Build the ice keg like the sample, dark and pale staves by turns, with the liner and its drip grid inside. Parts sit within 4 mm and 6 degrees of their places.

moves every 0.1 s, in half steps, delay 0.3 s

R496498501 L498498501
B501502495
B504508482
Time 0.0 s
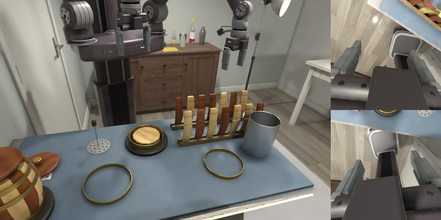C530 R469548436499600501416500445094e426446465 L575573471499600500417500445094e533467498

L498498501 B507515465
R504500500 B510520450
B513524441
B514527436
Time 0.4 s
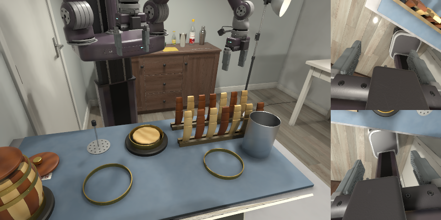C530 R467548435500600501413500450094e427446466 L575573463500600500414500450094e536467494

B513526436
B512523442
B510519452
B507513468
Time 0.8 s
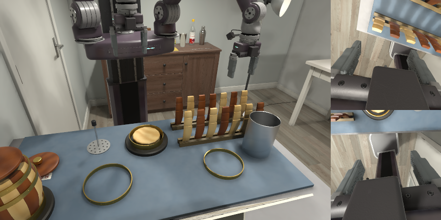C530 R466548431499600501406500467094e430446469 L576574439499600501406499467094e542467476

B503506485
hold
hold
hold
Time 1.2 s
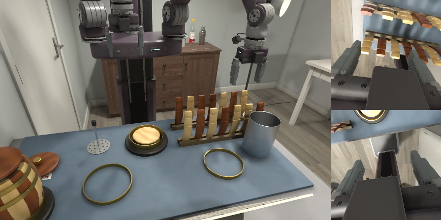C530 R463548429499600501403500477094e432445471 L574573425499600501403499477094e544467466

hold
hold
R472498494 L474504489499480503492
R440498489 L442506478497456503478
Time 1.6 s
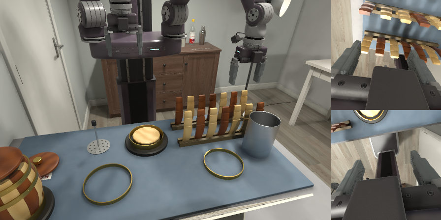C530 R462548430500600501403500477094e432446471 L573573426499600500403500477094e544467466

R416498483 L415510469496438506500
R404498480 L400514460494424507485
R401500477 L397518457494418507500
R403500478 L399520456492418507486
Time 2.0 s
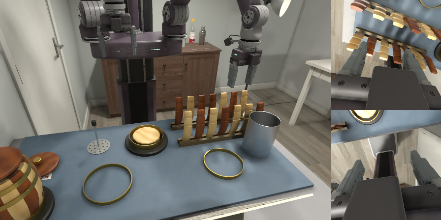C530 R452548427500600501403500477094e428445472 L563575421497600498414497449072e539467464

R403498478 L398522454491416506500
R401498478 L399524456491418504487
R403500478 L402524459489422504500
R407500481 L409522460488426503494
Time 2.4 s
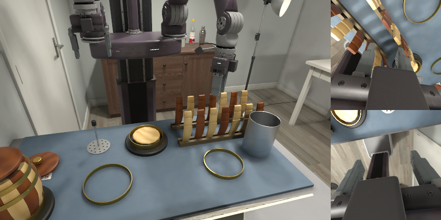C530 R431548422501600501403501477094e421444472 L541580411497600492461491408043e528468458

R423500485 L427518468492440501500
R444498490 L451512478494458502500
R471498496500500504500 L475508491496478501500
R492498501
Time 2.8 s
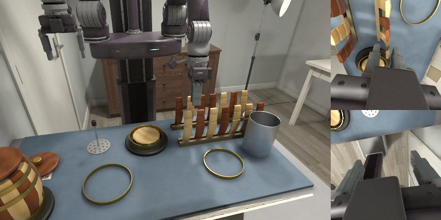C530 R412548417501600501403502477094e416445469 L522585403503599485514485402024e516472453

hold
hold
L501498502
hold
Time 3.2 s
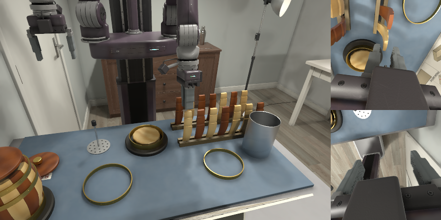C530 R408548416500600501403500477094e415445468 L518586401504599484523483404024e514473452

hold
L499496503
R500496504
hold
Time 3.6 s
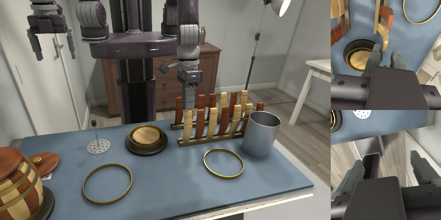C530 R408548416500600501403500477094e415445468 L518586401504599484523483404024e514473452

L501498504
hold
L503510501
L504532499
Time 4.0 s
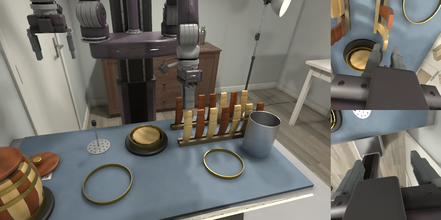C530 R408547417499600501403500477094e415445468 L518586402504599484523483404024e514473452

L503544497500498500500
L503544497
L502530499500500500476
L503512501
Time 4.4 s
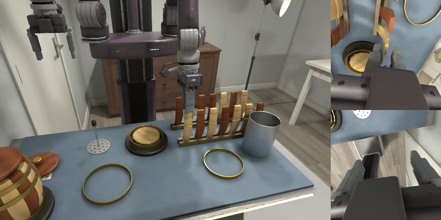C530 R408547417499600501403500477094e415445468 L519592401504599484524484404024e514477449

R501498504 L501502502
hold
L499486503
L499460503
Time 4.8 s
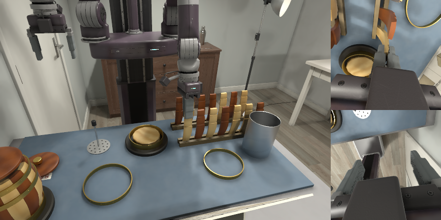C530 R408547417499600501403500477094e415445468 L519596400504599484524484404008e514480447

L487442499500502500500
R500498504 L463444493500504500500
L433460483500510500500
L405480473498518501500
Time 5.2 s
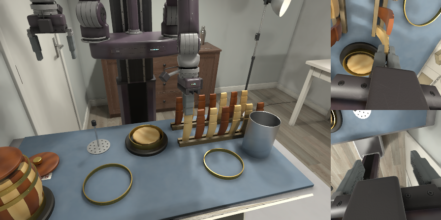C530 R409548416499600501403500477094e415445468 L518589400504599484523484404008e513475450

L390492466498522501500
L383498464498524501500
L396502470498522501500
L418506478498514501500
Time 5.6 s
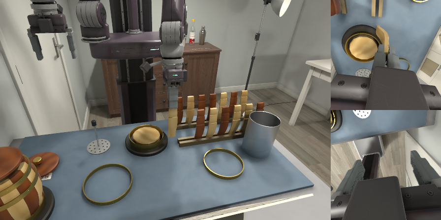C530 R408548417499600501403500477094e415445468 L499583394503599483512483402008e503475450

L448506488499508503500
L479502495
hold
hold
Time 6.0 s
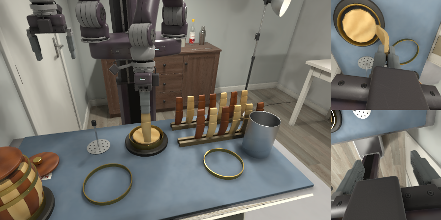C530 R408548417499600501403500477094e415445468 L480585389501599483500483401008e493480448

hold
hold
L503498503
L507500506
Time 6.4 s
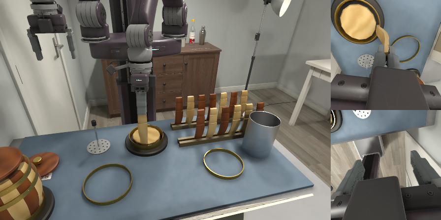C530 R408548417499600501403500477094e415445468 L480585389500598482500482402008e493480448

L507506506
L503512503
L501518502
L501524502
L501524502
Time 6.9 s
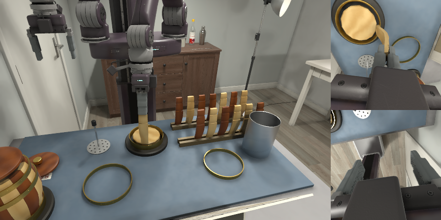C530 R408548417500600501403500477094e415445468 L481586389500598483500483402008e493481447

L503520501500500500512
L503512501
hold
L501498504
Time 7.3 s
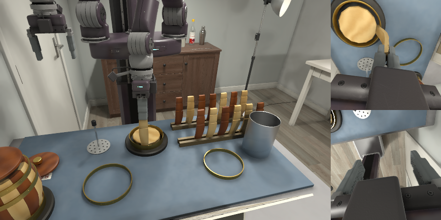C530 R408548416500600501403500477094e415445468 L480591389500598483500483402008e493484446

hold
hold
hold
hold
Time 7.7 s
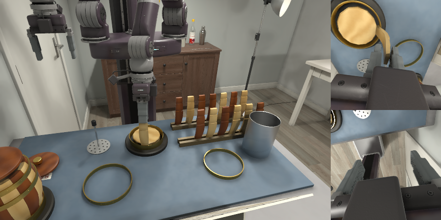C530 R408548417500600501403500477094e415445468 L481593389500598483500483402020e493485445

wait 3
L503470507
L504444516
L513446527500498500500
L523460538500494500500
L544470558500490500500
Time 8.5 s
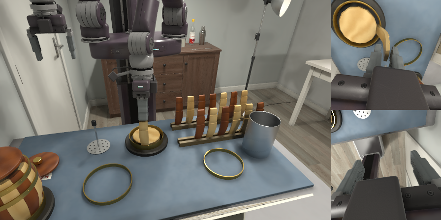C530 R408548416500600501403500477094e415445468 L481586390500598482500482402020e493480448

L563480578502486499503
L574492591502484499500
L579504598502484499500
L577516597502482499500
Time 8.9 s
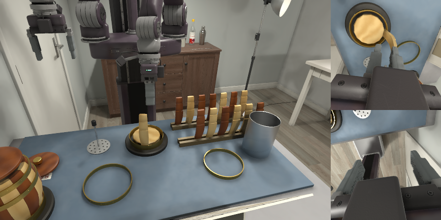C530 R408548417500600501403500477094e415445468 L490580402501598482507482402023e498469456

L571526588502484499500
L556526572503488501500
L539522551502490499500
L521512526
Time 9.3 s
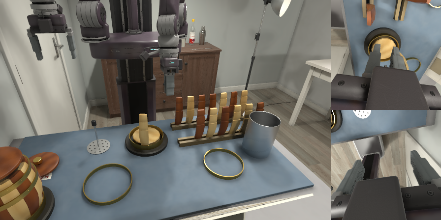C530 R408548417500600501403500477094e415445468 L506583422503598483519482403023e507464463

L506502510
hold
hold
L502522499
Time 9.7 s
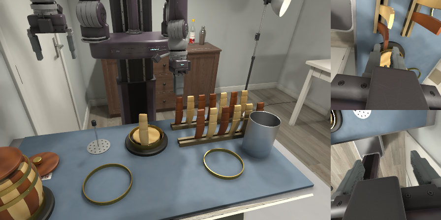C530 R409548417499600501403500477094e415445468 L512586429504599483523483404023e510465465

L502544495501500502500
L502546495
L503540497501500502477
L501522497500500500500
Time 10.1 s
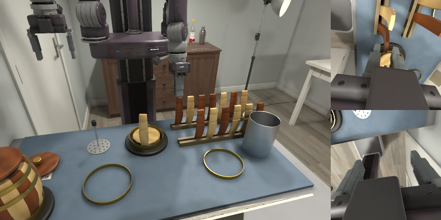C530 R408548417499600501403500477094e415445468 L512591428504599484523483404023e510469462

hold
hold
L501498504
L501476504
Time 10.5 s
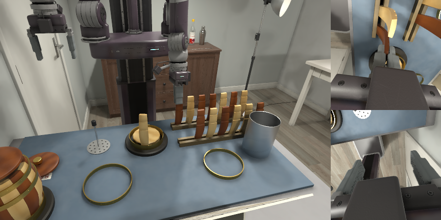C530 R408548417499600501403500477094e415445468 L512596427504599484523484404008e510474460

L498450501
Re500502500 L481444495500506500500e489448498
Re500504500 L462450485500512500500e477460496
L437466471500522500500
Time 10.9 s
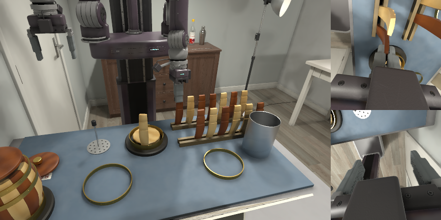C530 R409548416499600501403500477094e415445468 L512591427504599484523484404008e510469461

L416482460500534500500
L403494456498546501500
L395498451498552501500
L397498446499552503500
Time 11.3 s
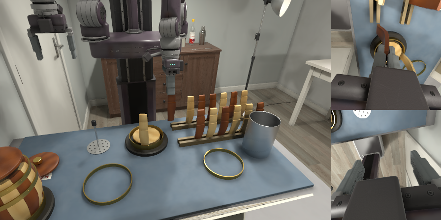C530 R408548417499600501403500477094e415446468 L499583420502599484507484402008e503464460

L408498440499550503500
L432498430497540503500
L457500424496528501500
L483502429498516501500
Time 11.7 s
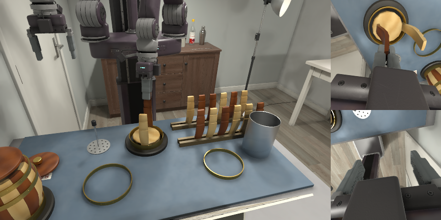C530 R408548417499600501403500477094e415446468 L477583408496599485470484406008e492469455

L500504444
L505502470
hold
L501498504498500501500
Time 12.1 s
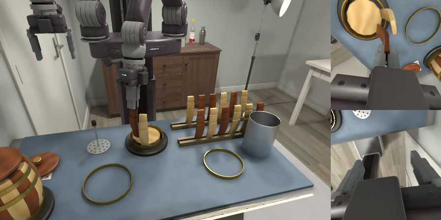C530 R408548416499600501403500477094e415446468 L472584393493599485457483411008e490478449

hold
hold
L507500497
L511504496
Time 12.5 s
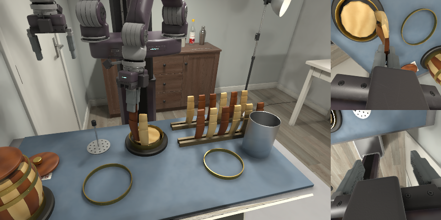C530 R408548417500600501403500477094e415446468 L472584392492598484457482411008e491478448

L508508499498500501500
L505512502
L503520503
L501524502
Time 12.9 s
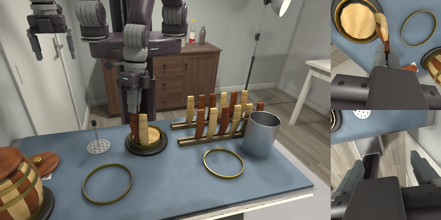C530 R408548416500600501403500477094e415446468 L473586391492598484457482411008e491479447

L500524500
L502520499500500500512
L503510501
hold
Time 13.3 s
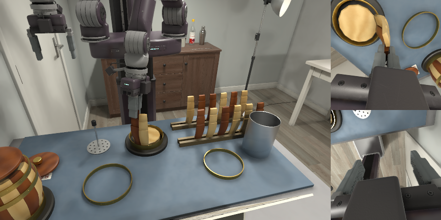C530 R408548417500600501403500477094e415446468 L473591391492598484457482411008e491483446

hold
hold
hold
hold
L503470507
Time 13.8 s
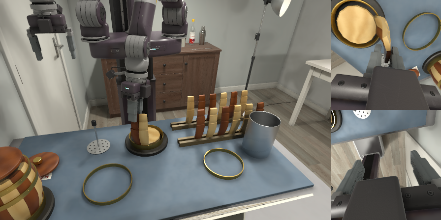C530 R408548417500600501403500477094e415446468 L473592391492598484457482411020e491484445

L508444514
L520446522500494500500
L534460532500488500500
L558472548500478500500
L581482565502468499503
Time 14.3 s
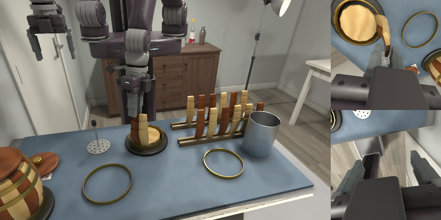C530 R408548416500600501403500477094e415446468 L474585392492598483458482411020e493476449

L593488573502464499500
L598494580502462499500
L599504582502460499500
L598512580502462499500
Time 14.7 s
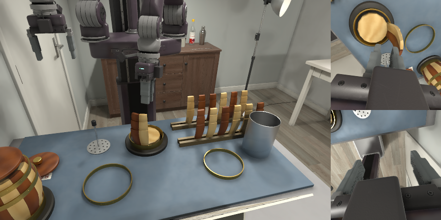C530 R408548417500600501403500477094e415446468 L488580403495598482476482405023e500466456

L594520577502462499500
L590524572504464499500
L572522558502472499500
L551518542502480499500
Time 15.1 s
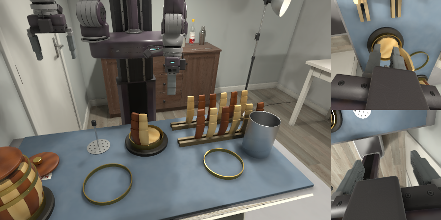C530 R408548417500600501403500477094e415446468 L510581420500598482504482402023e511462462

L528508523
L511500506
L503498501499498498500
hold
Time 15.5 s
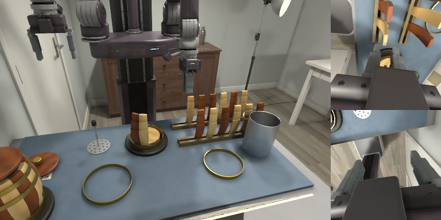C530 R409548417499600501403500477094e415446468 L523586431503599484523484404023e518463463

L501496502500500500500
hold
L501500502
L501504502
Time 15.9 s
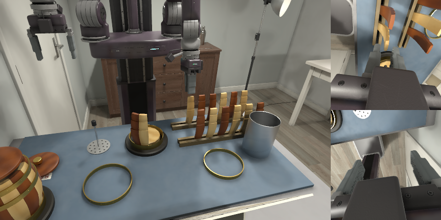C530 R408548417499600501403500477094e415446468 L523586431504599484523483404023e518463464

L499520498
L500538496500498500500
L502544495
L502538495500500500477
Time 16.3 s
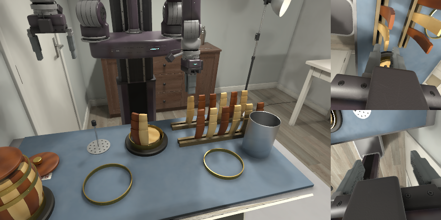C530 R409548417499600501403500477094e415446468 L524587431504599484523484404023e518465463

L501522497
hold
L500506504
L500500504
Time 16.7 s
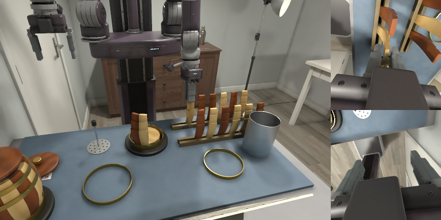C530 R408547417499600501403500477094e415446468 L524596429504599484524484404008e518473461

L499476503
L493450498501502502500
L474442493501510502500
L450450487500522500500
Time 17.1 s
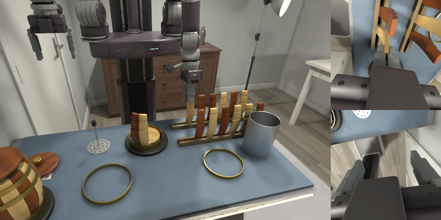C530 R408548417499600501403500477094e415446468 L524595430504599484524484404008e518471462

L418468478500542500500
L395486468500560500500
L383494460498576501500
L377498456499586503500
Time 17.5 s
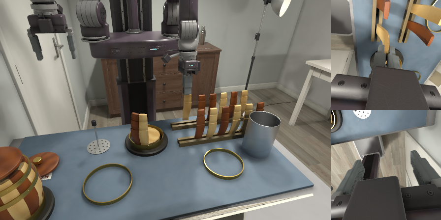C530 R409547417499600501403500477094e415446468 L516584427502599484512484402008e512463463

L380498452499586503500
L385496446499582503500
L397496435499562503500
L413498425497542503500
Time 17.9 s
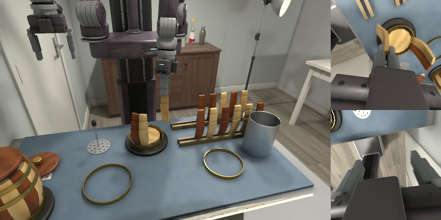C530 R408548416499600501403500477094e415446468 L491584418493599486456484412008e499466459

L440502429497524503500
L467504442
L485502467
hold
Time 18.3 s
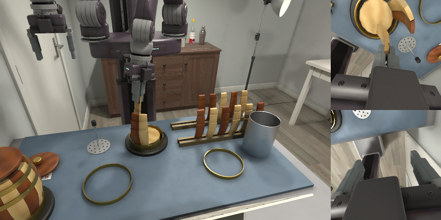C530 R408548416499600501403500477094e415446468 L470584403487599489424483437008e491475452

hold
L501498504
hold
L505500496
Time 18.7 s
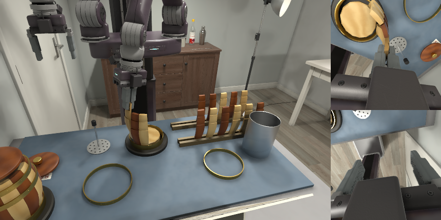C530 R408548416499600501403500477094e415446468 L467584397486598489423482439008e490478450

L510504492
L507508497
L503512501
L501520502
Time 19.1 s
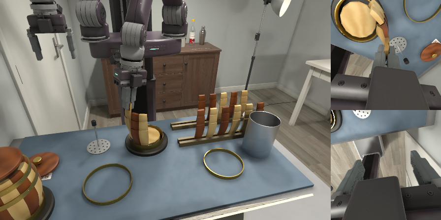C530 R408548417500600501403500477094e415446468 L468585396486598489423482439008e491479449

L501524502
L501524502
L503520501500500500512
L503510501
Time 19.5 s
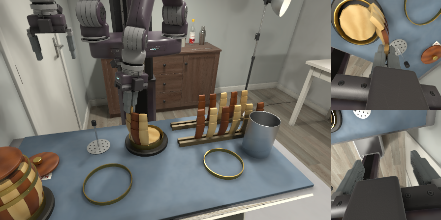C530 R408548417500600501403500477094e415446468 L468589395486598489423482438008e490482448

hold
hold
hold
hold
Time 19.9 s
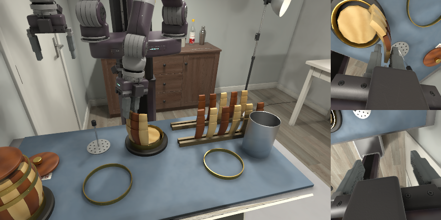C530 R408548417500600501403500477094e415446468 L468593395486598489423483438020e490484447

L504472505
L510446509
L524446512500492500500
L541460512500482500500
L570472514500464500500
L596480514502450499503
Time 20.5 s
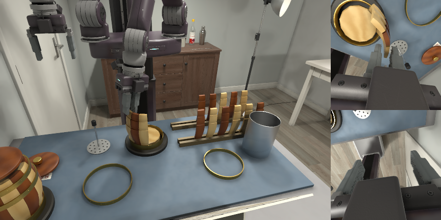C530 R408548416500600501403500477094e415446468 L470585396486598489424482438020e492478450

L612488516502440499500
L621494519502436499500
L622502521500436500500
L620512522501434497500
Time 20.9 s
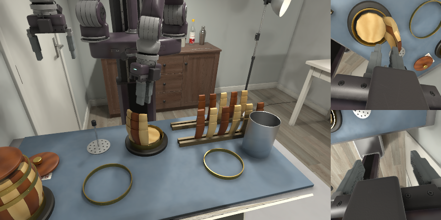C530 R408548417500600501403500477094e415446468 L486580398490598485446482418023e502471454

L618520521501436497500
L611524519501440497500
L588522515500452500500
L560518511500468500500
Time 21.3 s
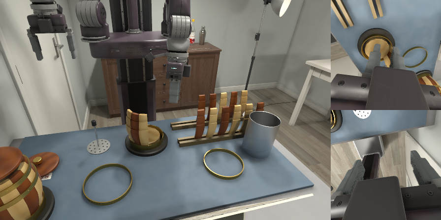C530 R408548417500600501403500477094e415446468 L513581402498599483492483402023e514470455

L531510507501484497500
hold
hold
hold
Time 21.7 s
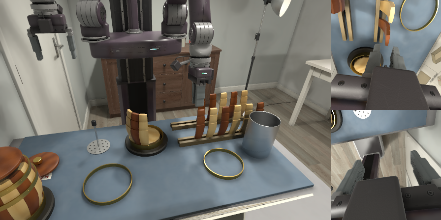C530 R409548417499600501403500477094e415446468 L529586405503599484522484404023e521472454

hold
hold
L501522497
L502542495
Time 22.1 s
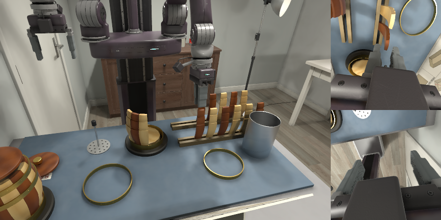C530 R408548417499600501403500477094e415446468 L530586405504599484523484404023e521472454

L502546493
L502540493501498502477
L501524497
L501506502498500501500
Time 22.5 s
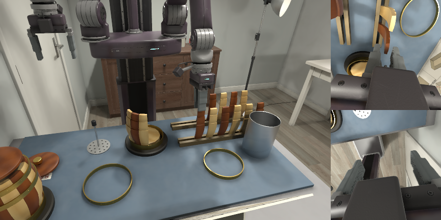C530 R408548417499600501403500477094e415446468 L530592404504599484523484404023e521478450

L500500504
L499496503
L499474503
L497450503500502500500
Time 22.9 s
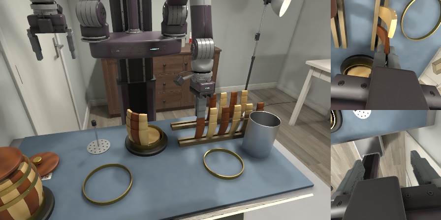C530 R408548417499600501403500477094e415446468 L530596403503599484524484404008e522480448

L482442509500508500500
L465448514500516500500
L443466518500530500500
L420482521500546500500
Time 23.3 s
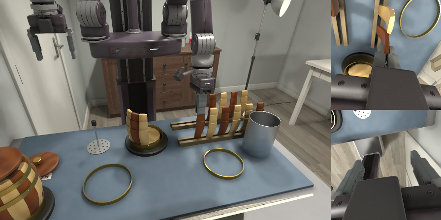C530 R409548416499600501403500477094e415446468 L529590403503599484522484404008e520474452

L404492523500562500500
L393498523500576500500
L390500521501584502500
L391498519501588502500
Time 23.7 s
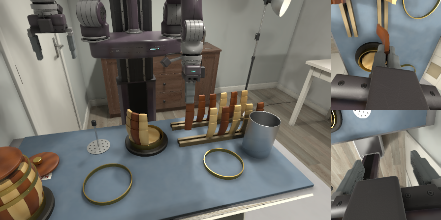C530 R408548417499600501403500477094e415446468 L515583407499599483494483402008e512468456

L392498514499588503500
L393498506499586503500
L395500490501578502500
L404502473501566502500
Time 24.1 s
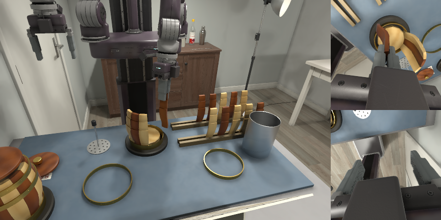C530 R408548417499600501403500477094e415446468 L491583411490599487437484424008e501469458

L430504465499548503500
L456506466499530503500
L479504480499514503500
hold
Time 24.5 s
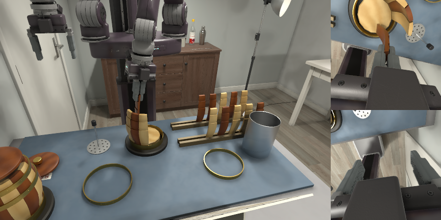C530 R408548416499600501403500477094e415446468 L469584408484599495407484468008e492475454

L501498502
hold
L500498500
L502500495
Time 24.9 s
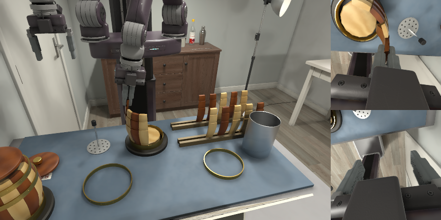C530 R408548416499600501403500477094e415446468 L465585404483598496404482478008e490477452

L503504492
L505510496
L503514501
L501518502
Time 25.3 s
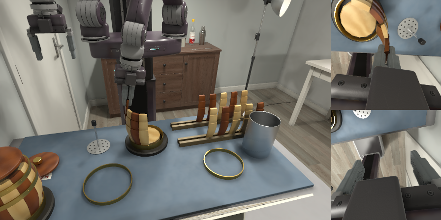C530 R408548417500600501403500477094e415446468 L465585403483598496404482477008e490479451

L501524502
L501524502
L501520502498502501512
L501510502
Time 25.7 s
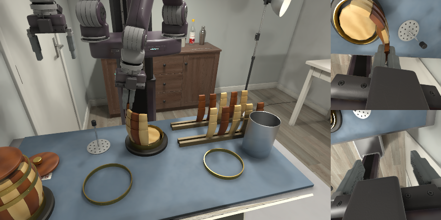C530 R408548417500600501403500477094e415446468 L465589402483598496404482477008e490482449

L501502502500500500500
hold
hold
hold
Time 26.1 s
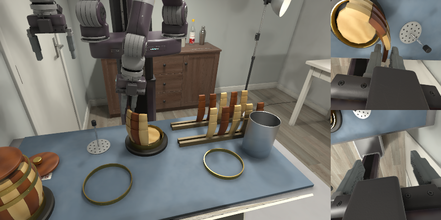C530 R408548416500600501403500477094e415446468 L465593402483598496404482478020e490484448

L508470503
L515446505500498500500
L526448507500490500500
L542460507500478500500
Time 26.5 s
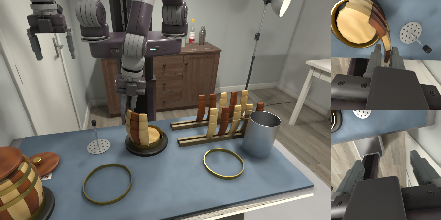C530 R408548416500600501403500477094e415446468 L466590402483598496404482478020e490482449

L571472506500458500500
L597480507500442500500
L613486509500432500500
L622492510502428499503
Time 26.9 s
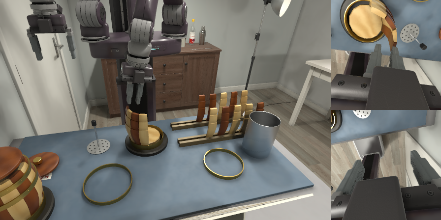C530 R408548417500600501403500477094e415446468 L475581403484598493410482461020e496474453

L623498512502426499500
L623502512501426497500
L625508511501426497500
L623514512501426497500
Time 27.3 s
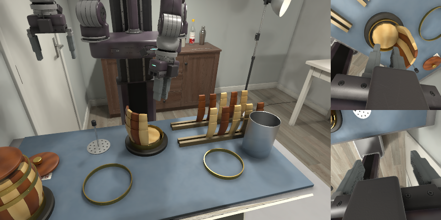C530 R408548417500600501403500477094e415446468 L501580404489598486443482420023e509469457

L619520514499428498500
L612522512499432498500
L590520510501446497500
L563516508501462497500
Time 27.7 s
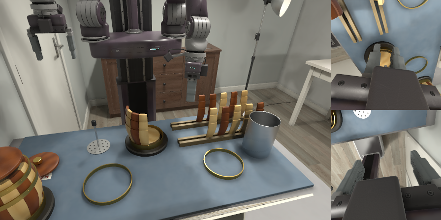C530 R408548417500600501403500477094e415446468 L527582406498599483494483402023e521469457

L532508505499482498500
L510502503499494498500
hold
hold
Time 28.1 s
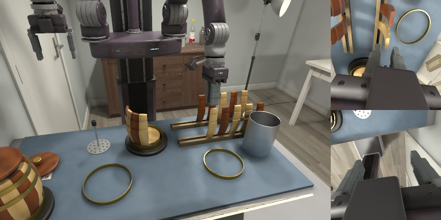C530 R409548417499600501403500477094e415446468 L542586407503599484523483404023e528472456

hold
hold
hold
L498498501
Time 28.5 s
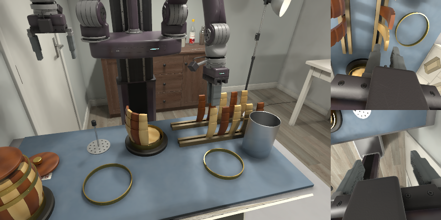C530 R409548417499600501403500477094e415446468 L542586407504599484523483404023e528473456

hold
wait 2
L499520498
L500542496501500502500
L500548496
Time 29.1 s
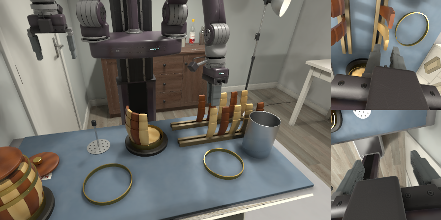C530 R409548417499600501403500477094e415446468 L542586407504599484523483404023e527473456

L500540496501498502477
L499522498
hold
hold
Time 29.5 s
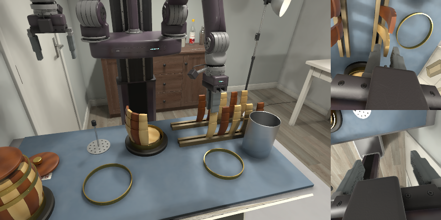C530 R409548416499600501403500477094e415446468 L542595406503599485524484404021e529480451

L499500503
L499478503
L495452504500502500500
L479442506500510500500
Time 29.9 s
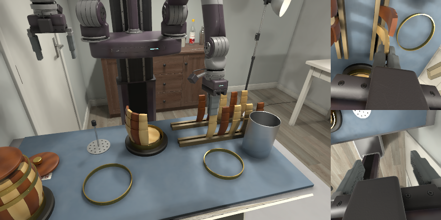C530 R408548417500600501403500477094e415446468 L542596406503599484524484404008e529480451

L459450510500520500500
L434466513500540500500
L411482515500558500500
L399492516500572500500
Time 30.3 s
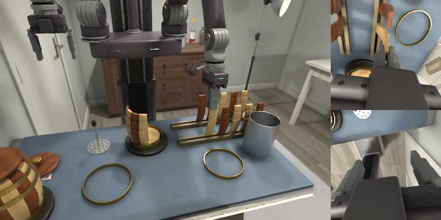C530 R409547417499600501403500477094e415446468 L538587406503599484519484403008e525472456

L395498517500582500500
L402500519501586502500
L407498519501586502500
L408498517499588503500
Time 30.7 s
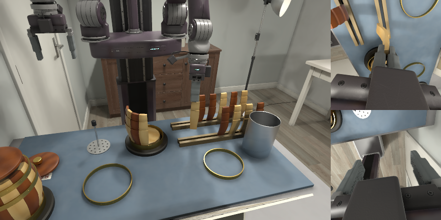C530 R408548417499600501403500477094e415446468 L519583409496599484473484405008e515469458

L407498515499588503500
L406498511501586502500
L403498506501586502500
L398500497501584502500
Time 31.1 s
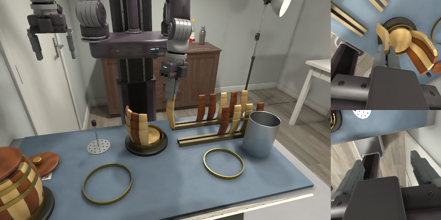C530 R408548417499600501403500477094e415446468 L498583413487599490420484442008e507469458

L399502490499574503500
L417504485499554503500
L442506484499534503500
L471504492501516502500
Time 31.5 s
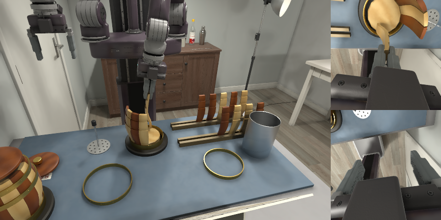C530 R408548417499600501403500477094e415446468 L477583413484599500401484500008e495473456

hold
hold
hold
hold
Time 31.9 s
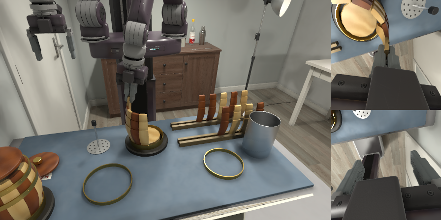C530 R408548416499600501403500477094e415446468 L466584410483598504404483521008e491477453

hold
L500500496500502500500
L500504494
L500508496
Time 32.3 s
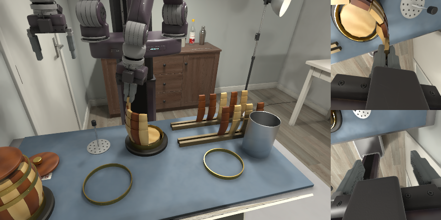C530 R408548417500600501403500477094e415446468 L466585410483598504404482521008e491477453

L502512499
L501520502
L501524502
L501524502
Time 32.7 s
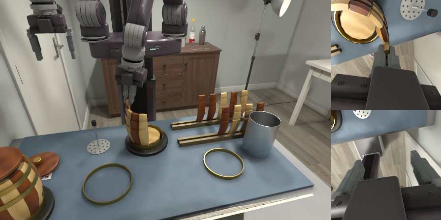C530 R408548416500600501403500477094e415446468 L466587409483598505404482522008e491479452

L501520502500500500512
L501510502
hold
L501500504
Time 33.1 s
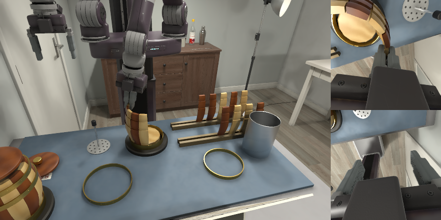C530 R408548417499600501403500477094e415446468 L466592409483598505404482522018e490483450

hold
L501498502
hold
hold
hold
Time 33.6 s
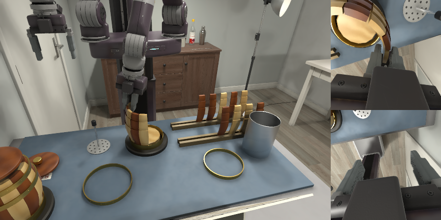C530 R408548417500600501403500477094e415446468 L466593409483598505404482522020e490484450

hold
hold
L504498505
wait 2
L501498502
hold
L501494502
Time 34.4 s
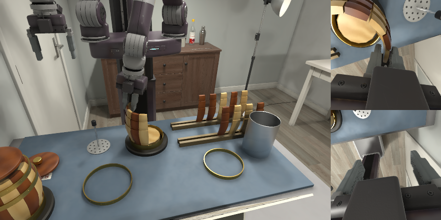C530 R408548417500600501403500477094e415446468 L466593409483598505404482522020e490483450

L507470502
L513448501500498500500
L524450508500486500500
L538462515500472500500
L563472523500448500500
L586480533500426500500
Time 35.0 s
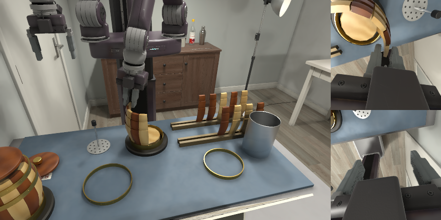C530 R408548416500600501403500477094e415446468 L468585409483598504404482520020e492477453

L601488540500414500500
L609492543500408500503
L612496544501404497500
L610502545501404497500
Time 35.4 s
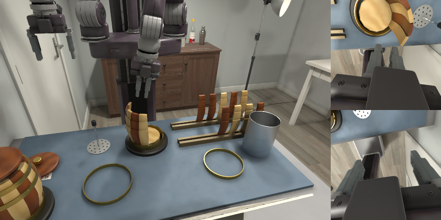C530 R408548416500600501403500477094e415446468 L483580414483598496404482476020e502468460

L612510544501404497500
L612516544502406499500
L610520545499408498500
L603522543501412497500
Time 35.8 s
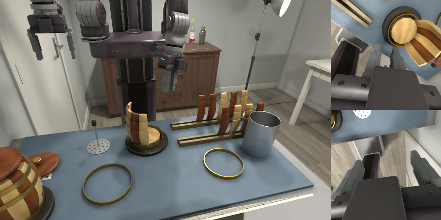C530 R408548417500600501403500477094e415446468 L507580423489598486444482419023e513463467

L583520536501430497500
L558518527501452497500
L530512516499474498500
L510506509499492498500
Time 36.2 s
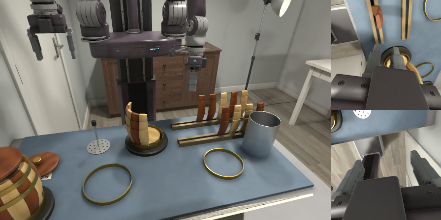C530 R409548417500600501403500477094e415446468 L530584432500599483507483402023e524463467

hold
hold
hold
hold
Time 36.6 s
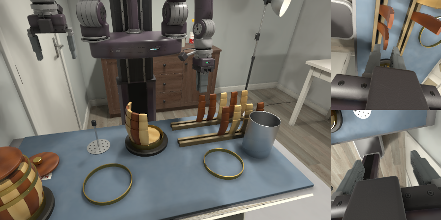C530 R409548417499600501403500477094e415446468 L535586434504599484523483404023e526463466

L500500500
L498500501
hold
hold
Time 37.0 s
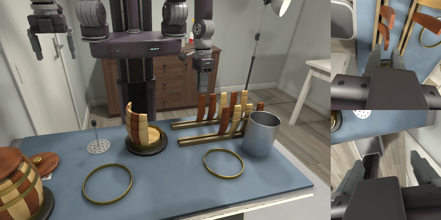C530 R409548417499600501403500477094e415446468 L535586434504599484523483404023e526463466

hold
L501520497
L500542496503498501500
L500546496
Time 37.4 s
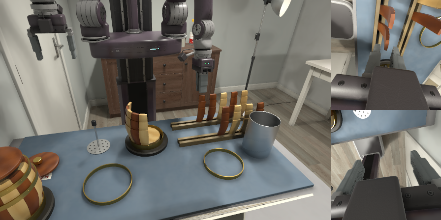C530 R409548417499600501403500477094e415446468 L535586434504599484523483404023e526464465

L502538495501498502477
L501520497
hold
hold
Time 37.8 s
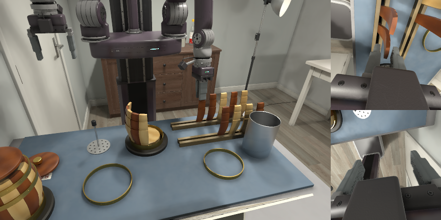C530 R409548416499600501403500477094e415446468 L535596433503599486524485404012e527472462

L499496503
L499476503
L496452501500502500500
L482444498500512500500
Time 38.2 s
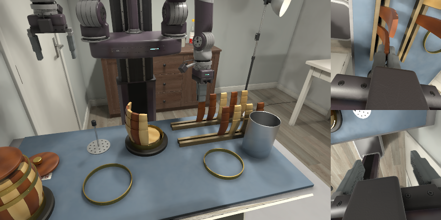C530 R409548417499600501403500477094e415446468 L535596432503599485524485404008e527473462

Re500502500 L464452495500526500500e476458505
L443468490500546500500
L427482483500564500500
L422490481498576501500
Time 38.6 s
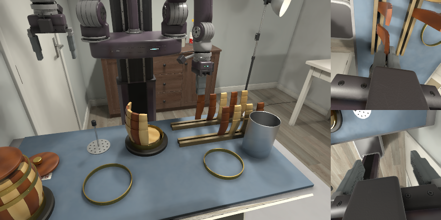C530 R409547417499600501403500477094e415446468 L531586432502599485515485402008e524463463

L424494482498582501500
L430496485498586501500
L432496486499586503500
L434496485499586503500
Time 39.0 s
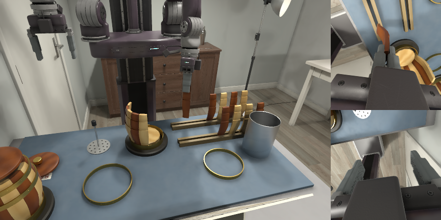C530 R408548417499600501403500477094e415446468 L515584428494599486461485409008e516463465

L437496486499588503500
L437498486500588500500
L436498484500586500500
L433498483499586503500
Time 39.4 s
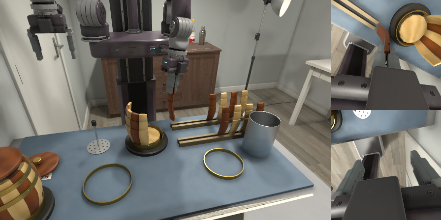C530 R408548417499600501403500477094e415446468 L501583424486599492414484452008e510466464

L431498484499586503500
L426498480501586502500
L423500479501580502500
L431504482499562503500
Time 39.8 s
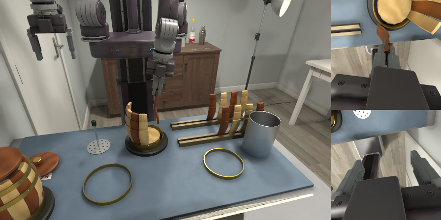C530 R408548416499600501403500477094e415446468 L486583421484599503403483515008e502470459

L446506487499542503500
L472502494498522501500
L494500500
hold
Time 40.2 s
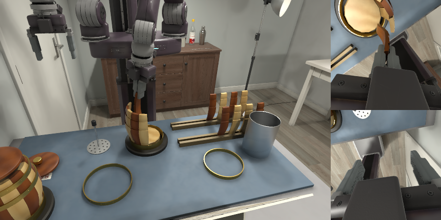C530 R408548416499600501403500477094e415446468 L471584416486598511421482559008e493476455

hold
hold
hold
L499500498
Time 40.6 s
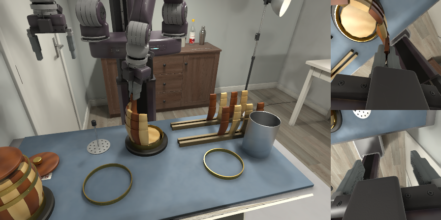C530 R408548417499600501403500477094e415446468 L470585416486598511423483561008e492477455

L496502495
L497508497
L500514500
L501520502
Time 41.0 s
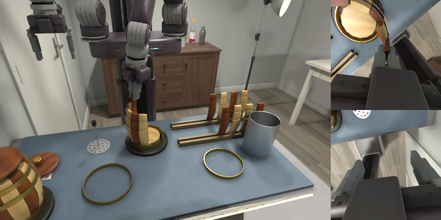C530 R408548417500600501403500477094e415446468 L469585415487598511423483561008e492477454

L501524502
L501524502
L501520504500498500512
L501510504
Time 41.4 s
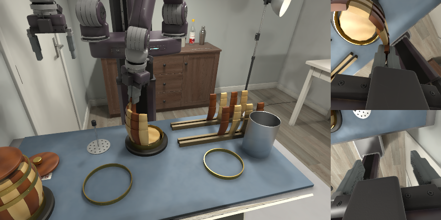C530 R408548417500600501403500477094e415446468 L469590415487598511423483561008e491481452

hold
hold
hold
hold
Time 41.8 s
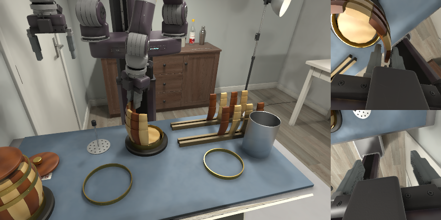C530 R408548417500600501403500477094e415446468 L469593415487598511422483561020e491483451

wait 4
L506470500
L513444499500498500500
L525446503500486500500
L542462509500470500500
L570476520500446500500
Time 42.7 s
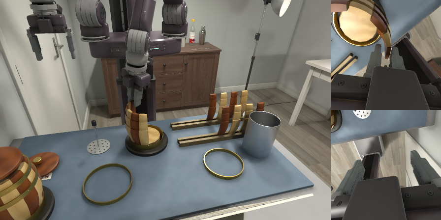C530 R408548416500600501403500477094e415446468 L470587415486598511422483560020e492478453

L595482529500424500500
L612486534500410500500
L617490536500406500503
L620494537502404499500
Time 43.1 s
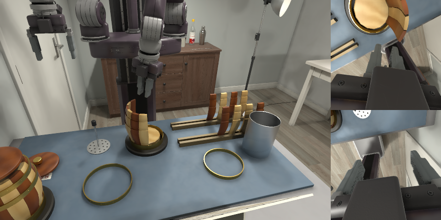C530 R408548416500600501403500477094e415446468 L485581418483598504405483525020e502470459

L622498538501402497500
L622504538501402497500
L622508538501402497500
L622512538501402497500
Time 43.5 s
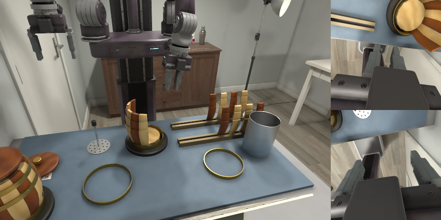C530 R408548417500600501403500477094e415446468 L511579425484598492413482455023e516464467

L623514540501404497500
L620518539501406497500
L614522539501410497500
L592518531499428498500
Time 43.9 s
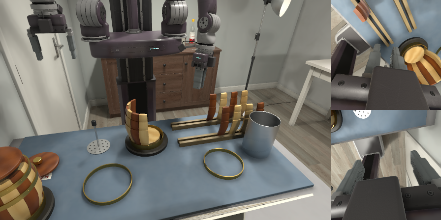C530 R409548417500600501403500477094e415446468 L538581433493598484466483408023e528463472

L564514522499450498500
L534508515501474497500
L511502506501490497500
hold
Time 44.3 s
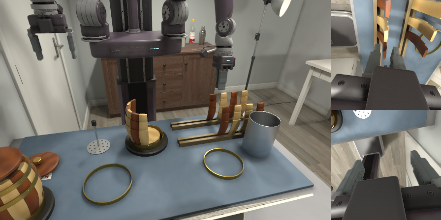C530 R409547417499600501403500477094e415446468 L558585439502599483520483403023e539465473

hold
hold
hold
hold
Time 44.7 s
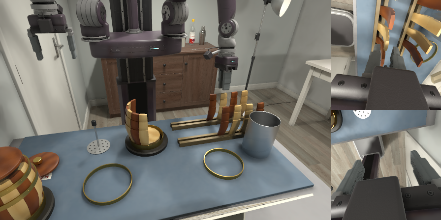C530 R409548417499600501403500477094e415446468 L559586440504599484524483404023e540465472

L496500501
hold
hold
hold
L499520498
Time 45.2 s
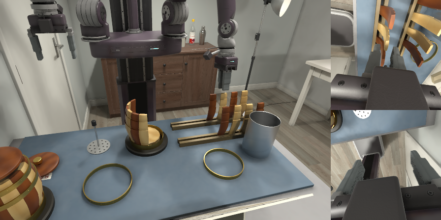C530 R409548417499600501403500477094e415446468 L559586440504599484524483404023e540465472

L500540496
L502544493501500502500
L502538493501500502477
L499522498
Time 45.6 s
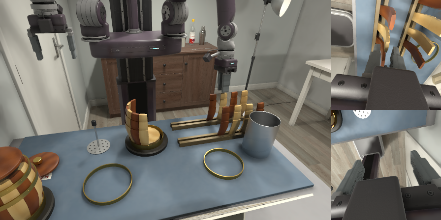C530 R409548417499600501403500477094e415446468 L559591439504599484524484404023e541469470

hold
hold
L499494503
L499472503
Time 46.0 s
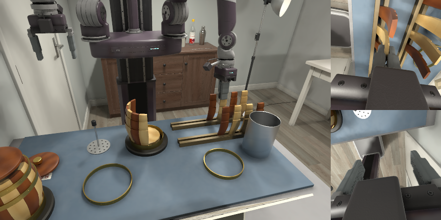C530 R409548417499600501403500477094e415446468 L559596438503599485524484404008e543474468

L498446507500502500500
L493442526500514500500
L482450548500526500500
L462468556500540500500
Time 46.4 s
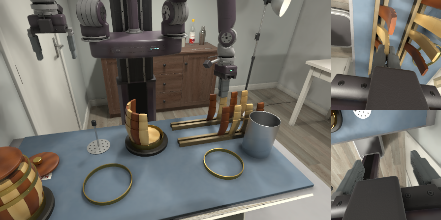C530 R409548416499600501403500477094e415446468 L559590438503599484523484404008e542469470

L441486553502552499500
L421496533502570499500
L402500513500584500500
L399500494501592502500
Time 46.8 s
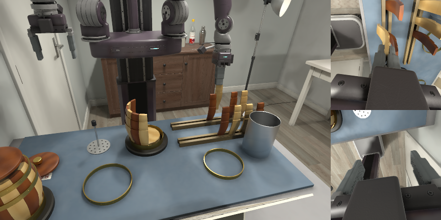C530 R409547417499600501403500477094e415446468 L552583449499599484495484401008e535463481

L404498484501594502500
L410498477499594503500
L414498471499596503500
L419498467499596503500
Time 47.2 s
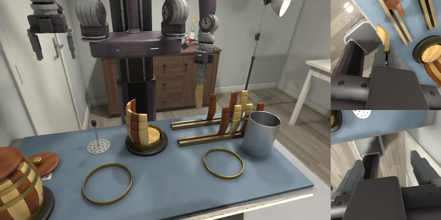C530 R408548417499600501403500477094e415446468 L531583449490599488434485426008e525463482

L418498466499596503500
L417498464501596502500
L417498459501596502500
L415498454499596503500
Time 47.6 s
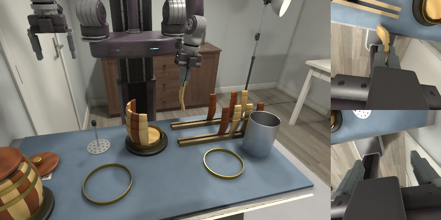C530 R409547417499600501403500477094e415446468 L513583442484599498402484488008e516465476

L411498449499596503500
L405500445499590503500
L406502440499582503500
L424504448499562503500
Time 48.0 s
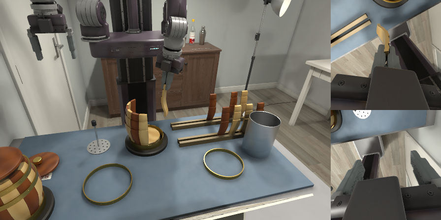C530 R408548417499600501403500477094e415446468 L494583432487599511419483556008e506470466

L443506460499542503500
L470504479499520503500
L491500495498506501500
L501498502
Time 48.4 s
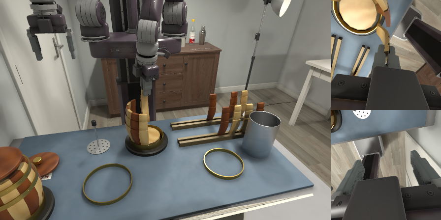C530 R408548416499600501403500477094e415446468 L477584420492598516454482587008e495478458

hold
hold
hold
hold
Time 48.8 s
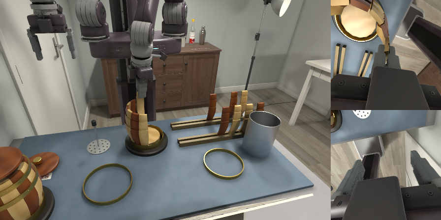C530 R408548417499600501403500477094e415446468 L476584420492598516457482589008e494478457

L503498501
hold
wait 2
L496500501
L493504498500502500500
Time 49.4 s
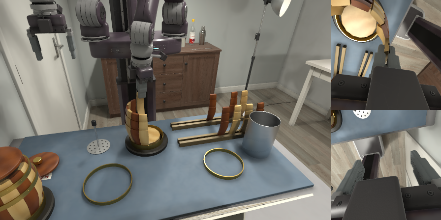C530 R408548417500600501403500477094e415446468 L476584419492598516457482588008e494478457

L496510500
L499514503
L501520502
L501524502
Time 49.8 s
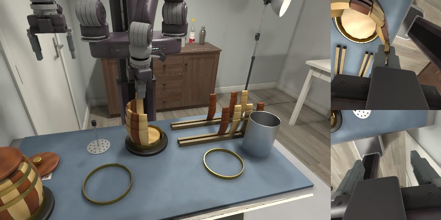C530 R408548417500600501403500477094e415446468 L475586419493598516458482589008e494480456

L501524502
L499520503498500501512
L500512504
L501502504
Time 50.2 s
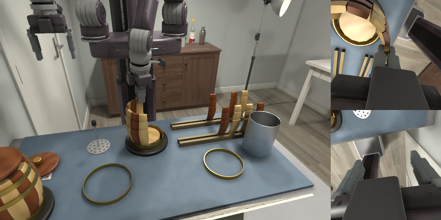C530 R408548417499600501403500477094e415446468 L475591419493598516458482589008e493483455

hold
hold
hold
L504470499
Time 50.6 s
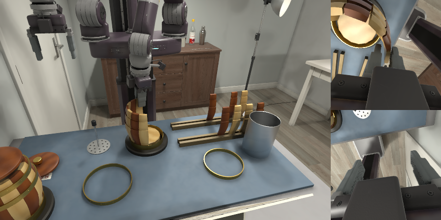C530 R408548417500600501403500477094e415446468 L475593419492598516458483589020e493484454

L509444494499500498500
L526446494
L545462495497504497500
L577474494492506497500
L607482493490508495500
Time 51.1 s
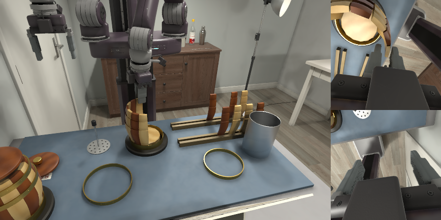C530 R408548416500600501403500477094e415446468 L476585418493599515458483589020e495479457

L622488493486510492500
L626490494484510493503
L630496492484510493500
L628502493486508492500
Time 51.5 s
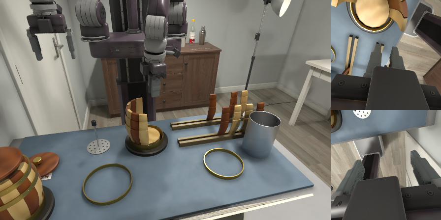C530 R408548416500600501403500477094e415446468 L495580415496600509462490592020e505473460

L628508493486508492500
L630514492484510493500
L626518492484510493500
L619520492484510493500
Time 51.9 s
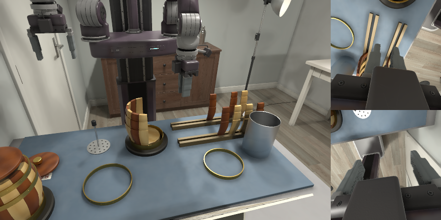C530 R408548417500600501403500477094e415446468 L523580413500600498468502595023e518472462

L597518494487508494500
L568514497491504495500
L534508500
hold
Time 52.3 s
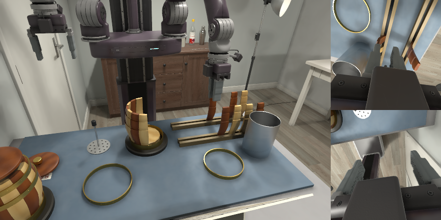C530 R409548417500600501403500477094e415446468 L549584411502599487475513596023e531476463

hold
hold
L501498502
hold
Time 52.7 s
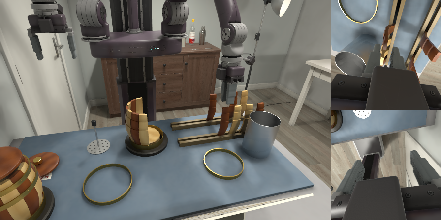C530 R409548417499600501403500477094e415446468 L555586411503599485477516596023e533478463

L502512499
L500532496
L501544491500502500500
L503544490
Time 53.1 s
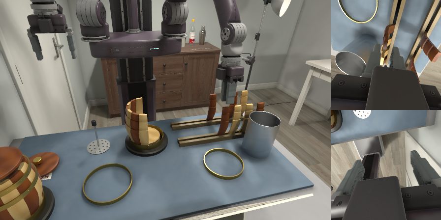C530 R409548417499600501403500477094e415446468 L556586410504599485477516596023e534479462

L502534495500500500477
L500514500
hold
hold
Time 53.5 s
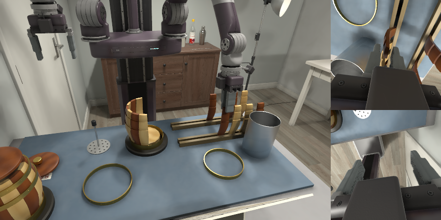C530 R409548416499600501403500477094e415446468 L556596408503599485477515596023e536486458

L496482506
L495454504
L481438501
L459442494503498501500
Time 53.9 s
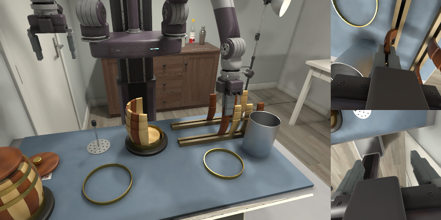C530 R409548417499600501403500477094e415446469 L556597408504599484477517596009e535485458

L431456484500496500500
L404476475498492501500
L390492470498490501500
L380496468498488501500
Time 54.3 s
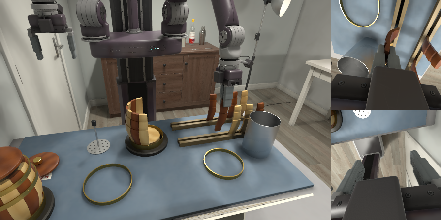C530 R409547417499600501403500477094e415446468 L550585407504599485476516596009e529477461

L376498469498486501500
L379498470499486503500
L381500471499486503500
L379500470498488501500
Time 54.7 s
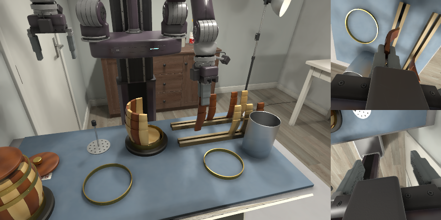C530 R409548416499600501403500477094e415446468 L525583400506599484468517593009e514477457

L391502474498490501500
L417506479499494503500
L447506486497496503500
L480504497
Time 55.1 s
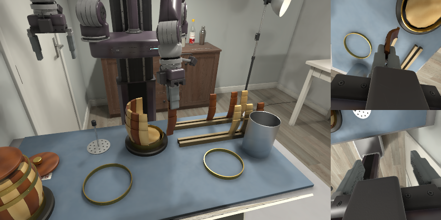C530 R408548417499600501403500477094e415446468 L499583394508598485459517590009e500481454

L499500503
hold
L501498502
L499500503497500497500
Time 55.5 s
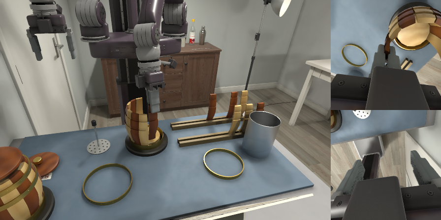C530 R408548416500600501403500477094e415446468 L490585391508598484457518588009e497483453

L499502503491502493500
L498502501491502493500
L497500499
L500504500
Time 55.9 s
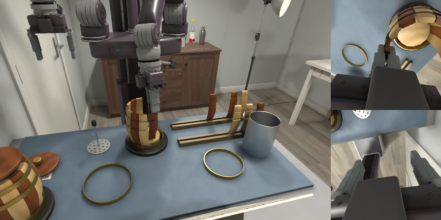C530 R408548416499600501403500477094e415446468 L490585391509598482457520588009e496482453

L503512501
L501518502
L501522502
L501524502
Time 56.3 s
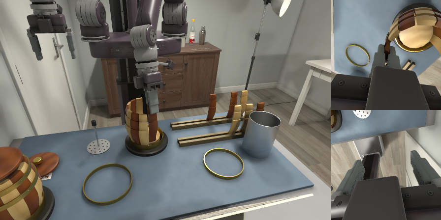C530 R408548417500600501403500477094e415446468 L489586391511597479459524588009e495484453

L501522502
L501516502500500500511
hold
hold
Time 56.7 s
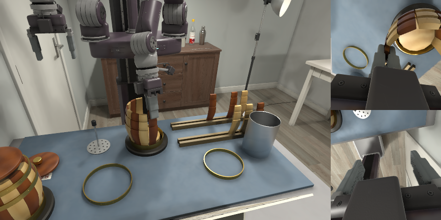C530 R408548417500600501403500477094e415446468 L489591391511597479458524588009e495487451

hold
hold
hold
hold
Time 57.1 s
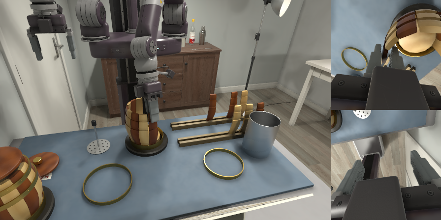C530 R408548417500600501403500477094e415446468 L489593391511597479458524588020e495488451

hold
L501498504
hold
L501498504
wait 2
L499470509
L500444515
L514446518
L538460520501504502500
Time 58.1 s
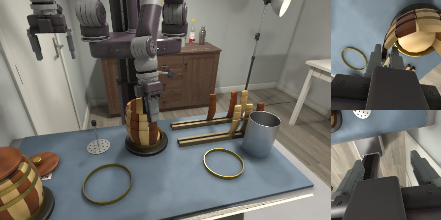C530 R408548416500600501403500477094e415446468 L489591391511597479458524588020e495486452

L573472523503506501500
L603480528503508501500e556472521
L620486532503508501500e565478524
L626490537504508500503
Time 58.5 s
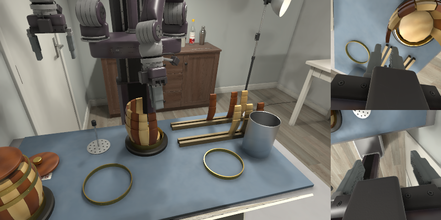C530 R408548417500600501403500477094e415446468 L497581395510597479460523589020e500477457

L629494538504510500500
L628500536503510501500
L628506536502510499500
L628512536504510499500
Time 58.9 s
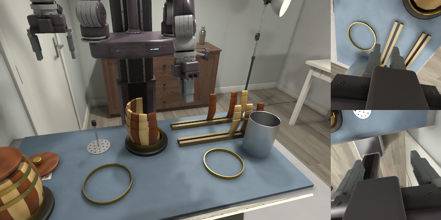C530 R409547417500600501403500477094e415446469 L524579402507598481467520592023e515473462

L625518535504508500500
L618520533504508499500
L595518527504506499500
L566514521502504499500
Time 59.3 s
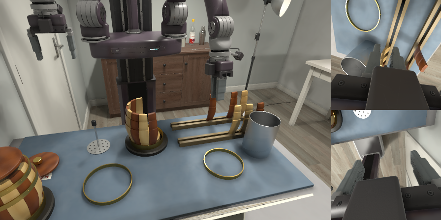C530 R408548417500600501403500477094e415446469 L552582409504598483473518595023e531475463

L534508510
L510502505501502497500
hold
hold
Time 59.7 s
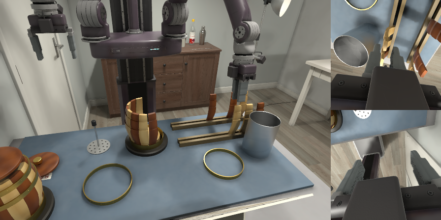C530 R409547417499600501403500477094e415446469 L567586413503599484476517596023e540478464

hold
hold
L498498501
hold
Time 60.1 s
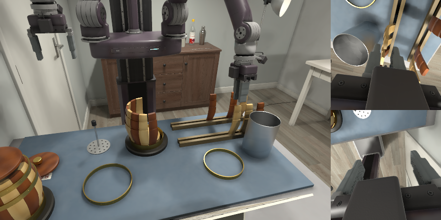C530 R409548417499600501403500477094e415446469 L567586413504599484477516596023e540479464

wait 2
L499522498
L500544496
L502548493500502500500
L502540495501502502477
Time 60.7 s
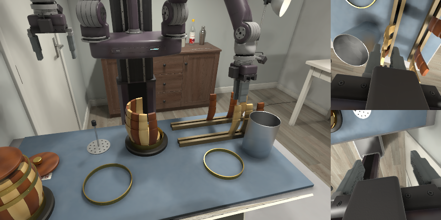C530 R409547417499600501403500477094e415446469 L567587413504599484477516596023e540480463

L499522498
L499506503
hold
L499502503
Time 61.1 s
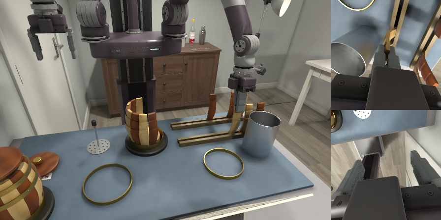C530 R409547417499600501403500477094e415446469 L568595411503599485478515596008e542486460

L498478501
L494452500
L478440498500496500500
L453448495499492498500
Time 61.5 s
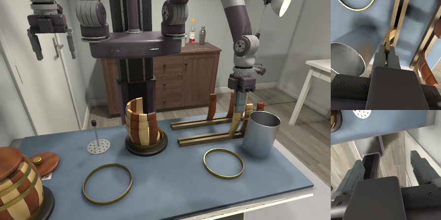C530 R409548416499600501403500477094e415446469 L567594411503599485478515596008e542485460

L425466489500484500500
L405484481500478500500
L392494478498472501500
L388496477498468501500
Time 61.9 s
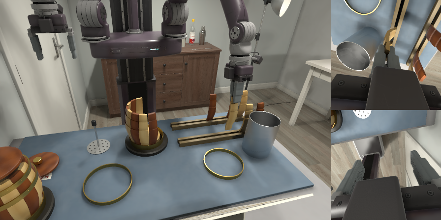C530 R409547417499600501403500477094e415446469 L558584410505599485471516594008e534477462

L387498480499466503500
L387498480499464503500
L386498478498464501500
L386500478498466501500
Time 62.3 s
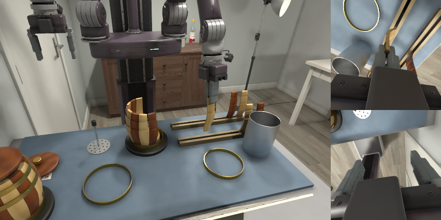C530 R408548416499600501403500477094e415446469 L534583404509599486450517585008e520475460

L386500478498468501500
L391502478498472501500
L412504483499480503500
L438506490499488503500
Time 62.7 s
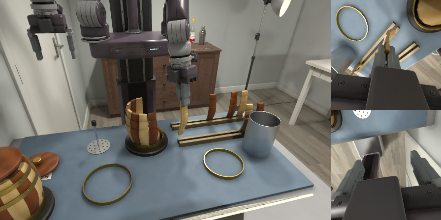C530 R408548417499600501403500477094e415446469 L509583400513598488430518569008e505478456

L468504495
L491500499
hold
hold
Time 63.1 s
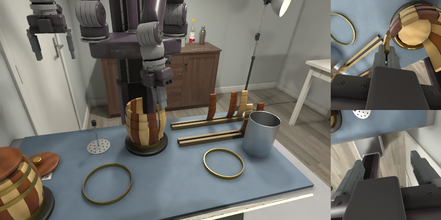C530 R408548416499600501403500477094e415446469 L494584397514598489423518561008e497481454

hold
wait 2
L503498503
hold
hold
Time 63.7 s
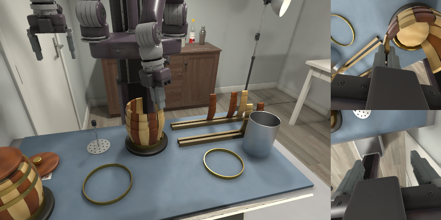C530 R408548417500600501403500477094e415446469 L494584396514598489423518561008e497481454

hold
L497500499
L492504497
L495508498501500502500
L500512500
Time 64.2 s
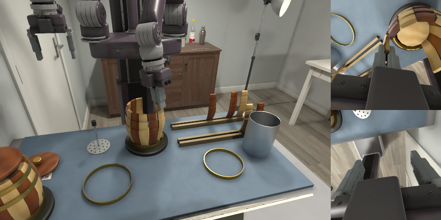C530 R408548417499600501403500477094e415446469 L494584396514598489423518561008e497481454

L503520501
L501524502
L501522502
L501520502500500500512
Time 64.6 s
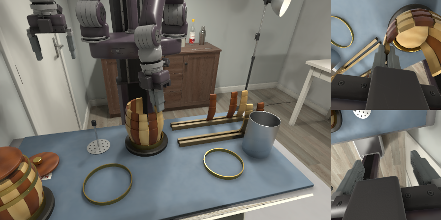C530 R408548417500600501403500477094e415446469 L493587396513599489423517561008e497484452

L501512502
hold
hold
hold
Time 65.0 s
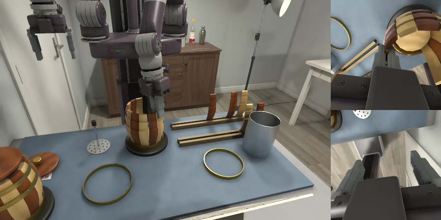C530 R408548417500600501403500477094e415446469 L493592395513599490423517561020e496487451

hold
L498472505
L497448510
L506448515500502500500
Re499498498 L520460522500508500500e514470529
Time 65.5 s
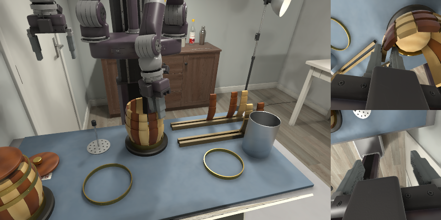C530 R408548417500600501403500477094e415446469 L493592396513599490423517561020e496486451

L545472538500516500500
L569482550500522500500
L584488562502526499500
L593490569502530499503
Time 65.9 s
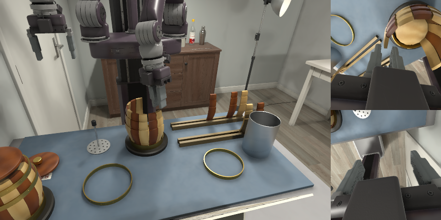C530 R408548417500600501403500477094e415446468 L496582399513598488426517565020e500477458

L596496570500532500500
L596502570501532497500
L596508570501532497500
L594512571502532499500
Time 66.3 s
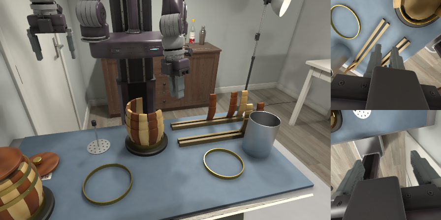C530 R408548417500600501403500477094e415446468 L515579412509599486441517579023e511469467

L593516569502530499500
L588520565501528497500
L568518553501522497500
L547514537501516497500
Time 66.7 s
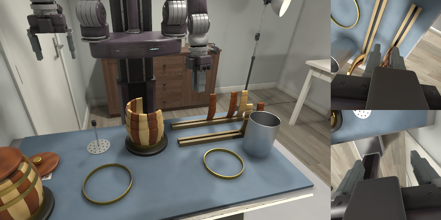C530 R408548417500600501403500477094e415446468 L535582427505599484462517591023e523466473

L525508520
L509502507499502498500
hold
hold
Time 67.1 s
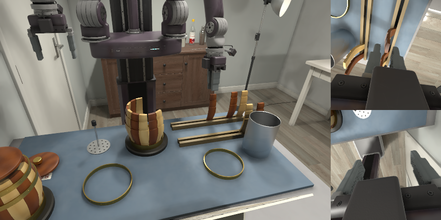C530 R409547417499600501403500477094e415446468 L548585437503599484476517596023e530468477

L501520497502500499500
L502542495
L502548495
L502542495500500500477
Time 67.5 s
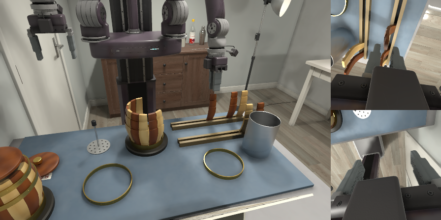C530 R408548417499600501403500477094e415446468 L549586437504599484477517596023e531469475

L499524498
hold
L499502503
L501498502
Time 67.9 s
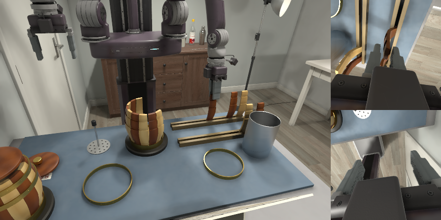C530 R409548416499600501403500477094e415446468 L550596435504599485477516596008e533476470

L500474500
L495448498
L479442489500494500500
L459450477498484501500
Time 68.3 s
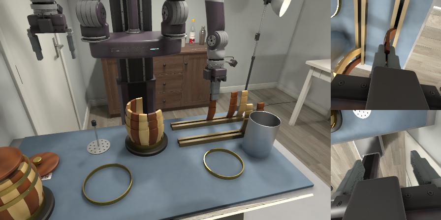C530 R409548417499600501403500477094e415446468 L549595435504599485477516596008e533474471

L436466463498466501500
L416482451498452501500
L405494445498440501500
L400498442498432501500
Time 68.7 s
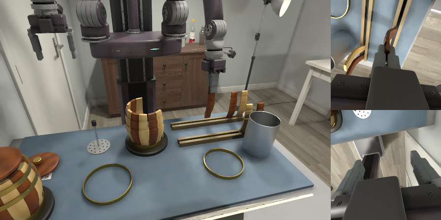C530 R409547417499600501403500477094e415446468 L543584431506599485468516593008e525467472

L400498442499430503500
L401500444499430503500
L400500442498434501500
L405500445498444501500
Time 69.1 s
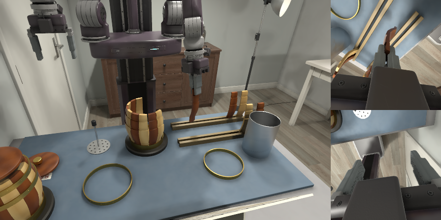C530 R408548416499600501403500477094e415446468 L523583419513599489429517568008e511471466

L425504456498458501500
L445506470498474501500
L472504483499488503500
L492500497
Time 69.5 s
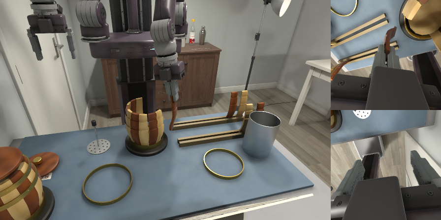C530 R408548416499600501403500477094e415446468 L502583407518598496406518529008e499479457

hold
hold
L502500499
L500502496
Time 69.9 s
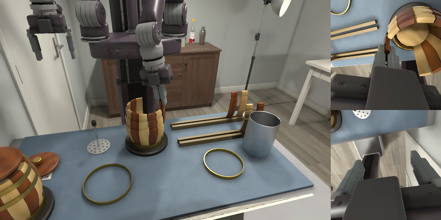C530 R408548417499600501403500477094e415446469 L496584403517598497404518521008e497481456

L499508496
L500514500
L501520504
L503524503
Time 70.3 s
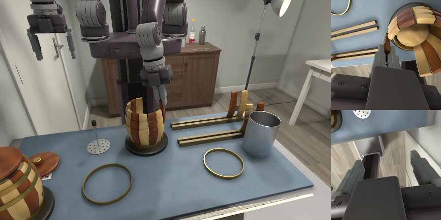C530 R408548417499600501403500477094e415446468 L496585403517598497404517521008e497482455

L503524501
L503520501500500500512
L501510502
hold
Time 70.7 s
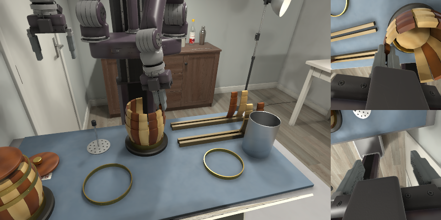C530 R408548417500600501403500477094e415446469 L496590403517599497404517521008e497485453

hold
hold
hold
L497472503
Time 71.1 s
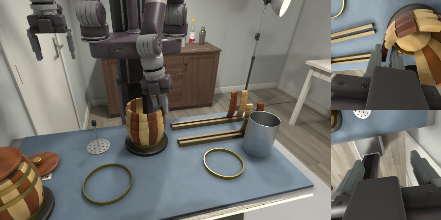C530 R408548417500600501403500477094e415446468 L496592402517598497404517522020e497486452

L495448504
L507450506500506500500
L527462509500512500500
L558474512500522500500
L586482516500532500500
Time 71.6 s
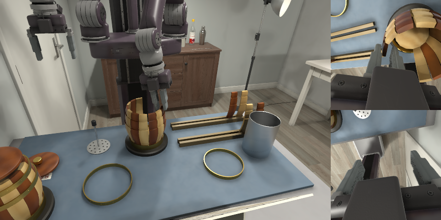C530 R408548416500600501403500477094e415446468 L496585403517598496404517522020e497481455

L606488519500538500500
L615490519500542500503e561484523
Re499500498 L620492522499544498500
L621496524501544497500
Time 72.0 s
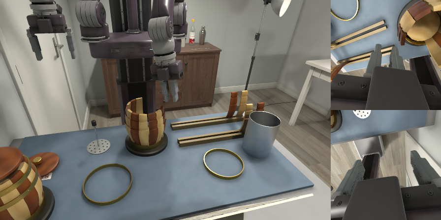C530 R408548417500600501403500477094e415446468 L510580405515599493410517540020e507475460

L620500522501546497500
L618506521499546498500
L619508520499544498500
L620512522501544497500
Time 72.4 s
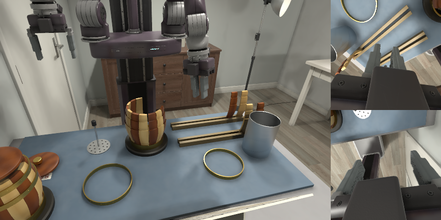C530 R408547417500600501403500477094e415446468 L536580409512599489429516568023e522472463

Re500498500 L618516522501544497500e568530510
L609518520499540498500
L586516516499532498500
L561512513499524498500
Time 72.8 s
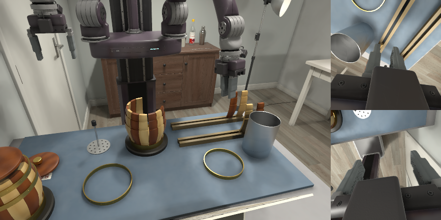C530 R409548417500600501403500477094e415446468 L562582413507599485456516588023e537476465

L533504507
hold
hold
hold
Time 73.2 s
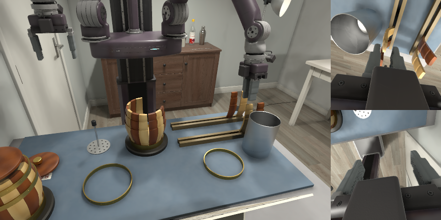C530 R409547417499600501403500477094e415446468 L579585416503599484476517596023e546481466

hold
hold
L498500501
hold
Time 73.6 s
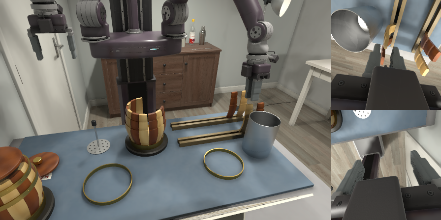C530 R409548417499600501403500477094e415446468 L579585416504599484476517596023e546481466

hold
hold
L499520498500502500500
L500542494503504501500
L502546493
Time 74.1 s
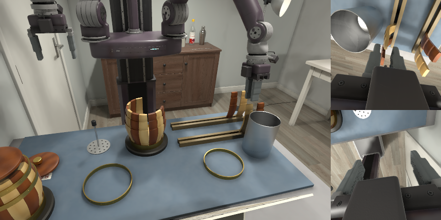C530 R409548417499600501403500477094e415446468 L579586416504599484476517596023e546481466

L500540496500502500477
L499522498
L498506501
hold
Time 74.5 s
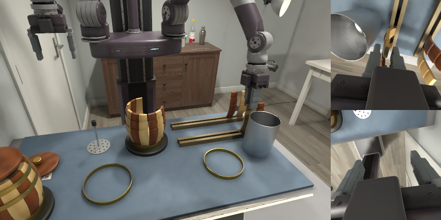C530 R409548416499600501403500477094e415446468 L580595414503599485478515596009e548489462

L498500501
L498478501
L496454501
L479442502500494500500
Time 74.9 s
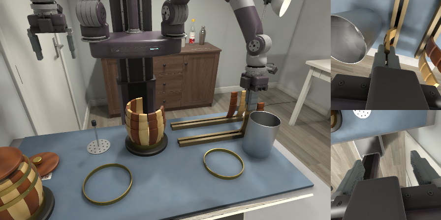C530 R408548417499600501403500477094e415446468 L579595414503599485479516596008e548489462

L455448505500484500500
L429464504500472500500
L406480502498458501500
L393492501498446501500
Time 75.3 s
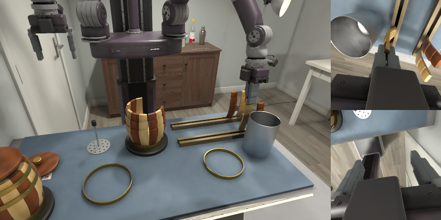C530 R409547417499600501403499477094e415446468 L575586414504599485473516595008e544480465

L389498501501438502500
L386498500501432502500
L386498500498428501500
L384500500498426501500
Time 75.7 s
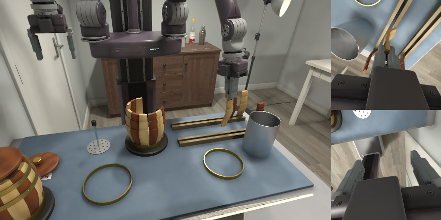C530 R409548417499600501403500477094e415446468 L553583414510599487439517578008e530474465

L385500502499428503500
L385498498499428503500
L387500497501432502500
L388500492501440502500
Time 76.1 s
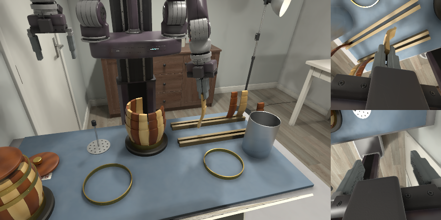C530 R408548417499600501403500477094e415446468 L528583414517598494408518534008e514474463

L392502488501446502500
L415504486499462503500
L440506489498476501500
L467504493
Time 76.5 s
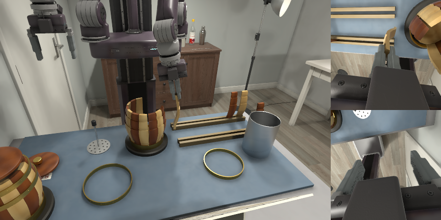C530 R408548416499600501403500477094e415446468 L504583412518598502402518489008e501477459

L491502499501496502500
L501498502
hold
hold
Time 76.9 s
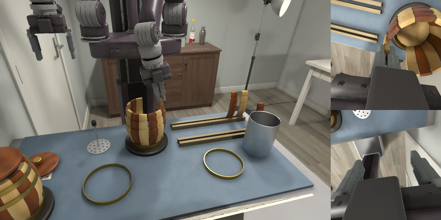C530 R408548417499600501403500477094e415446468 L495584410518598504404518478008e497480457

hold
hold
L503498503
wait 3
L501500497
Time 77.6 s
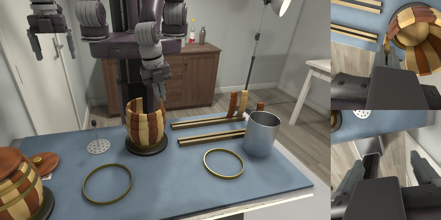C530 R408548417500600501403500477094e415446468 L495584410517598504404518478008e497480457

L502502493498500501500
L500508496
L500514500
L501520504
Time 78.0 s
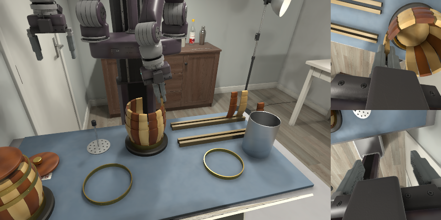C530 R408548417500600501403500477094e415446468 L495585409517598504404518478008e497481457

L503524503
L503524501
L503520501500502500512
hold
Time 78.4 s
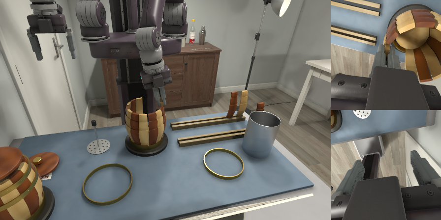C530 R408548417500600501403500477094e415446468 L496589409517598504404517478008e497484455

L501504504
hold
hold
hold
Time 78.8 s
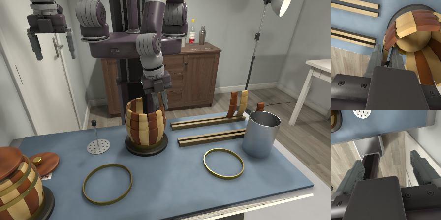C530 R408548417499600501403500477094e415446468 L496592409517598504404517478020e497486454

L496472501
L496448500
L507448506500506500500
L525462514500516500500
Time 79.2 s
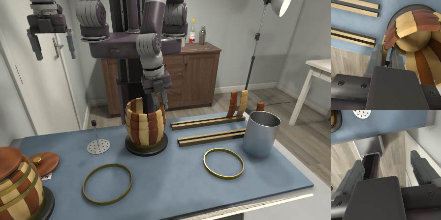C530 R408548416499600501403500477094e415446468 L495590409517598504404517478020e497484455

L553476526500530500500
L580482535500544500500
L599486545500554500500e551468542
L610490549502562499503e556470545
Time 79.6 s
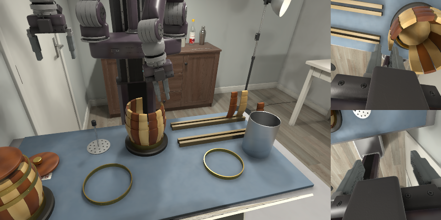C530 R408548417500600501403500477094e415446468 L501581411517599501402517491020e500476460

L612494551501564497500e557476542
L614496550501564497500
L612502551501562497500
L610506551501562497500
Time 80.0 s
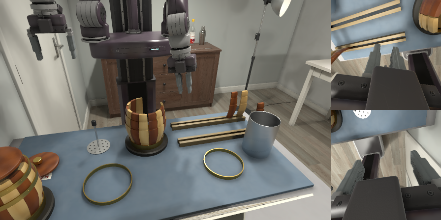C530 R408547417500600501403500477094e415446468 L524579421515599494408516534023e512469470

L612508551501564497500
L610512551501562497500
L608516550499560498500
L603518548499556498500
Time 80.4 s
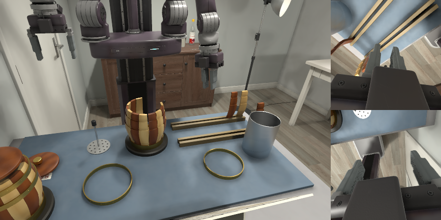C530 R408548417500600501403500477094e415446468 L548581431510599487434516574023e526466475

L583516541501546497500
L557512531501534497500
L530506516501518497500
L509502505
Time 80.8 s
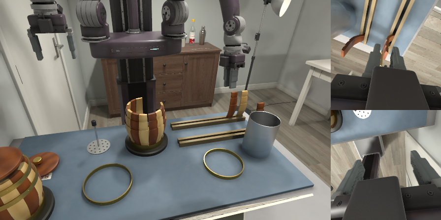C530 R409547417499600501403500477094e415446468 L569584441504599484469516594023e541470479

hold
hold
hold
hold
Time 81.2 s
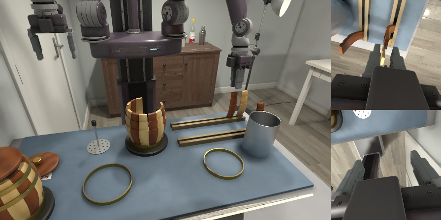C530 R409548417499600501403500477094e415446468 L573585442503599484477516596023e543471480

L500522500
L500544496
L502548493500502500500
L502542493500502500477
L499524498
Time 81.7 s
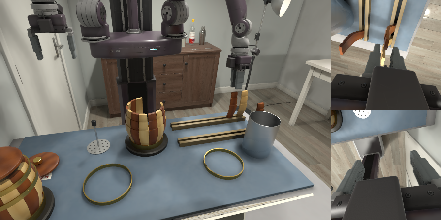C530 R409547417499600501403500477094e415446468 L573589442503599484477516596023e545475478

hold
hold
hold
hold
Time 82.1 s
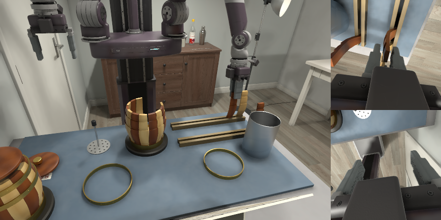C530 R409548416499600501403500477094e415446468 L573597441503599485478516596023e547479475

L498494501
L498472501
L496448501500498500500
L478444498500490500500
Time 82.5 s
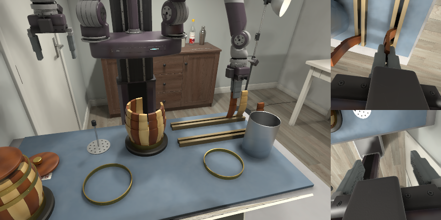C530 R409548417499600501403500477094e415446468 L573596441503599485478516596008e547479475

L456452491500480500500
L430466485498462501500
L411482481498446501500
L407494481500436500500
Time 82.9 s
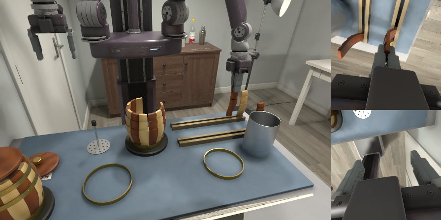C530 R409547417499600501403500477094e415446468 L570586440504599485472516595008e540470478

Re500498500 L409498482499430503500e436502495
Re500496500 L405498483499424503500e433512505
L402500485499418503500
L402500485498414501500
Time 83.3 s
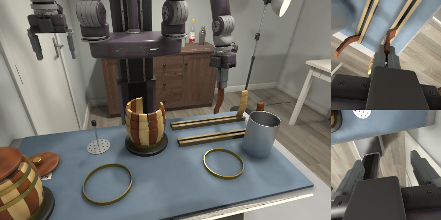C530 R409548416499600501403500477094e415446468 L552583436511599488436517575008e527467476

L399500484498412501500
L399500477499414503500
L397502472499412503500
L394502466501416502500
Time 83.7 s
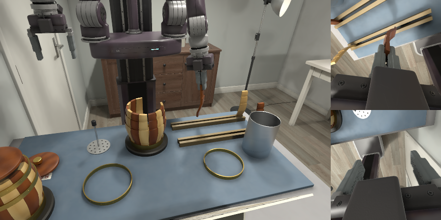C530 R408547417499600501403500477094e415446468 L530583432518598496404518522008e513470475

L396502459501424502500
L414504461499442503500
L436506467499460503500
L462506479499478503500
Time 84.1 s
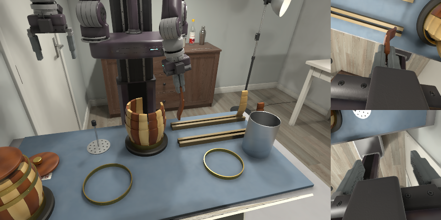C530 R408548417499600501403500477094e415446468 L508583425518598507410519460008e503476466

L486502492499492503500
hold
hold
L498500501
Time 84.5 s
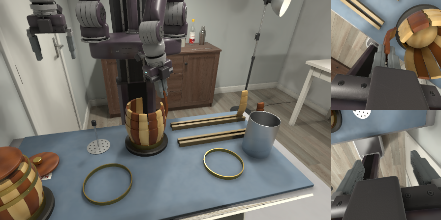C530 R408548416499600501403500477094e415445468 L496584419515598511423519439008e498480461

L489500494
L480500486498500501500e489504489
Re500498496 L480500488e488498485
L488502492e493502488
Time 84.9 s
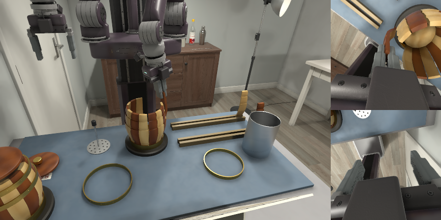C530 R408548417499600501403500477094e415446468 L495584419514598511423518438008e498480461

L497508497e497508493
L500512500e499510492
L503520503e498512490
L503524503
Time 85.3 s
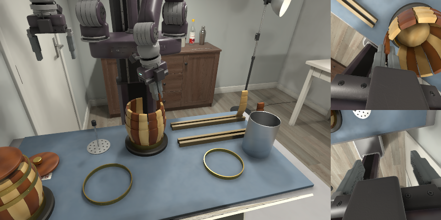C530 R408548416500600501403500477094e415445468 L491585416514598511423518438008e496481458

L503524501
L503520501500502500512
L501512504
hold
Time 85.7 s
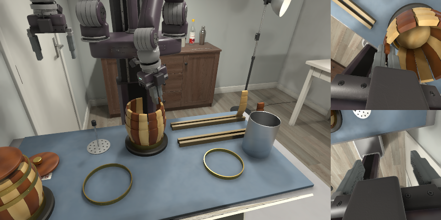C530 R408548417499600501403500477094e415445468 L492590416514599510423517438008e496484456

L501498502
hold
hold
L497472499
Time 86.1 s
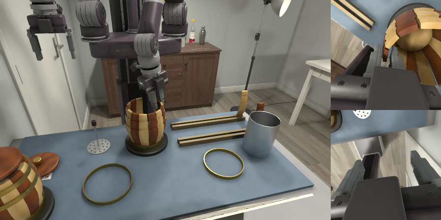C530 R408548417500600501403500477094e415445468 L492593416514598511423517439020e496485456

L497448499
L508450503500508500500
L526462511500518500500
L557474519500534500500
L584484527500548500500
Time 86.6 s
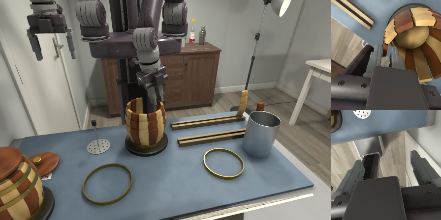C530 R408548416500600501403500477094e415445468 L491586415514599510422517440020e496480458

L604488535500560500500
L614490539501568497500
L617492540501570497500
L615494541501570497503
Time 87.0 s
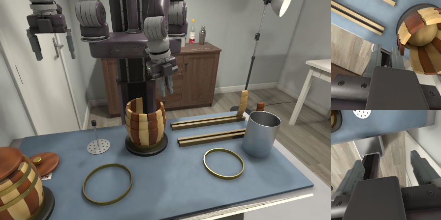C530 R408548416500600501403500477094e415445468 L505581419515599505408516465020e505473465

L617498540501570497500
L617502540501570497500
L614504539501570497500
L614506539501570497500
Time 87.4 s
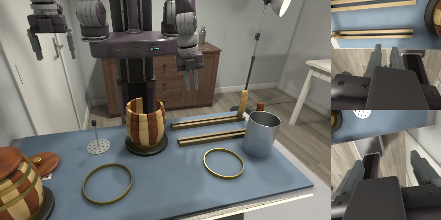C530 R408548417500600501403500477094e415445468 L531579427516599497403516517023e517467472

L615508541499570498500
L615512541499570498500
L613514542500568496500
L606516540500564496500
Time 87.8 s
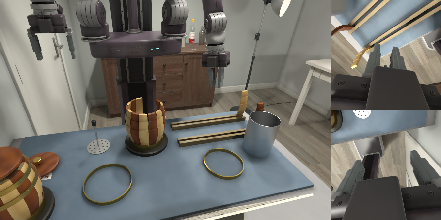C530 R409548417500600501403500477094e415445468 L556581435511599489425516564023e533466476

L583514532501552497500
L559510524501536497500
L529506514499518498500
hold
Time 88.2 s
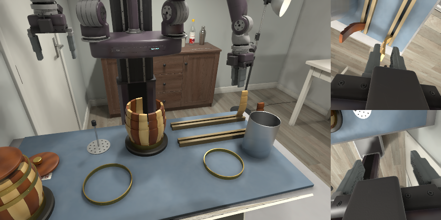C530 R409547417500600501403500477094e415445468 L579584443505599484465516592023e548471480

L498498501
hold
hold
hold
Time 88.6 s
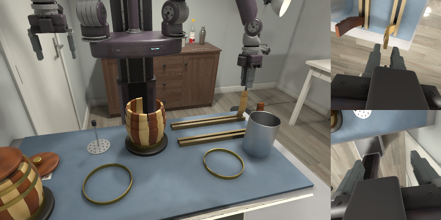C530 R409547417499600501403500477094e415445468 L585586445503599484477517596023e550473481

hold
L498498501
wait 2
L499520498
L500542496502502499500
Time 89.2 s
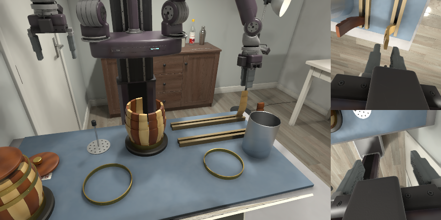C530 R409547417499600501403500477094e415445468 L585586445504599484477517596023e550473481

L500548494
L500542494500502500477
L499522498500500500500
L499504503
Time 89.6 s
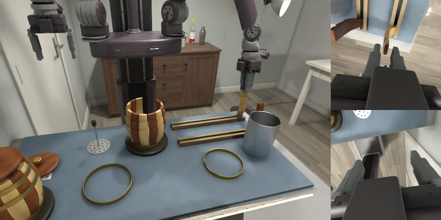C530 R409547417499600501403500477094e415445468 L585593444503599485477516596023e553478478

hold
L498498501
L498476501
L494450502500498500500
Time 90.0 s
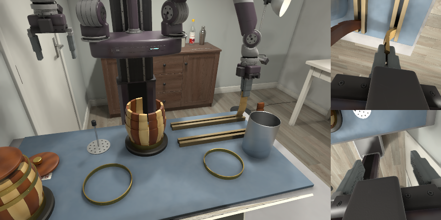C530 R408548417499600501403500477094e415445468 L585596444503599485478515596008e554480477

L475440503500490500500
L449448503498478501500
L421468501498462501500
L402484496500446500500
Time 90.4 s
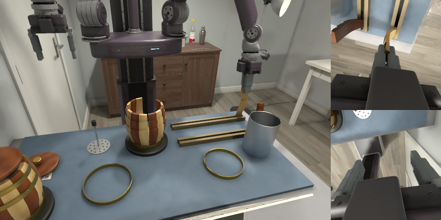C530 R409547417499600501403499477094e415445468 L583588444504599485474515595008e550473479

L398494493501438502500e437476488
Re501500502 L402498491499434503500e434490496
Re500498500 L405498492499430503500e431502504
L403498495498424501500
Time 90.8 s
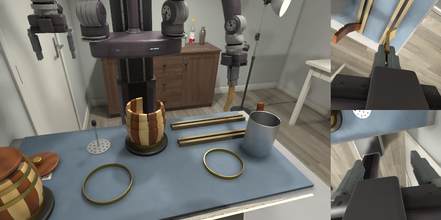C530 R409548417499600501403500477094e415445468 L563583443510599487441516579008e537466478

L399500494498418501500
L393500495499412503500
L389500496499408503500e448504482
Re499502503 L386500495499408503500e450500470
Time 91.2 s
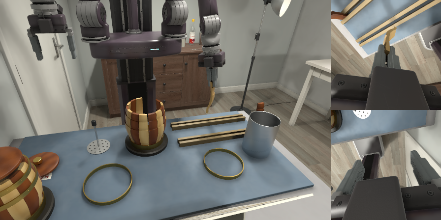C530 R409547417499600501403500477094e415445468 L542583441517598494408518534008e521467480

L385500491499408503500e452506470
Re500502504 L384500483501408504500e450518472
L384500472501410504500
L389502458499418503500
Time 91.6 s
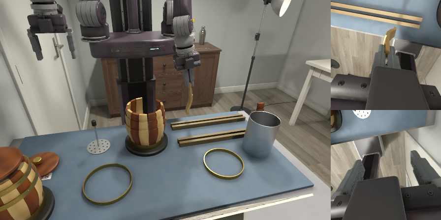C530 R408548417499600501403500477094e415446468 L518583440517598505408518466008e509468475

L400502442499428503500
L428504442500448504500
L455506451499468503500
L481504473499484503500
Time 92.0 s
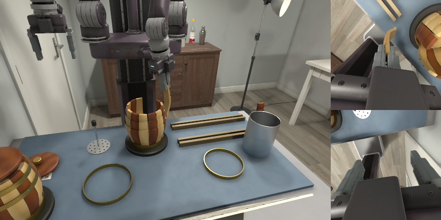C530 R408548417499600501403500477094e415445468 L494583431511598515445519418008e499474466

hold
L501498502498500501500
hold
L501498502
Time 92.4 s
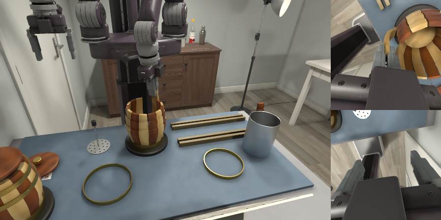C530 R408548416499600501403500477094e415445468 L488584424507598516458518411008e496478462

hold
hold
L503498503
hold
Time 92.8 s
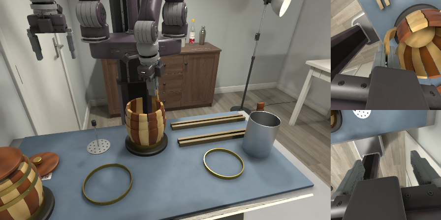C530 R408548417500600501403500477094e415445468 L488584424507598516458518411008e496478462

hold
hold
L500500500
L497500488
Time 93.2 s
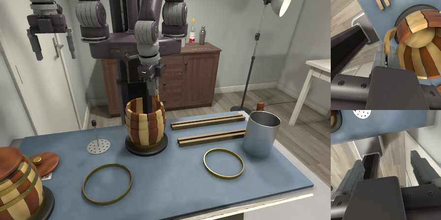C530 R408548417499600501403500477094e415445468 L488584424507598516458518411008e496478462

L493498477498502501500e495506483
Re500500500 L492500480e495502481
L495504487
L499508496
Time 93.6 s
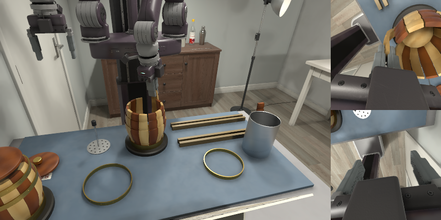C530 R408547417499600501403500477094e415445468 L487584421507598516457518411008e496479460

L502510499
L503520503
L503526503
L503524503
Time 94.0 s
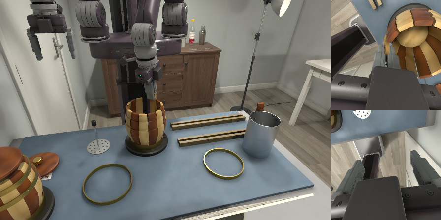C530 R408548417499600501403500477094e415445468 L486586419507599515457517411008e495480457

L501520504500500500512
L501510504
L501504504
hold
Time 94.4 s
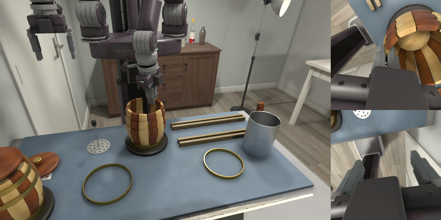C530 R408548416499600501403500477094e415445468 L487592419507599515457517411009e495484456

hold
hold
L499470498
L500446494498502501500
L514448497500510500500
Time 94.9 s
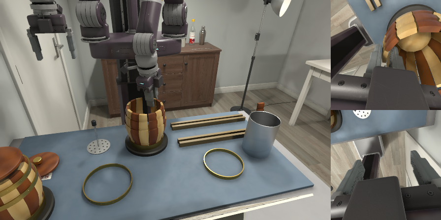C530 R408548417499600501403500477094e415445468 L487592419507598516457517411020e495484455

Re500498500 L537464501500524500500e515470505
L569476501500544500500
L598484503500562500500
L615488504499576498500
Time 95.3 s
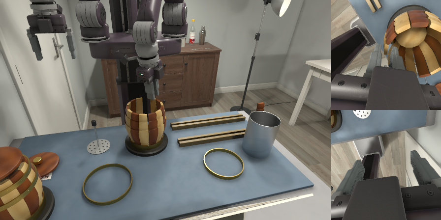C530 R408548417500600501403500477094e415445468 L490583418508599514449516416020e497477458

L626490504499582498500
L628492504501584497500
L628494504501586497503
L628498504499586498500
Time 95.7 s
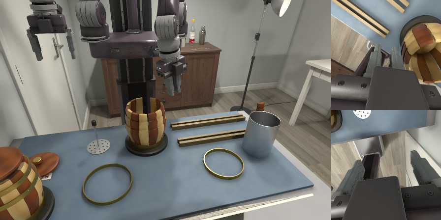C530 R408548417500600501403500477094e415445468 L514580418514599507413516454020e508472461

L628502504499586496500
L626504504499584496500
L626506504501584497500
L626508504501584497500
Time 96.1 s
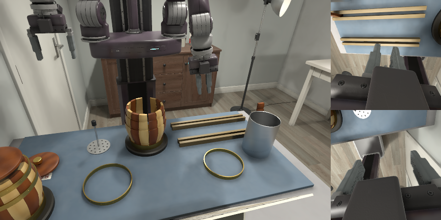C530 R408548417500600501403500477094e415445468 L542580418515599497403516517023e522470464

L626512502499586496500
L620514505499582496500
L614516505499576498500
L592514505499562498500
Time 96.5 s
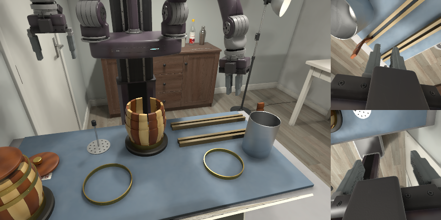C530 R409548417500600501403500477094e415445468 L569582418510599488433516573023e539473465

L564510505499546498500
L533504502499524498500
hold
hold
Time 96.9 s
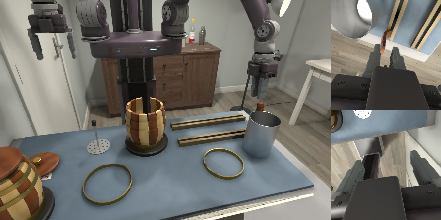C530 R409547417499600501403500477094e415445468 L589585418503599485474516595023e552481466

hold
L499498503
hold
L499498503
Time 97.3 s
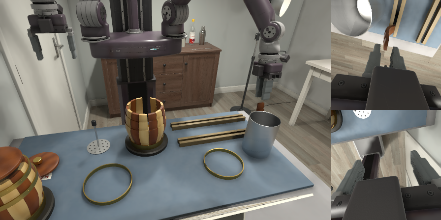C530 R409547417499600501403500477094e415445468 L590585418504599484477516596023e553482466

hold
hold
L497520499
L498542494
L500548494500502500500
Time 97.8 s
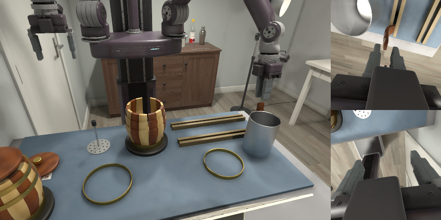C530 R409547417499600501403500477094e415445468 L590586419504599484477516596023e553482466

L500542494500502500477
L499524498
L498506501
hold
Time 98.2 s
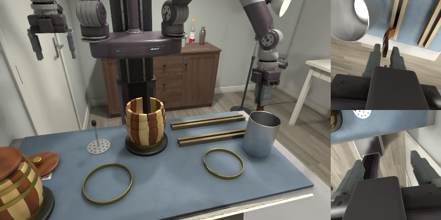C530 R409547417499600501403500477094e415445468 L590594417503599485478516596023e555489463

L499498503
L499478503
L496452501
L481442507500492500500
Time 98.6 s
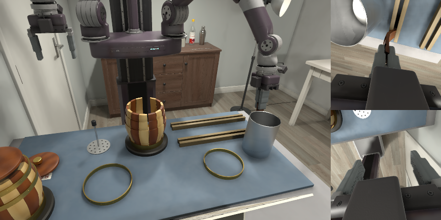C530 R408547417499600501403500477094e415445468 L590596417504599485478516596008e555490463

L462448517498482501500
L438464522498468501500
L420480525500456500500
L404492525500442500500
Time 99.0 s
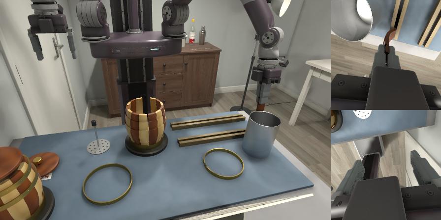C530 R409547417499600501403499477094e415445468 L588587418504599484473516595008e551480466

L394498524500428500500
L388498522499418503500
L390498520499416503500
L395500522501414502500
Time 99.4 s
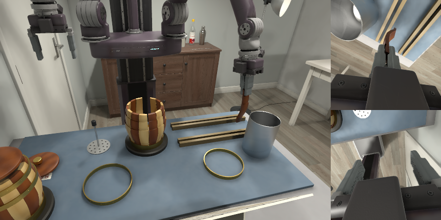C530 R409547417499600501403500477094e415445468 L570583423511598486440518578008e537471467

L397500523500412500500
L403500525500412500500
L403500527501412502500
L404498525499412503500
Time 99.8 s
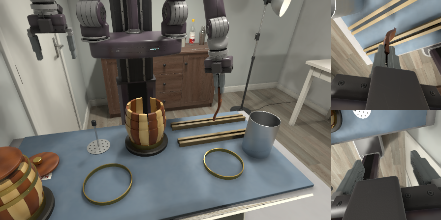C530 R408548417499600501403500477094e415445468 L546583427518598495405518526008e522469468

L404498523501410502500
L400500520501410502500
L396500513501412502500
L392500504501412502500
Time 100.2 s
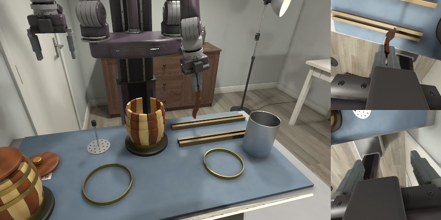C530 R408548417499600501403500477094e415445468 L525583432518598507410519461008e511470468

L388500492501414502500
L390500477501422504500
L396502464501430504500
L421504462499450503500
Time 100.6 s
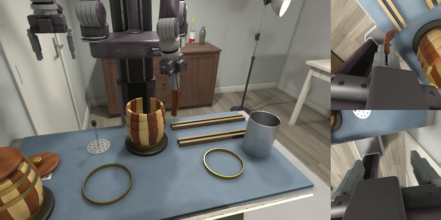C530 R408548417499600501403500477094e415445468 L502583434511598517454520414008e502472465

L446506467499468503500
L471504481499482503500
hold
hold
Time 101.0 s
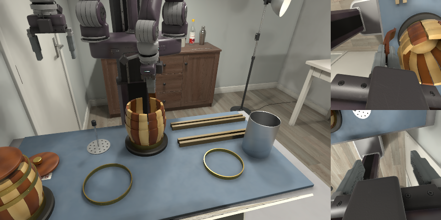C530 R408548416499600501403500477094e415445468 L483584427502598521496521402008e494477460

L501498504
hold
hold
hold
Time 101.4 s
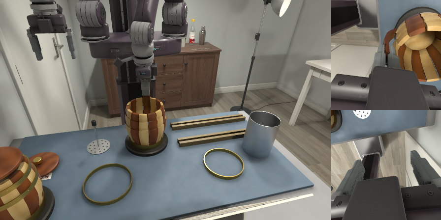C530 R408548417499600501403500477094e415445468 L480584425500598520501520402008e494478459

L503498501
hold
hold
hold
L501498487
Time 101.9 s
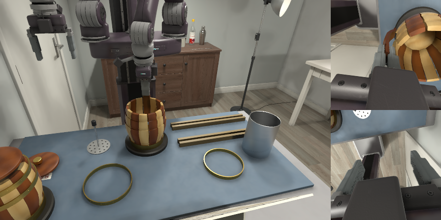C530 R408548417500600501403500477094e415445468 L480584425500598521501521402008e494478459

L502498471498502501500
Re501500502 L502500473e501506480
L502502484
L502506493
L501512502
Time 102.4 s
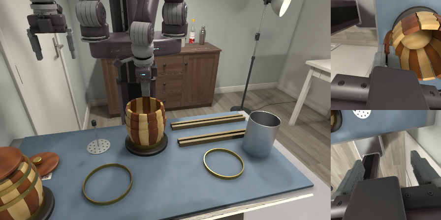C530 R408548417499600501403500477094e415445468 L480584421500598520500520402008e494479456

L500520506498500501500
L500524506
L503524507496500500500
L503520507496500500512
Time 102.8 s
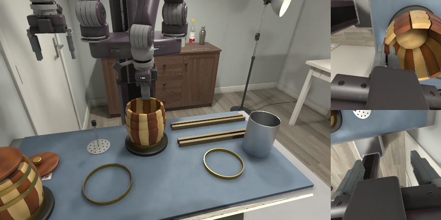C530 R408548417500600501403500477094e415445468 L480587419500598520500520402008e494481455

L500512506498500501500
hold
hold
hold
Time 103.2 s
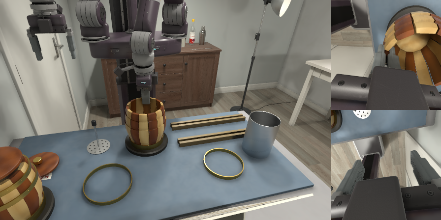C530 R408548417500600501403500477094e415445468 L481592420500598517500517402019e493483454

hold
R518498476500506500484 L503466497
R535504448500514500469 L503438492500502500500
R547530428499524498500 L507444491500518500500
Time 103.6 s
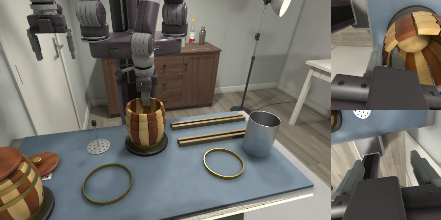C530 R408548416500600501403500477094e415445468 L480592420500598518500518402020e493483454

R552556419497530499490 L514460492498536501496
R554574423497536499500 L519472495497550499500
R550584431497540499491 L522480496497560499494
R545590435497542499500 L523486498496566501500
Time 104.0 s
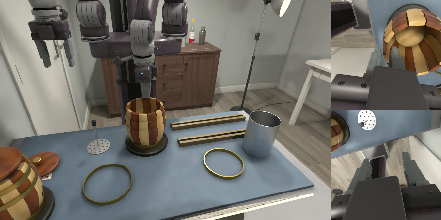C530 R417554401500600501400500494053e418452453 L482581418502599516486516402020e495477457

R545594439497542499493 L525490497496568501500
R542600443496542500500 L526492494496572501493
R539602446496542500494 L526494494497576503496
R538602449497540499500 L524496495497578503500
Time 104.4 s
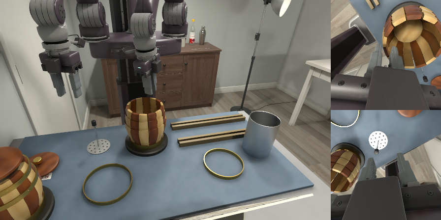C530 R427574386500600502403499524037e423467434 L487578417508599511441514420014e496474460

R537606451497540499494 L524500495497584503500
R533606453496536500500 L525502492499588503500
R528602457496530500497 L525502492500590504500
R524586467497520499500 L526504494500592504500
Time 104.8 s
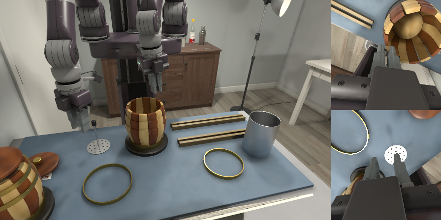C530 R435597374500600502415499553025e429489420 L492578415509600503405510469010e498472461

R517562476497510499500 L525506497501592504497
R508534488 L525506497501592504500
L525508497503592503495
L527512498503594503500
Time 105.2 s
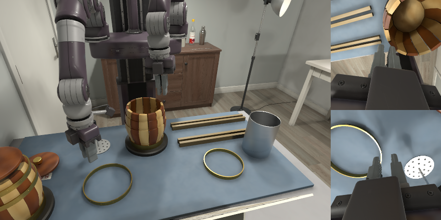C530 R440616366500600502425499566022e432510414 L498579413505600498407506537003e502471461

L529514497503590503500
L526512496503572501500
L521508498503554501500
L513504499502530499500
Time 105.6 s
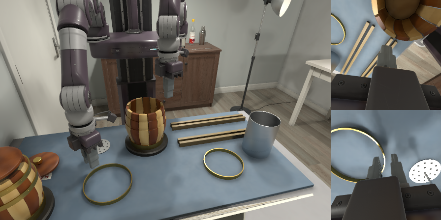C530 R440617365500600501425500566022e432511414 L503582411501600498453502588000e506473459

L503500503
hold
hold
hold
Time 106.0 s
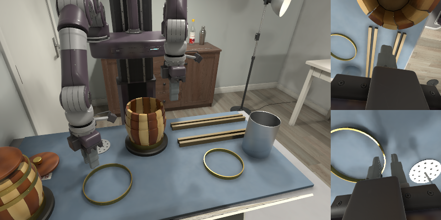C530 R440617365500600500425500566022e432511414 L506584411500600500477500597000e508474458

hold
R505516502
R510536503
R507540502
R503532501497502499478
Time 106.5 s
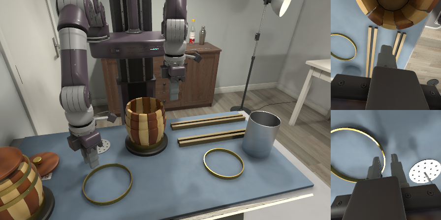C530 R441617365500600500425500566022e432513414 L506583411500600500477500597000e508474458

R501518502
hold
hold
R501494502
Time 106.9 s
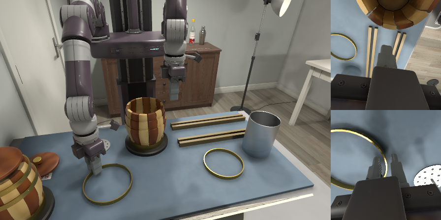C530 R442626365500600500425500567004e433520414 L506583411500600500477500597000e508474458

R501470504
R504438505
R511412511
R518396519500498500500
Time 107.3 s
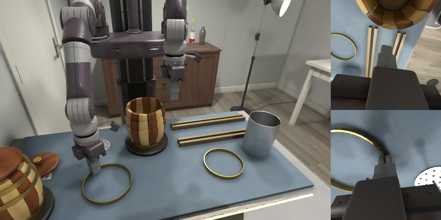C530 R442625365500600500425500567003e433517414 L506584411500600500477500597000e508474458

R522392524500494500500
R524394529503488501500
R526400539503466501500
R530408550502444499500
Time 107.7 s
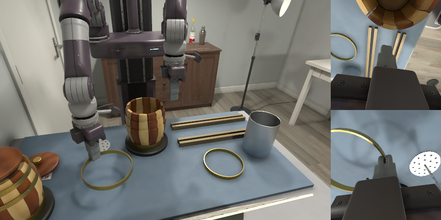C530 R444606368500600499424501565003e435497418 L506583411500600500477500597000e508474458

R534426566502432499500
R537450578500428500500
R542472586500428500500
R546488589503430501500
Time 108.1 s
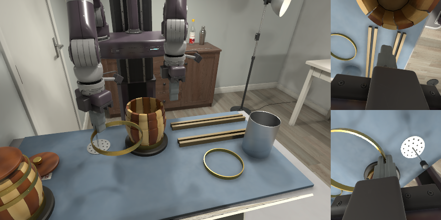C530 R451586377500600499408500539003e437479428 L506583411500600500477500597000e508474458

R538498575503446501500
R528500556502466499500
R514498531501484497500
hold
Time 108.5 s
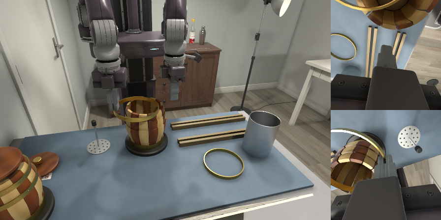C530 R460581395500600500401499487003e443471437 L506583411500600500477500597000e508474458

hold
R499498503500500500500
hold
hold
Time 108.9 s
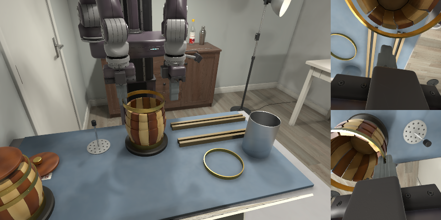C530 R462581400500600500403500477003e443470439 L506583411500600500477500597000e508474458

R501498502
hold
R503502501499500503500 L494510500498500505500
R509510501495500510500 L481528497497500514500
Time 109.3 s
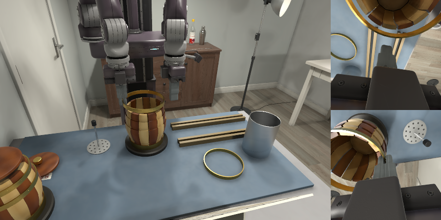C530 R462581400500600500403500477003e444470439 L506583411500600500477500597000e508474458

R513512501496500512500 L478532494496500517500
R515508505497500510500 L481520495496500512500
R511502506 L486508497
hold
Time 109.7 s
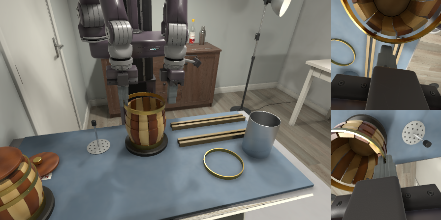C530 R464583400494600498403493477003e447472439 L503588410493600498477500597000e509477456

R509498505
hold
hold
L488494496
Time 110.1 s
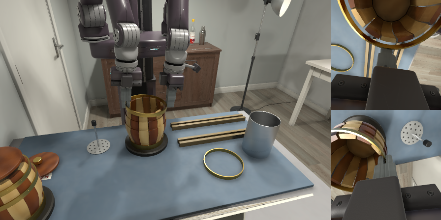C530 R464584400490599498403490477003e449472439 L503590410491600498477500597000e509478455

R512498504501500497510 L486494497
R517498506500500496509
R522498506500500496518
R517498506
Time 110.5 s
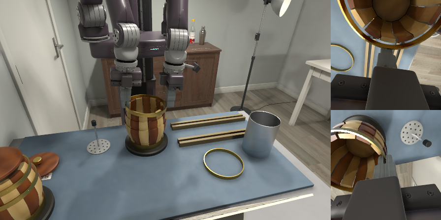C530 R464584400489599498403489477003e449473439 L502590410492600498477500597000e509478455

R517500506500498496506
R517500506
R515500505 L496498500
R514512503 L499510498500500504500
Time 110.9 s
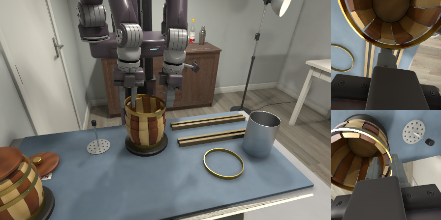C530 R467584401490599498403489477032e450473439 L502590410491600498477500597000e508478455

R513524501503500497500 L499522498501500504500
R507522495509500496500 L494516491507500502500
R499514492514500492500 L487502488513500499500
R494510496513502490500 L480494493513500495500
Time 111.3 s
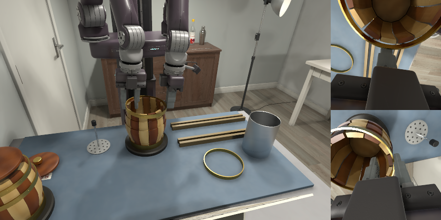C530 R468587401490599499403490477032e452476438 L503593410490600499477499597000e509481453

R491510504510502487500 L478492500510500492500
R494510513507500484500 L482492509507500491500
R501510519504500483500 L490492513502502489500
R510508515500500485500 L498492511497502488500
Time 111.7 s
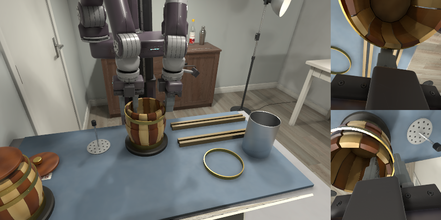C530 R466591400495600508403497477032e449479433 L501594409495599509476490597000e506484450

R516508509497502486500 L502494506494500491500
R517506504493500492500 L504500500492500497500
R515504500490500497500 L503506497490500502500
R511504500492500501500 L499512496490500506500
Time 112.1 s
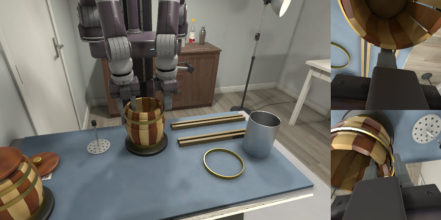C530 R466593402504600509403506478032e447479433 L502593411505599509476492597000e504483451

R507506497493500503500 L493516494490500508500
R503512497493500503500 L491518493492500507500
R502516499 L489520494493500505500
R503514501497500499500 L488518496
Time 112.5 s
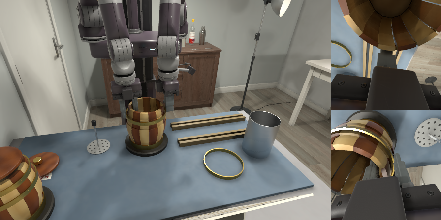C530 R467595402502600502403502477032e449480434 L503596410502600503477498597000e505483451

R503510501499500498508 L491512499
R503506501 L501504502
R501500502 L508500503499500503500
L510500503
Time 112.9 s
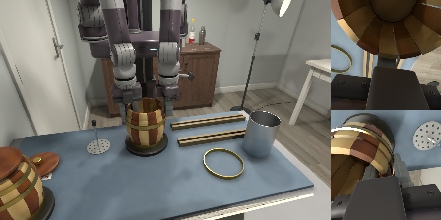C530 R466599401500600500403500477033e450482433 L502600410501600500477500597000e505486450

L503500503
hold
hold
hold
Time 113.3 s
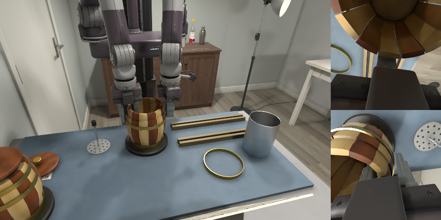C530 R467599401501600500403501477040e449482433 L503601410500600500477500597000e506486450

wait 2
R501468502 L511470502500496500500
R501438502 L525444503500488500510
R499424503 L539438495500464500507
R499428503500498500497 L548446486500440500508
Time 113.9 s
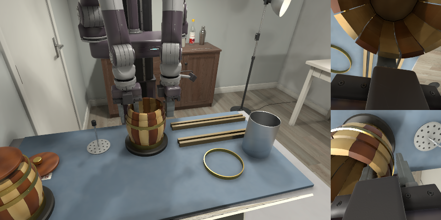C530 R467598401501600501403501477040e449480434 L503600410500600500476500597000e506484451

R496448501500488500500 L556462478500424500500
R494470500501476502495 L561478474500416500504
R491486499501468502500 L561492474500414500500
R489492500500464500495 L559500475500412500500
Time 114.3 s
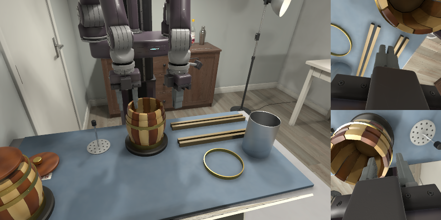C530 R466583401502600500403502475037e445470439 L512587408500600500445500584006e512478454

R488494503500458500500 L558508477500410500500
R488496503498456501494 L554516479499412498504
R487500501499452503500 L550522480499412498500
R487500501501448502495 L547528482500412500500
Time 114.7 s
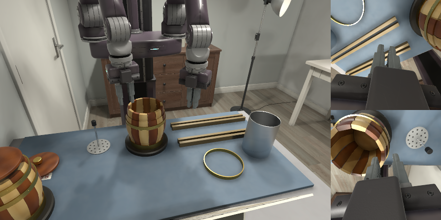C530 R465580401502600501413502451027e444469440 L526587401499600500405499531010e520482451

R487500499500446500500 L544534481499412498500
R487502499500442500494 L541540484497410499504
R487502499498438501500 L537546485497410499500
R487502499498436501497 L535554486499410498503
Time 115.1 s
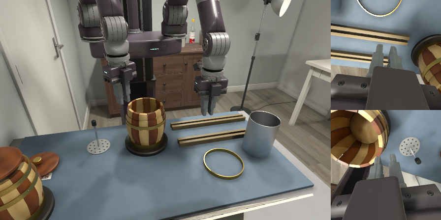C530 R462580401501600501437501422016e443469439 L537592396500600501407500464014e526490446

R486504497498432501500 L532562488497412499500
R484506493499430503495 L526566490497416499500
R484506493501440502500 L517562493498430501500
R488504496500454500500 L510552498498450501500
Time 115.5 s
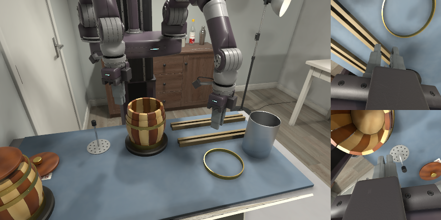C530 R459581400501600500481500402005e441469439 L546604393500600501452501413021e531503443

R491502499500474500500 L504526499497474499500
hold
L499498503
L499498503
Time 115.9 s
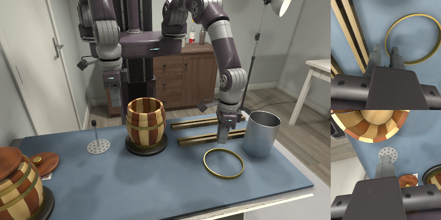C530 R457582398500600501522501402000e440470437 L550617391499600501496501400021e534513441

hold
R500498500
hold
L496498501
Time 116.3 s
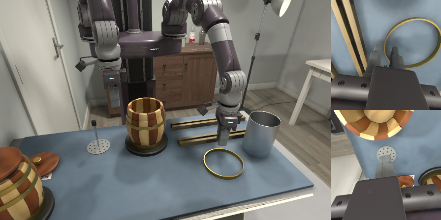C530 R456582398500600501523501403000e440470437 L550617391500600500498500400021e534513441

hold
hold
hold
L498520505
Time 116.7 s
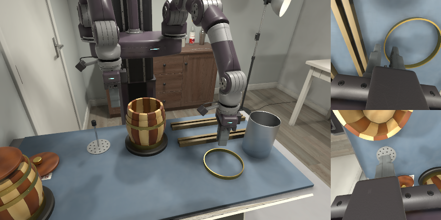C530 R456582398500600501523501403000e440470437 L549617391500600500498500400021e533513441

L498542505
L498548505
L500540504500500500479
L499522503
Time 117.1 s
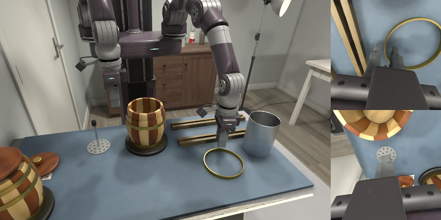C530 R456582398500600501523501403000e440470437 L549622391500600500497500400021e533517441

hold
hold
L497494503
L495468504
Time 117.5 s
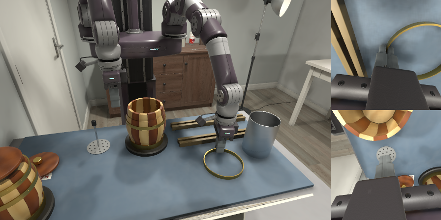C530 R456582398500600501523501403000e440470437 L549627392500600500498500400003e534522440

L489434504
L471406509500504500500
L455394517500510500500
L443390520502530499500
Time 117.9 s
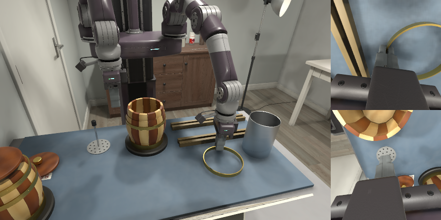C530 R457582398500600501523501403000e440470437 L548621392500600500497500400003e533515441

L438396522502554499500
L428402524503572501500
L418412526503580501500
L408430529502584499500
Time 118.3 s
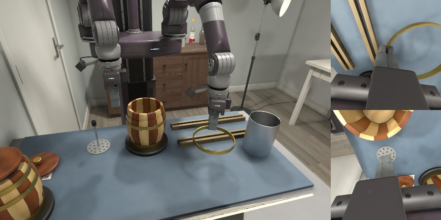C530 R456582398500600501523501403000e440470437 L537598396501600499474500403003e525492446

Re499500498 L397446532500586500500e443456535
L389468535501580502500
L391484534501570502500
L410496527501554502500
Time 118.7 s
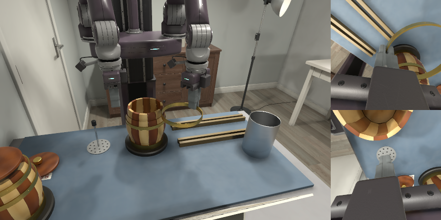C530 R456582398500600501523501403000e440470437 L517583402501600500422501438003e514478453

L433502522501536502500
L465500514501516502500
hold
L499498503
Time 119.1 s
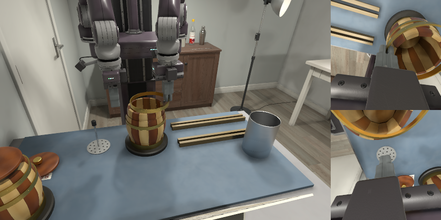C530 R456582398500600501523501403000e441470437 L498582408501600500403501474003e503475457

hold
R501500504499500498500 L501498502500502500500
R514512508500500494500 L501506502500502496500
R525522509500500489500 L501514504501500491500
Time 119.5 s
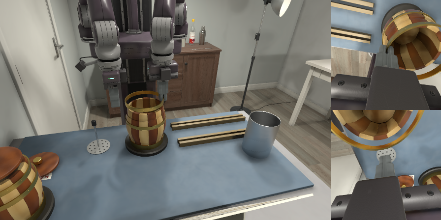C530 R456582398500600501523501403000e440470437 L496582408500600500403500476003e503475457

R525518509501500491500 L496512501
R518508508502500495500 L491506499499500498500
R511502506 L494502502499500498500
hold
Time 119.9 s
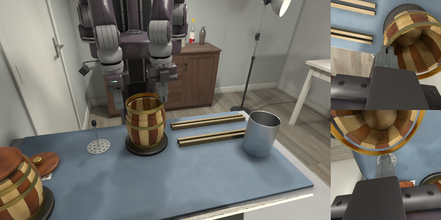C530 R461586399505600501523500403000e442473436 L496585408505600501403505477003e501477456

R508496503
hold
hold
R511496502 L490496495
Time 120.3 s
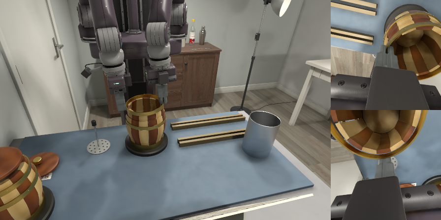C530 R461587400506600502523500403000e442473436 L497585409507600501403507476003e501477456

R516496502 L487498494499500503510
L483498494499500503509
R514494503 L479496495499500503515
R508496503 L480496497
R503498503 L484500498498500505500
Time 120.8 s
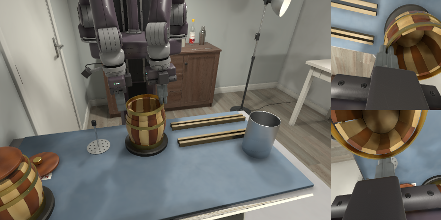C530 R462587399505600502523500403000e443473436 L496585408507600502403507476016e500478455

R503504503498500501500 L488512496497500510500
R507512502498498505500 L493522498496500512500
R509516501498498505500 L494526500496500512500
R507516502498500505500 L493524498495500510507
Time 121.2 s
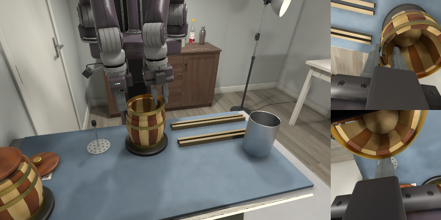C530 R461587399505600502523500403000e443474435 L494586408506600502403507477026e500479454

R499508503 L495514498
R490500502 L501504504
R489500500
hold
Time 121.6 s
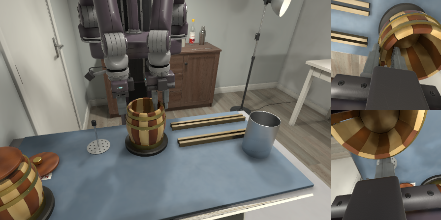C530 R462591399499600500524500403000e445476434 L494592407500600500403500476034e501482453

hold
R499498503
hold
L499498503
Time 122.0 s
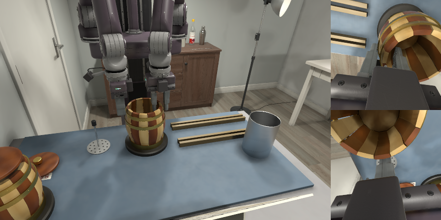C530 R460591399500600500524500403000e444477434 L494592408499600499403499476033e501482453

hold
R501496502
L501498504
hold
hold
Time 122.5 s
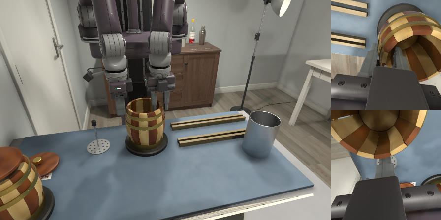C530 R460591399500600500524500403000e444476434 L494592407499600499403499476033e501482453

hold
R487468501500506500500 L499466503
R476440499500516496500 L503436501500500500503
R470434499500542489500 L518432502
R468442500500570485500 L540444499498500501500
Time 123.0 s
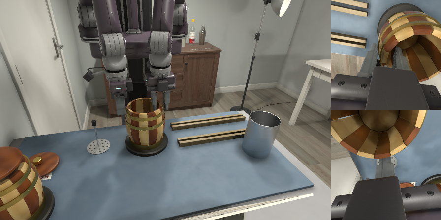C530 R460590399500600500523500403000e443474435 L494591408499600500403499476033e501480454

R464452497499584481500 L574458492497500499500
R462462496496588480500 L604472487497500497504
R457466493493588481500 L619482486495500498500
R452468493490584485500 L624490488492500497500
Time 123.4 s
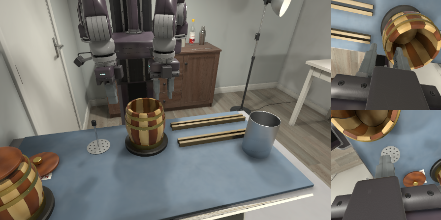C530 R453577398509600498484499401000e433464441 L500578407499600498403498476036e507472459

R454474497489566489500 L623498491491500495500
R459480499491548493500 L624502488491500495505
R476490499497526497500 L622506487494500496500
L623508486494500496500
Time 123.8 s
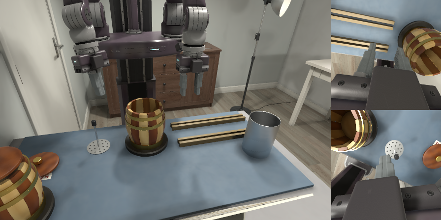C530 R443570397517597482427500432000e425458448 L527575403500600494403498476040e520472459

L623512486491500495500
L623516486491500495505
L621524485492500497500
L612532484494500496500
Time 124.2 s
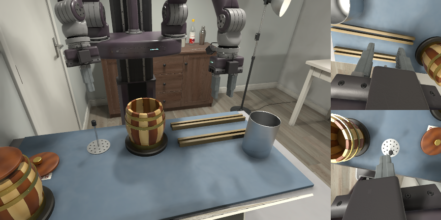C530 R439568396516596477417500445000e424457449 L553576400501599489403499477045e534477458

L584538484494500496500
L557538486
L528522494
L506506500499500498503
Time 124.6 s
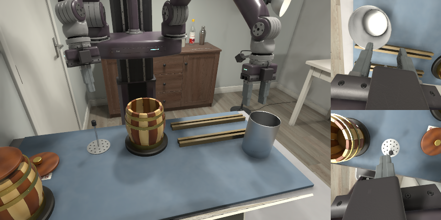C530 R439568396515596477417500445000e424457449 L578582396503599484403499477050e547490455

hold
R497498503
hold
hold
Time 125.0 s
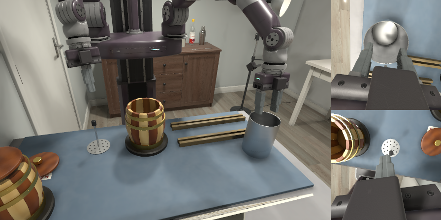C530 R439568396515596477417500445000e424457449 L584587395504599483403500477053e549493454

hold
hold
L500516500
L501536497
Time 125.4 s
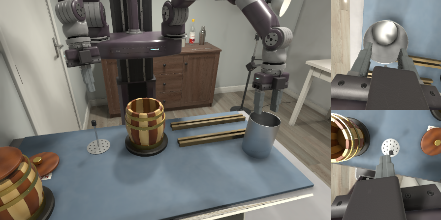C530 R439568396515596477417500445000e424457449 L584587395504599483403500477053e549493454

L500542496
L500534496497498499540
L500520500497498499540
L499508503500500500526
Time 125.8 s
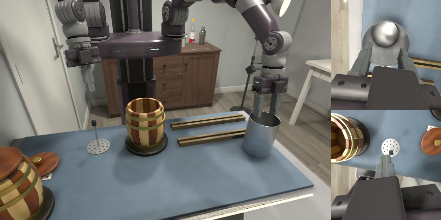C530 R439568396515596477417500445000e424457449 L584592394504599484403500477053e550499452

hold
hold
hold
L499504503
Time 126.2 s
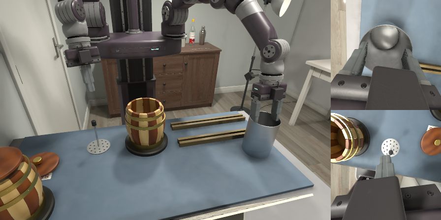C530 R439568396516596477417500445000e424457449 L584595393504598483403500477071e550500452

L491480504
L477452507
L452424508
L424416515
L406416513
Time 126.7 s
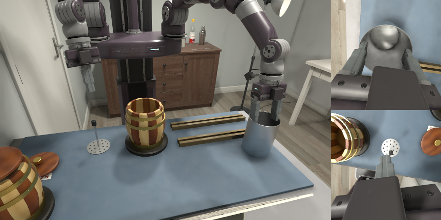C530 R440568396515596477417500445000e424457449 L583593394504599483403500477071e549496453

L399424511
L397432510
L396436509
L394440509
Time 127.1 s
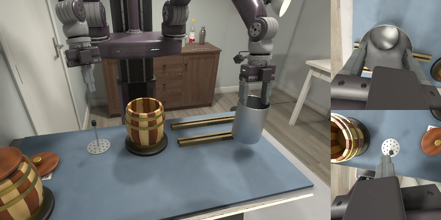C530 R439568396515596477417500445000e424457450 L566576396504598483403500476071e536478458

L390442511
L388444511
L386448510
L388454510
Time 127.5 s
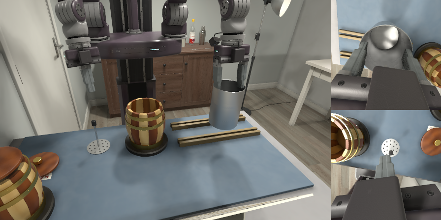C530 R439568396515596477417500445000e424457449 L544563398505598483403500476071e523466464

L384460511
L382468512
L381476514
L382488516
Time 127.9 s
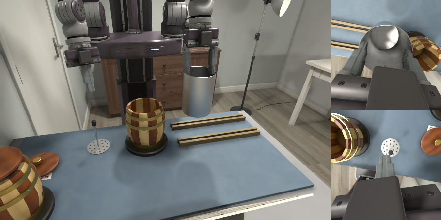C530 R439568396515596477417500445000e424457449 L519553400505598483403501476071e511460470

L384496517
L407502515
L432504512
L464504508
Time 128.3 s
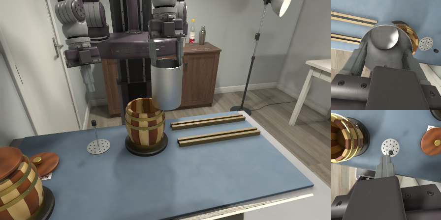C530 R439568396515596477417500445000e424457449 L493550403505599484403501476071e501459472

hold
hold
L503496501498500501500
L501496502
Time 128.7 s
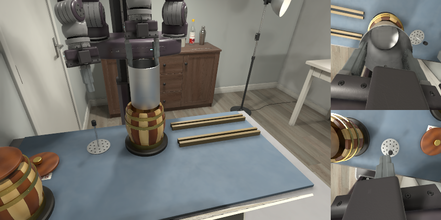C530 R439568396516596477417500445000e424457449 L481551404505599484403501476071e497460472

hold
hold
hold
hold
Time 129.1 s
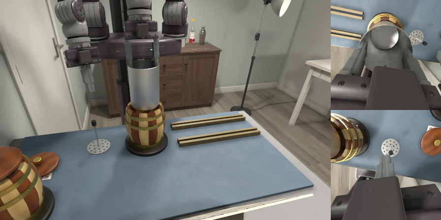C530 R439568396516596477417500445000e424457449 L481551404504598483403500476071e497460472

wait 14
L500498504
L495500504
L497508503
L499518503
L501530504
L501542504
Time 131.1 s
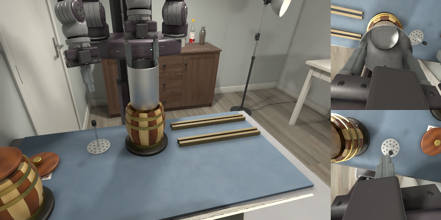C530 R439568396515596477417500445000e424457449 L480552404504598483403500476071e496460471

L501558504
L501572504
L501580504
L503580503
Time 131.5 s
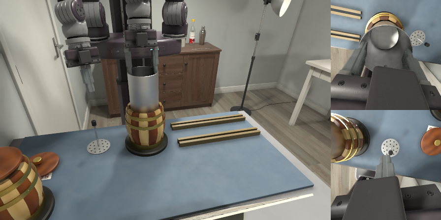C530 R439568396515596477417500445000e424457449 L480561404504598483403500476071e495464468

L503566503
L501548504
L501524504
hold
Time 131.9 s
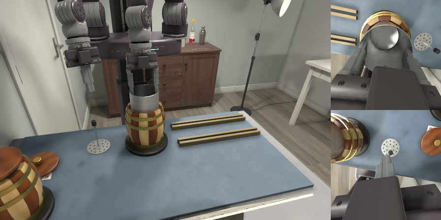C530 R439568396515596477417500445000e424457449 L481578405504598483403500476071e493473461

hold
hold
hold
hold
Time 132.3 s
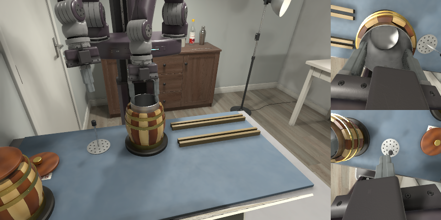C530 R439568396516596477417500445000e424457449 L481584405504598483403500476071e493475460

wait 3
L501502502
L500508500
L501510502
L501510504
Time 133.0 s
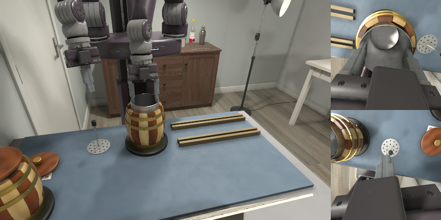C530 R439568396516596477417500445000e424457449 L481584405504598483403500476071e493476460

hold
hold
L501500502
L501500502500500500490
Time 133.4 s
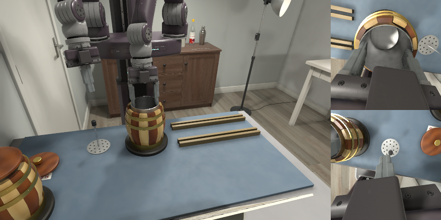C530 R439568396516596477417500445000e424457449 L481586405504598483403500476071e493477459

L501500502498500501490
L501500502498500501495
hold
hold
hold
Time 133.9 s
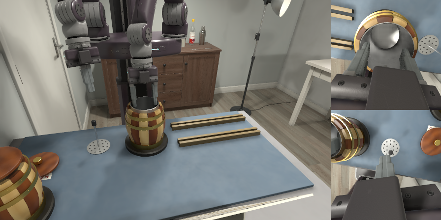C530 R439568396516596477417500445000e424457449 L481586404504598482403500477059e493477459

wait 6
L501500497
L502502493500500500538
hold
L501500502
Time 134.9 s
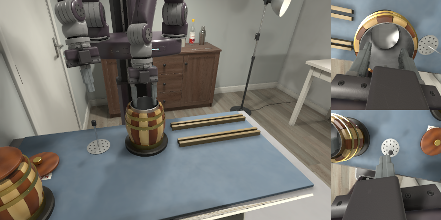C530 R439568396516596477417500445000e424457449 L481586404504598482403500476056e493477458

hold
L501500502
hold
hold
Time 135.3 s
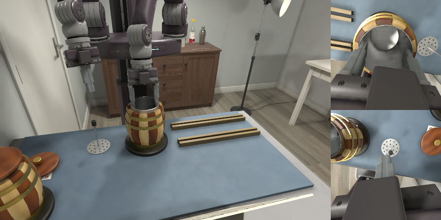C530 R439568396516596477417500445000e424457449 L481587403505598482403500476071e492478458

L501498502
L501496504
L502494506
L501496508
L500500506
L500502504
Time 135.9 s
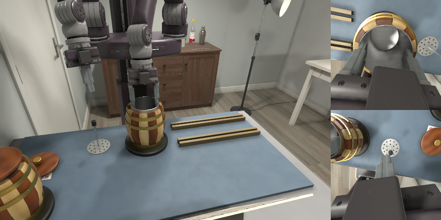C530 R439568396516596477417500445000e424457449 L481587404504598483403500476071e493478458

hold
L501502502
hold
L501502504501500502490
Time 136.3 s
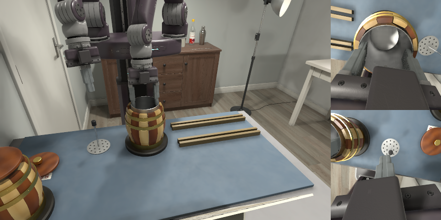C530 R439568396516596477417500445000e424457449 L481587404505598482403500477071e492478458

L501502504501500502490
L501500502500500500495
hold
hold
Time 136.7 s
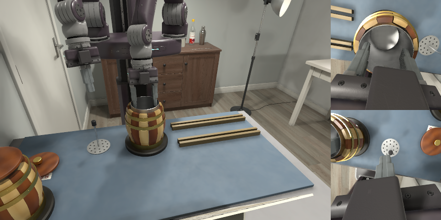C530 R439568396516596477417500445000e424457449 L481587404504598483403500477061e493478458

hold
hold
hold
R489526498504500505515 L501474502
R475558497512500508531 L503450503
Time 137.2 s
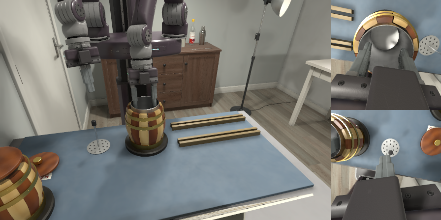C530 R439568396516596477417500445000e424457449 L481587404505598483403500477055e492478458

R478584500521500515500 L518448508500504500500
R487598505530500521505 L535454512498508501500
R495586509524500517500 L562458521496514500500
R501560508513500510500 L584464529495520498500
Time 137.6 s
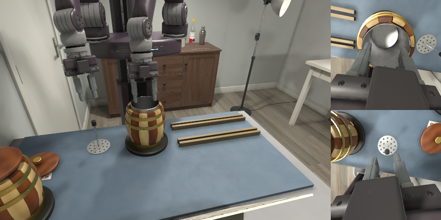C530 R435580395509599487417500445031e425464439 L482579405504598482402500478055e494472461

R504528509505500507500 L596474536495524498500
L600482536493526498500
Re501500497 L597488533493526498500e552486533
R499500503500500500500 L593492530493524498500e546492529
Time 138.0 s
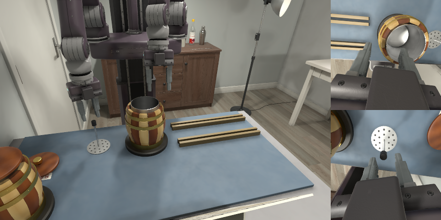C530 R434594396500600500417500444036e429476429 L499572410501597478400500492055e504464470

R500500500e500502496 L575494522495516498500e537498522
L556496517497510499500
L530498510
hold
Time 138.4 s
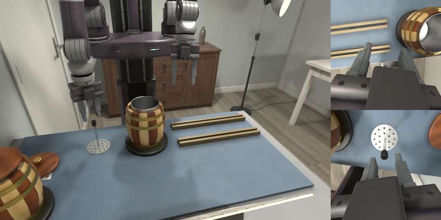C530 R434594396500600500417500445036e429476429 L518570415497596472400499509055e514461477

L500500504
hold
hold
hold
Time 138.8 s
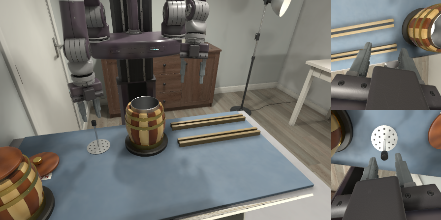C530 R434594396500600500417500445036e429476429 L522570416496596472401500511055e516461478

R501516504 L501498502
R503534503
R503538501
R503532501499500498464
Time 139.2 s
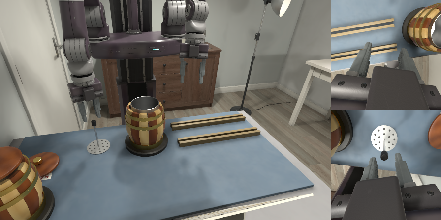C530 R435595397500600500417500445036e429477428 L522570417497596472401500511055e516461478

R501518504
hold
R501498502
R501494502
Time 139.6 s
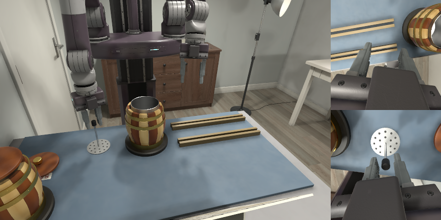C530 R435602397500600500417500445015e430482425 L522570416497596472401500511055e516461478

R504466500
R510432498
R520404501
R527388502
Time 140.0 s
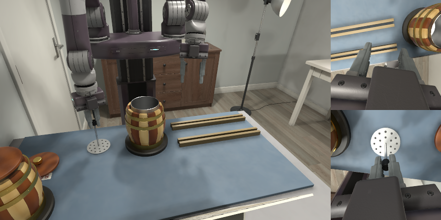C530 R436600396500600499417500445015e430480426 L522570416497596472401500511055e516461478

R533382502
R537384503
R547394505
R560406511
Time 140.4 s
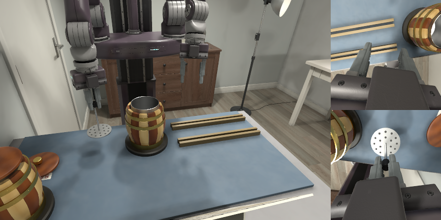C530 R441577396500600499417500445015e431465438 L522570417497596472401500511055e516461478

R579430516
R596452520
R607476527
R610494530
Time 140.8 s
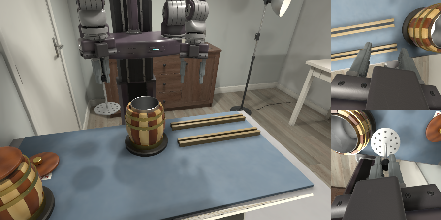C530 R454557398500600499417500445015e435456448 L522570416497596472401500511055e516461477

R592502526
R566502521
R536502514
hold
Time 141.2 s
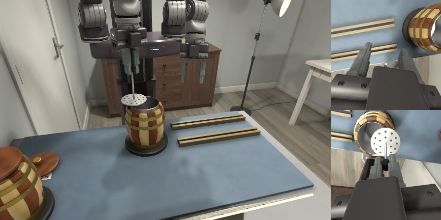C530 R476554403499600499417499445015e445458450 L522570416497596472401500511055e516461477

hold
hold
hold
hold
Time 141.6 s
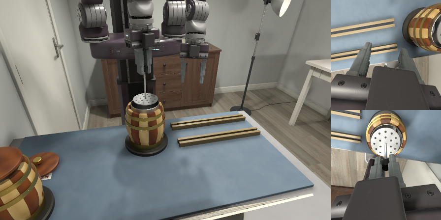C530 R481555404500600500417500445015e447459451 L522570416497596472401500511055e516461478

R497520503
R493546505
R495568504
R499584503
R501596502
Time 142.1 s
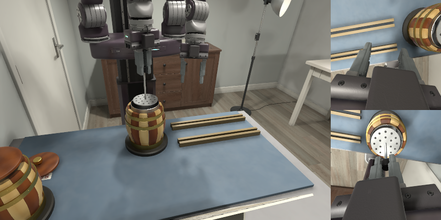C530 R481558405500600500417500445015e448461449 L522570417497596472401500511055e516461478

R501598502
R499584503
R499564503
R499536503
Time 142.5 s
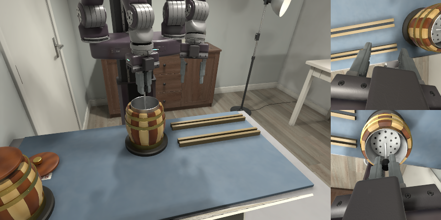C530 R480578405500600500417500445015e454472442 L522570416497596472401500511055e516461478

hold
hold
hold
R498504501
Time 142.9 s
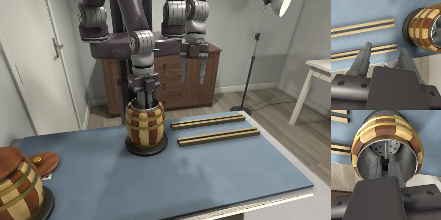C530 R481590405500600500417500445015e456477439 L522570416497596472401500511055e516461478

R496510500
R496512500
R498510501499500498512
R499506503
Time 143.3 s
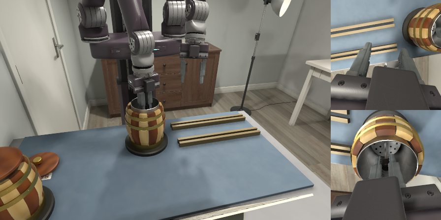C530 R480591405500600500417500445015e456478438 L522570417497596472401500511055e516461478

hold
hold
hold
hold
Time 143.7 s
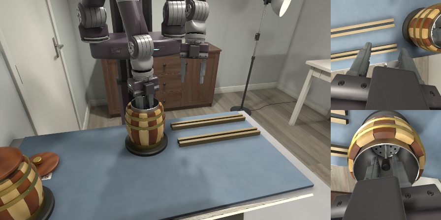C530 R480593404501600499417500445027e457479437 L522570416497596472401500511055e516461478

R498468501
R498440501
R491432499
R481440497501500502504
R458454486
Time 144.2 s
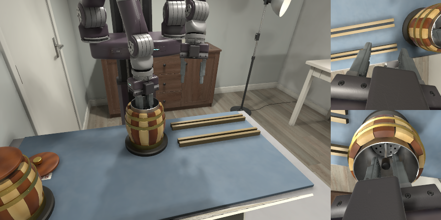C530 R480588404501600499417500445027e455475440 L522570416497596472401500511055e516461478

R430468476500500500504
R408488467
R397504463
R394516460
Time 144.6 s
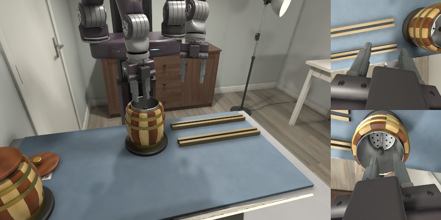C530 R474577402501600499417500445034e447468441 L522570417497596472401500511055e516461478

R395524462499500503504
R397530463
R397534463
R397536463
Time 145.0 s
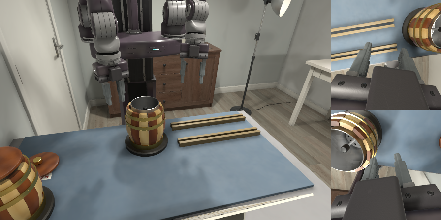C530 R452578394502600500417501445038e435469435 L522570416497596472401500511055e516461478

R399540462499500503503
R402542463
R404544463
R406550464499500503500
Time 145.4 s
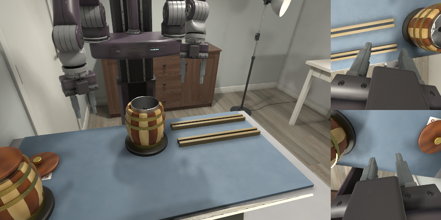C530 R429586385501600500417501445041e423476427 L522570416497596472401500511055e516461478

R407556466499500503504
R413562470
R421566473
R443560480499500503500
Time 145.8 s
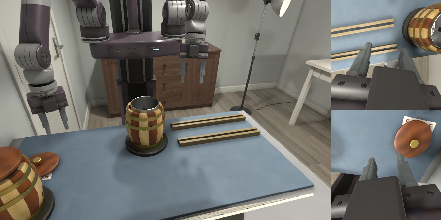C530 R408597377501600500417501445045e411488420 L522570416497596472401500511055e516461478

R463546489
R483524494
R497506499
hold
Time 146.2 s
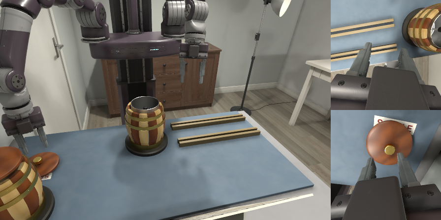C530 R393610371501600501417501445045e402503416 L522569416497596472401500511055e516461478

hold
hold
hold
hold
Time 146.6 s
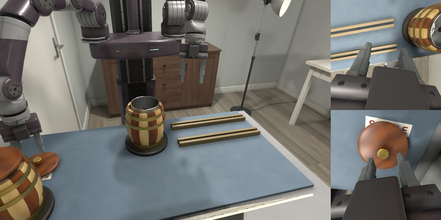C530 R392612371500600500417500445045e402504416 L522570416497596472401500511055e516461478

R503498501
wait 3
R507516502
R513536501
R509540501
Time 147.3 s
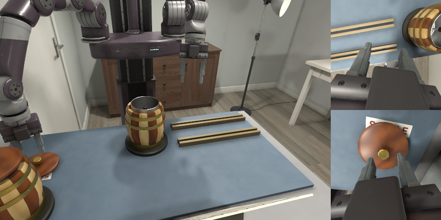C530 R392612370500600500417500445045e402504416 L522570416497596472401500511055e516461478

R503534501
R501518502
R501504504500500500460
R501498504500500500460
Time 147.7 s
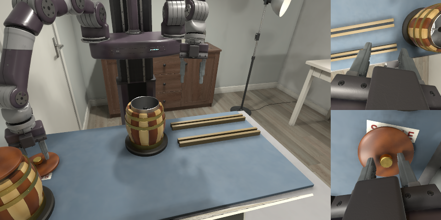C530 R394621370500600500417500445045e403511414 L522570416497596472401500511055e516461478

R501498502500500500466
hold
R501494504
R509472505
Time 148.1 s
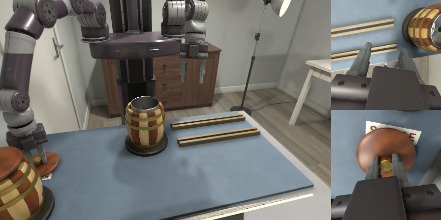C530 R394621370500600501417500445025e403512414 L522570416497596472401500511055e516461478

R518444508
R538422515
R558412522
R572414530
R579418531
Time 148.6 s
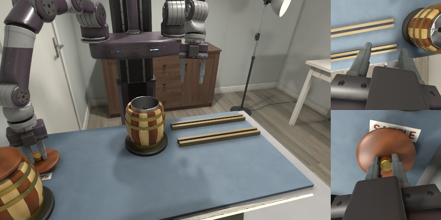C530 R396614371500600500417500445025e406501416 L522570416497596473401500511055e516461478

R582422534
R584428534501500497500
R589434534
R592438537
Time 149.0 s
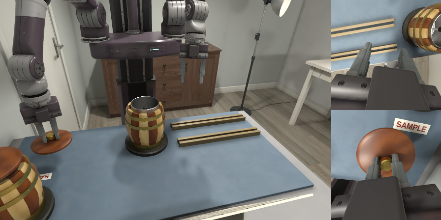C530 R412596377499600500417499445025e416483422 L522570416497596472401500511055e516461478

R595444540
R598448541e552458535
R598456543e554466533
R600464542e552476533
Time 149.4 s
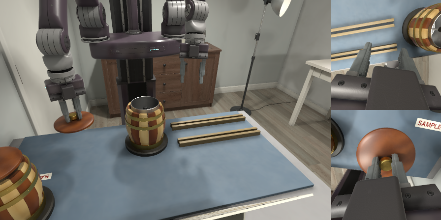C530 R432582384500600500417500445025e428472431 L522570416497596473401500511055e516461478

R603474543e554486533
R606480546e552492529
R604490547e553500525
R598498543e550508519
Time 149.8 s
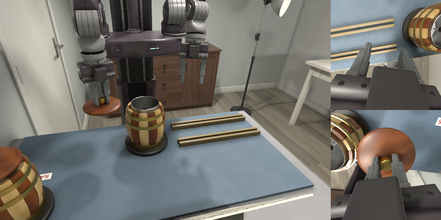C530 R453574393500600500417499445025e439466438 L522570416497596472401500511055e516461477

R580502535e542510514
R559504524e532510509
R531502514e517506504
Re504502500
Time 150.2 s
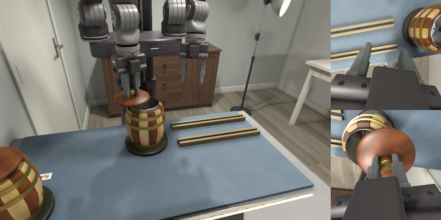C530 R475573402499600500417499445025e450467443 L522570417497596472401500511055e516461477

hold
hold
hold
hold
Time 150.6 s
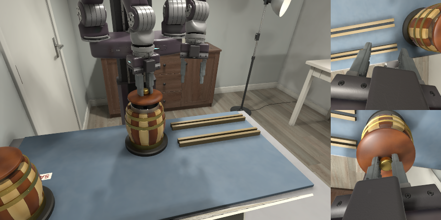C530 R481573404500600500417500445025e452468444 L522570416497596472401500511055e516461477

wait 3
R497504503
R495512504
R496516501
R496516501
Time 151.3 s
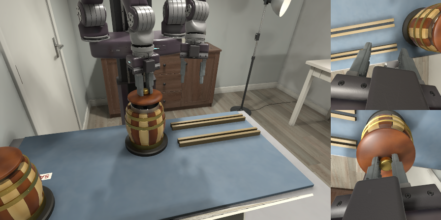C530 R481574404500600500417500445025e452468444 L522570416497596472401500511055e516461477

R497516503
R497514503498500501517
hold
R497500503
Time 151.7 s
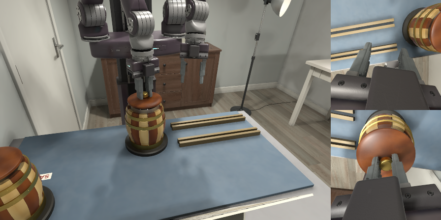C530 R480578404500600500417500445025e453470442 L522570416497596472401500511055e516461477

hold
hold
hold
R497472503
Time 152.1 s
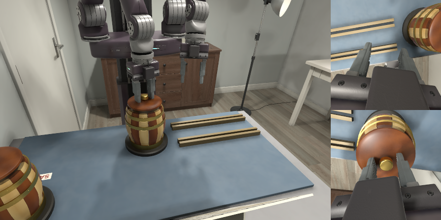C530 R480579404500600500417499445042e454470442 L522570417497596472401500511055e516461477

R492444507
R476428520
R463424532
R463432532
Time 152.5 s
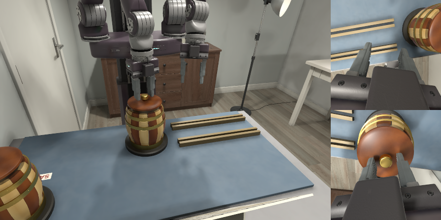C530 R480573405500600499417499445042e452467445 L522570416497596472401500511055e516461477

R471448524
R484472513
R495490504
hold
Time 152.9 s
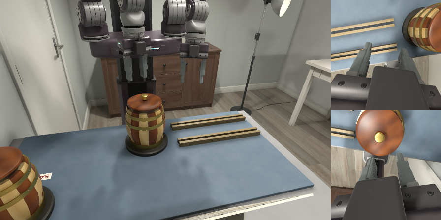C530 R472559411500600499417500445042e444456454 L522569417497596472401500511055e516461477

hold
hold
hold
hold
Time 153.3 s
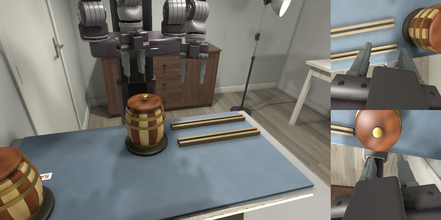C530 R472558411500600500417499445042e443455454 L522570416497596472401500511055e516461477

hold
hold
hold
hold
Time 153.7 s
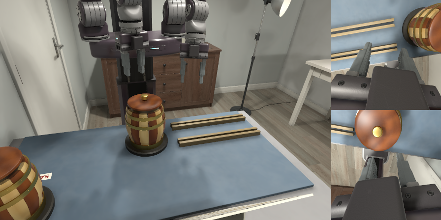C530 R472558411500600500417499445042e443455454 L522570417497596472401500511055e516461477

hold
hold
hold
hold
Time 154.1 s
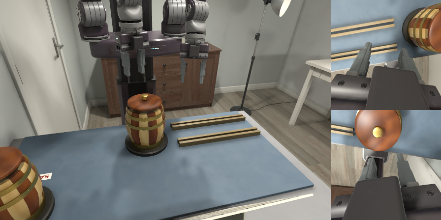C530 R472558411500600500417499445042e443455454 L522570416497596472401500511055e516461477

hold
hold
hold
hold
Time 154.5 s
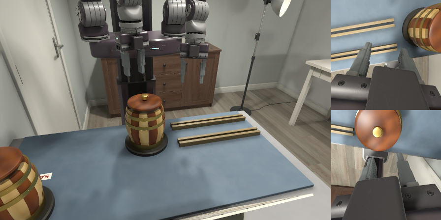C530 R472558411500600500417499445042e443455454 L522570416497596472401500511055e516461477

done
